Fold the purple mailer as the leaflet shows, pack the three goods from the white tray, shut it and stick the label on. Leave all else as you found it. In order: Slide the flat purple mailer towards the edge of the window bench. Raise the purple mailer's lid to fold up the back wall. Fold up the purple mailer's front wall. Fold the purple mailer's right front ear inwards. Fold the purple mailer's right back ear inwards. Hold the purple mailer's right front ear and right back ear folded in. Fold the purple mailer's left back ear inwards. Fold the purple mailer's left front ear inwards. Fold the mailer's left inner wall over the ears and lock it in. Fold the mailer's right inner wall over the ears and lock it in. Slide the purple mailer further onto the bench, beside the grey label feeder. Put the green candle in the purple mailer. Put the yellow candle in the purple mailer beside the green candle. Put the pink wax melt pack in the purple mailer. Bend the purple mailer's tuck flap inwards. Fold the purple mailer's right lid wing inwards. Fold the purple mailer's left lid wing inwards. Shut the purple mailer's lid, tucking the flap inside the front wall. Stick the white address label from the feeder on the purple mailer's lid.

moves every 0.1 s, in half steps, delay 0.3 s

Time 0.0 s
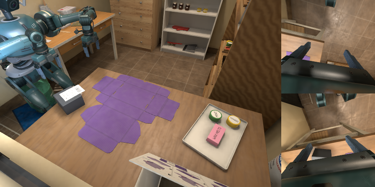C544 R371635428500600500542500591110e320589375 L416639494500600500541500591110e403595567

hold
B503502500
B512507500
B523515499
B534522499
B543528499
B549531499
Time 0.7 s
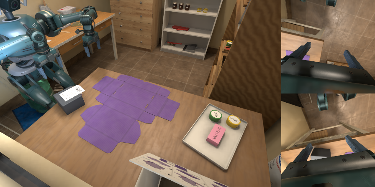C544 R374635429501600500542500591110e322589375 L419639495500600500541500591110e405595567

B552533499
B552533499
B548531499
B542527499
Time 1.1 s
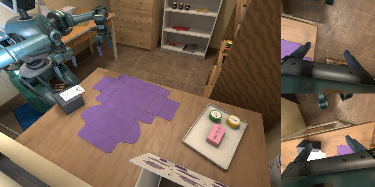C544 R396635432501600500542500591110e342589378 L442639498500600500541500591110e425595570

B533522499
B524515499
B512507500
B503502500
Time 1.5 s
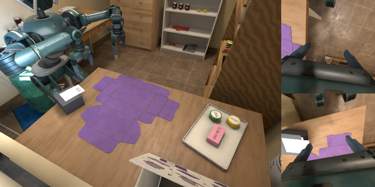C544 R420635435500600500542500591110e366589382 L465639501500600500541500591110e450595573

B499502498
B499504494
B500506492
B501508490
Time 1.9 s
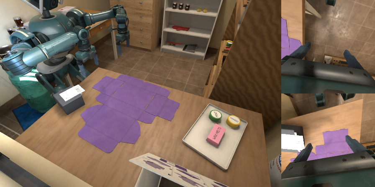C544 R425635435500600500543500590110e374589383 L470639501500600500542500591110e458595574

B501510489
B501510488
B501510488
B501509488
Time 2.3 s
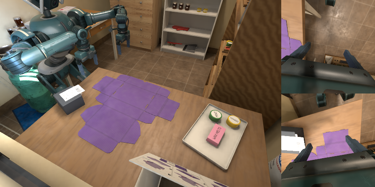C544 R424635436500600500545500589110e372589384 L471639501500600500544500590110e460595574

B500508489
B500507491
B500506493
B501504496
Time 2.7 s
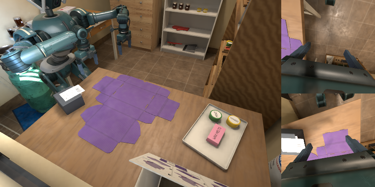C544 R424635437500600500548500588110e370589387 L473639500500600500547500588110e464595574

hold
hold
hold
hold
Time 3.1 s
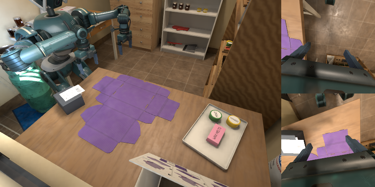C544 R423635438500600500550500587110e368589389 L474639500500600500549500587110e467595573

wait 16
R500496500 L500496500
R500488500e500488500 L500488500e500488500
R500474500e500472500 L500474500e500472500
R500462500e500460500 L500462500e500460500
R500454500e500456500 L500452500e500456500
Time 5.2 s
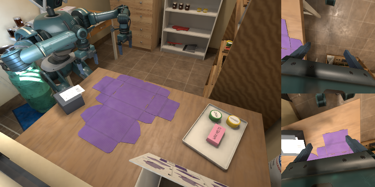C544 R423635438500600500550500587110e368589389 L474639500500600500549500587110e467595573

R500448500e500454500 L500448500e500454500
R500448500e500454500 L500450500e500454500
R500452500e500454500 L500452500e500454500
R500456500e500454500 L500454500e500454500
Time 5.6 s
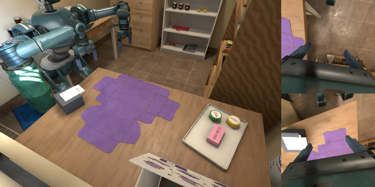C544 R423627438500600500550500587110e368581389 L474631500500600500549500587110e467587573

R500454500e500454500 L500454500e500454500
R500456500e500456500 L500456500e500456500
R500460500e500458500 L500458500e500458500
R500460500e500458500 L500458500e500458500
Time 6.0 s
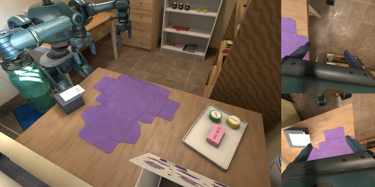C544 R424616438500600500550500587110e368571389 L474620500500600500549500587110e467577573

R500458500e500458500 L500458500e500456500
R500456500e500458500 L500458500e500458500
R500458500e500458500 L500460500e500458500
R500462500e500458500 L500462500e500460500
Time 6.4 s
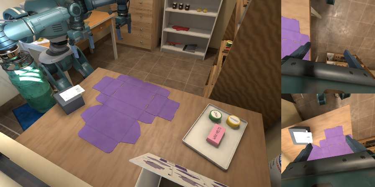C544 R423607438500600500550500587110e368562389 L474611500500600500549500587110e467568573

R500472500e501464498 L500470500e500464500
R500484500e501478498 L500484500e500476500
hold
hold
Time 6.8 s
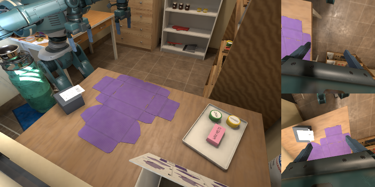C544 R423599438500600500550500587110e368553389 L474603500500600500549500587110e467559573

hold
hold
hold
B499502499
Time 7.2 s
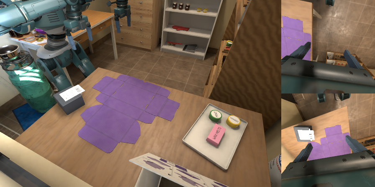C544 R423596438500600500550500587110e368550389 L474600500500600500549500587110e467556573

B494507495
B488516489
B482524483
B479529480
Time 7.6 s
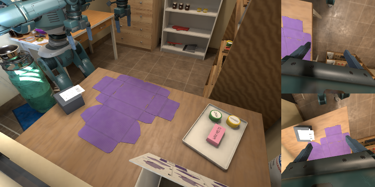C544 R423596438500600500550500587110e368550389 L474600500500600500549500587110e467556574

B478530479
B479527481
B483523484
B489515489
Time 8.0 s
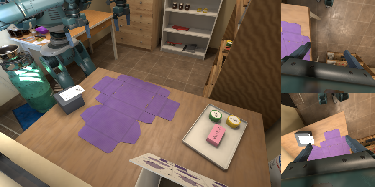C544 R418596448500600500554500584110e361550400 L472600507500600500553500585110e468556579

hold
B500501498
B501502497
B501505495
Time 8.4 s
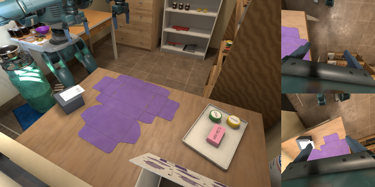C544 R414595456501600500557500582110e354550412 L470600513500600500557500582110e470556586

B501507492
B501509489
B502512487
B502514485
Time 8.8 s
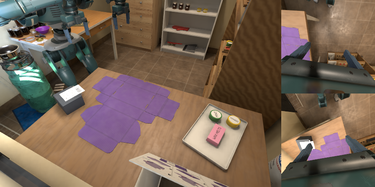C544 R414596456500600500558500581110e354550413 L471600512500600500558500582110e471556586

B502516482
B503517480
B503519478
B503521476
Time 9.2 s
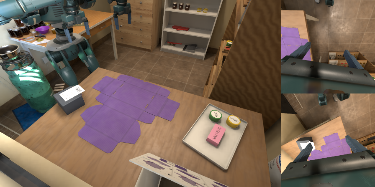C544 R414596457500600500562500579110e353550416 L473600511500600500561500579110e476556585

B504523474
B505525472
B505526470
B505528468
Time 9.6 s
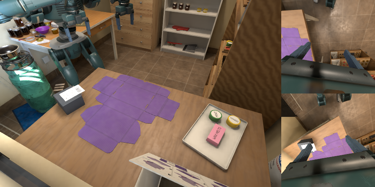C544 R414596459500600500567500574110e350550422 L477600508500600500566500575110e485556582

B505530466
B505531464
B506532463
B506533462
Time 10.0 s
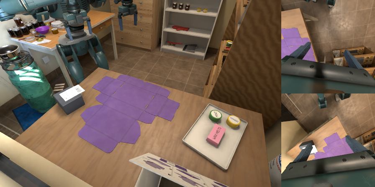C544 R415596461501600500574500568110e348550431 L482600505500600500573500569110e496556578

B506534461
B506536459
B507537458
B507538456
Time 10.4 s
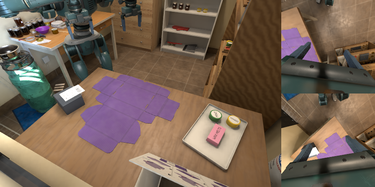C544 R416596464500600500581500559110e347550441 L488600500500600500580500560110e510556572

B507538456
B507539455
B508540454
B508540454
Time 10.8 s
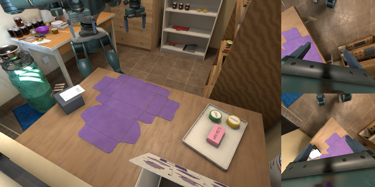C544 R418596468500600500588500548110e346550454 L494600494500600500587500549110e524556562

B508540454
B508541453
B507541453
B507541453
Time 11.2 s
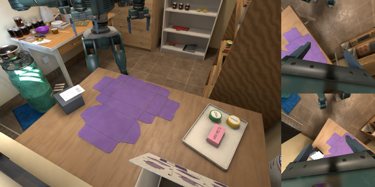C544 R421596471500600500593500536110e347550467 L499600487500600500593500537110e539556550

B508541453
B508540454
B508541453
B507540454
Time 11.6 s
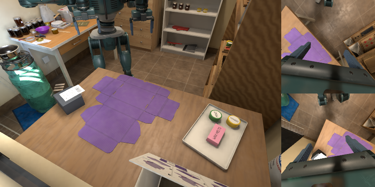C544 R424596474500600500597500522110e350550480 L504600479500600500597500523110e552556536

B507539455
B507538456
B507538457
B507537457
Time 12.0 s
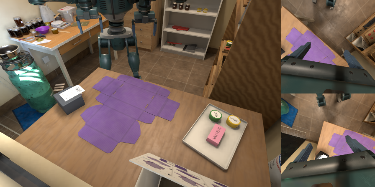C544 R427596477500600500600500508110e355550493 L507600470500600500600500510110e563556520

B507537458
B507536459
B506534461
B506533461
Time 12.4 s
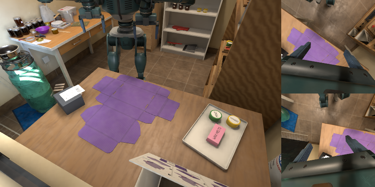C544 R431596479500600500600500495110e361550504 L509600462500600500600500497110e570556504

B506532464
B505530466
B505529467
B505528468
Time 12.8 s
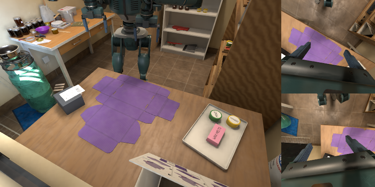C544 R434596480500600499599500484110e368550514 L510600454500600500599500485110e576556488

B504526470
B504523473
B504522475
B504521477
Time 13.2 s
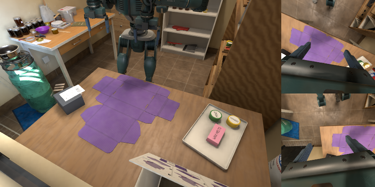C544 R437596481500600499597500475110e375550521 L510600448500600500597500476110e579556474

B503519478
B502517480
B502515483
B502513486
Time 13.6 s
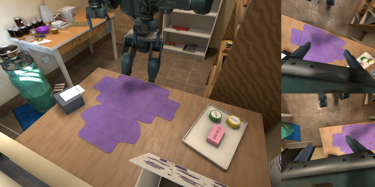C544 R439596481500600500594500467110e381550526 L509600442500600500595500468110e580556464

B502510488
B501508490
B501506492
B501505495
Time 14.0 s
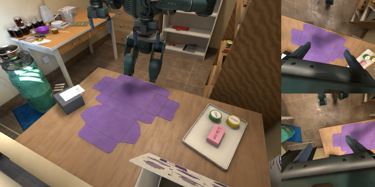C544 R441596481500600500593500462110e385550529 L509600439500600500593500464110e581556457

hold
hold
hold
hold
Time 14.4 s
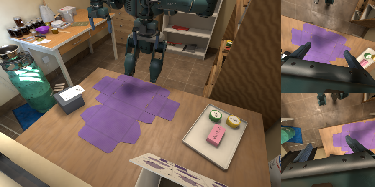C544 R441596481500600500592500461110e387550530 L508600438500600500592500462110e581556453

hold
hold
hold
R504500499501502496500
R513502500503504492500
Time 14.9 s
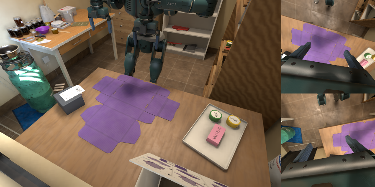C544 R441596481500600500592500461110e387550530 L508600438500600500592500462110e581556453

R523504500503506486500
R534504501505508480500
R542504500507512473500e501508496
R553500499509516467500e501508496
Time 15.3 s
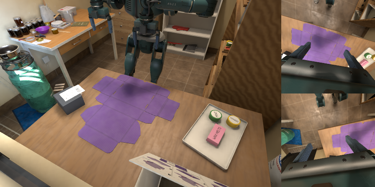C544 R443596481504600501591497459110e387550530 L508600438500600500592500462110e581556453

R560496498511520463500e499514497
R569490497513524458500e500524494
R572482493516528453500e499522496
R576470488523532447500e499524496
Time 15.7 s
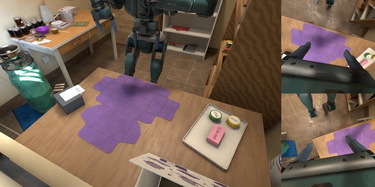C544 R453596481525597505584481449110e387553529 L508600438500600500592500462110e581556453

R575460480527536442500e499530496
R573448473530540438500e499530497
R567434460536546434500e498532499
R553424446543550432500e501536498
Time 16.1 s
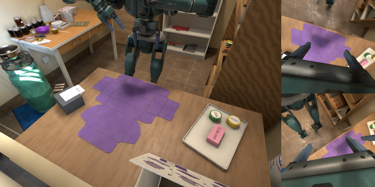C544 R467592480554584508564465432110e387557528 L508600438500600500592500462110e581556453

R535420430550552430500e501538496
R513418414557554427500e503544497
R489422397562556424500e502546501
R463432381570560421500e501544504
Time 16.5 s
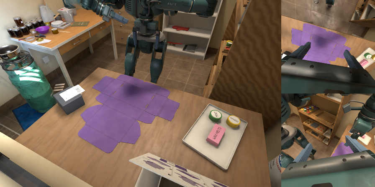C544 R482577469591542499513469406110e387564527 L509600438500600500592500462110e581556453

R437454372576560421500e504544501
R416476365583560421500e503538503
R411502372584556423500e507532498
R423524388582550429500e509518493
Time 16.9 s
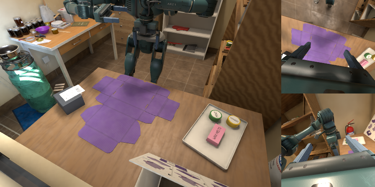C544 R478561447594496467469522408110e387572527 L509600438500600500592500462110e581556453

R443538408578544440500
R466546427575540450500
R486550449573538460500
R497562467573538466500e512458477
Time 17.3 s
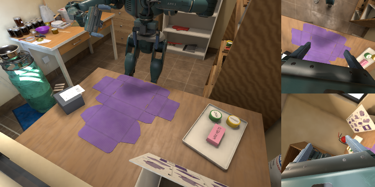C544 R460563421566484427471585456110e389578526 L508600438500600500592500462110e581556453

R497570484571538474500e517460474
R493580502571540478500e516456478
R486584521572544483500e518446479 Le500500500
R480590540572546489500e519444481
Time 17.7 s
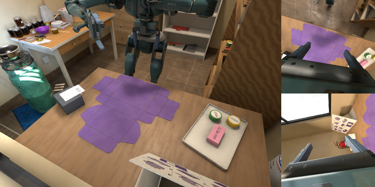C544 R457575411542513410495599512110e391572522 L509600438500600500592500462110e581556453

R474582557567548496500e521446482
R464578572565552502500e522446485
R459570587563558503500e524450485
R454560590559568500500e526454486
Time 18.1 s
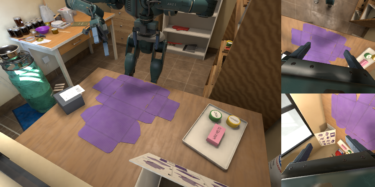C544 R454593417517555418519580557110e395562517 L509600438500600500592500462110e581556453

R460544573545574492500e527466484
R470534543524572485500e522484485
R484528516510568478500e515498488
R492524499500564475500e513506488
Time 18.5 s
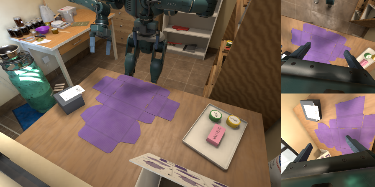C544 R445607435487585450551549571110e400551514 L508600438500600500592500462110e581556453

R497522490496562475500e513508488
R498522487493558477500e512506489
R498520487493554477500e510508491
R498516487493550478500e506508494
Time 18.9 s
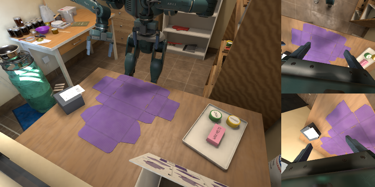C544 R442613438480591464586534538110e403550512 L508600438500600500592500462110e581556453

R498516487494548481500e509506493
R500516489493544483500e509504493
R500514489495540483500
R499512491496536486500
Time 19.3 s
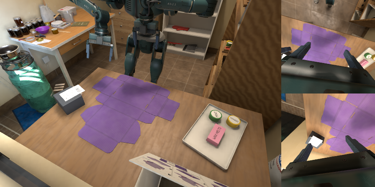C544 R442617435482593467598520500110e406552509 L508600438500600500592500462110e581556453

R498510493496532488500
R498508493495526490500e503500499
R498508493497522490500e505496498
R499506496498520493500
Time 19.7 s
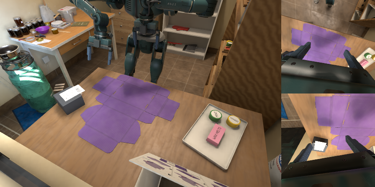C544 R441620433483594469595508470110e407553508 L508600438500600500592500462110e581556453

R501504496498514495500
R501502498497510497500
R500502500499506497500
hold
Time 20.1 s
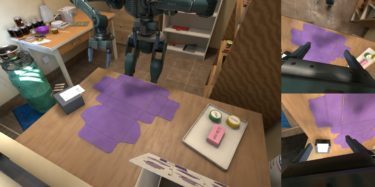C544 R441622432483594470589502455110e408554507 L508600438500600500592500462110e581556453

hold
hold
R490538482500500500460 L507524467492502504460
R480576461500500500460 L516550431487502508460
R476594453500498500460 L519562416485502507460
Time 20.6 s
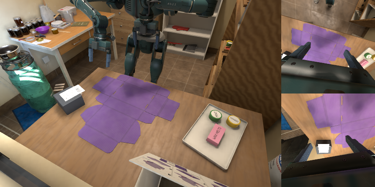C544 R441622432484594470588500452110e408554507 L508600438500600500592500462110e581556453

R475592455499498502460e533558478 L519560416482504509460e510518501
R475590457499500502460e541558478 L518556419482504509460e520522505
R478584460498500499460e542560483 L519556420482504509460
R486554474500500500460 L520560418482504509460
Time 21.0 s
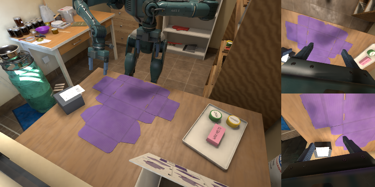C544 R438635425484594470588500452089e412563504 L511609426496600493592500461088e584560454

R495518490499500502460 L518558417482502509460
R500500500497500501460 L519558420482502509460
R499500502498500499460 L518558417482504510460
R498500499500500500466 L516558417482504510466
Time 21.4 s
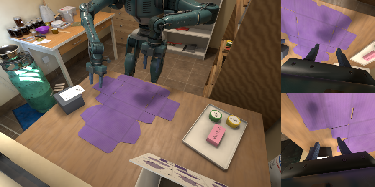C544 R433651418484594471588500452053e420575500 L515621409490598480590501457052e587566455

L516556417480504508500
L518558417480504508500
L518558419482502509500
L518558417482502510500
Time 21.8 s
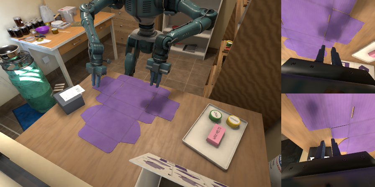C544 R433652418483594470588500452017e420575500 L519634392483594469589501455016e587572455

L514554422482504509500
L508532452
L501510484495500502500
L499498497
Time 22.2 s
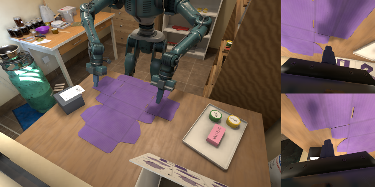C544 R433652418483594470588500452000e420575500 L524647374477588458588500453000e582580454

hold
hold
hold
hold
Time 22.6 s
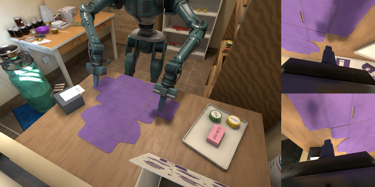C544 R433652418483594470588500452000e420575500 L525651368475585454588500452000e578584454

hold
L498500499
hold
L497500501
hold
L500500500
hold
R494522498 L499512496
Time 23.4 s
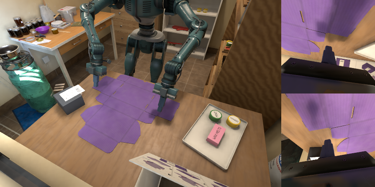C544 R433652418483594470588500452000e420575500 L525651368475585453588500452000e578584454

R487562495500502500500 L496534488497502501500e476512496
R487576495500504500500 L495550483497502503500
R492552497 L494554481495502502500
R498524499 L496546486
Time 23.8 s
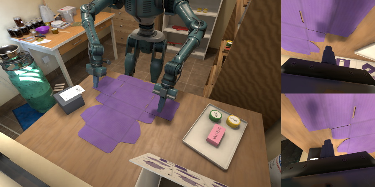C544 R432655417483594470588500452000e420576500 L524653367474585453588500452000e577584454

R500518500 L498532493
R500516500 L501522498
L500520500
L500520500500500500500
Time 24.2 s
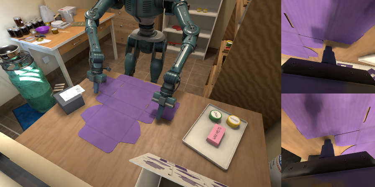C544 R431665417483594470587501451000e425584500 L524663364473583452587500451000e570590454

hold
hold
R513510505 L498512512
R526508511 L497508527
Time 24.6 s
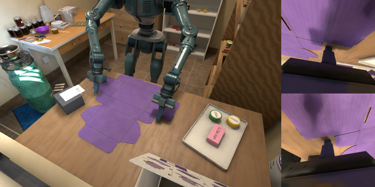C544 R431665417483594470587500451000e426585500 L524665364472582451587500451000e568592454

R529508519503498497500 L498508535508500496500
R526508524506498494500 L501508539513500494500
R515508531512496491500 L506508542520500492500
R511510540517496489500 L513508549523498489500
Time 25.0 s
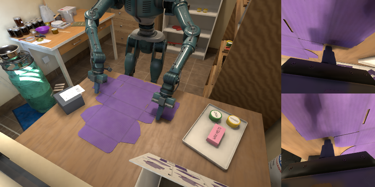C544 R432665418481593470587501450000e425584500 L523665366473582450587499451000e571591455

R509510546518496490500e478494507 L516510557526496486500
R510510550520496490500 L516510563531496483500
R511510555520496490500 L517510565531496483500
R513510555520496490500 L518510564531496483500e499484496
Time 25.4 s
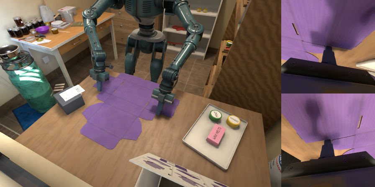C544 R435665423487596476588500452000e421583501 L525665375479590461588500452000e575589455

R511510553520494492500 L518510564531496483500
R511512553520496492500 L517508565531496485500
R509512552520496492500 L516508563530498487500
R509512548520496492500 L515508554527498488500
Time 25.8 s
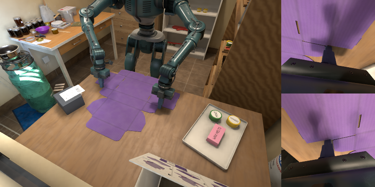C544 R437665433494599488589500455000e416581503 L528665387490598480589500455000e576586454

R506510532 L509508535518498491500
L505506517
L502506507505500498500
R502510507
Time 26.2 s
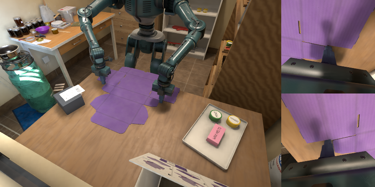C544 R439666441500600499591500458000e413582505 L531666398499600498590500457000e576585454

hold
R500504506 L501502503
R494480504 L503482499
R488456498501500498500e484470503 L503464499500500500540
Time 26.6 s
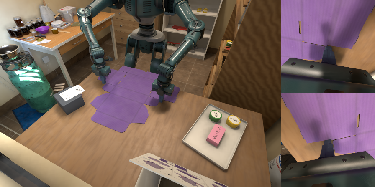C544 R439666442500600499591500458000e413582505 L531666399500600500590500457000e575585454

R488450487493502489500 L491464531495500502540
R491466484488504479500 L481484572493500502540
R491478482484506473500 L477498596493500502540e557486518
R491480482482506473500 L476500598494498504540e547488516
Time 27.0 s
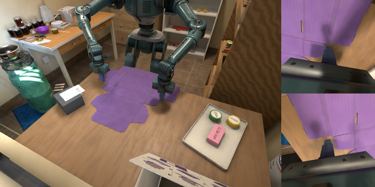C544 R437660442501600499591499458000e411579506 L531661399500600500590500457003e577583454

R491480482481506474500 L476498598494498504540
R491478482481506474500 L476498598494500504540
R491480482484506473500 L476500598492500504540
R491480482484506473500 L475500595493500502540
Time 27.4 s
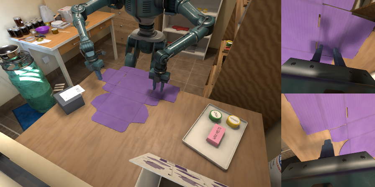C544 R435655438519597486586477455000e403579511 L527660419497600494591500458039e588580457

R491480482481506474500 L475500597495500502538
R491480482481506474500 L475500597494500504500
R495486483481506474500 L478506594494500504500e494512500
R499492485484506473500 L480514582495500502500
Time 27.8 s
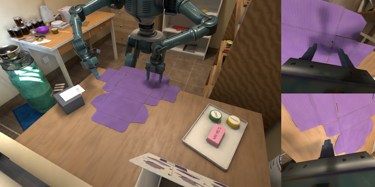C544 R434650434534590475579458456000e397582518 L522660438496599489591499458070e593581460

R499496485484506473500 L487530550
R499496485481508474500e495532520 L493544519
R501494484481508474500e500532519 L496548499
R501494485482506473500e505536517 L498544495
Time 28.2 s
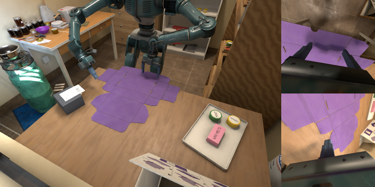C544 R433647430551576460565435460000e394587523 L517662459493599484591500458099e592584460

R499496485484506473500e510540514 L498530495
R499496485483506475500
R501494485481506474500
R500496487483506475500
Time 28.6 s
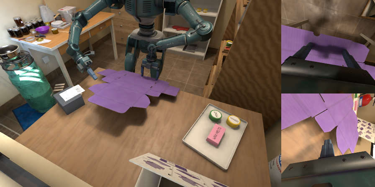C544 R433645427562559448549419467000e394595527 L516671459493599485591500458099e589589460

R499498491491504484500
R499498496496502494500
hold
hold
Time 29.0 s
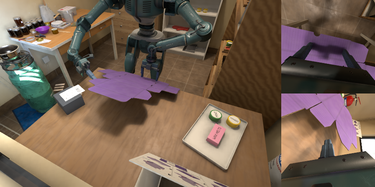C544 R433644424568541439533409476000e398604529 L516672459493599485591500458099e589589460

R536502483492500504500
R569506467487500508500
R576514459490498505500
R558522457
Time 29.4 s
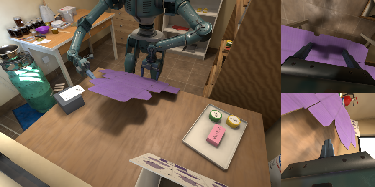C544 R433644424568539438532408477000e398605530 L516672459493599485591500458099e589589460

R552526455500500500500
R547524457 L500498500
R528516474 L501478503
R510508491 L501456503499500502500
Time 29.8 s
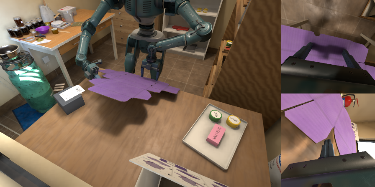C544 R447648415568537437535408483000e408608522 L516672459493599485591500458099e589589460

R498500499 L489440490495500502500
L476436472490500503500
L472454465482500509500
L473478467473500512500
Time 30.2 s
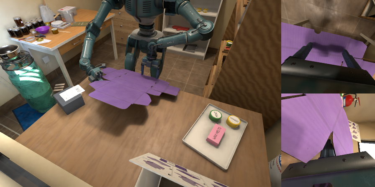C544 R452650410568537437535408483000e417608516 L516665459492598484591500458099e590587460

L473490467468498514500e492506497
Re494494498 L470492464467500516500
L471492462467500516500
L472492465467500516500
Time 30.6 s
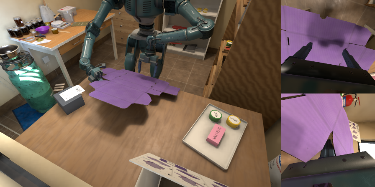C544 R452650410568537436535408483000e416608516 L510657452486594469591500458099e590585459

L473496467465500515500
L475500468468500514500
L478512471475500510500
L483526477485500507500
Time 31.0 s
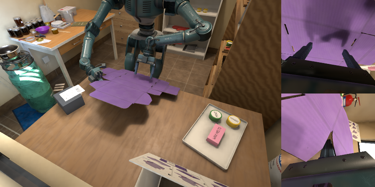C544 R452650410568537436535408483000e416607516 L504655444476581447591500458099e588588459

L489540483492500504500e484520503
L493546489e484520503
L498544495500500500500e489518502
L499544497
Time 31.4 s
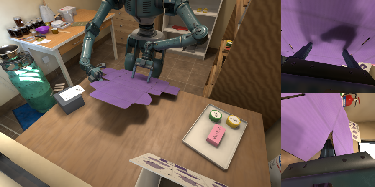C544 R452650410568537436535408483000e416607516 L499659439470570435591500458099e585594460

L500536500
hold
hold
hold
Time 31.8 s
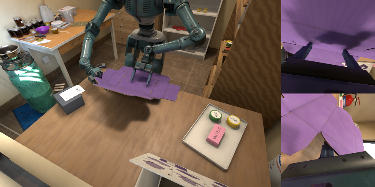C544 R452650410568537436535408483000e416608516 L498663437469567433591500458099e583597460

R503498499490494509500 L506530502508496496500
R506496500479486518500 L506530500508494496500
R508496501474482521500 L506530502
R510496501473482522500 L507530505510498497500
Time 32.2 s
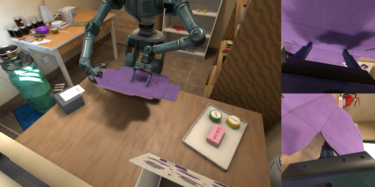C544 R452650410568537436535408484000e416608516 L498663437469567432591500458099e583597460

R512498502473482522500 L509530505
R512498502474482521500
R512498502474480521500
R512498502473480522500
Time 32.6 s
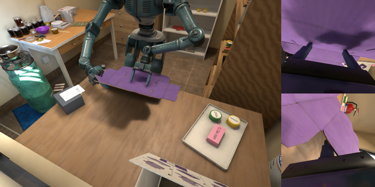C544 R453648410570536438550414507000e416608516 L497663436471567432592500460099e581598460

R512498502473482522500
R511496504476482521500
R514488509476478519500
R514480513477474517500
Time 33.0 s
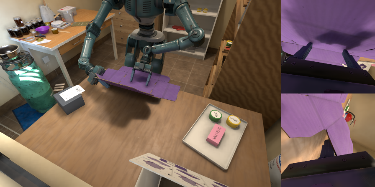C544 R454647411572534440560426531000e417608515 L497663436471567432592500460099e581598460

R511476517479474518500
R511472517481472517500e486478497
R517468525490468516500
R520468533502466513500
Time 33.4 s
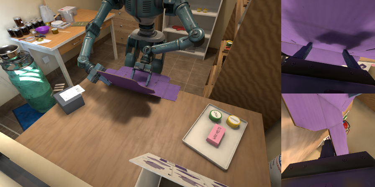C544 R456644413577535446563442552000e417608515 L497663436471567432592500460099e581598460

R524472540510466514500
R528476546514466515500
R530486553517468519500
R535496559520470522500
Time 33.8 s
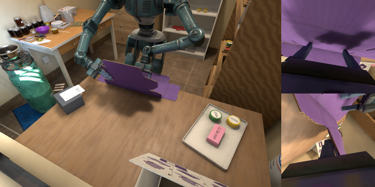C544 R458638420583541462555452569000e414603514 L497663436471567432592500460099e581598460

R538510562522474529500e486470493
R536520559520478534500
R533530556518480538500
R531536551515484541500
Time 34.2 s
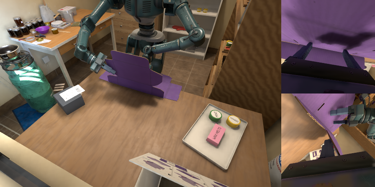C544 R463636431582554482547453575000e411599513 L497663436469566432592502460099e582597460

R528540546510488544500
R528548542507490541500
R524542528507494528500
hold
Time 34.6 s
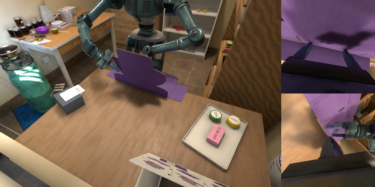C544 R467640441567574493551461577000e406594514 L497663437471567432592500460099e581598460

hold
hold
R501506496503500499500
R493496483499510491500
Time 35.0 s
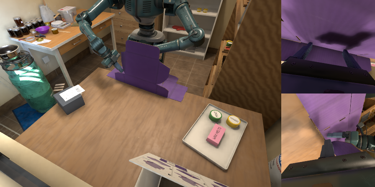C544 R470645446555583496554467578000e406591513 L498663436471567432592500461099e582598460

R485486469496522482500
R483484464493526477500
R484492467493528477500
R488498468493528477500
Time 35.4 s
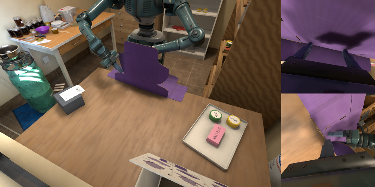C544 R469644444558581493556466575000e406592513 L498663436471567432592500460099e581598460

R487500470493526477500e487520525
R487502470491526476500
R487504470491528476500
R488506473493528477500
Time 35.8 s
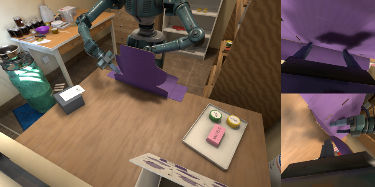C544 R466642437569569477563459565000e403596518 L498663436471567432592500460099e581598460

R488508473493526478500
R488512473493526478500
R490514475493526477500 L507528505
R490514475493528477500 L503522503
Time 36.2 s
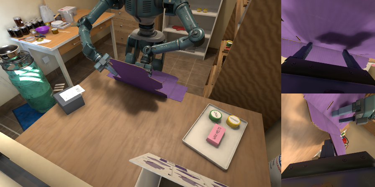C544 R464642432573554459568451555000e402602523 L498663436471567432592500460099e581598460

R489514477493526478500 L497514501
R483510481495514485500 L486512497507498498500
R476504483 L477512494
R467500480500496500500 L465512490504496499500
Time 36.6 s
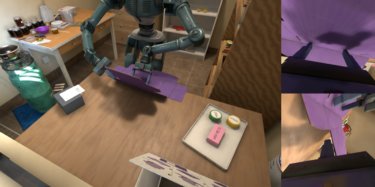C544 R462644427572541444568443546000e404610528 L497663436471567432592500461099e581598460

R459502479 L458512487504494499500
R455502478500494500500 L456512487504494499500e448508492
R459502479500494500500 L458512487504494499500e451506494
R468502482500496500500 L468512489e461506497
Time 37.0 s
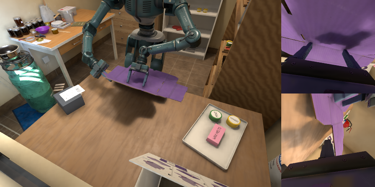C544 R455645423572536440567440544000e407613529 L491663434473568432593500463099e576599459

R479502486500498500500 L476514490503496499500
R489502494
L496514499
hold
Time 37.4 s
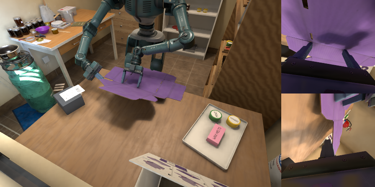C544 R447645419574535442565440546000e409611523 L483663432474569432594501465099e567600458

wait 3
R499504497
R498506495
hold
hold
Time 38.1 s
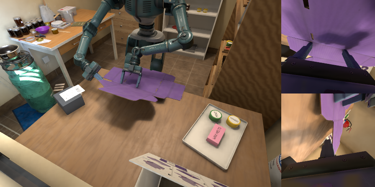C544 R447645418574535442565440546000e410610523 L482663431475568431594501466099e565600457

hold
R511514493509506493500
R524528487520514486500
R531536485524518481500
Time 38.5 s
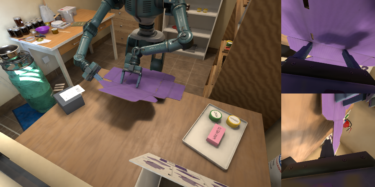C544 R446645418574535442565440546000e410610522 L482663431475568431594501466099e565600457

R531534483524518481500
R536528481520514484500
R550524479515510488500
R555520475512508491500
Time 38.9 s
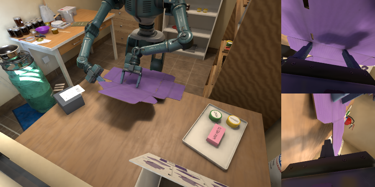C544 R450650416572535440563430534000e414612520 L482663431475568431594501466099e565600457

R552514474 L504512501
R539496484494494504500e522488478 L507508498
R526484498485486514500 L511504498
R516474510479480518500 L513500494
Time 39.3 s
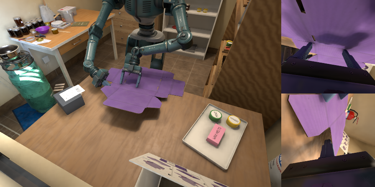C544 R458655411570535437557420519000e422613517 L482663432476568431594500467100e565600457

R511470512476480519500 L515496495
R506468513476482519500
R502470511480484516500 L503498499
R492482506488490511500 L492500497
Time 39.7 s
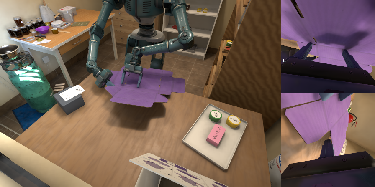C544 R464652410572535440561427530000e423611514 L484663431476569432594500467099e567600457

R482494496 L483500494
R472500490 L470500489
R466500488 L464500487500502500500
R464500487 L462500489
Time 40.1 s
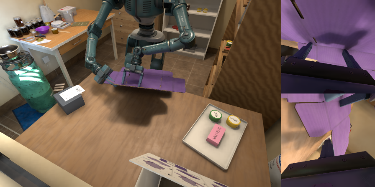C544 R465647412574536443565439546000e419610516 L485663431476569432594500466099e567599457

R466500488 L466500488
R474500491 L474500491
R483500494 L483500494e482494496
R492502497500502500500 L490500499
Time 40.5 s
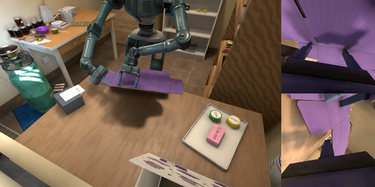C544 R457647410574536443565440547000e420608513 L477663428475569432594500466099e561600457

R496500499
hold
hold
hold
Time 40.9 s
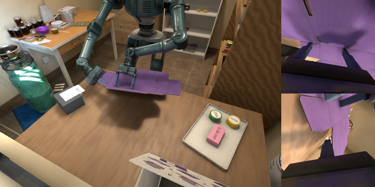C544 R453647409574536443565440546000e422606511 L473663427475569432594500466100e557599456

hold
R499500502 L503502499
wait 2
R502500501
hold
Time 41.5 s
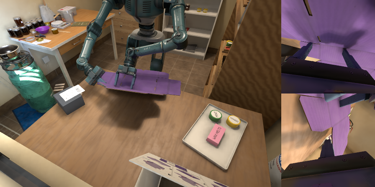C544 R453646409574536442565440546000e421606512 L473663427475569432594500466099e557599456

L500502500
hold
R501504498503504497500
R500512494506508494500
R499518491509512493500
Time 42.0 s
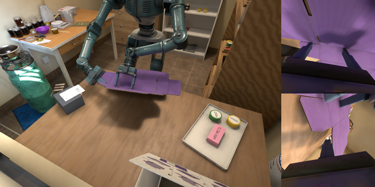C544 R453646409574536442565440546000e421606512 L473663427475569432594500466099e557599456

R499520491512514491500
R496522492512516491500 L508496507
R499520491511516493500 L521490518500496500500
R499520491509516493500 L531484526501494498500
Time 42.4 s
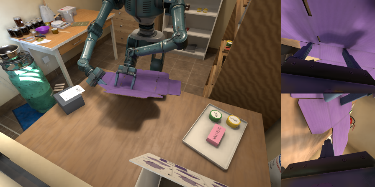C544 R453649408571535439565435539000e422607512 L473663427475569432594500466099e557599456

R499520491509518493500 L532484530501494498500
R498516495508514494500 L543490536499490497500
L560498546499482496500e525508507
L561512544499482496500e522512510
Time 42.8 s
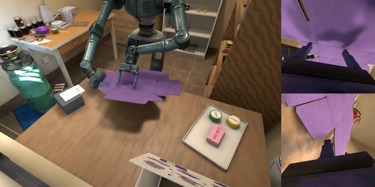C544 R453653406566536434565428526000e424609512 L478660431478570432595499468099e560599457

L538530530499490497500e511518510
L518540515e503518510
L507536505
R515498495 L506534502
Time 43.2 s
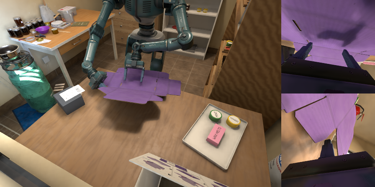C544 R452655405564537432565426521000e424610513 L489661440486570430598497478099e566601458

R538496488501498498500 L508534501
R550492484497496501500
R548488483495494507500
R536484487489488513500
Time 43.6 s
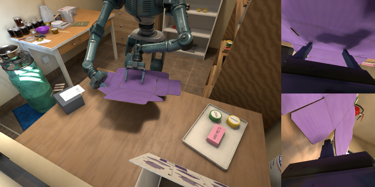C544 R455654405564536432564426521000e425610513 L490663440485567427598499479099e566603459

R523478495486480516500
R509476503483476517500
R504472506483472517500
R503470510483470517500e489472488
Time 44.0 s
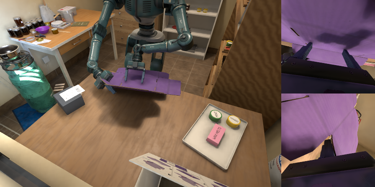C544 R463651403566537435567432530000e429608510 L489663440485567427598499479099e566603459

R505468515484468516500
R508464520487466514500
R510468525491466514500 L509534503507500492500
R513468530498464512500
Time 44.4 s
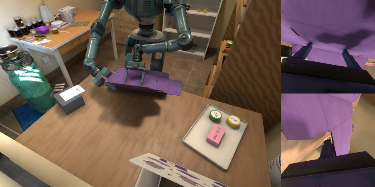C544 R464646405574538444567447552000e428605508 L489663440485567427598499479099e566603459

R515468537504462512500
R517472542509462512500
R518476546511462512500
R518484545511466512500
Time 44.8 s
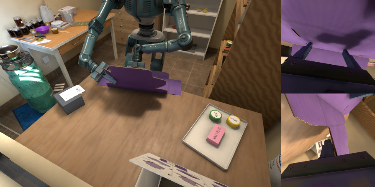C544 R465640411581541458558455568000e426600506 L489663440485567427598499479099e566604459

R518490540512474513500
R517496538514478513500
R516500539516478514500
R514500532515482512500
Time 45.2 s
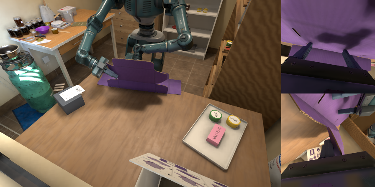C544 R467636420585550481543457579000e426595503 L489663440484566427598500479099e566603459

R514498522514488509500
hold
hold
R511498510509492505500
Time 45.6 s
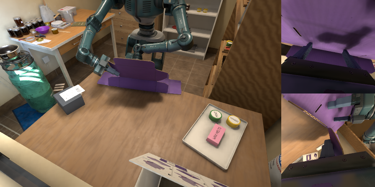C544 R468636425583555490539456581000e424594504 L489663440484566427598501479099e566603459

R508498507501494496500
R504500506494496487500
R501498503489498483500
R502498501488498481500e498510506
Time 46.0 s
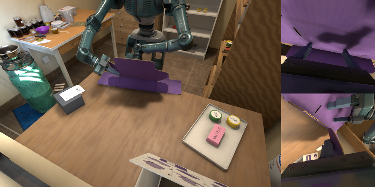C544 R468636426583555490538457582000e423595504 L489663440484566427598501479099e566603459

R504500501491498482500
R503504503495500483500
R503506503495502483500 L509534503
R502508505495504483500
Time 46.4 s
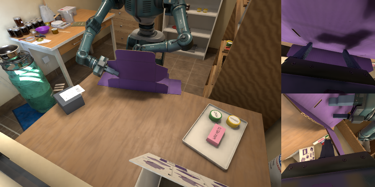C544 R467636426590541484533462587000e422599507 L489663440485567427598499479099e566604459

R506510508494504481500
R506510513496502482500
R509514524506494496500
R512518534515484512500
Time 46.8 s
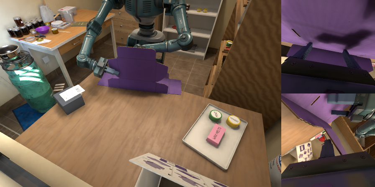C544 R468636427594529481530462588000e422603509 L490663440485567427598499479099e566604459

R512520532520482522500
R510518525519484526500
R508516520515484529500
R505518517513486530500
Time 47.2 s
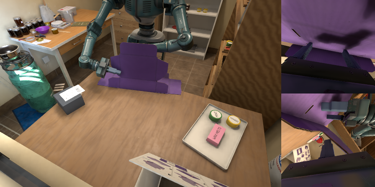C544 R470639433595530488524458587000e421606512 L490663440485567427598499479099e566604459

R504518514510488531500
R504520514508490532500
R504520514505490535500
R502520513501492532500e487478495
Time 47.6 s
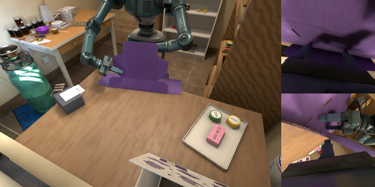C544 R471642438587550502525454585000e420602510 L490663440485567427598499479099e566604459

R502514507500496519500
hold
hold
R499504497502500501500
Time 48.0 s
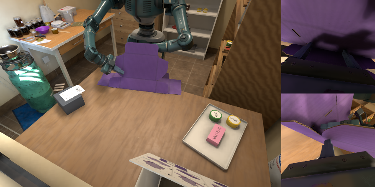C544 R472645441573568508530458586000e418598508 L490663440485567427598499479099e566604459

hold
hold
R493496489499502485500
R488486481498506470500
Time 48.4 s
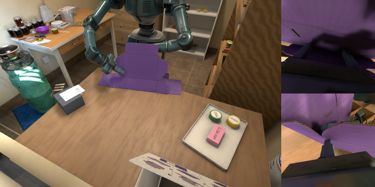C544 R472646441571570508531458586000e418597508 L490663440485567427598499479099e566604459

R485482478495510465500
R485482478493510466500
R482484479490512467500
R479482476485514469500
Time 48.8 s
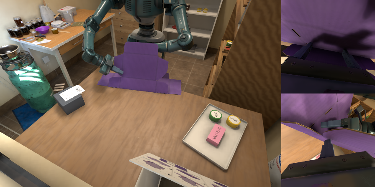C544 R471643439581559505527455585000e418598508 L490663440485567427598499479099e566604459

R473484467481518481500
R471486456479520495500
R469492445479522505500
R467498438479524512500
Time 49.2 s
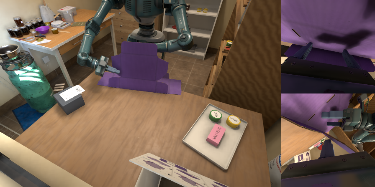C544 R467639434592539492525458587000e418603511 L490663440485567427598499479099e566604459

R462508432481524519500
R459518430485524524500
R450522444489522526500e496478486
R440522466493518525500
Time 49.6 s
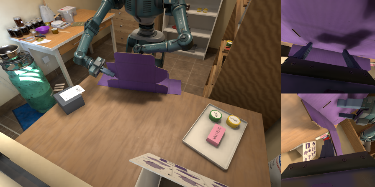C544 R460637423587540471541474587000e417603512 L490663440485567427598499479099e566604459

R421516502500512530500
R419506537508506530500 L509530503
R438502567514502532500 L509510503508498494500
R472506588517498531500 L513490500511494498500
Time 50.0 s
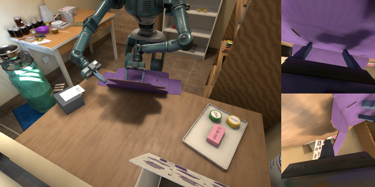C544 R448641414573553456557489582000e416599510 L490663440485567427598499479099e566603459

R497508599517494531500e428470560 L520486492518496498500
R513508602516492533500 L527490490527498495500
R529512599510488533500 L532498492534500493500
R544516594504484531500 L532500492536502494500e532464492
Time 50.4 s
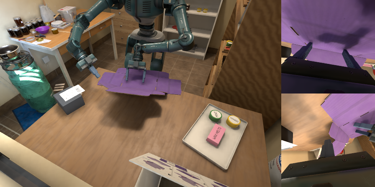C544 R438642430557572462559495580000e399596522 L492662440487571430598500481099e568603459

R551518590501482532500 L534502493534500493500
R557518586501480532500 L534500493534500493500
R560520584501480532500 L532502492534500493500
R560520584501482532500 L532502492534500493500
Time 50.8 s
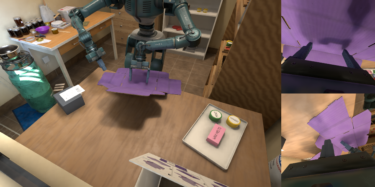C544 R445644451541586470552504585000e389590532 L499662439490586450598500481099e575597458

R560522582502482530500 L534502493534500495500
R562528579500482530500 L534500493535500495500
R565538567493486525500 L532502492536500494500
R567550557485490520500 L530506493532500492500
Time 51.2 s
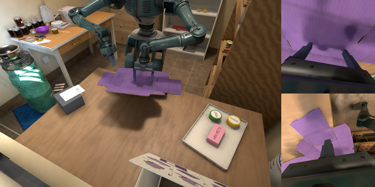C544 R457648469523594475538515591000e389589531 L506662437495596472598499481099e580592457

R568558547480492516500 L521518495523500495500e497496497
R572562542478494514500 L513530498513500498500
R574562536477494511500 L506534500
R570562529479494512500e574558483 L502530501
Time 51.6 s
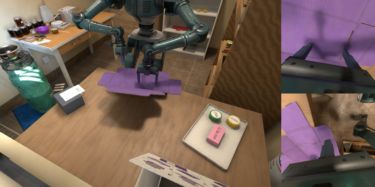C544 R471657482509595469526527593000e396595525 L512663435500600496598500482099e583589457

R559564501485496507500e567544483 L502532501
R543560473492498504500
R522540474
R506514489
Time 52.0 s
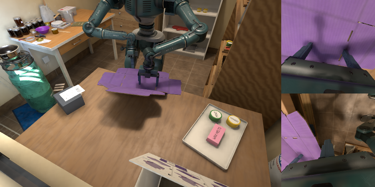C544 R486670490502589455519543588000e410608521 L513665435500600499598500482099e582590457

hold
hold
hold
hold
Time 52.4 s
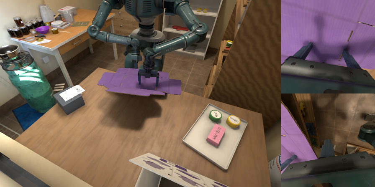C544 R490677486502588453519546587000e418613519 L513665435500600500598500482099e581590457

R499502496
R500502494
hold
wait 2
R496496475
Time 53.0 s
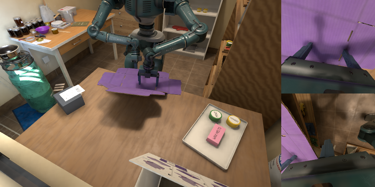C544 R490677486502588453519545587000e417613519 L513665435500600500598500482099e582590457

R492486457 L503532503
R495466466
R498446487
R500436489503502499500
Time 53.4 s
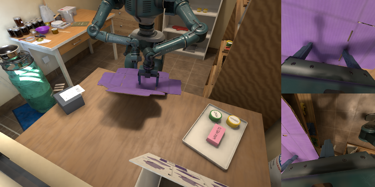C544 R490676482502588453519546587000e417612518 L513665435500600500598500482099e582590457

R496434480504502495500
R495438466508502488500
R494444458512504483500
R491454448516506478500e477464494
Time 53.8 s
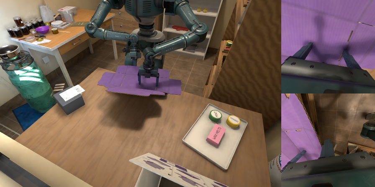C544 R489665479502589455519544588000e416607516 L513665435500600499598500482099e582590457

R489462439519506477500
R488474432519506475500
R486486430520506473500
R487502428520506473500
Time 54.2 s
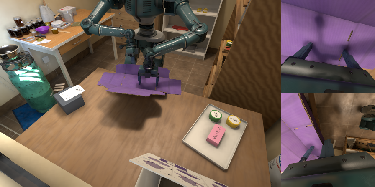C544 R488654471513592463527532591000e411601514 L513665435500600499598500482099e582590457

R488514432517508474500
R492514457510506482500
R493506483501502496500
R491496520490498511500
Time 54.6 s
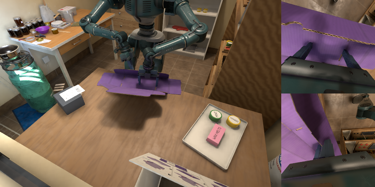C544 R485653458529593477534512593000e410598514 L513665435500600499599500483099e582590457

R481488548481496523500
R464494566480496527500
R449508567483496526500
R436524562487496519500
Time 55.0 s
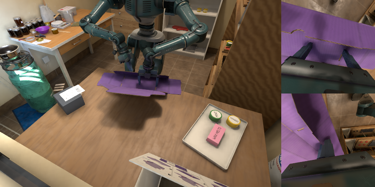C544 R484652458529592476534514593000e409599514 L513665435500600499599500483099e581590457

R430534554494498511500
R435536541500506500500
R450532527505514493500
R468524512506522489500e477504534
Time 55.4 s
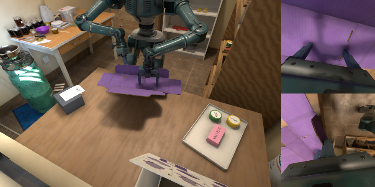C544 R473654472516592465528530591000e400597522 L513665435500600499599500483099e581590457

R482516504507528486500
R485514499510530484500
R486514497510530482500
R487512500508530482500
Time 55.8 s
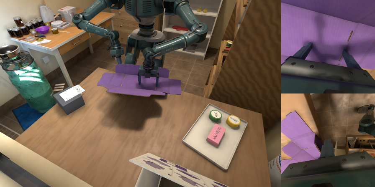C544 R463659478517592465541526588000e392599533 L513665435500600499598500483099e582590457

R487510500507528486500
R492508497505518491500
hold
R501502498
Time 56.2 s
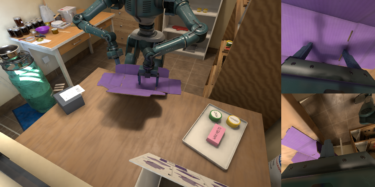C544 R460661478521592467562514577000e390601538 L513665435500600499598500483099e582590457

R501502498500500500500
hold
R500498500499498502500
R507472511495486507500
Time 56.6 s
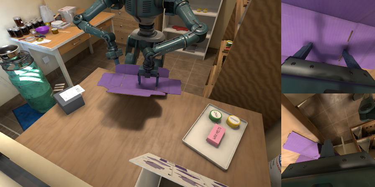C544 R460662478521592467566511574000e390602540 L513665435500600499598500483099e582590457

R514446520489474513540
R525438513488470517540
R534446499488468517540
R544454488488468517532
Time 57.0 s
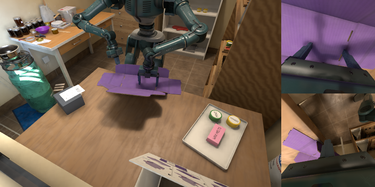C544 R461658480521591465561516578000e389601540 L513665435500600499598500483099e582590457

R550462479488468517500
R566474468488468517500e544486429
R576490459488470515500
R564514457490478511500
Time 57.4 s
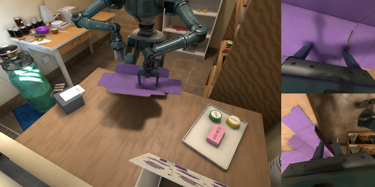C544 R467647481518590461542529586028e391596533 L513665435500600499598500483099e582590457

R542536459493486508500
R521552465497492503500
R507556468
R500540481
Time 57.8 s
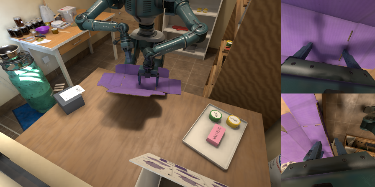C544 R482646472517589457518541590042e401595519 L513665435500600499598500483099e581590457

hold
R499502497
R499502497500500500460
R499502496500500500460
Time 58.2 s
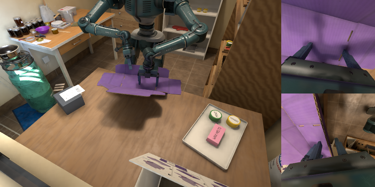C544 R484655467517588456515541590042e406599517 L513665435500600499598500483099e582590457

R501502498500500500460
hold
R501502498502500501460
hold
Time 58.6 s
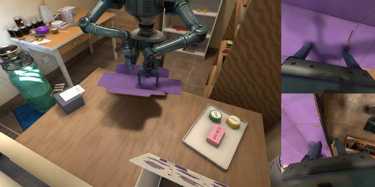C544 R484655467517588456515542590042e406600518 L513665435500600499598500483099e581590457

hold
hold
hold
R499502496500500500500
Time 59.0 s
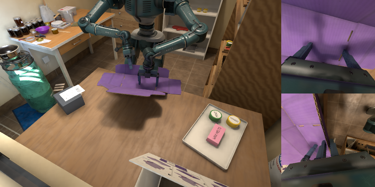C544 R484655467517588456515541590009e406599517 L513665435500600499598500483099e581590457

L505528504
L505510504
R499502496500500500500 L505492504502504501500
R499500496504504499500 L506488502502506501500
R501500498509510499500 L502488494499508502500
R502500501511518498500 L491498490500514500500
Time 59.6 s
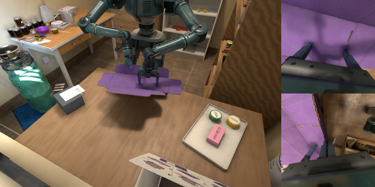C544 R484655467517589457516541590003e406600517 L513665435500600500598500483099e582590457

R501500503514522496500 L480500485500522500500
R503500503514524496500 L474500484500526500500
R504500501512524496500 L475500487500524500500
R503500499510518495500 L480502491500518500500
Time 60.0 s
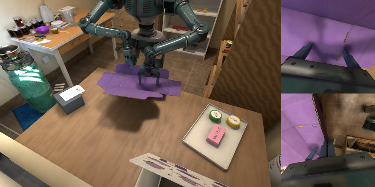C544 R484655467515590460522536590003e407600516 L513663434500600500597500476099e582589457

R501500498510512495500 L486502493498512499500
R501500498508506496500 L491510495
R500500500503502499528 L499522497499502502500
L502528501
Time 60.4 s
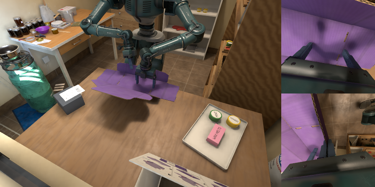C544 R484654467512593466538527588003e410601515 L508663432500600501592500460099e577589455

R499494502500500500493 L502528501
R501466509 L502530501
R502438518501504498500e489472490
R495448526501516496500 L502532501502500501500
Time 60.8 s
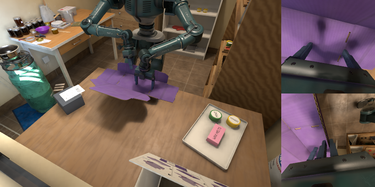C544 R484654467512594469541524588016e411601515 L507665431500600499591500458099e575590455

R484482533502526494500
R479502537501532492500
R475508536501534492500
R475512534501532492500
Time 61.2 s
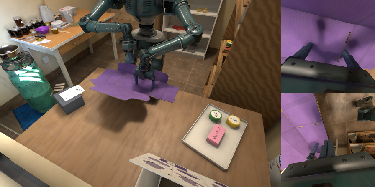C544 R484644471512594468545524586000e409597514 L507665431500600499591500458099e575590455

R472518532503530492500
R460536529502522494500
R447554524501512498500
R443564516501506498500
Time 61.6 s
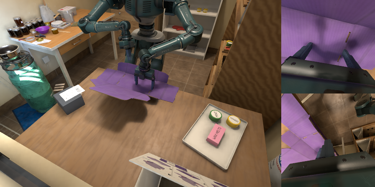C544 R479645480509593465566521572000e404602520 L507665431500600500591500458099e575590455

R448562509500506494500
R465548498500514487500
R480534491499522485500
R491518490500516489500
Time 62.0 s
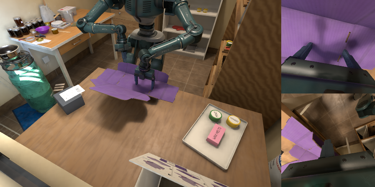C544 R470655486508593464574518564000e397605532 L507665431500600500591500458099e575590455

hold
hold
hold
R484496467502504494500
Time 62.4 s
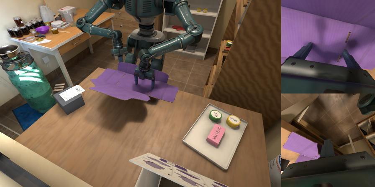C544 R465662486512592462582512555000e393608541 L507665431500600500591500458099e575590455

R472490440506510489500e492476487
R475482426510516484500
R489478428511518481500
R502478435514522479500
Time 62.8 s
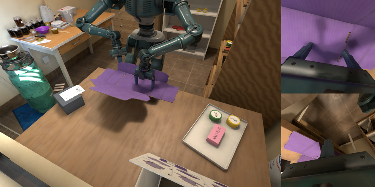C544 R462661481514592463584509553000e392607541 L507665431500600500591500458099e575590455

R513480443514522477500
R528486450516522478500
R539490456517522481500
R549496464520522486500
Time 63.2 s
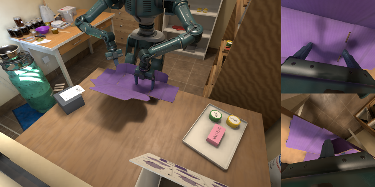C544 R461657468522592469591492541000e394604535 L507665431500600500591500458099e575590455

R556502473523522489500
R558508486525522490500
R553512499525520490500e541508468
R550518513526520492500
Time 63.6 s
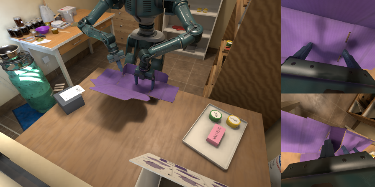C544 R469655460529593477594476523000e401605527 L507665431500600500591500458099e575590455

R547522518523520493500
R529516514515514495500
R506506502504504499500
R477494486490490503500
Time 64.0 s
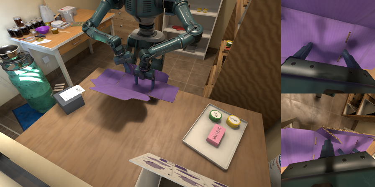C544 R481657461533594490594467503000e410607519 L507665431500600500591500458099e575590455

R456486474479480505500
R444486478474476508500
R442490490473476510500
R434498500475480510500
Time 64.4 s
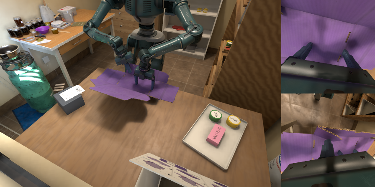C544 R480657461533594489594467504000e412608519 L507665431500600500591500458099e575590455

R428506500478482507500
R418518486488488504500
R411526469496498501500
R426522468501510492500
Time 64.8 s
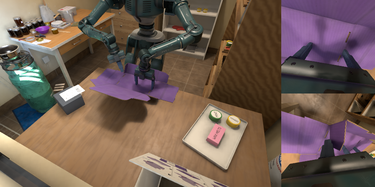C544 R467655460529593476594477525000e402605525 L507665431500600500591500458099e575590455

R450514474503518484500
R465508479503524480500e489502519
R472506482502526475500e488504521
R476504483502528475500
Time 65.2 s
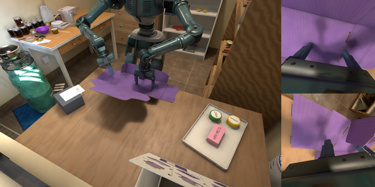C544 R451659455531591472594475525000e396604533 L507665431500600500591500458099e575590455

R478504484502528475500
R478504484503528473500
R476504483503528473500
R477504481502528475500
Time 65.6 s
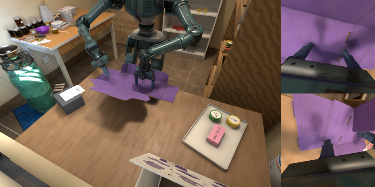C544 R445659452541585466591459506000e393605537 L507665431500600500591500458099e575590455

R479504482502528475500
R474504476502526475500
R474506465502520477500
R477510443500512483500
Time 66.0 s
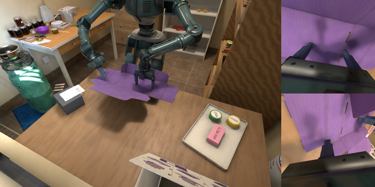C544 R440659449548577458581442488000e393608542 L507665431500600500591500458099e575590455

R486514431497504490500
R513512451490504499500
R542504489487506506500
R552490516495504509500
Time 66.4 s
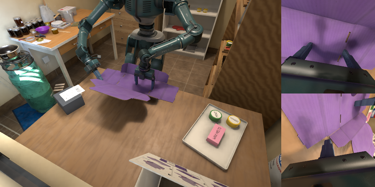C544 R435660440554569452569431478000e396611540 L507665431500600500591500458099e575590455

R561478526508496507500
R566480519522490503500e499478472
R562490509534488501500e513476450
R540494501537490502500e520474441
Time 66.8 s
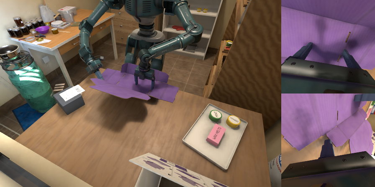C544 R439658439549569446571433479000e397612539 L507665431500600500591499458099e575590455

R527490503537490502500
R527490503537490502500
R530490500537488502500
R534492493536490506500
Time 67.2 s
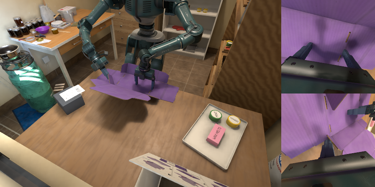C544 R450655441550580467574440470000e399607531 L507665431500600500591500458099e575590455

R541494485532492511500
R553500470523494519500
R558510455512498525500
R546526440502500530500
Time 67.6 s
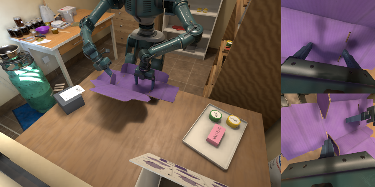C544 R456653441549587493579452461000e407601517 L507665431500600500591499458099e575590455

R529536436496502528500
R511526455494502517500
R501508484496498505500
R493486508498488495500
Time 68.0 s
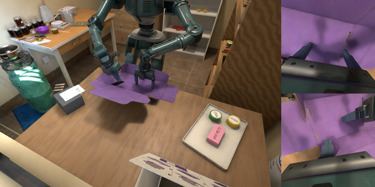C544 R467656431532595501586471459000e427594503 L507665431500600500591499458099e575590455

R491468525496474488500
R488460528492468487500
R484458526489468488500e434498526
R481458525487470489500e436494526
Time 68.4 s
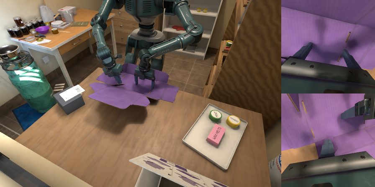C544 R467655430530595500589472464000e433592500 L507665431500600500591500458099e575590455

R479462522484470490500
R480468516486468491500
R479474512487468493500
R480478508485468495500
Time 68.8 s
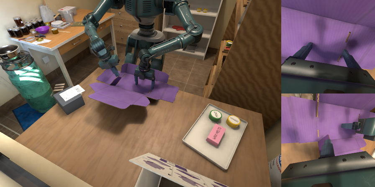C544 R464646436537593499592463486000e419592505 L507665431500600500591500458099e575590455

R480482508485468495540
R485486507486470497540
R490490509485468499540
R497496508485468501540
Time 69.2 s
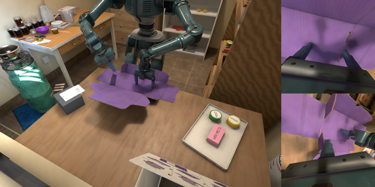C544 R460639440542591498590458516000e411592510 L507665431500600500591500458099e575590455

R504502508484470503540
R507504509484470503540
R505506510484468503540
R504504508484468503540
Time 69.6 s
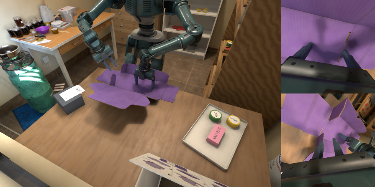C544 R458636442543590497583462541035e408592512 L507665431500600500591500458099e575590455

R506504508484470503540
R507504509484470503540e489498507
R506506508484468503532e489496507
R504506506484468503500
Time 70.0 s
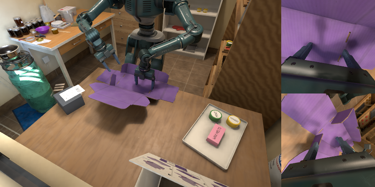C544 R459636445541591496572470563071e406593514 L507665431500600500591500458099e575590455

R502508505484470503500
R501510503484470503500
R501510498486472504500
R499508496490482503500
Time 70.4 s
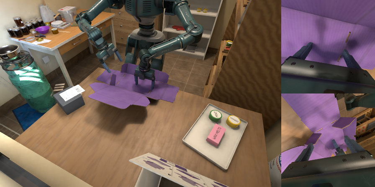C544 R461637448540591494555481581106e404592515 L507665431500600500591500458099e575590455

hold
hold
hold
hold
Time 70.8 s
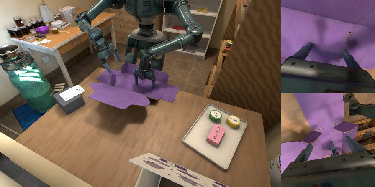C544 R461638448539592492541490591107e404593516 L507665431500600500591500458099e575590455

hold
R499506496
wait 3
R499512491505498498500
R496522486508498496500
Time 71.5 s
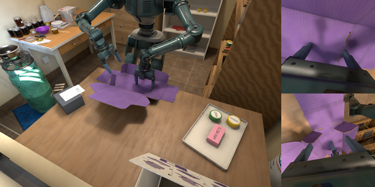C544 R461639448539592492541490591107e404593516 L507665431500600500591500458099e575590455

R496526488
R498522493
R503520503497500503500
R508522513494500506500
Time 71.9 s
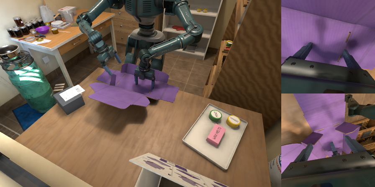C544 R461641447541591496540486591107e405594515 L507665431500600500591500458099e575590455

R511524517492500506500
R513526517492500506496
R511526512494500504500
R508524507497500503489
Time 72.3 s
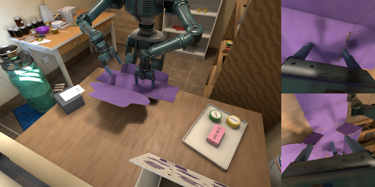C544 R462642448538592489541494591107e404595516 L507665431500600499591500458099e575590455

R503524503
R504524501504498501483
R506526502
R503526499502500501478
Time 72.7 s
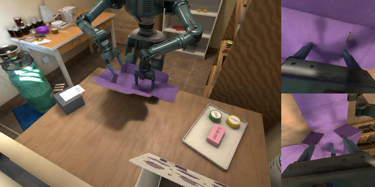C544 R463644450536592483541501591091e402597519 L507665431500600499591500458099e575590455

R503528499
R501528498504500501480
R501530498
R499530497504502501483
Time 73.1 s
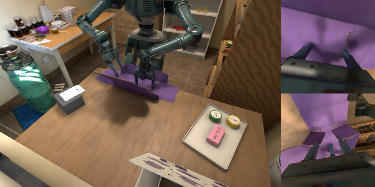C544 R464645450536592483540501592059e402597519 L507665431500600499591500458099e575590455

R499532497
R499530496503500503491
R502530494503500503500
R505526493
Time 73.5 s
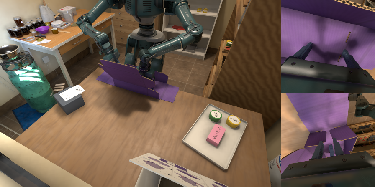C544 R465648450537592483540501592032e403599519 L507665431500600499591500458099e575590455

R502526494
hold
R494530498
R494534498 L501528503
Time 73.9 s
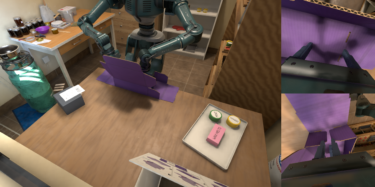C544 R467649449537591483540501592021e404599519 L507665431500600499591500458099e575590455

R494534498 L501508503
L504486499503500503460
L524478485503500516460
L545480467505498529460e578482521
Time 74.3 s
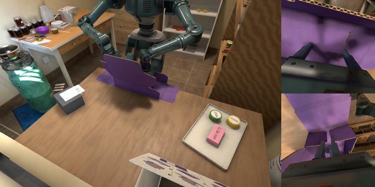C544 R467649449537591483540501592020e405600519 L507665431500600499591500458099e575590455

L557490458506498536460
L558490455506498538460
L553494457506498538460
L547496455504498537460
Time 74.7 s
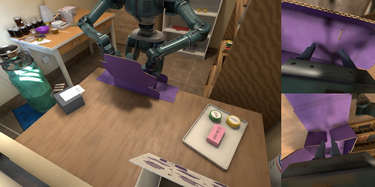C544 R468649449538591483540501592020e405600519 L514661427486599502590514458074e584588457

L541500451504500537460
L539502448502500537460
L537504449502500537466
L531504447502500537500
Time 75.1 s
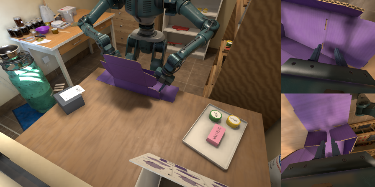C544 R468649449538591483539501592020e405600519 L525659418459591505583539460038e598588464

L517504438503500533500
L500506434503500529500
L461508448504502518500
L433508468503502510500
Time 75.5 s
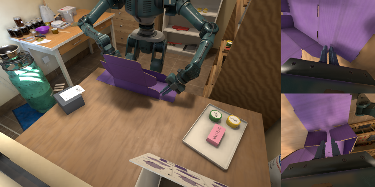C544 R468649449538591483540501592020e405600519 L532660408438578506571559461007e599592467

L446504483
L479504493
hold
L499504497
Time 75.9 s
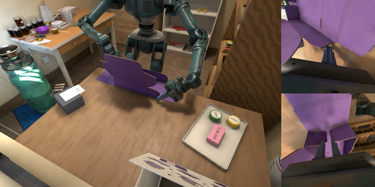C544 R468649449538591483539501592020e405600519 L526660398427568509560570463000e584598461

L499504502500498500500
R487532502 L507504522493496502500e555496524
R484532503 L515504543485494505500e593494543
L515504560482490502500
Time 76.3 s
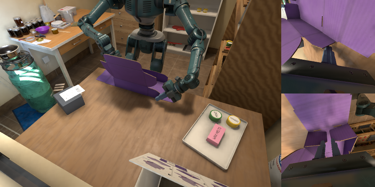C544 R468649449538591483539501592020e405600519 L524660397427568509561570462000e582598461

R482532504 L507502566479490495500
L495500562477490486500
L483502554478490479500
L469502546480490478500
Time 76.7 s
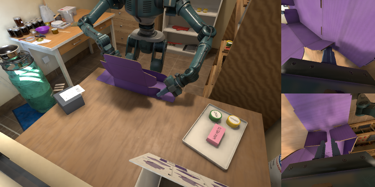C544 R467650449538591483539501592020e405600519 L526661407426567497562566458000e598597468

L459500539483492481500
L448498533486494485500e489484483
L436496520489494488500
L427494502491494490500
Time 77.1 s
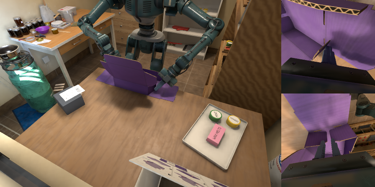C544 R467649449538591483539501592020e404600519 L523660418436574481573551454000e609589474

L427492479490494492500
L438494466492496493500
L464498475
L502502494500500500500
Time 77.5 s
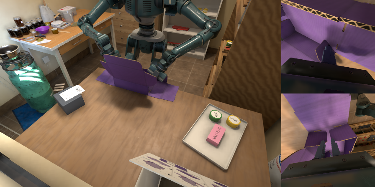C544 R467649449538591483539501592020e404600519 L509659422444578471579539453000e604590469

L547506516506502506500
L581512528510504508500
L598514515510506508500
L602512504510504508500
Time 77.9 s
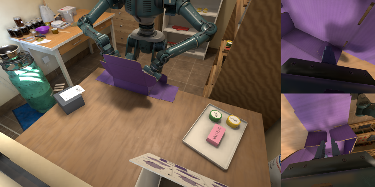C544 R467649449538591483540501592020e404600519 L504658419446578468580537453000e597593466

L603508508
L599504520503502497500
L584502527508502484500
L569502533516502472500
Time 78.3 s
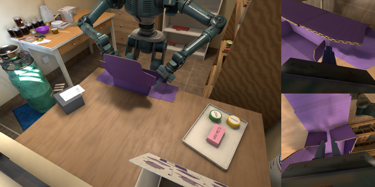C544 R467650449538591483540501592020e404600519 L526660423441577475577544454000e611586474

L560504540518502468500
L549504549514500471500
L520506558508500482500
L489506551503500491500
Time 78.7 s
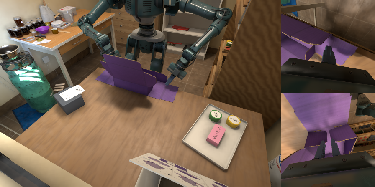C544 R467650449538591483540501592020e404600519 L543660430451585482582537456000e619578482

L462506517504500495500
L445504476508502496500
L434500454515504501500e447532439
L426498451520504503500
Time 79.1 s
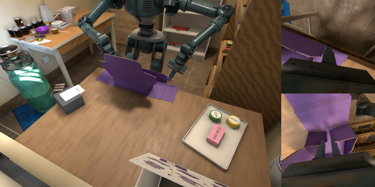C544 R467650449538591483540501592020e404600519 L546660441462591486586529457000e622575485

L422498469523504502500
L418500493523504500500
L421500521523504493500
L434502545521504488500
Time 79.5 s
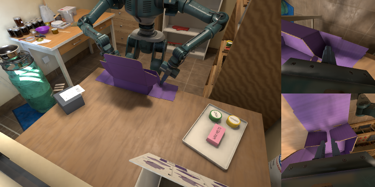C544 R467650449538591483540501592020e404600519 L532660433462592497585534459000e612581474

L456504565520506486500
L474504567517504489500
L491504539511502493500
L499502502502500501500
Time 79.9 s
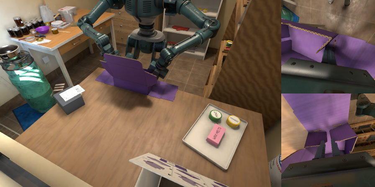C544 R467650449538591483540501592020e404600519 L517660439467594514585535462000e599587465

L512502453491498507500
L530500426483496513500
L554500430478496514500
L573500447481496512500e556474534
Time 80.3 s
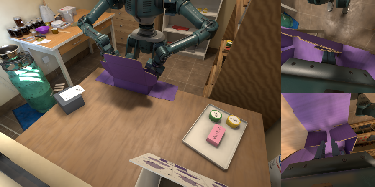C544 R467650449538591483540501592020e404600519 L515660444470594518586535462000e597588464

L586496466489496507500
L593494477497498503500
L592496485501500503500
L592496485503500503500
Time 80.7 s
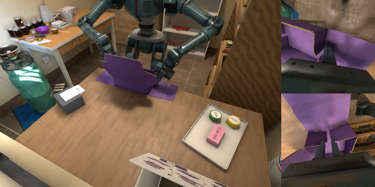C544 R467650449538591483540501592020e404600519 L528660432461592504584537460000e605585469

L589496487506502508500
L591498487509502512500
L589498487510502514500
L576498488508502513500
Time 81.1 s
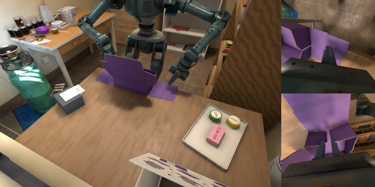C544 R467650449538591483540501592020e404600519 L546658429459591504583539460000e615580477

L545500492
hold
hold
hold
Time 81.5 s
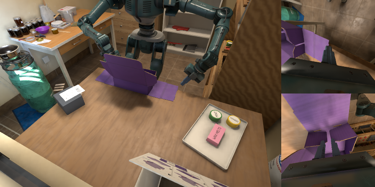C544 R467650449538591483540501592020e404600519 L566657427450586511578550462000e619577482

hold
L497502497502500501500
L498504495
L498504495
hold
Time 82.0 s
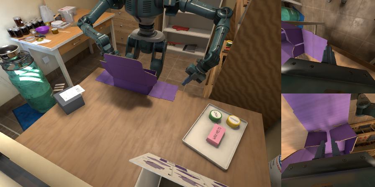C544 R467650449538591483540501592020e404600519 L567657427450586511578550462000e620577482

hold
R488532504 L499534502509500499500
R485532505 L499564508518498498500
R483532505 L488570509518498498500
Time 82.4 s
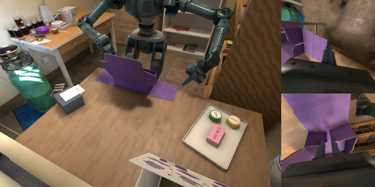C544 R467650449538591483540501592020e404600519 L566658426450586511578550462000e619578482

R483532507 L481556506509500499500
L473536505e484514486
L471514503
L478486501
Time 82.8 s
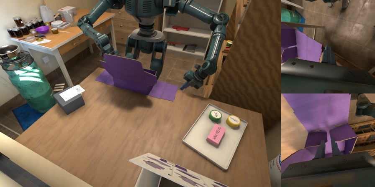C544 R466650449538591483540501592020e404600520 L566667428451585519579553468000e615583478

L491466501
L494454500
L491452501
L487450500
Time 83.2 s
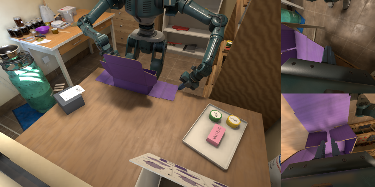C544 R466650450538591483540501592020e403600520 L561669429451585519579553468000e613585476

L481450500
L474448502
L467444503502500501500
L456446506504500506500
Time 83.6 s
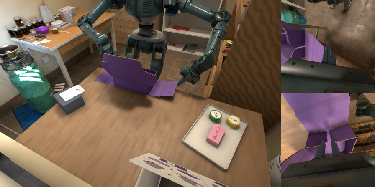C544 R465650450538591483540501592020e403600520 L559659429451585519579553468000e616580478

R490532503 L449454508505500510512
L449464508504500508500
L451472506503500503528
L453482507
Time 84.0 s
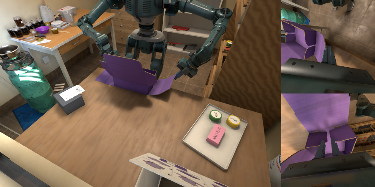C544 R465650450538591483540501592020e403600520 L553648431450584520578554469000e617577479

L453488507500502500524
L456496506
L455502508500500500509e486500485
L452506511
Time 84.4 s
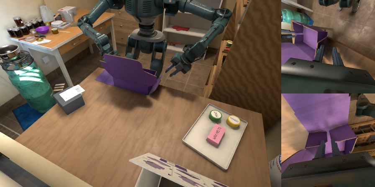C544 R465650450538591483540501592020e403600520 L541641433447582522576557470032e616577478

L449510514
L450520514501500498500
L457528515499500496500
L464532511497500490500
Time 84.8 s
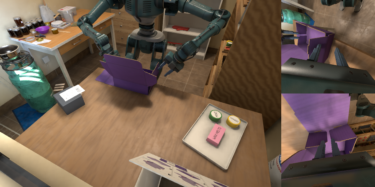C544 R465650450538591483540501592020e403600520 L532641435447582521576557469045e613578474

L471532509496500488500
L483526505493500483500
L494518500492500480500
L496512499495500485500
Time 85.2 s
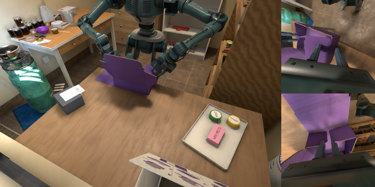C544 R465650450538591483540501592020e403600520 L523646439450584520578554468045e609581471

hold
hold
hold
L494510498502500501500
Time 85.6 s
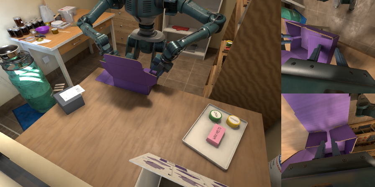C544 R465650450538591483540501592020e403600520 L522648439459590516583544466045e606581469

L490518499
L490526499496500486500
L494532500491500471500
L494536500487500466500
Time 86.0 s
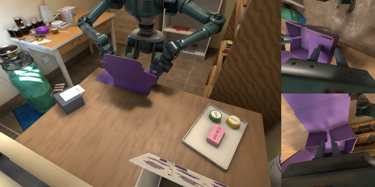C544 R465650450538591483540501592020e403600520 L521649439458589516583545466045e606582468

L496538499487500466495
L501540498487500464500
L504540495488500466491e452504473
L504540495490500473500e460506480
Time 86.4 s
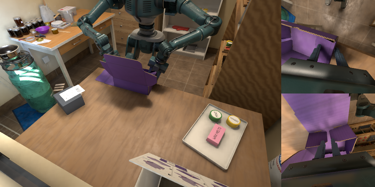C544 R465650450538591483540501592020e403600520 L519655440475596510589526464045e600583464

L503536497492500480489
L506524496496500488500
L505516498499500496490
L508516496503500499490
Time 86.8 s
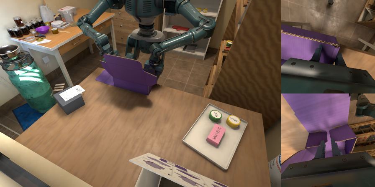C544 R465650450538591483540501592020e403600520 L520662439497600501593503462033e591585459

L510514495503500499490
L513512494501500498490
L513510494499500496490
L513510494500500494490
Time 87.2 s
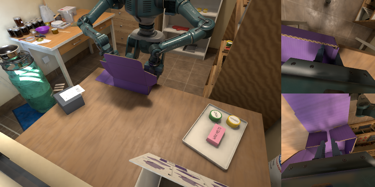C544 R465650450537591482540501592020e403600520 L521662439499600500593501463024e590585459

L513508494499500496492
L510508495499500496494
L508508496501500498508
L505508498501500498500
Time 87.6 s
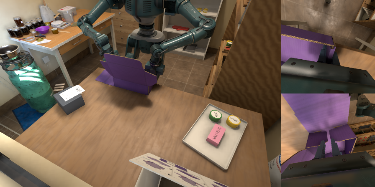C544 R465650450538591483540501592020e403600520 L523662438499600500593501463010e591585460

L499506497
hold
L496500494497500501500
L495498485487500506500
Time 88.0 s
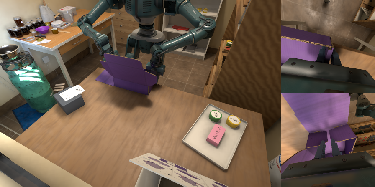C544 R465650450537591483540501592020e403600520 L524663438500600500593500463018e591585460

L490498473476500509500
L488498468471500511500
L486496468470500513500
L486496468470500513500
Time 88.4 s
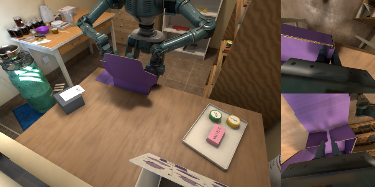C544 R465650450538591483540501592020e403600520 L523662436497600493593500463018e592585460

L488496468468500512500
L488498468468500512500
L488498468470500513500
L487496466470500513500
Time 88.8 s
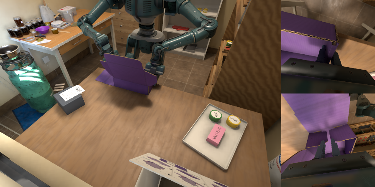C544 R465650450537591483540501592020e403600520 L520661430489595471593500463018e595586462

L488498468470500513500e504508506
L492514480480500508500e499512504
L496528492
L499538497
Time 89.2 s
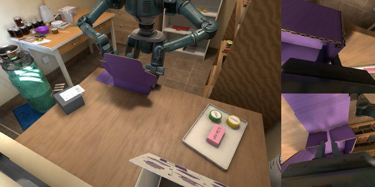C544 R465650450538591483540501592020e403600520 L517660424481586453593500463018e597588464

L501546498
L501548496
L501546496499500497482
hold
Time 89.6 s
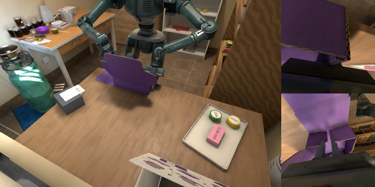C544 R465650450537591482540502592020e403600520 L516661422477581446593501462018e597589464

hold
hold
hold
L500542494495498502500
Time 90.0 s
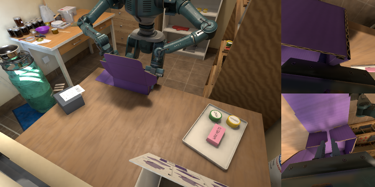C544 R465650450537591482540502592020e403600520 L516662423478582448592501461010e597589464

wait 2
R489492513505502504480e486486504
R486456523508504503500e475472506
R494450511508512494500
R492472497510524489500
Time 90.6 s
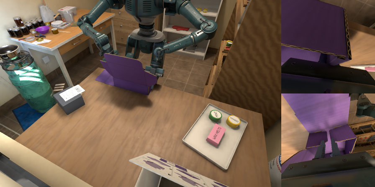C544 R465649450537591482540502591018e403600520 L516662423478582448592500462009e596589464

R491492490512530485500
R488496485510532484500
R489498483510532484500
R486498485510532484500
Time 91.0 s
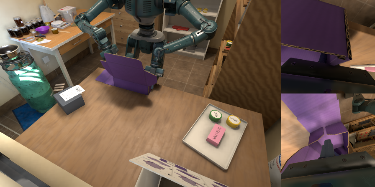C544 R463641453539591483551494586000e399597522 L516662423478582448592500462009e597589464

R486498485512530485500
R488498485512530485500
R489498483510530484500
R487498483510532484500
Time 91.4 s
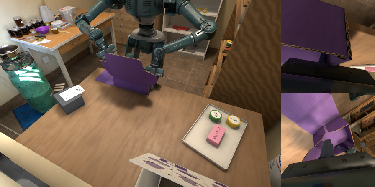C544 R460640451545587479569482570000e398598525 L516662423478582448592500462009e597589464

R487498483510532484500
R488498485510532484500
R488498485512530485500
R487498483512530485500
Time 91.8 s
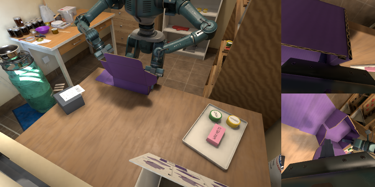C544 R457639448549583474580469551000e397600527 L516662423478582448592500462009e596589464

R487498483510530484500e492500510
R486498485510532484500
R488498485510532484500
R489500483512530485500
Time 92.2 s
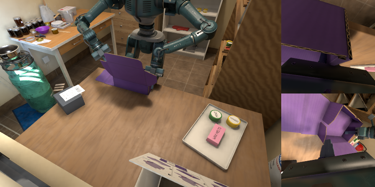C544 R455637446552579468585456529000e396601529 L516662423478582448592500462009e596589464

R488500479511528487500
R488500473508526488500
R486504461505516493500
R482510447
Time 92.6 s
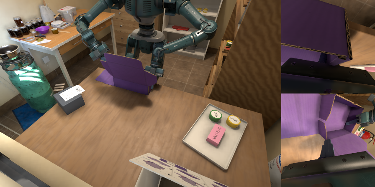C544 R452636444553576462584445506000e395602532 L516662423479582448593500462009e596589464

R478516441
R477522445
R485516463
R491508488500502500500
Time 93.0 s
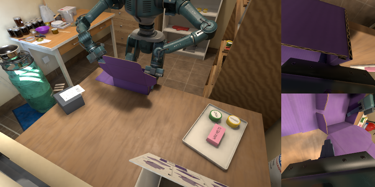C544 R449636435552575459581442497000e397602529 L516662423478582448593500462009e596589464

R491500531
R484498569
R479504586
R477514589504502499500e450498582 L500540494
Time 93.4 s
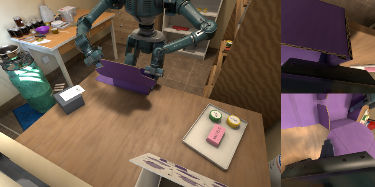C544 R446638431552574458581441497000e400602524 L516662423479582448593500462009e596589464

R478528588510506501500 L500526494
R479540586515510501500 L500514494
R480546588518512502500 L500510494495504502500
R479546586518512502500 L498510493495506502500
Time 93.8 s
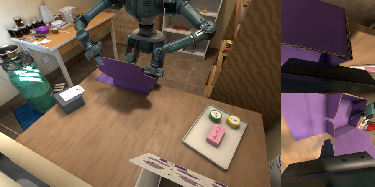C544 R442639450551575458581442495000e390603540 L516662423479582448593500462009e596589464

R479546586518512502500 L498510493495508502500
R479548584518512502500 L500510494496508501500
R481548584518514504500
R481544580518512504500
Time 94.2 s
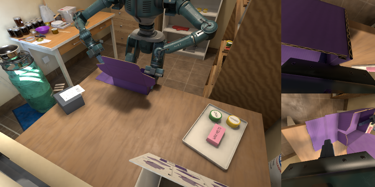C544 R437648469546581463581445480000e384602555 L516662422477582448591500459009e597589464

R489528551512508502500
R496512518
hold
hold
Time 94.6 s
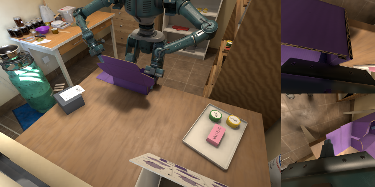C544 R434656485541586469580450467000e381599569 L515662422475582448590500457009e597589464

hold
hold
R501500498
hold
R500500500
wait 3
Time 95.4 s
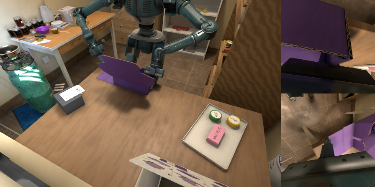C544 R434657487541586470580450465000e381598570 L515662422475582448590500457009e597589464

R497532501506496494500
R495564502513494488500
R503568497510496489500
R512556491506498494500
R522536485
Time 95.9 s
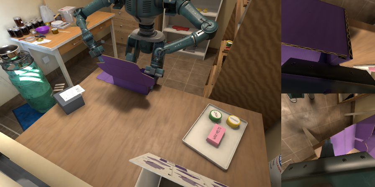C544 R433662488544586473579449465000e381599570 L515662422475582448590500457009e597589464

R525514483
R515486486e499496485
R506466494
R503454497
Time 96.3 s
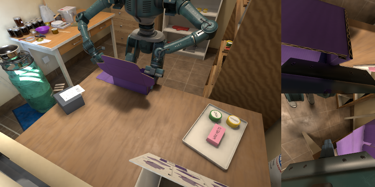C544 R436672486548585478577447464000e385606565 L515662422475582449590500457009e597589464

R506448496
R512448491
R515450486
R521446482
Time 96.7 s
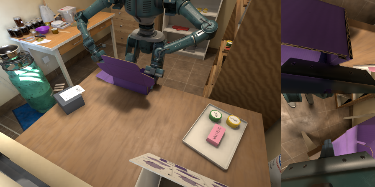C544 R438664484548585477577447464000e384604564 L515662422475582448590500457009e597589464

R528442476501500498500
R537446473498500493500
R543452468495500490512
R543462468496500492500
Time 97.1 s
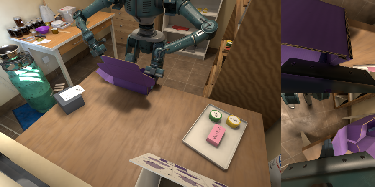C544 R441653482548585478577447464000e383601561 L516662422476582448591500458009e597589464

R543470468499500497525
R538480469
R536488470500500500521
R535494472
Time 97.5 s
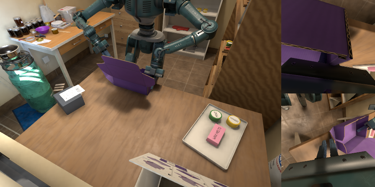C544 R449643476552582476575443465016e384601555 L516662422476582448591500458009e597589464

R539500473501500498508
R543504473
R545508473
R547518476499500502500
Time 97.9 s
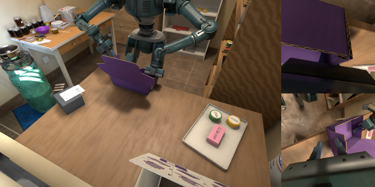C544 R457640470552582476574443465045e388603546 L516662422476582448591500458009e597589464

R541528480502500505500e527508465
R535530485503500510500
R528532486506500513500
R515526493509500518500
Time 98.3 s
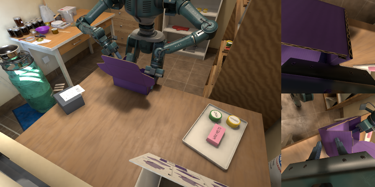C544 R466643465552582476574443465045e394606538 L516662422476582448590500457009e597589464

R508516496508500520500
R504510499506500513500
hold
hold
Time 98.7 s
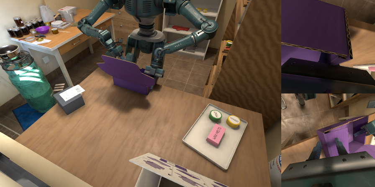C544 R471647462543588479580452463045e399606530 L516662422476582448590500457009e597589464

R500504500
hold
R502510494
R503516491
R503526491507500511500
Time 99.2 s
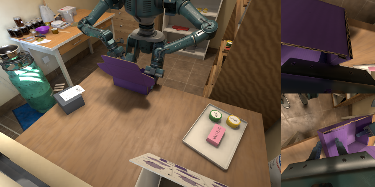C544 R471648462540590481581456462045e401606528 L516662422476582448590500457009e597589464

R504532495512500525500
R503534497515500535500
R503536499517500536495
R497538501518500534500
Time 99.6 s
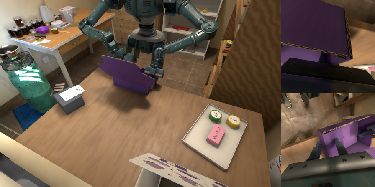C544 R472651461535592484583461461045e402606526 L516662422476582448590500457009e597589464

R495538502515500531495
R495538502512500525500
R497534503510500520490 L501512498
R493522502504500512500 L501518498
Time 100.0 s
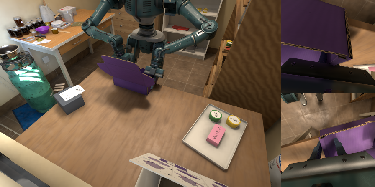C544 R472658461512599495590487458037e412604516 L516662422476582448590500457009e597589464

R495514502501500503490 L501522498
R490512505502500501490 L501524498
R490512505503500503490
R487510506502500505490
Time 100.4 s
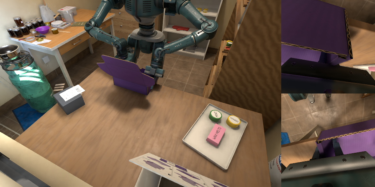C544 R471662461501600499590499457030e418603512 L516662422476582448590500457009e597589464

R487508506502500505490
R487508506502500505491
R487508506505500504492 L503522499
R492506504503498503495
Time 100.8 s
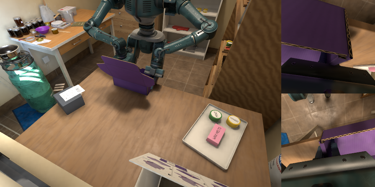C544 R470662462502600498590498457016e416604513 L516662422476583449590500457009e597589464

R493506502503498503508
R496506501502500501500
R498506499
hold
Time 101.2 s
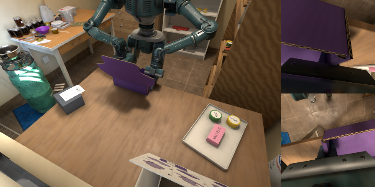C544 R469662462500600499590500457009e415603513 L516662422476583449590500457009e597589464

R502500494498498499500
R496498486488500504500
R490496475477500511500e490490499
R487496470469500515500e490488499
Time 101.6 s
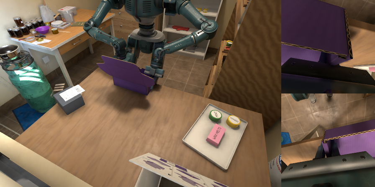C544 R469663462500600500590500457018e416604513 L515662422476583449590500457009e597589464

R486496468469500515500
R486496468470500513500
R486496468469500515500
R485496469469500515500
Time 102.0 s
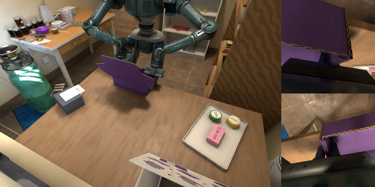C544 R466662458492598482590500457018e414602513 L515662422476583449590500457009e597589464

R485496469469500515500
R486496468469500515500
R489500471472500514500
R494514481482500509500
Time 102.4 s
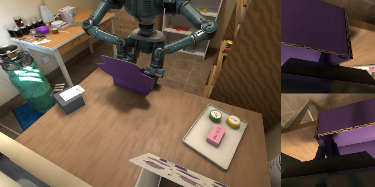C544 R463660451482590461590500457018e413602514 L515662422476583449590500457009e597589464

R496528492
R497538497
R496548499e506512502
R494548498
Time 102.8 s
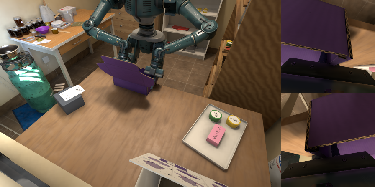C544 R462660447475581447590500457018e414603514 L515662422476583449590500457009e597589464

R492546497501500504482
R492544497
R491544497495502507500
hold
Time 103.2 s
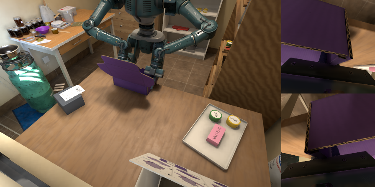C544 R462661447478582448591498458018e414603514 L515662422476583449590500457009e597589464

R496540494
R496526494 L503516497
R496512494 L503510497
R496510494 L503508499
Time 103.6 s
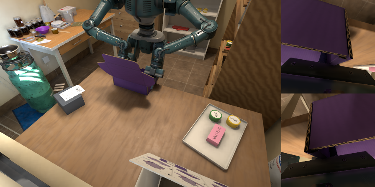C544 R462661447477583449591500458009e414603514 L515662422476583449590500457009e597589464

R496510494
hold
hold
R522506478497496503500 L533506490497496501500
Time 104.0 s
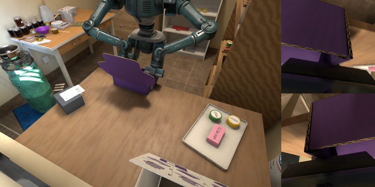C544 R462661447476582448591500458009e414603514 L516662422476582448590500457009e597589464

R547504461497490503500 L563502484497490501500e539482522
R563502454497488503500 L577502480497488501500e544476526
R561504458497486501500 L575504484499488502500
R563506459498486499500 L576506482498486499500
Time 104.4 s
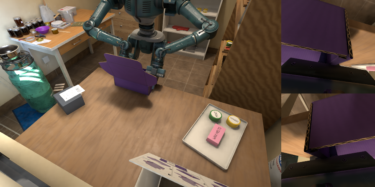C544 R465661444477582447592500460009e415603513 L520661421477582447592500460009e599589465

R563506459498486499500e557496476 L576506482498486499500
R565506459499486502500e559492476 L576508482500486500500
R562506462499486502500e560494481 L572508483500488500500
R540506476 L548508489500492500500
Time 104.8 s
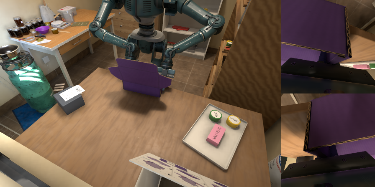C544 R478660435482581445595500469010e427603507 L535661417482581444595500469010e607584471

R516506491 L521508495
hold
hold
B504501497
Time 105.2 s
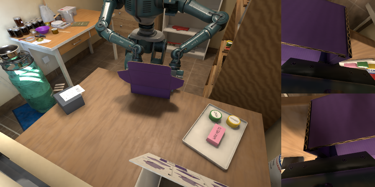C544 R488661428486581444597500476009e438601503 L546661415486581443597500476009e613581475

B514503486
B529506472
B543508459
B553510449
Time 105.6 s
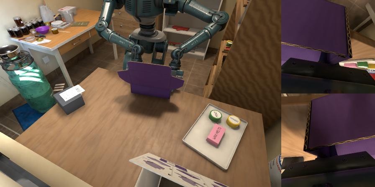C544 R488661428486581443597500475009e438601503 L545661414485581443597500475009e613581475

B558511444
B557510446
B552509450
B542508459
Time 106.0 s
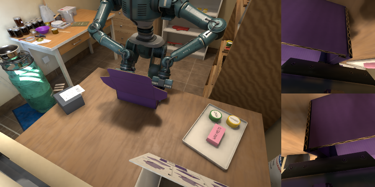C544 R466661413479581446593500463009e428601494 L522661391478581445593500463009e599581447

B530506470
B515503485
hold
hold
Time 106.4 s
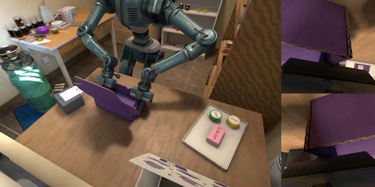C544 R441661399471581449587500451009e414601485 L493661370471581449587500450009e576581413

hold
hold
hold
R501500498500500500513 L501502498500500500513
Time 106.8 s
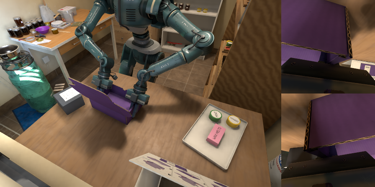C544 R438661398471581450586500449009e411601484 L490661368470581449586500449009e571581407

hold
hold
R500502500
R499490502 L501490503
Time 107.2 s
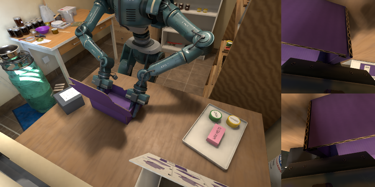C544 R438660398471581450586500449017e411601484 L490661369470581450586500449019e571581408

R502452505 L509450516
R502416513500498500520 L520414528500500500540
R494410530503496499500e452462509 L532404537500502500540
R478426545506490496500e436466524 L546418539501506498540
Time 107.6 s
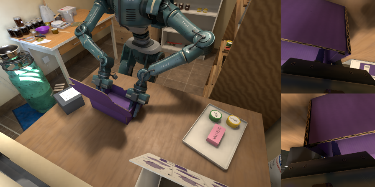C544 R438660398470581450586500449022e411601484 L490660369470581450586500449022e572581408

R460450560509484493500e420476548 L572448538505514493540
R447470573510480491500e413484567 L593476537510520491539
R443482580510480489500e415486579 L605494534510524489500
R442482581510478489500e419482586 L609502527510524491500
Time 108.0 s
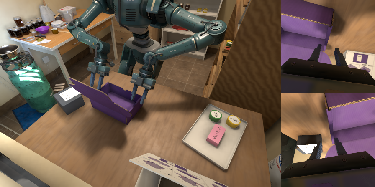C544 R435641406475583450589499454042e401594486 L498640377470582451585499447048e583572414

R442482581512478489500 L609506517508522490500
R442482581512478489500 L609508504508520490500
R440482581510478489500 L606510493508520490500e518460551
R440480581510478489500 L608510483507520492500e515472543
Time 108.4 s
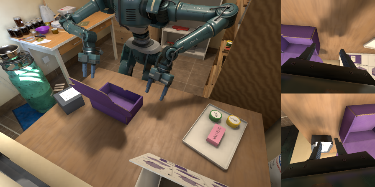C544 R424636423489588453595495468042e384590502 L521639383468587462574498433082e598560432

R443480580512478489500 L607512480507520492500e507484528
R440480581512478489500 L608512476507520492500e507496522
R439482583510478489500 L607512478507520492500e507510515
R439480583510478489500 L605510477507520492500
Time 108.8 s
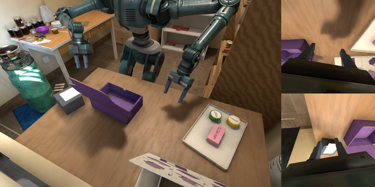C544 R412632440502591459598490483042e372586522 L544641381469591471564497423082e603552444

R441480583510478489500 L608512476505520491500
R440480581510478489500 L608512476505520491500
R440482581510478489500 L606512476507518492500
R447484573510480491500 L606512476508518490500
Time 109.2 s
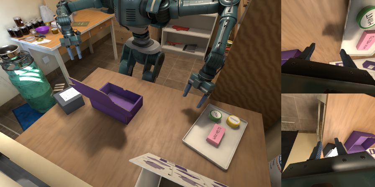C544 R399627458516593468599483499042e367580543 L567643376471594480552498415082e604552448

R470490543506488496500 L608514476506520489500
L594510480505518491500
R500500500 L555506487
hold
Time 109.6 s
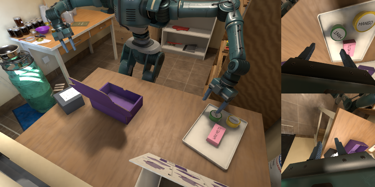C544 R388623474526594477596476512042e368576559 L590645371475596489540500408082e604557444

hold
hold
hold
hold
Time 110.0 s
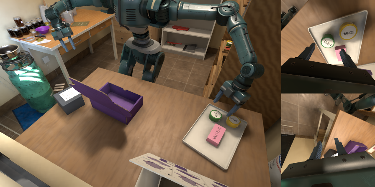C544 R388623475526594478596476512042e368575561 L600646369477597492534501406082e602560440

L502500501
L504500501
R502500501
hold
hold
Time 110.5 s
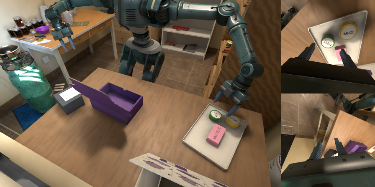C544 R388623475526594478596476512042e368575560 L600646369477597492534500406082e602560440

L498504499
L492532499
L486560497
L485564495
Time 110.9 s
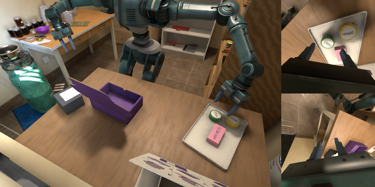C544 R388623475526594478596476512042e368575561 L601646369477597492534500406082e602560440

L487552495
L492528497
L498510499
hold
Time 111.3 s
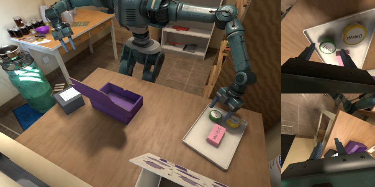C544 R388623475526594478596476512042e368575561 L598658368477597492534500406082e600563435

L500500500500500500460
L500500500500500500460
L500500500500500500460
L500500500500500500460
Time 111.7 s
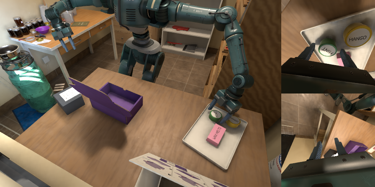C544 R388623475526594478596476512042e368575561 L597660368477597492534500406082e599564433

L500500500500500500460
L500500500500500500490
L497492501500500500490
L489458502500500500490
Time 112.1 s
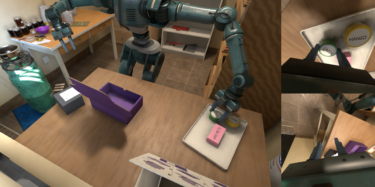C544 R388623475526594478596476512042e368575561 L597660368477597492534500406056e599564433

L477422505
L459408509
L444416510500498500500
L422444511500492500500
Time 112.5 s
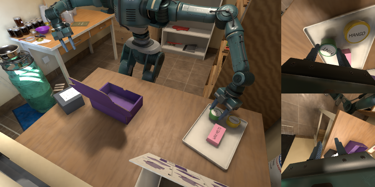C544 R388623475526594478596476512042e368575561 L596654368477597492534500406056e600562435

L408470515502486501500
L399488516502484501500
L397496517499484502500e498498495
L396500519499484502500e496506488
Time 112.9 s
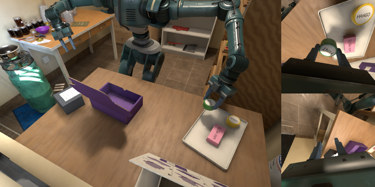C544 R388623475526594478596476512042e368575561 L584640370478597491537499407056e603556443

L397498517499484502500
L397498515502486501500
L399500516502486501500
L399500518502484501500
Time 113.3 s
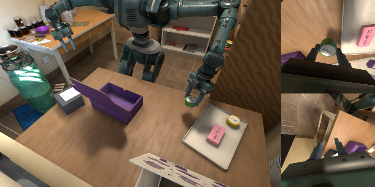C544 R388623475526594478596476512042e368575560 L560638374479597488549499413056e603555443

L399500518500484500500
L399500518500486500500
L397500515499486502500
L399500516499484502500
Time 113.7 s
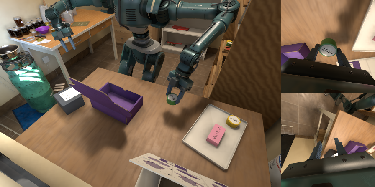C544 R388623475526594478596476512042e368575561 L538638378481597486558500419056e599557435

L397500517500484500500
L397498517500484500500
L397498515500484500500
L399500516502484501500
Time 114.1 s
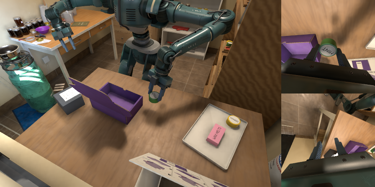C544 R388623475526594478596476512042e368575561 L516639381482597484567500425056e592564424

L399500518501486503500
L397498517499486502500e410534449
L397498517500486500500
L397498515500484500500
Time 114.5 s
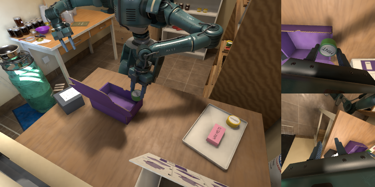C544 R388623475526594478596476512042e368575561 L494639385484597482575500434056e578574410

L399500518500484500500
L399500518500486500500
L406500516500488500500
L440498509499492502500
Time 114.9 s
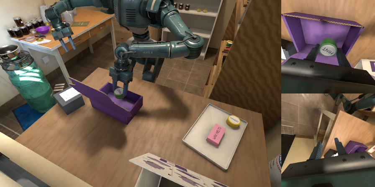C544 R388623475526594478596476512042e368576560 L472638388486597481582500443056e557581401

hold
hold
L502500501500500500500
hold
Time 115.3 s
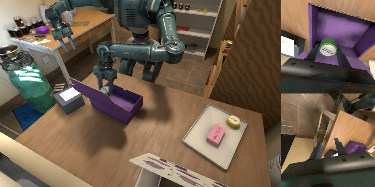C544 R388623475526594478596476512042e368576561 L455638391488597479586500449056e537585398

L498506499
L496536492
L491568484
L489578483e485524507
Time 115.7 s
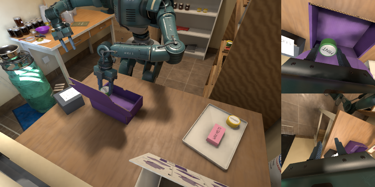C544 R388623475526594478596476512042e368576561 L456638391487597479586500449056e537585398

L490576486
L494560492
L499544497500500500511
L500522500
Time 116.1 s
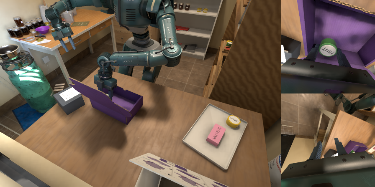C544 R388623475526594478596476512042e368576561 L454652388488597480586500449056e535590399

hold
hold
L501494503
L509460516
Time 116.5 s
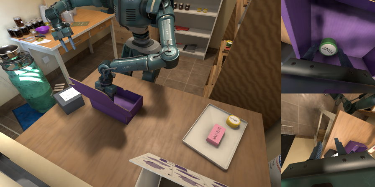C544 R388623475526594478596476512042e368575561 L453660387488597479586500449067e534593400

L519422530500500500515
L532406535
L547414529e543458492
L571442514500502500500
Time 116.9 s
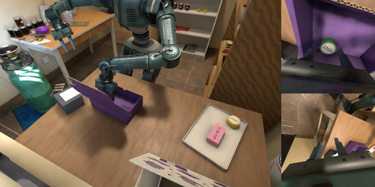C544 R388623475526594478596476512042e368575561 L455654390488597480586500449067e535592400

L596470499
L605492490501504498500
L606500486
L605500484500502500500
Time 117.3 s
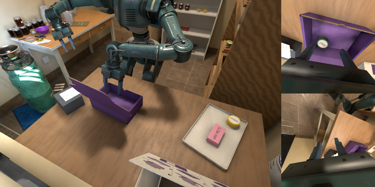C544 R388623475526594478596476512042e368576561 L467639394487597479586500448082e546584399

L607500484500504500500
L605500484
L607502484501502498500
L605502484501502498500
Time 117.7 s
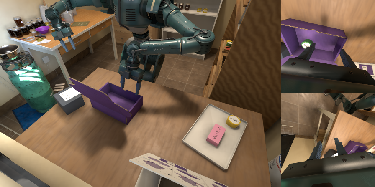C544 R388623475526594478596476512042e368576561 L490638391486597479584500446082e569578406

L605500484500504500500
L606502482500504500500
L605504479e548456568
L605506477500502500500
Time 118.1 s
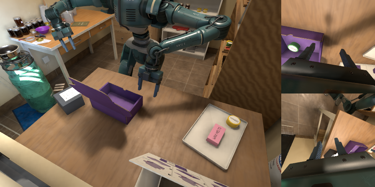C544 R388623475526594478596476512042e368576561 L513638388487597480583500444082e587568418

L602506474500504500500
L605506473
L603506472500502500500
L603508472500504500500
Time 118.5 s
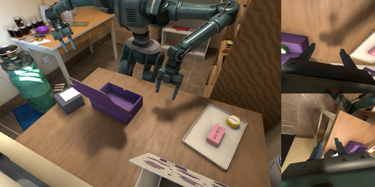C544 R388623475526594478596476512042e368576561 L535639383486597480582500442082e598558433

L603508472e510492527
L603508472e509502522
L603508472500504500500e507506515
L603508472e506512508
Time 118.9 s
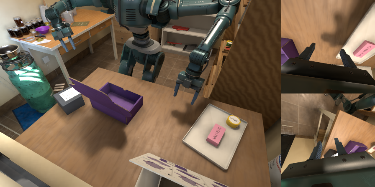C544 R388623475526594478596476512042e368576561 L557641377485597481580500440082e602552442

L605506471
L603508472501504498500
L601508472
L601508472498504499500
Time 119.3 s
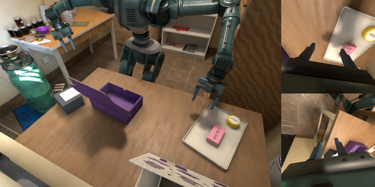C544 R388623475526594478596476512042e368575561 L580642371485597481579501439082e604553446

L605506473
L605508473498504499500
L596508474
L560504481
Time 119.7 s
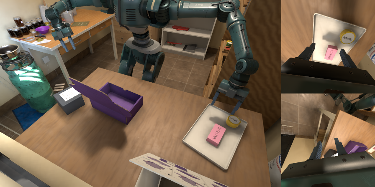C544 R388623475526594478596476512042e368575561 L602644365484597481578501437082e603557443

L523500493
hold
L502500501501500498500
hold
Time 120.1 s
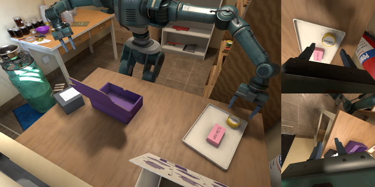C544 R388623475526594478596476512042e368575561 L618645361484597481577501436082e600563436

hold
L498536499
L497570497
L494576492
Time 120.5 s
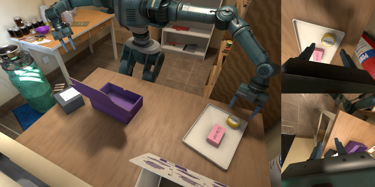C544 R388623475526594478596476512042e368575561 L618645361484597482576500436082e600563435

L494558492
L498530495
hold
hold
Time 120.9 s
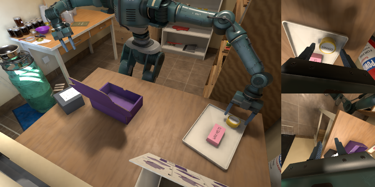C544 R388623475526594478596476512042e368575561 L617658360484597482576500436082e596567429

L500500500500500500460
L500502500500500500460
L500500500500500500460
L500500500500500500460
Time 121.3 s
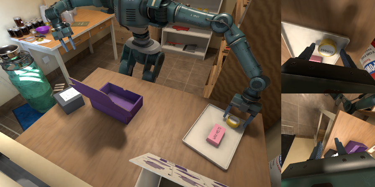C544 R388623475526594478596476512042e368575561 L617660360484597482576500436081e594568426

L500500500500500500460
L500500500500500500490
L497496501500500500490
L490470505500500500490
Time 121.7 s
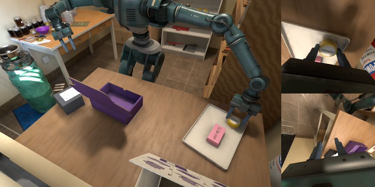C544 R388623475526594478596476512042e368575561 L617660360484597482576500436056e594568426

L483442505
L477424507
L457420513
L438426519
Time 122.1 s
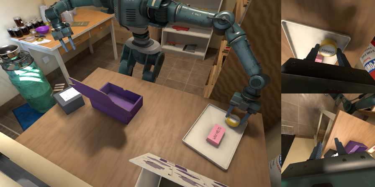C544 R388623475526594478596476512042e368576561 L616656360485597482577500436056e596567429

L418448522500498500500
L404474526
L397490528501496503500
L396498530501496503500
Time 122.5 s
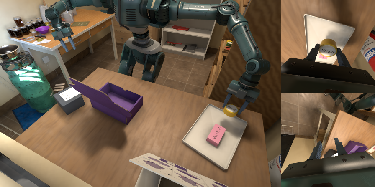C544 R388623475526594478596476512042e368575560 L608642363485597481577500436056e603560441

L396500530e501488509
L398500530500496500500e499494502
L396500530
L396500531502496501500
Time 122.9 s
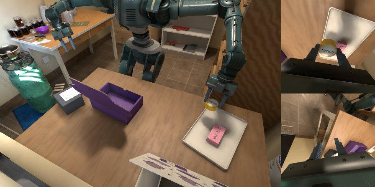C544 R388623475526594478596476512042e368575560 L583638369485597481578500438056e604554447

L396500530
L396500530501496503500
L396500530499496502500
L396500530500496500500
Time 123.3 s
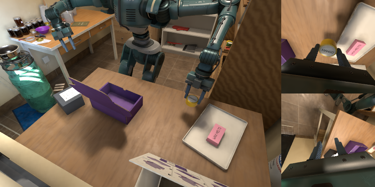C544 R388623475526594478596476512042e368576560 L561638376486597481580500440056e603553445

L396500530
L398500530502498501500
L396500530500496500500
L396500530500496500500
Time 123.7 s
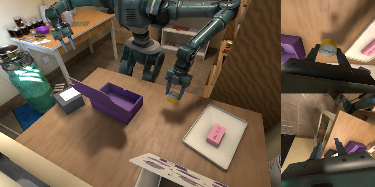C544 R388623475526594478596476512042e368576560 L539638382486597480581500442056e601555438

L396498530499496502500
L399498528
L397500528500498500500
L396500530500496500500e416546432
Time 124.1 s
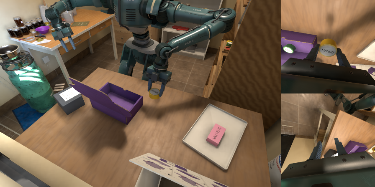C544 R388623475526594478596476512042e368576561 L517638388487597480583500444056e593563425

L396500530
L397498528500498500500
L396500530502496501500
L396498530
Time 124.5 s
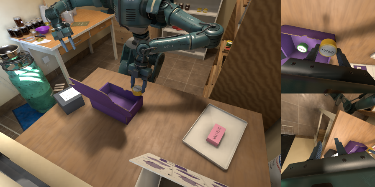C544 R388623475526594478596476512042e368576561 L495638394487597479584500446056e578574411

L398498530499498502500
L410498526499498502500e401518480
L448500516500498500500
hold
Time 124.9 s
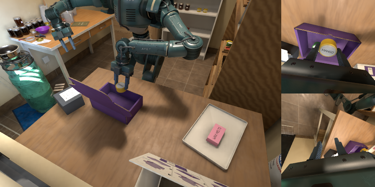C544 R388623475526594478596476512042e368576560 L472638401487597480585500448056e556582401

hold
hold
L495536496
L488572492
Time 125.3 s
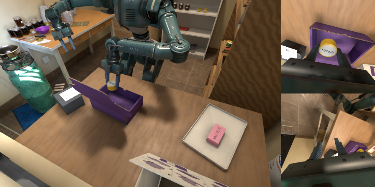C544 R388623475526594478596476512042e368576560 L463638404487597479586500449056e543585398

L488582492
L489572494
L494558498499498502500
L498544499500498500511
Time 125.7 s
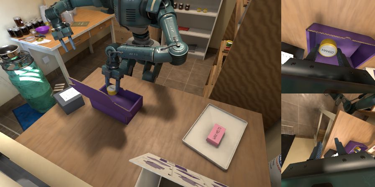C544 R388623475526594478596476512042e368576561 L461648402488597480586500449056e542588399

L500524500
hold
hold
L502492501
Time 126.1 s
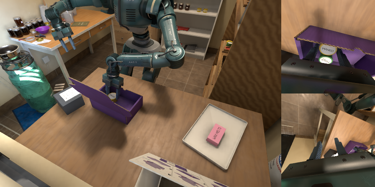C544 R388623475526594478596476512042e368576561 L461660402488597480586500450064e540594401

L504456506e505476491
L509416510500500500506
L523404506
L540414495500502500500
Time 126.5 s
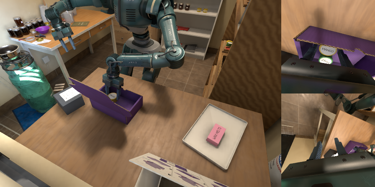C544 R388623475526594478596476512042e368576561 L461658402488597480586500450067e540594401

L564446474
L583478457500504500500
L592496449
L593500446500504500500
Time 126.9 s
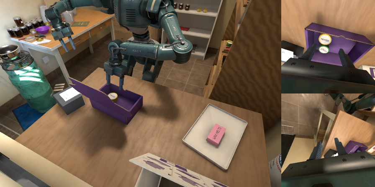C544 R388623475526594478596476512042e368576561 L465641403487597479586500449073e546586399

L592500448
L592500448501504498500
L592500448
L592502448500502500500
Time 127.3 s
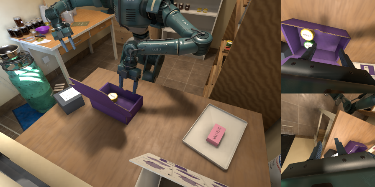C544 R388623475526594478596476512042e368576561 L487638391487597480585501447073e566579404

L594502450500504500500
L593504452498504499500
L594506455498504499500
L596506455
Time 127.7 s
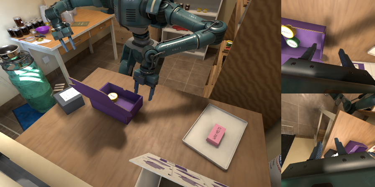C544 R388623475526594478596476512042e368576561 L507638380486597480583501445073e582572414

L597508458500502500500
L597510458500504500500
L597512460500504500500
L599510460500504500500e517492523
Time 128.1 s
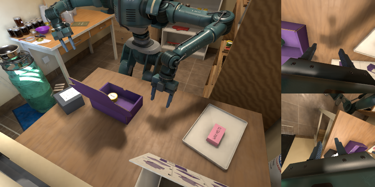C544 R388623475526594478596476512042e368576561 L527639370486597480582500443073e591565423

L597510460
L595510459500504500500
L596512462
L599512458498504499500
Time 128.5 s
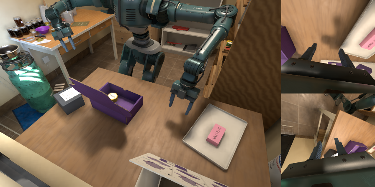C544 R388623475526594478596476512042e368576561 L548642361485597481580501440073e596561429

L599512460
L597510460500504500500
L597510460500504500500
L590510461
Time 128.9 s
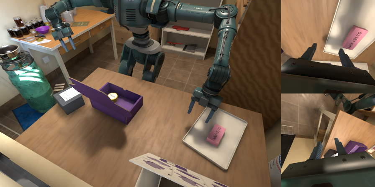C544 R388623475526594478596476512042e368576561 L570644353485597481579500438073e596561430

L557506477499502497500
L520502492
hold
hold
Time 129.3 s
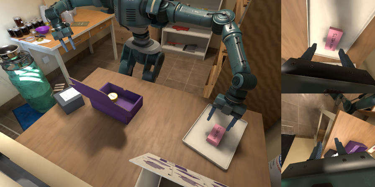C544 R388623475526594478596476512042e368576561 L589646345484597482577501437073e593564425

L506536496500500500500
L512570491
L504576489
L498558489
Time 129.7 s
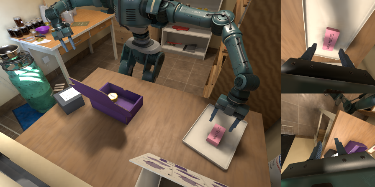C544 R388623475526594478596476512042e368575561 L590647344485597481577500436073e592565424

L498530495
L499510497
hold
L500500500500500500460
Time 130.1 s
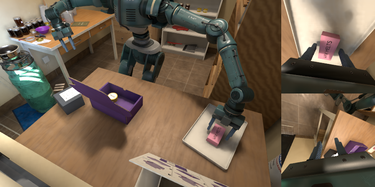C544 R388623475526594478596476512042e368576561 L591661342484597482577500436073e586572417

L500500500500500500460
L500500500500500500460
L500500500500500500460
L500500500500500500460
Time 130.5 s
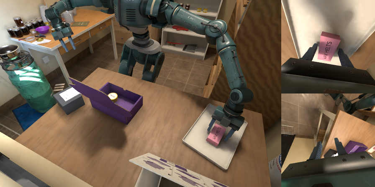C544 R388623475526594478596476512042e368575561 L591661342485597481577500436064e585573417

L500500500500500500490
L497494501500500500490
L490458505500500500490
L480420508
L468404514
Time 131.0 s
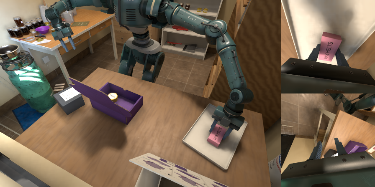C544 R388623475526594478596476512042e368576561 L591661342485597481577500436049e585573417

L453412520
L434436526502498501500
L417460530
L410484534500496500500e513494517
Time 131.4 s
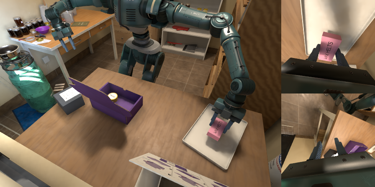C544 R388623475526594478596476512042e368576561 L587648344485597481577500436049e592566423

L406494537500496500500e510502514
L404498538499496502500e501500503
L406500537502496501500
L404502538502496501500
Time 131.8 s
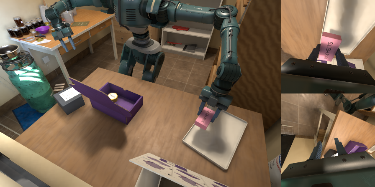C544 R388623475526594478596476512042e368576561 L570638350486597481578499438049e596561429

L402500538502496501500
L402500538500494500500
L406500537
L405500537499496502500
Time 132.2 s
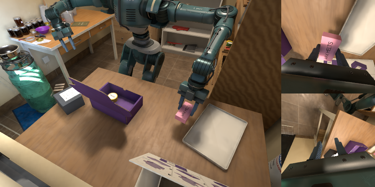C544 R388623475526594478596476512042e368576560 L550638358486597481580500440049e596562429

L406500537501496503500
L405498537502496501500
L405498537500496500500
L405500537500496500500
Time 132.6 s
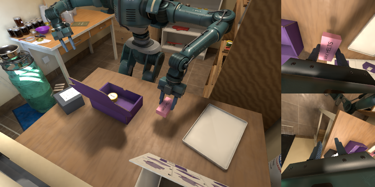C544 R388623475526594478596476512042e368576560 L529638366487597480582500443049e592564423

L405500537500496500500
L405500537500496500500e438522453
L405498537499496502500e433520455
L405498537499496502500
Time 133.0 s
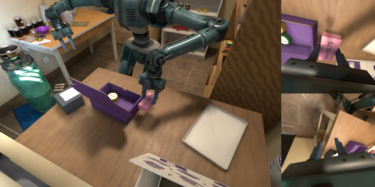C544 R388623475526594478596476512042e368576560 L511638373487597480584500445049e583570415

L413500535502496501500
L443500523
hold
hold
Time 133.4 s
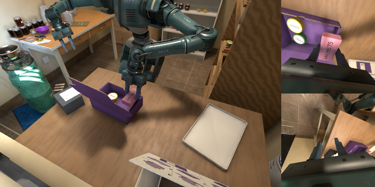C544 R388623475526594478596476512042e368576560 L488638382487597479586500448049e569576405

hold
L496538492
L494574487
L495588485
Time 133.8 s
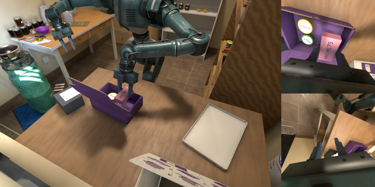C544 R388623475526594478596476512042e368576560 L481638385487597480586501449049e562578402

L494578487
L496564492
L499546497498500499511
L502526501
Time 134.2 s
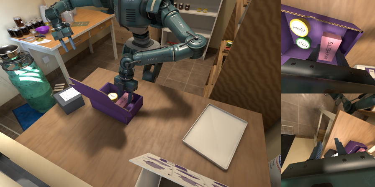C544 R388623475526594478596476512042e368576561 L480651382487597480586501449049e560583402

L500508500
hold
L499494502
L502462505
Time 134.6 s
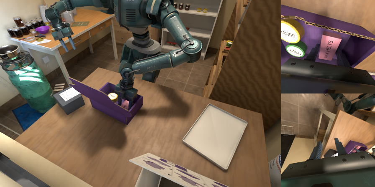C544 R388623475526594478596476512042e368576561 L480661382488597479586500449059e558587402

L507426511
L505410515e520462498
L501414522500500500520e510466497
L488430540500504500500e498478495
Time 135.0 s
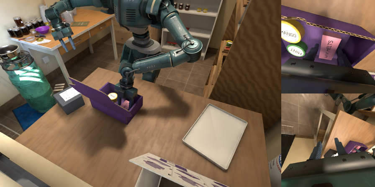C544 R388623475526594478596476512042e368576561 L480658382488597479586500449060e559586402

L474450561500510500500
L462470572501514498500
L456482578501514498500
L455488582502514501500
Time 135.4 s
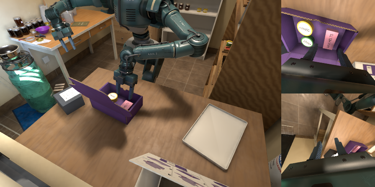C544 R388623475526594478596476512042e368576561 L479640387487597479586500448070e561579402

L459490575502514501500
L473494546500510500500
L490498516
L499500502
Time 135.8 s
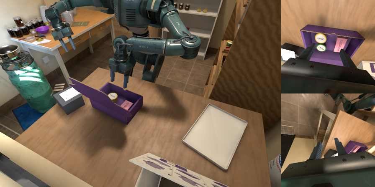C544 R388623475526594478596476512042e368576561 L471635404485597481580500440080e552581399

hold
hold
B499503502
B499508505
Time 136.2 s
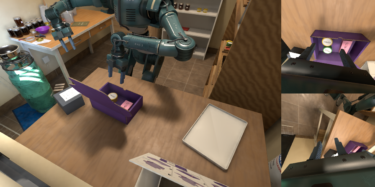C544 R388623475526594478596476512042e368576560 L467634410484597481577500436080e548582398

B499515508
B499521511
B499526514
B498530517
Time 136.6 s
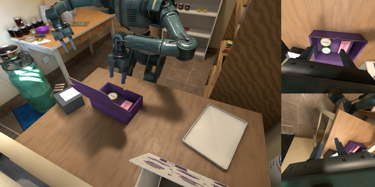C544 R390623473527594478596476513042e369576559 L470634409485597481578500437080e550582398

B498533519
B498535520
B498535520
B498535519
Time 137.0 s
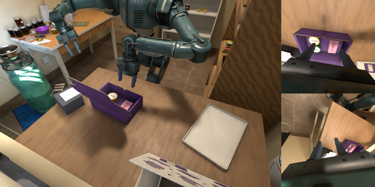C544 R402623461528594479595476517042e376576548 L485634401486597481580500440080e563582394

B498533519
L500500500 B498531518
B498528516
B499524513
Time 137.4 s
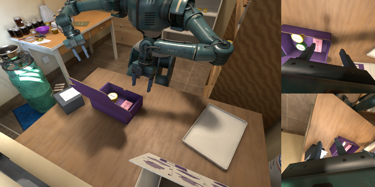C544 R418623447529594481594476523042e387576532 L504634391487597480584500445080e583582390

B499518510
B499512507
hold
hold
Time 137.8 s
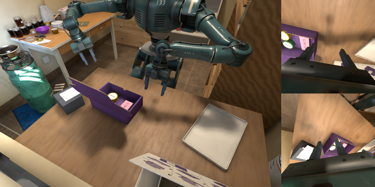C544 R431623437529594482593476527042e396576519 L519635385487597479586500449080e599582387

hold
hold
hold
hold
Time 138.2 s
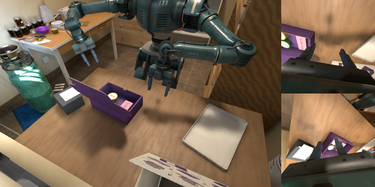C544 R433623435530594483593476528042e399576516 L522634384488597479587500450080e603582386

hold
R485496471491488497500 L486486487498514506462
R471492443482474492500 L471472473499528510500
R464492428478468490500 L463464466498534512500
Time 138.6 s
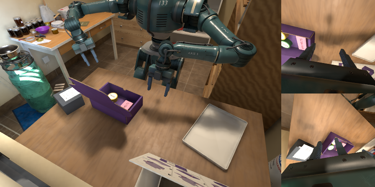C544 R433623435530594482593476528042e399576516 L522634384488597479587500450080e603582386

R465492431478470490500 L463466466498534512500
R465490431477470492500 L464466469497534514500
R464490432477470492500 L464466469497534514500
R467492431478470490500 L465466467498534512500
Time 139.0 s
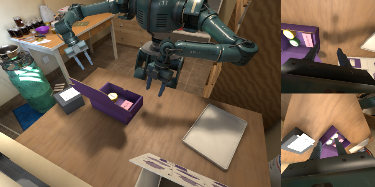C544 R427622424539589477585475547042e399578511 L516629379477596481575505434056e603580386

R465492431478470490500 L465466467498534512500
R465492431477470492500e522500419 L464466469498534512500
R464490432477470494500 L464466469497534514500
R469492438479472495500 L468470470498532512500
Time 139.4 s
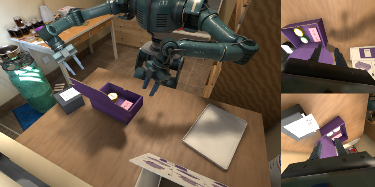C544 R419620409551582474570479569042e401581498 L508622372465593488555510417042e602579385

R472494446482476496500 L473474474499528510500
R479494457486482497500 L473472476499526510500
R489496477492492499500 L469470472498530512500
L466466469498532512500
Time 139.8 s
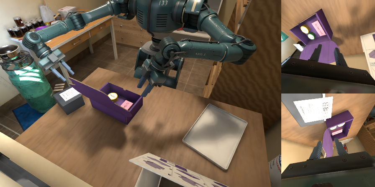C544 R412618395561575474552487585042e407581480 L501615365455589496533513406042e599578384

L464466469498534512500
L464466469498534512500e455492491
L465468467497534514500e451486489
L463464466495534513500e442484490
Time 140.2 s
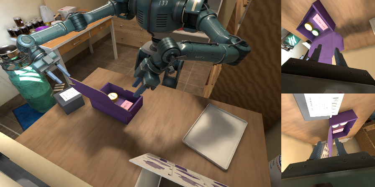C544 R410617391563573474547491588042e413578469 L494608359448585507510514401042e593578382

L464466469496534511500
L464466469498534512500
L465470467498532512500
L463466466495532515500
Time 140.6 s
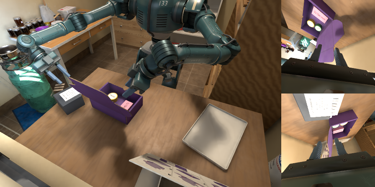C544 R409617391563573474547491588042e413578470 L487601352443580519483512402042e582575380

L463466466490528516500
L471472473490520516500
L484486484493510508500
hold
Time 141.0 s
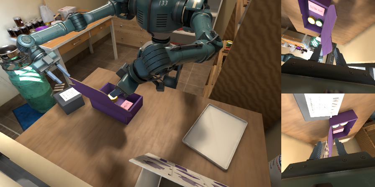C544 R409617391563573473547491588042e413578470 L479594345442575532459507409042e564570380

L501500498
hold
hold
R522526491 L480526510503500499504
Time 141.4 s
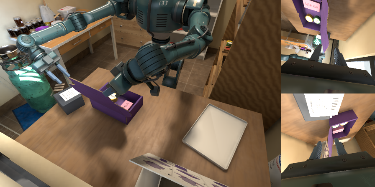C544 R409617391563573473547491588042e413578470 L476591342440573533452501412042e554565382

R542550483501502498500 L461552520
R550562479 L453562526503502497500
R544550484501502498478 L463550527503502497474
R534526499 L489522538505504498500
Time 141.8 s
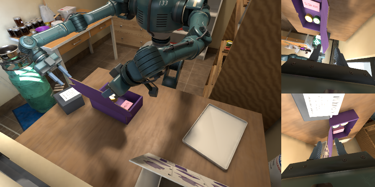C544 R413621390563573474547491588042e413579470 L474594344441573534452502412046e553566382

R522504516 L517500548505506498500
R514494522e477500534 L532488549e572520483
R510496520e482498528 L530488547
R505496510 L519494530
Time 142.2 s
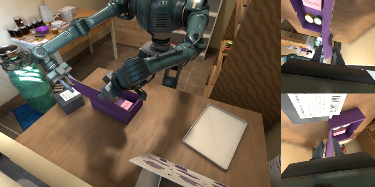C544 R421629388564572473548490587026e414586471 L468602351443573537450506413031e550572384

hold
R500500500
R500500500500500500480 L500500500502500501480
hold
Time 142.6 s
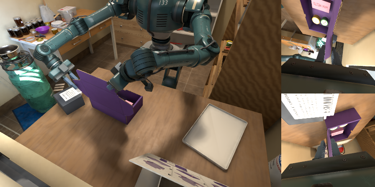C544 R423628391564572473548490587020e411587477 L473601359444573538449506414020e563576381

R500500500
hold
L500500500497500501500
L503500503487500506500
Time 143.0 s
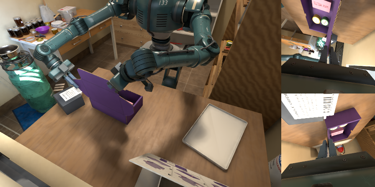C544 R423628391564572473548490587004e411587477 L473601359443573539449507414003e563576381

L506502508474500514500
L507502511469500517500
L507502511469502517500
L506504508466502518500
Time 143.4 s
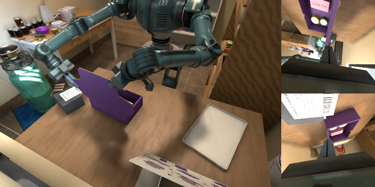C544 R423628391564572473548490587002e411587477 L473601359441573534450499414002e566577381

L506506508466500518500
L506506508468500519500
L506506508468500519500
L506508506468500519500e547512510
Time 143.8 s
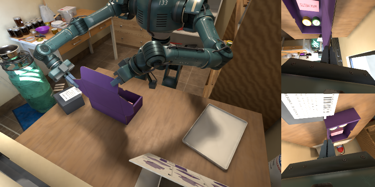C544 R423628391564572473548491587002e411587477 L475601361432571519451476416002e578582381

L506508506466500518500
L506510506468500519500
L506510506468500519500
L505510504468500519500
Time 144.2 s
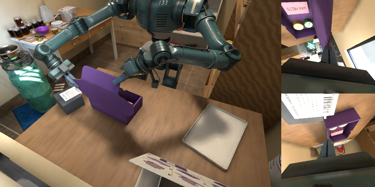C544 R423628391563572473548491587002e411587477 L476602364422562501457447427002e588585383

L505512504468500519500
L506512502468500519500
L504510501473500516538
L501504496495500502500
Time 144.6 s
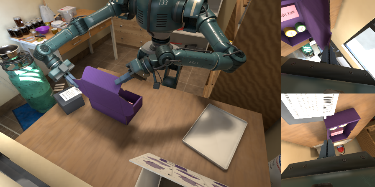C544 R423628391563572473548491587002e411587477 L477604366414549488466426442002e596589386

L498500495519500488500
L496494492530500481500
L496492494533500480500
L496490494534500480500
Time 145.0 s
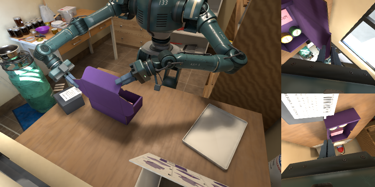C544 R423628391563572473548491587002e411587477 L478604366411542483471418450022e600593389

L498486493534500482500
L523468489532502481500
L548452485530502481500
L553464476529500483500
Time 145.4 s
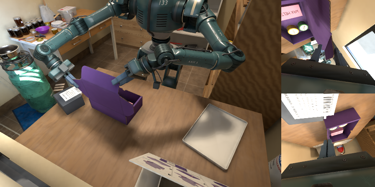C544 R423628391564572473548490587002e411587477 L477603364418557495460438432040e594588385

L545494469529500483500
L536520464529502483500
L533534461529504483500
L532544458530504481500e468492493
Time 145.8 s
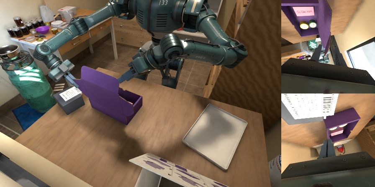C544 R423628391563572473548490587002e411587477 L486596360426567510453460421040e592581383

L530546457530502481500
L530544457528502480500
L528548463527502482500
L519558475522500486500
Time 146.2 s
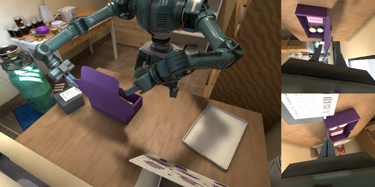C544 R423628391564572473548490587002e411587477 L493603352436572527448486416040e587580382

L510568484514500490500
L505546493506500494500
L501518498
hold
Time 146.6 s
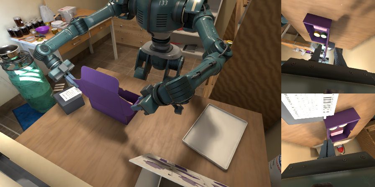C544 R423628391564572473548490587002e411587477 L498615345445573541447507416040e576580381

hold
hold
hold
L501498498
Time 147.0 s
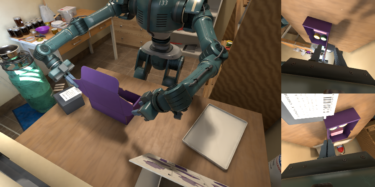C544 R423628391564572473548490587002e411587477 L498619345446573543447510416040e573581381

L499498497
hold
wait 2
L485518514
L470538526499500502500
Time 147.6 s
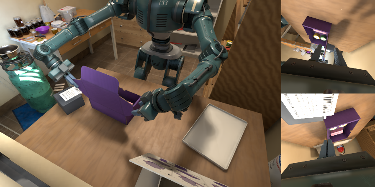C544 R423628391564572473548490587002e411587477 L498618344446573542447510416040e573581381

L462550531
L465544528497498501500
L479526518
L494510506
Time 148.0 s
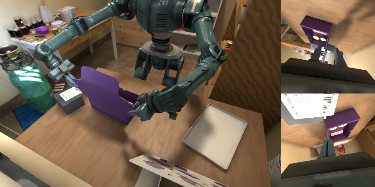C544 R423628391564572473548490587002e411587477 L495622347446573542447509416040e573584382

hold
L500500500500500500460
hold
hold
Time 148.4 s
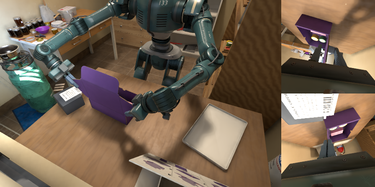C544 R423628391564572473548490587002e411587477 L490628351445573541447508415040e572588383

hold
hold
hold
hold
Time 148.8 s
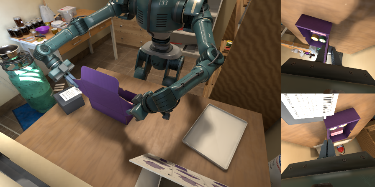C544 R423628391564572473548490587002e411587477 L490628351445573541447508415016e572588383

hold
R500502500500502500500 L500500500500498500500
R497500503499514502500 L503500503498486499500e534500499
R495500507501528504500 L506500508498472499500
R498500512501536504500 L508500513499464497500
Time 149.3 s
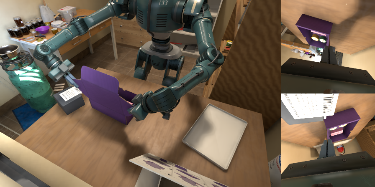C544 R423628391564572473548491587002e411587477 L490628351446573541447508416002e572588383

R502500513501538504500 L508500513499462497500
R502500513503538503500 L508500513499462497500
R502500511503538503500 L508500513499462497500
R504500512503538503500 L506500513499464497500
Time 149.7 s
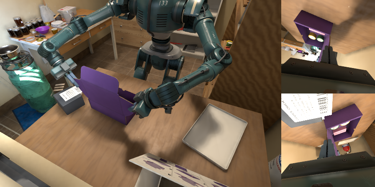C544 R423628392557573463562492578002e407588485 L491628353440574531463508408002e582589383

R504500512503538503500 L504500512499462496500
R507500511503538503500 L504500512499462496500
R507500509503538503500 L504500512499462496500
R508500507505538504500e492482516 L502500513499462496500e518486502
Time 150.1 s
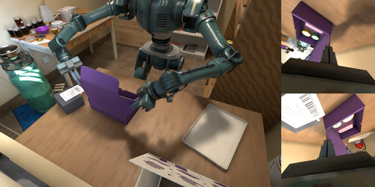C544 R426628395543575450580493559002e403588496 L492628356435575513488507401002e593589385

R508500507506538502500 L502500513499462496500
R508502507503538503500 L500502513499462496500
R511502506503538503500 L498502512499462497500
R511502504505538504500 L498502512499462496500
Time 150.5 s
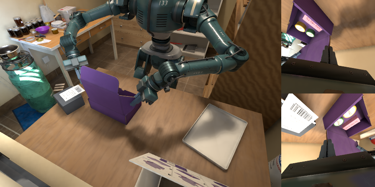C544 R428627396529576442592494538002e402586502 L492628359435576497512506401002e598587386

R511502504506538502500 L496502511499464496500
R512502502506538502500 L496502511499462496500
R512502502506538502500 L494502511499462496500
R511502500506538502500 L492502510499462496500
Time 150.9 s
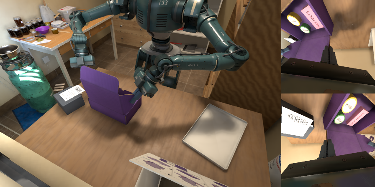C544 R431627397509577437600496509002e402585501 L491627362441577477542505409002e597587386

R511504498506538502500 L492502510499462497500
R511504498503538503500 L493504508499462497500
R511504498506538502500 L491504507499464497500e451508496
R512504496506538502500 L489502507499462497500
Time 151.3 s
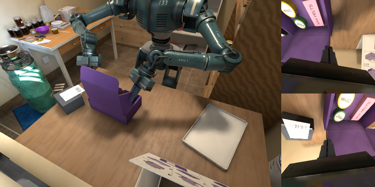C544 R434627397491578438598497482002e404588495 L489627365451578461565503424002e590590385

R511504498503536503500e523506451 L491504507496464499500
R511510506491524507500e514510479 L499510510485476505500
R509516516478510514500 L507516515476492513500
R509520522473502518500 L515520518471498517500
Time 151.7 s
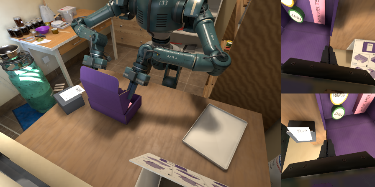C544 R437627396473578443590499456002e408591486 L487627367465578449583501444002e580592384

R509522522473502518500 L515522518469498517500
R508524520473502518500 L514524515471498517500
R506524519473502518500 L514524515471498517500
R507526517473502516500 L512526515471498517500e513530517
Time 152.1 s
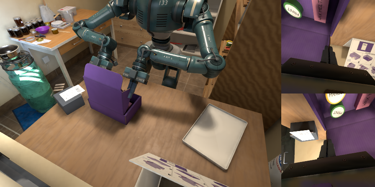C544 R440629398460565435585499447002e410595486 L487629370464566434588500452002e579597386

R505528517473502518500 L512528513471498517500
R505528517473502518500e515532512 L511528510471498517500
R504528514475502517500e516528508 L509528510473498516522
R501520509486502510500 L506518506483498511500
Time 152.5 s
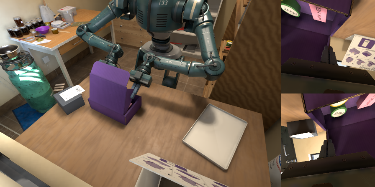C544 R442633402453542422585498447002e411603491 L489633374456543421588501452002e583604390

R501510504497502501500 L502508505497498503500
hold
hold
hold
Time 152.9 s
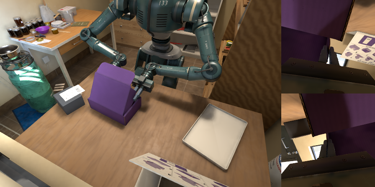C544 R443637404449520416585498448002e414609494 L491638376452521415587502452014e584610394

L502500505
L517494531
L536486555
L556478545e539496505
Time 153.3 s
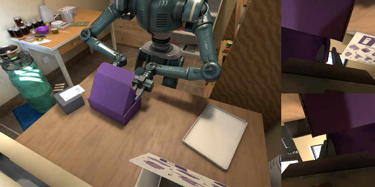C544 R443637404449520417585498447002e414609494 L491638377453522414588502452024e584610394

L568474517500500500540e556476496
L558476486498504493540e563460490
L540480470496508486540e559452489
L523486472495514477533e544452488
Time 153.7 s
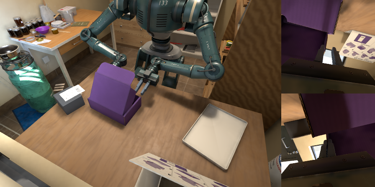C544 R443637404449520417585498447002e414609494 L500635385453522415588502452024e589611395

L508494482493518472500e530458487
L502496488492520468500
L500496489494520468500
L500494487494518468500
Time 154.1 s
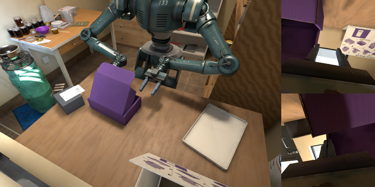C544 R443637404449520417585498447002e414609494 L508631380449526418583490445060e601602393

L498494487494518468500
L498496487494520468500
L498496487493520470500
L496496486494520468500
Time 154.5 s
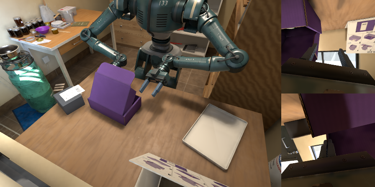C544 R443637404449520417585498447002e414609494 L508630378445534424570468436070e605594391

L496496486494518468500e500460487
L496494486494518468500
L496494488494520468500
L496496488494520468500
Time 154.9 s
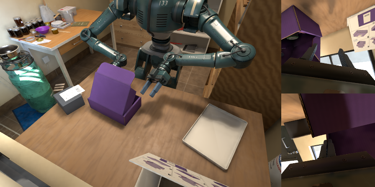C544 R443637404449520417585498447002e414609494 L508629375443544430550451428070e607586389

L498496489494518468500
L498494489494518468500
L496492488494520468500
L495494490493520470500
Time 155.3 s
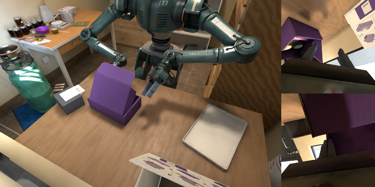C544 R443637404449520417585498447002e414609494 L507628372445554436526438426070e606579387

L496494492494520468500
L496494492494518468500e479462488
L496492492494518468500
L496492492494518468500
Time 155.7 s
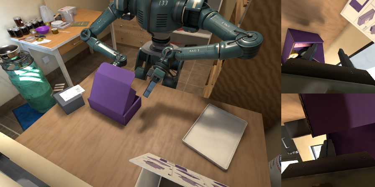C544 R443637404449520417585498447002e414609494 L506627370450563441500432427070e604572385

L494490492496518469500
L491482490505514472500
L484468490516508474500
L480456497523504476500
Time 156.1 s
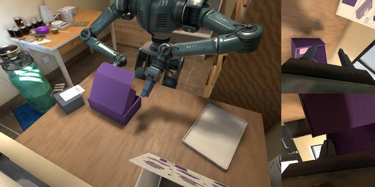C544 R443637404449520417585498447002e414609494 L506625368458572445474432432070e599565383

L477448505529500476500
L475442510531500477500
L472442514531500477500
L471450517531500477500e436464501
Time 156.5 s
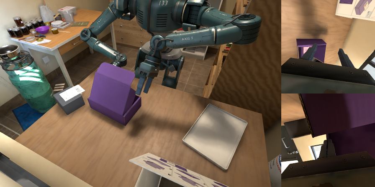C544 R443637404449520417585498447002e414609494 L502618367470585456458447426070e592556382

L466456524529500478500e431468503
L451462536523500483500e424476505
L444472546517500489500e423484507
L459486532508498494500
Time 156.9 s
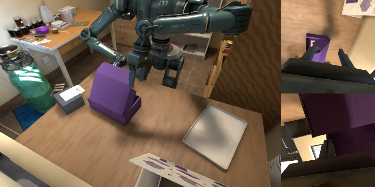C544 R443637404449520417585498447002e414609494 L496606370486596477451473417070e581547382

L485496512503498499500
hold
hold
L467504529503500499500
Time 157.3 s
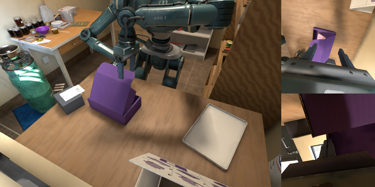C544 R443637404449520417585498447002e414609494 L487601377493599487450485414070e566543383

L433506559506500496500
L415506572508500494500
L422504566508500496500e414498527
L454504541
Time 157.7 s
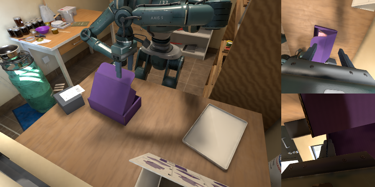C544 R443637404448520417585498447002e414609494 L483601381493599489450487414070e563544383

hold
L500500500
hold
L498502499
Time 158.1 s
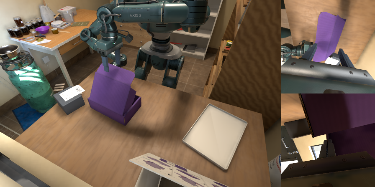C544 R443637404449520417585498447002e414609494 L469602392496600492450492414070e546544388

L491516501
L485532501500502500500
L482540502
L485538501
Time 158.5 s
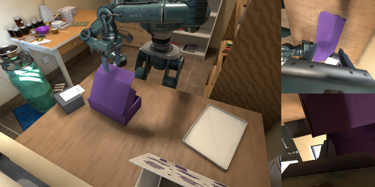C544 R443637404449520417585498447002e414609494 L469602392496600492450491414070e546544388

L492536506
L500534506
L502536505
L501538503
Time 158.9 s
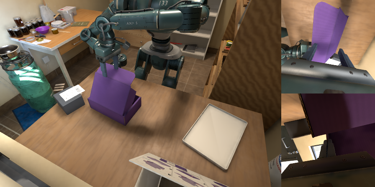C544 R443637404449520417585498447002e414609494 L466610393496600493449492414070e543548388

L499538497
R500504500 L494538492
L492536487e491514501
L489534483500500500493
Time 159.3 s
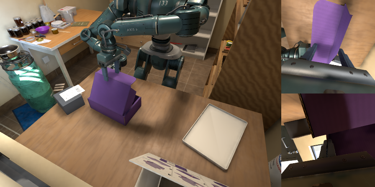C544 R443637404449520416585498447002e414609494 L467617394496600493449492414070e543552388

L491528484
L492520487497500501491
L494514492
L494510494499500502494
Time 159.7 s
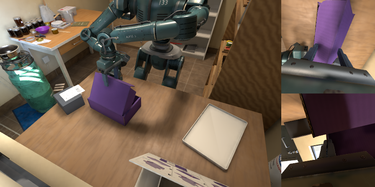C544 R443637404448520417585498447002e415609494 L465624391497600493449493414064e541555388

L497510497
L497508497499500502497
hold
R502504501
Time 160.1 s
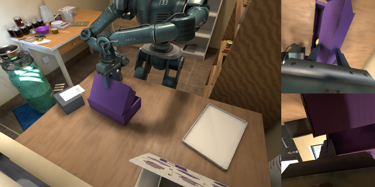C544 R443637404448520417585498447002e415609494 L465626390496600493449492414050e540557388

hold
hold
R502504501503500497518
L500504500500498500503
hold
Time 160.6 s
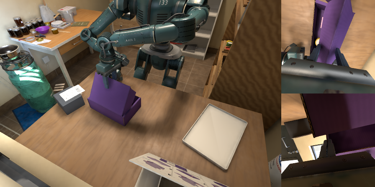C544 R443637404448520417585498447002e415609494 L464627390495600493449491415048e540557388

L499504497500500500500
hold
hold
R509496516
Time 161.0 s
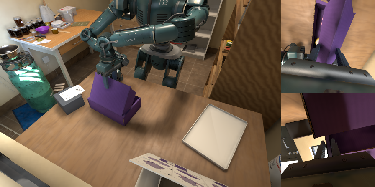C544 R443638404448521417585498447020e415609494 L465627390496600493449491414051e540557388

R527488545
R531482568
R517480574e486496533
R482480570 L504508501492500504500
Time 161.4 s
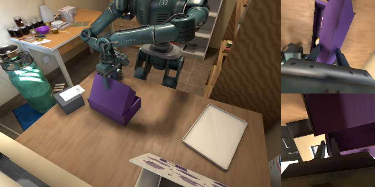C544 R445637407448522417585498447020e415609494 L464627390496600493449492414051e540557388

R441478560 L507520509479498512497
R430484543504496506514 L512530515469498517508
R448490520514492515500 L513534517468500519500e511482498
R468498501520490522500 L512536515470500519500
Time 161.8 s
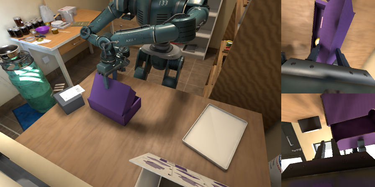C544 R445633422449522417585498447020e412608502 L465628391493599489449487415051e541557388

R474500495523488525500 L511538512470500519500
R473502497523488525500e486464510 L509540510468500519500
R475500498523488525500 L508540507468500519500
R476498496523488525500 L506530508483500513510
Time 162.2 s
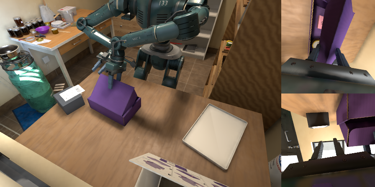C544 R436631426451524416587510452034e405598514 L467634394481593469452463420050e543554387

R478500497521488524500 L506514508503500499506
R479498495521488524500 L506502506517500487500
R477496492523488525500 L507498509522502485500
R479496493523488525500 L507498511524502485497
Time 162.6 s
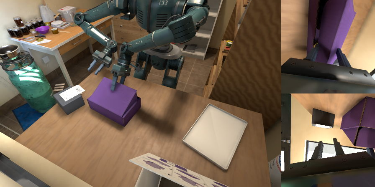C544 R430630425454530417586537465034e402591516 L469641397469582452458443430060e540558388

R482496492521488524500 L505498510524502485496
R482496492521488524500 L506502513522502485521
R484496492521488524500 L509510516522502486500
R486496491523488525500e495480490 L511518517522500486500
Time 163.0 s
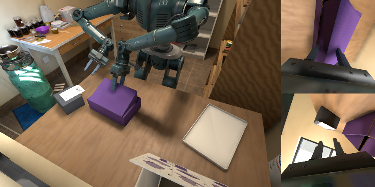C544 R426630424455535418580557481034e401586518 L470640398478591465452459422053e542557387

R488496492523488525500e497480484 L509520516520500486500
R489494490521488524500 L510520514520500486506
R488494492521488524500 L511522517524500487500
R489494490523488525500 L508524513521500488500e497520501
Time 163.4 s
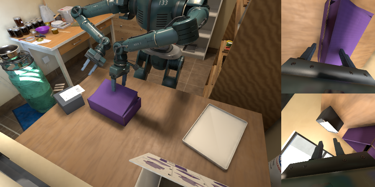C544 R423629422455541420569573499034e400582518 L472642401488597480448477418076e543559387

R491494488523488525500 L504526506512500491500
R491494488521488524500 L503504497506498496460
R491494488521488524500 L505462485504494499460
R492494487523490525500 L509438467507488505460
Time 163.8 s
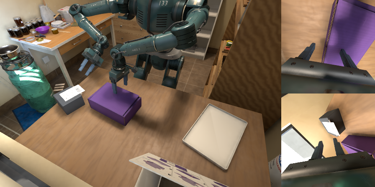C544 R420628420454545423553583517034e399579515 L473647404496600494447493415082e542563387

R490492486522490527500e499482472 L513446451510480508460
R493494489516490520500e498480482 L516460442512474508466
Re501492492 L518462436514472509500
L518464436514472509500
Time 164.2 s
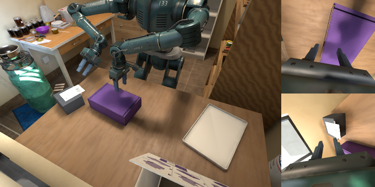C544 R418627418452549427535587535034e399576511 L475639400495600499453497412056e546561385

L517464434514472509500
L514474448511480506500
L507486475505490504500
L501498496
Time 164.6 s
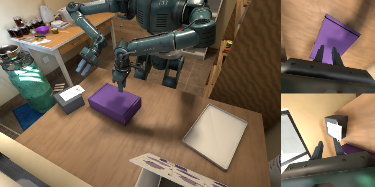C544 R418626417451550428528587541034e399574509 L479631386488599507472503404026e557559382

hold
hold
hold
hold
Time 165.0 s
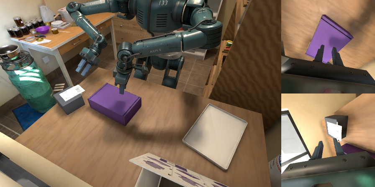C544 R418626417451550428528587541034e399574509 L480628381485598509479506403026e562560381

L499500502
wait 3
R503536499491500507500
R508572496480500514500
R510590495475500517500
R509578493475500517500e521566465
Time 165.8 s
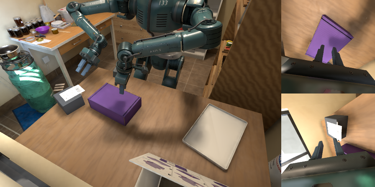C544 R418626417451550428528587541034e399574509 L480628381485598509478506403026e562560381

R499556485483500511500
R485528471492500506500
R476512464
R476504464
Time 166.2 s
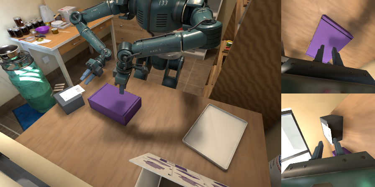C544 R419642415446532422518595526034e402588503 L480628381485598509478506403026e562560381

R485500476
hold
hold
R499500502500500500466
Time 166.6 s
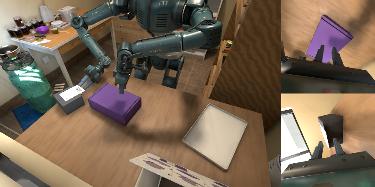C544 R415646409445527421516596523034e404591498 L480628381485598509478506403026e562560381

hold
hold
R500500500
hold
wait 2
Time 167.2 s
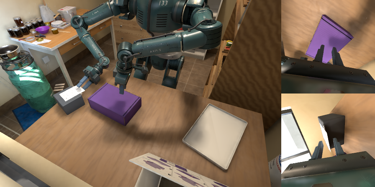C544 R414646408445528421516596523034e404591498 L480628381485598509478506403026e562560381

hold
hold
hold
hold
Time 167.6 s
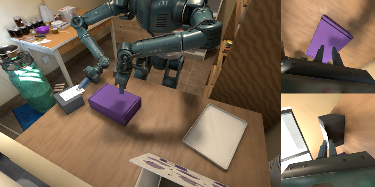C544 R414646408445528421516596523005e404591498 L480628381485598509478506403026e562560381

hold
R511498510 L496500494503486499500
R520480522 L493500489505470498500e493494502
R532458535e490476518 L495500490506464496500e492492504
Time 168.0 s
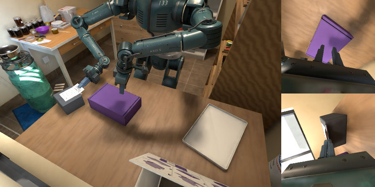C544 R414645407445525421516597519000e404591498 L480628381485598509478506403026e562560381

R536446536e491476514 L497498490506464496500
R545446528502498501500e493482508 L495500490508464496500
R555450519500494500500e498492499 L493502489507464498500
R572462495497488501500e507504475 L494500492507464498500
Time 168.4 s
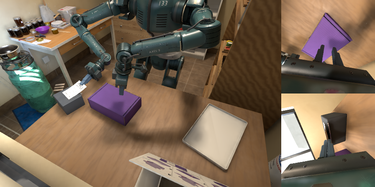C544 R418640412445527421516596522000e402588501 L479628380485598509496509400026e560559381

R586476471495482502500e516514448 L495500490505464498500
R595486457495478502500e523518434 L496500488505464498500
R595490453495478502500e528520431 L496500488508464496500
R593496452497482503500e535524430 L495500490508464496500
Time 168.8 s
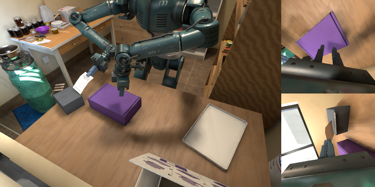C544 R430630415449527418515596523000e402586500 L478628378485598510523514404026e559559381

R591502451497486501500e543526426 L495500490505464498500
R589508451e554532424 L495500490505464498500
R582512452e559534429 L493500489507464498500
R550510471e540522457 L493500489507464498500
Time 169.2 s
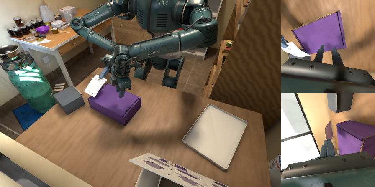C544 R450628405461523411509597522000e408591485 L477628375484598511548517414026e558559381

L495500490506466496500
L494498492506466496500
L495500490505466498500
L498502493504478499500
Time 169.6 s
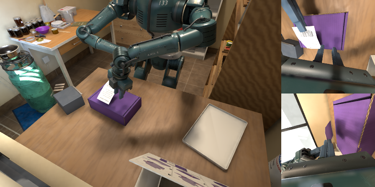C544 R465630396464523410509597521000e419597471 L476629373483598511570520431026e557558382

hold
R500500500
hold
R500502500
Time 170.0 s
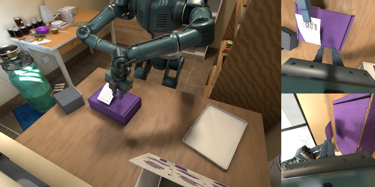C544 R465630396464523410509597521000e419597471 L475629371483598511583521449026e556559382

R502518505499502502500
R503534510 L495502502498500499500
R505536510500502500500 L469520515494500492500
R505532510 L443540531489500483500
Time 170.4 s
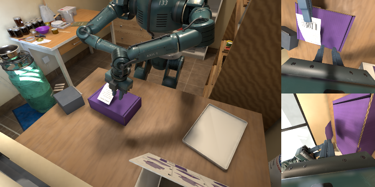C544 R465630396464523410509597521000e419597471 L475629371482598511584521449026e556559382

R505530510 L428550543488500479500e387518545
R506528508 L431550540488500479500e389524557
R504516506 L450552529490500486500e415532549
L471554517493500491500
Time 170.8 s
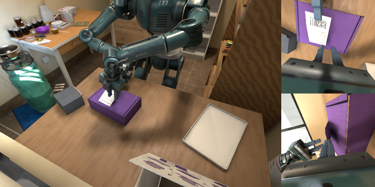C544 R466638398463523410509597521000e421601472 L467634375490599506585511448026e546560385

R500500500 L487546506
R501500498500500500514 L497532503
L501516498
hold
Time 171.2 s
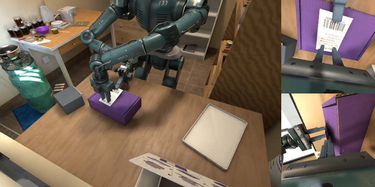C544 R467641399463523410509597521000e422604472 L458644381500600500586500448026e528567395

hold
R503500503
R515498524e504504499
R530500547e510514501
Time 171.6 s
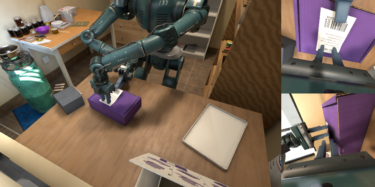C544 R467641399463522410508597521014e422603472 L457647381500600500586500448026e527569396

R542510561503500499500e518526502
R542524555505500498500e522532503
R524544528515498495500e513522505
R503558497522498491500e500506506
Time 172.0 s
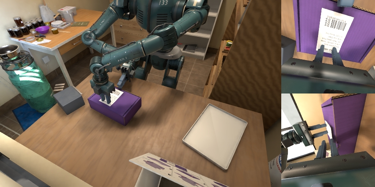C544 R471641406463523410509597521014e423605473 L457647381500600499586500448026e527569396

R486546478520498492500
R484524473 L501510503
R490508482 L510510514
R494504492503500499500 L519510530
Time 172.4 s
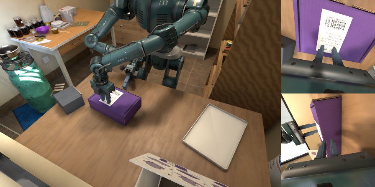C544 R476649411465533412512594530014e426609473 L457647381500600499586500448026e527569396

L525510538
L524510540
L524508540
Re499498497 L525508543e516486491
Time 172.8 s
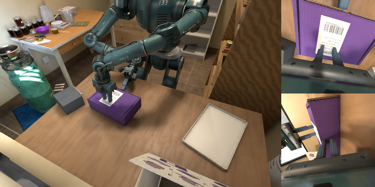C544 R474652408466537414514593535014e425608474 L459647384499600498586500448026e529568394

L526508541e513484492
R497500497 L526508541
L524508540
L525502538
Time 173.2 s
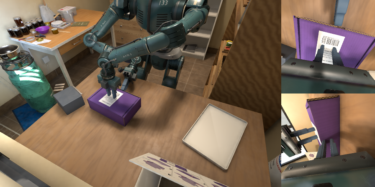C544 R474652408466538414514593535014e425608474 L464647392499600499586500448026e533564392

L519478526
R500494500500500500540 L513450507503500499534
R509476524500500500540 L519426488
R513454543500500500540 L535420478e548446485
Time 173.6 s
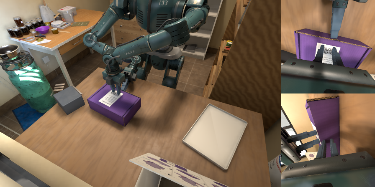C544 R473652407466538414514593535014e425608474 L469647399500600500585500448026e536561390

R504434537500500500535 L552420467e561444483
R490420522 L562422462
R485414514499502502500 L565424459
R485418512497504503500e486468493 L562428462
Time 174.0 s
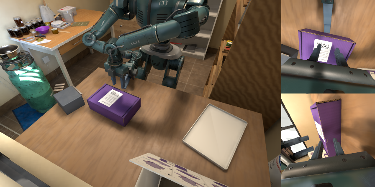C544 R475645413466538414514593535038e423607474 L474632396500600500585500448049e543553388

R491450507497504503500 L538456477
R495482502 L513484492
hold
hold
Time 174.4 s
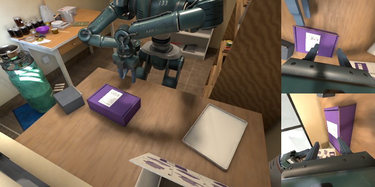C544 R472628416465536414513593534060e419601474 L487616388500600500586500448060e558544384

hold
hold
hold
hold
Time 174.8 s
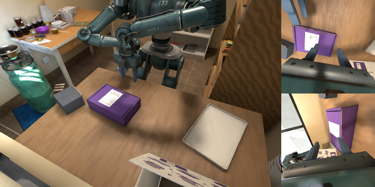C544 R472627416464536414513593533060e419600474 L488616388500600500586500448060e560543384

hold
hold
hold
hold
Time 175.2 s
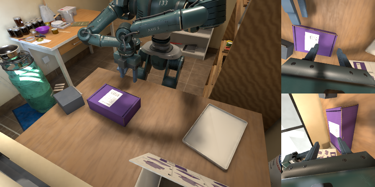C544 R472627416464536414513593533060e419600474 L488616388500600500586500448060e560543384

hold
hold
hold
hold
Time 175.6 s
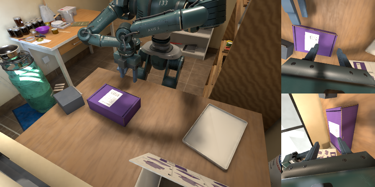C544 R472627416464536414513593533060e419600474 L488616388500600500586500448060e560543384

done
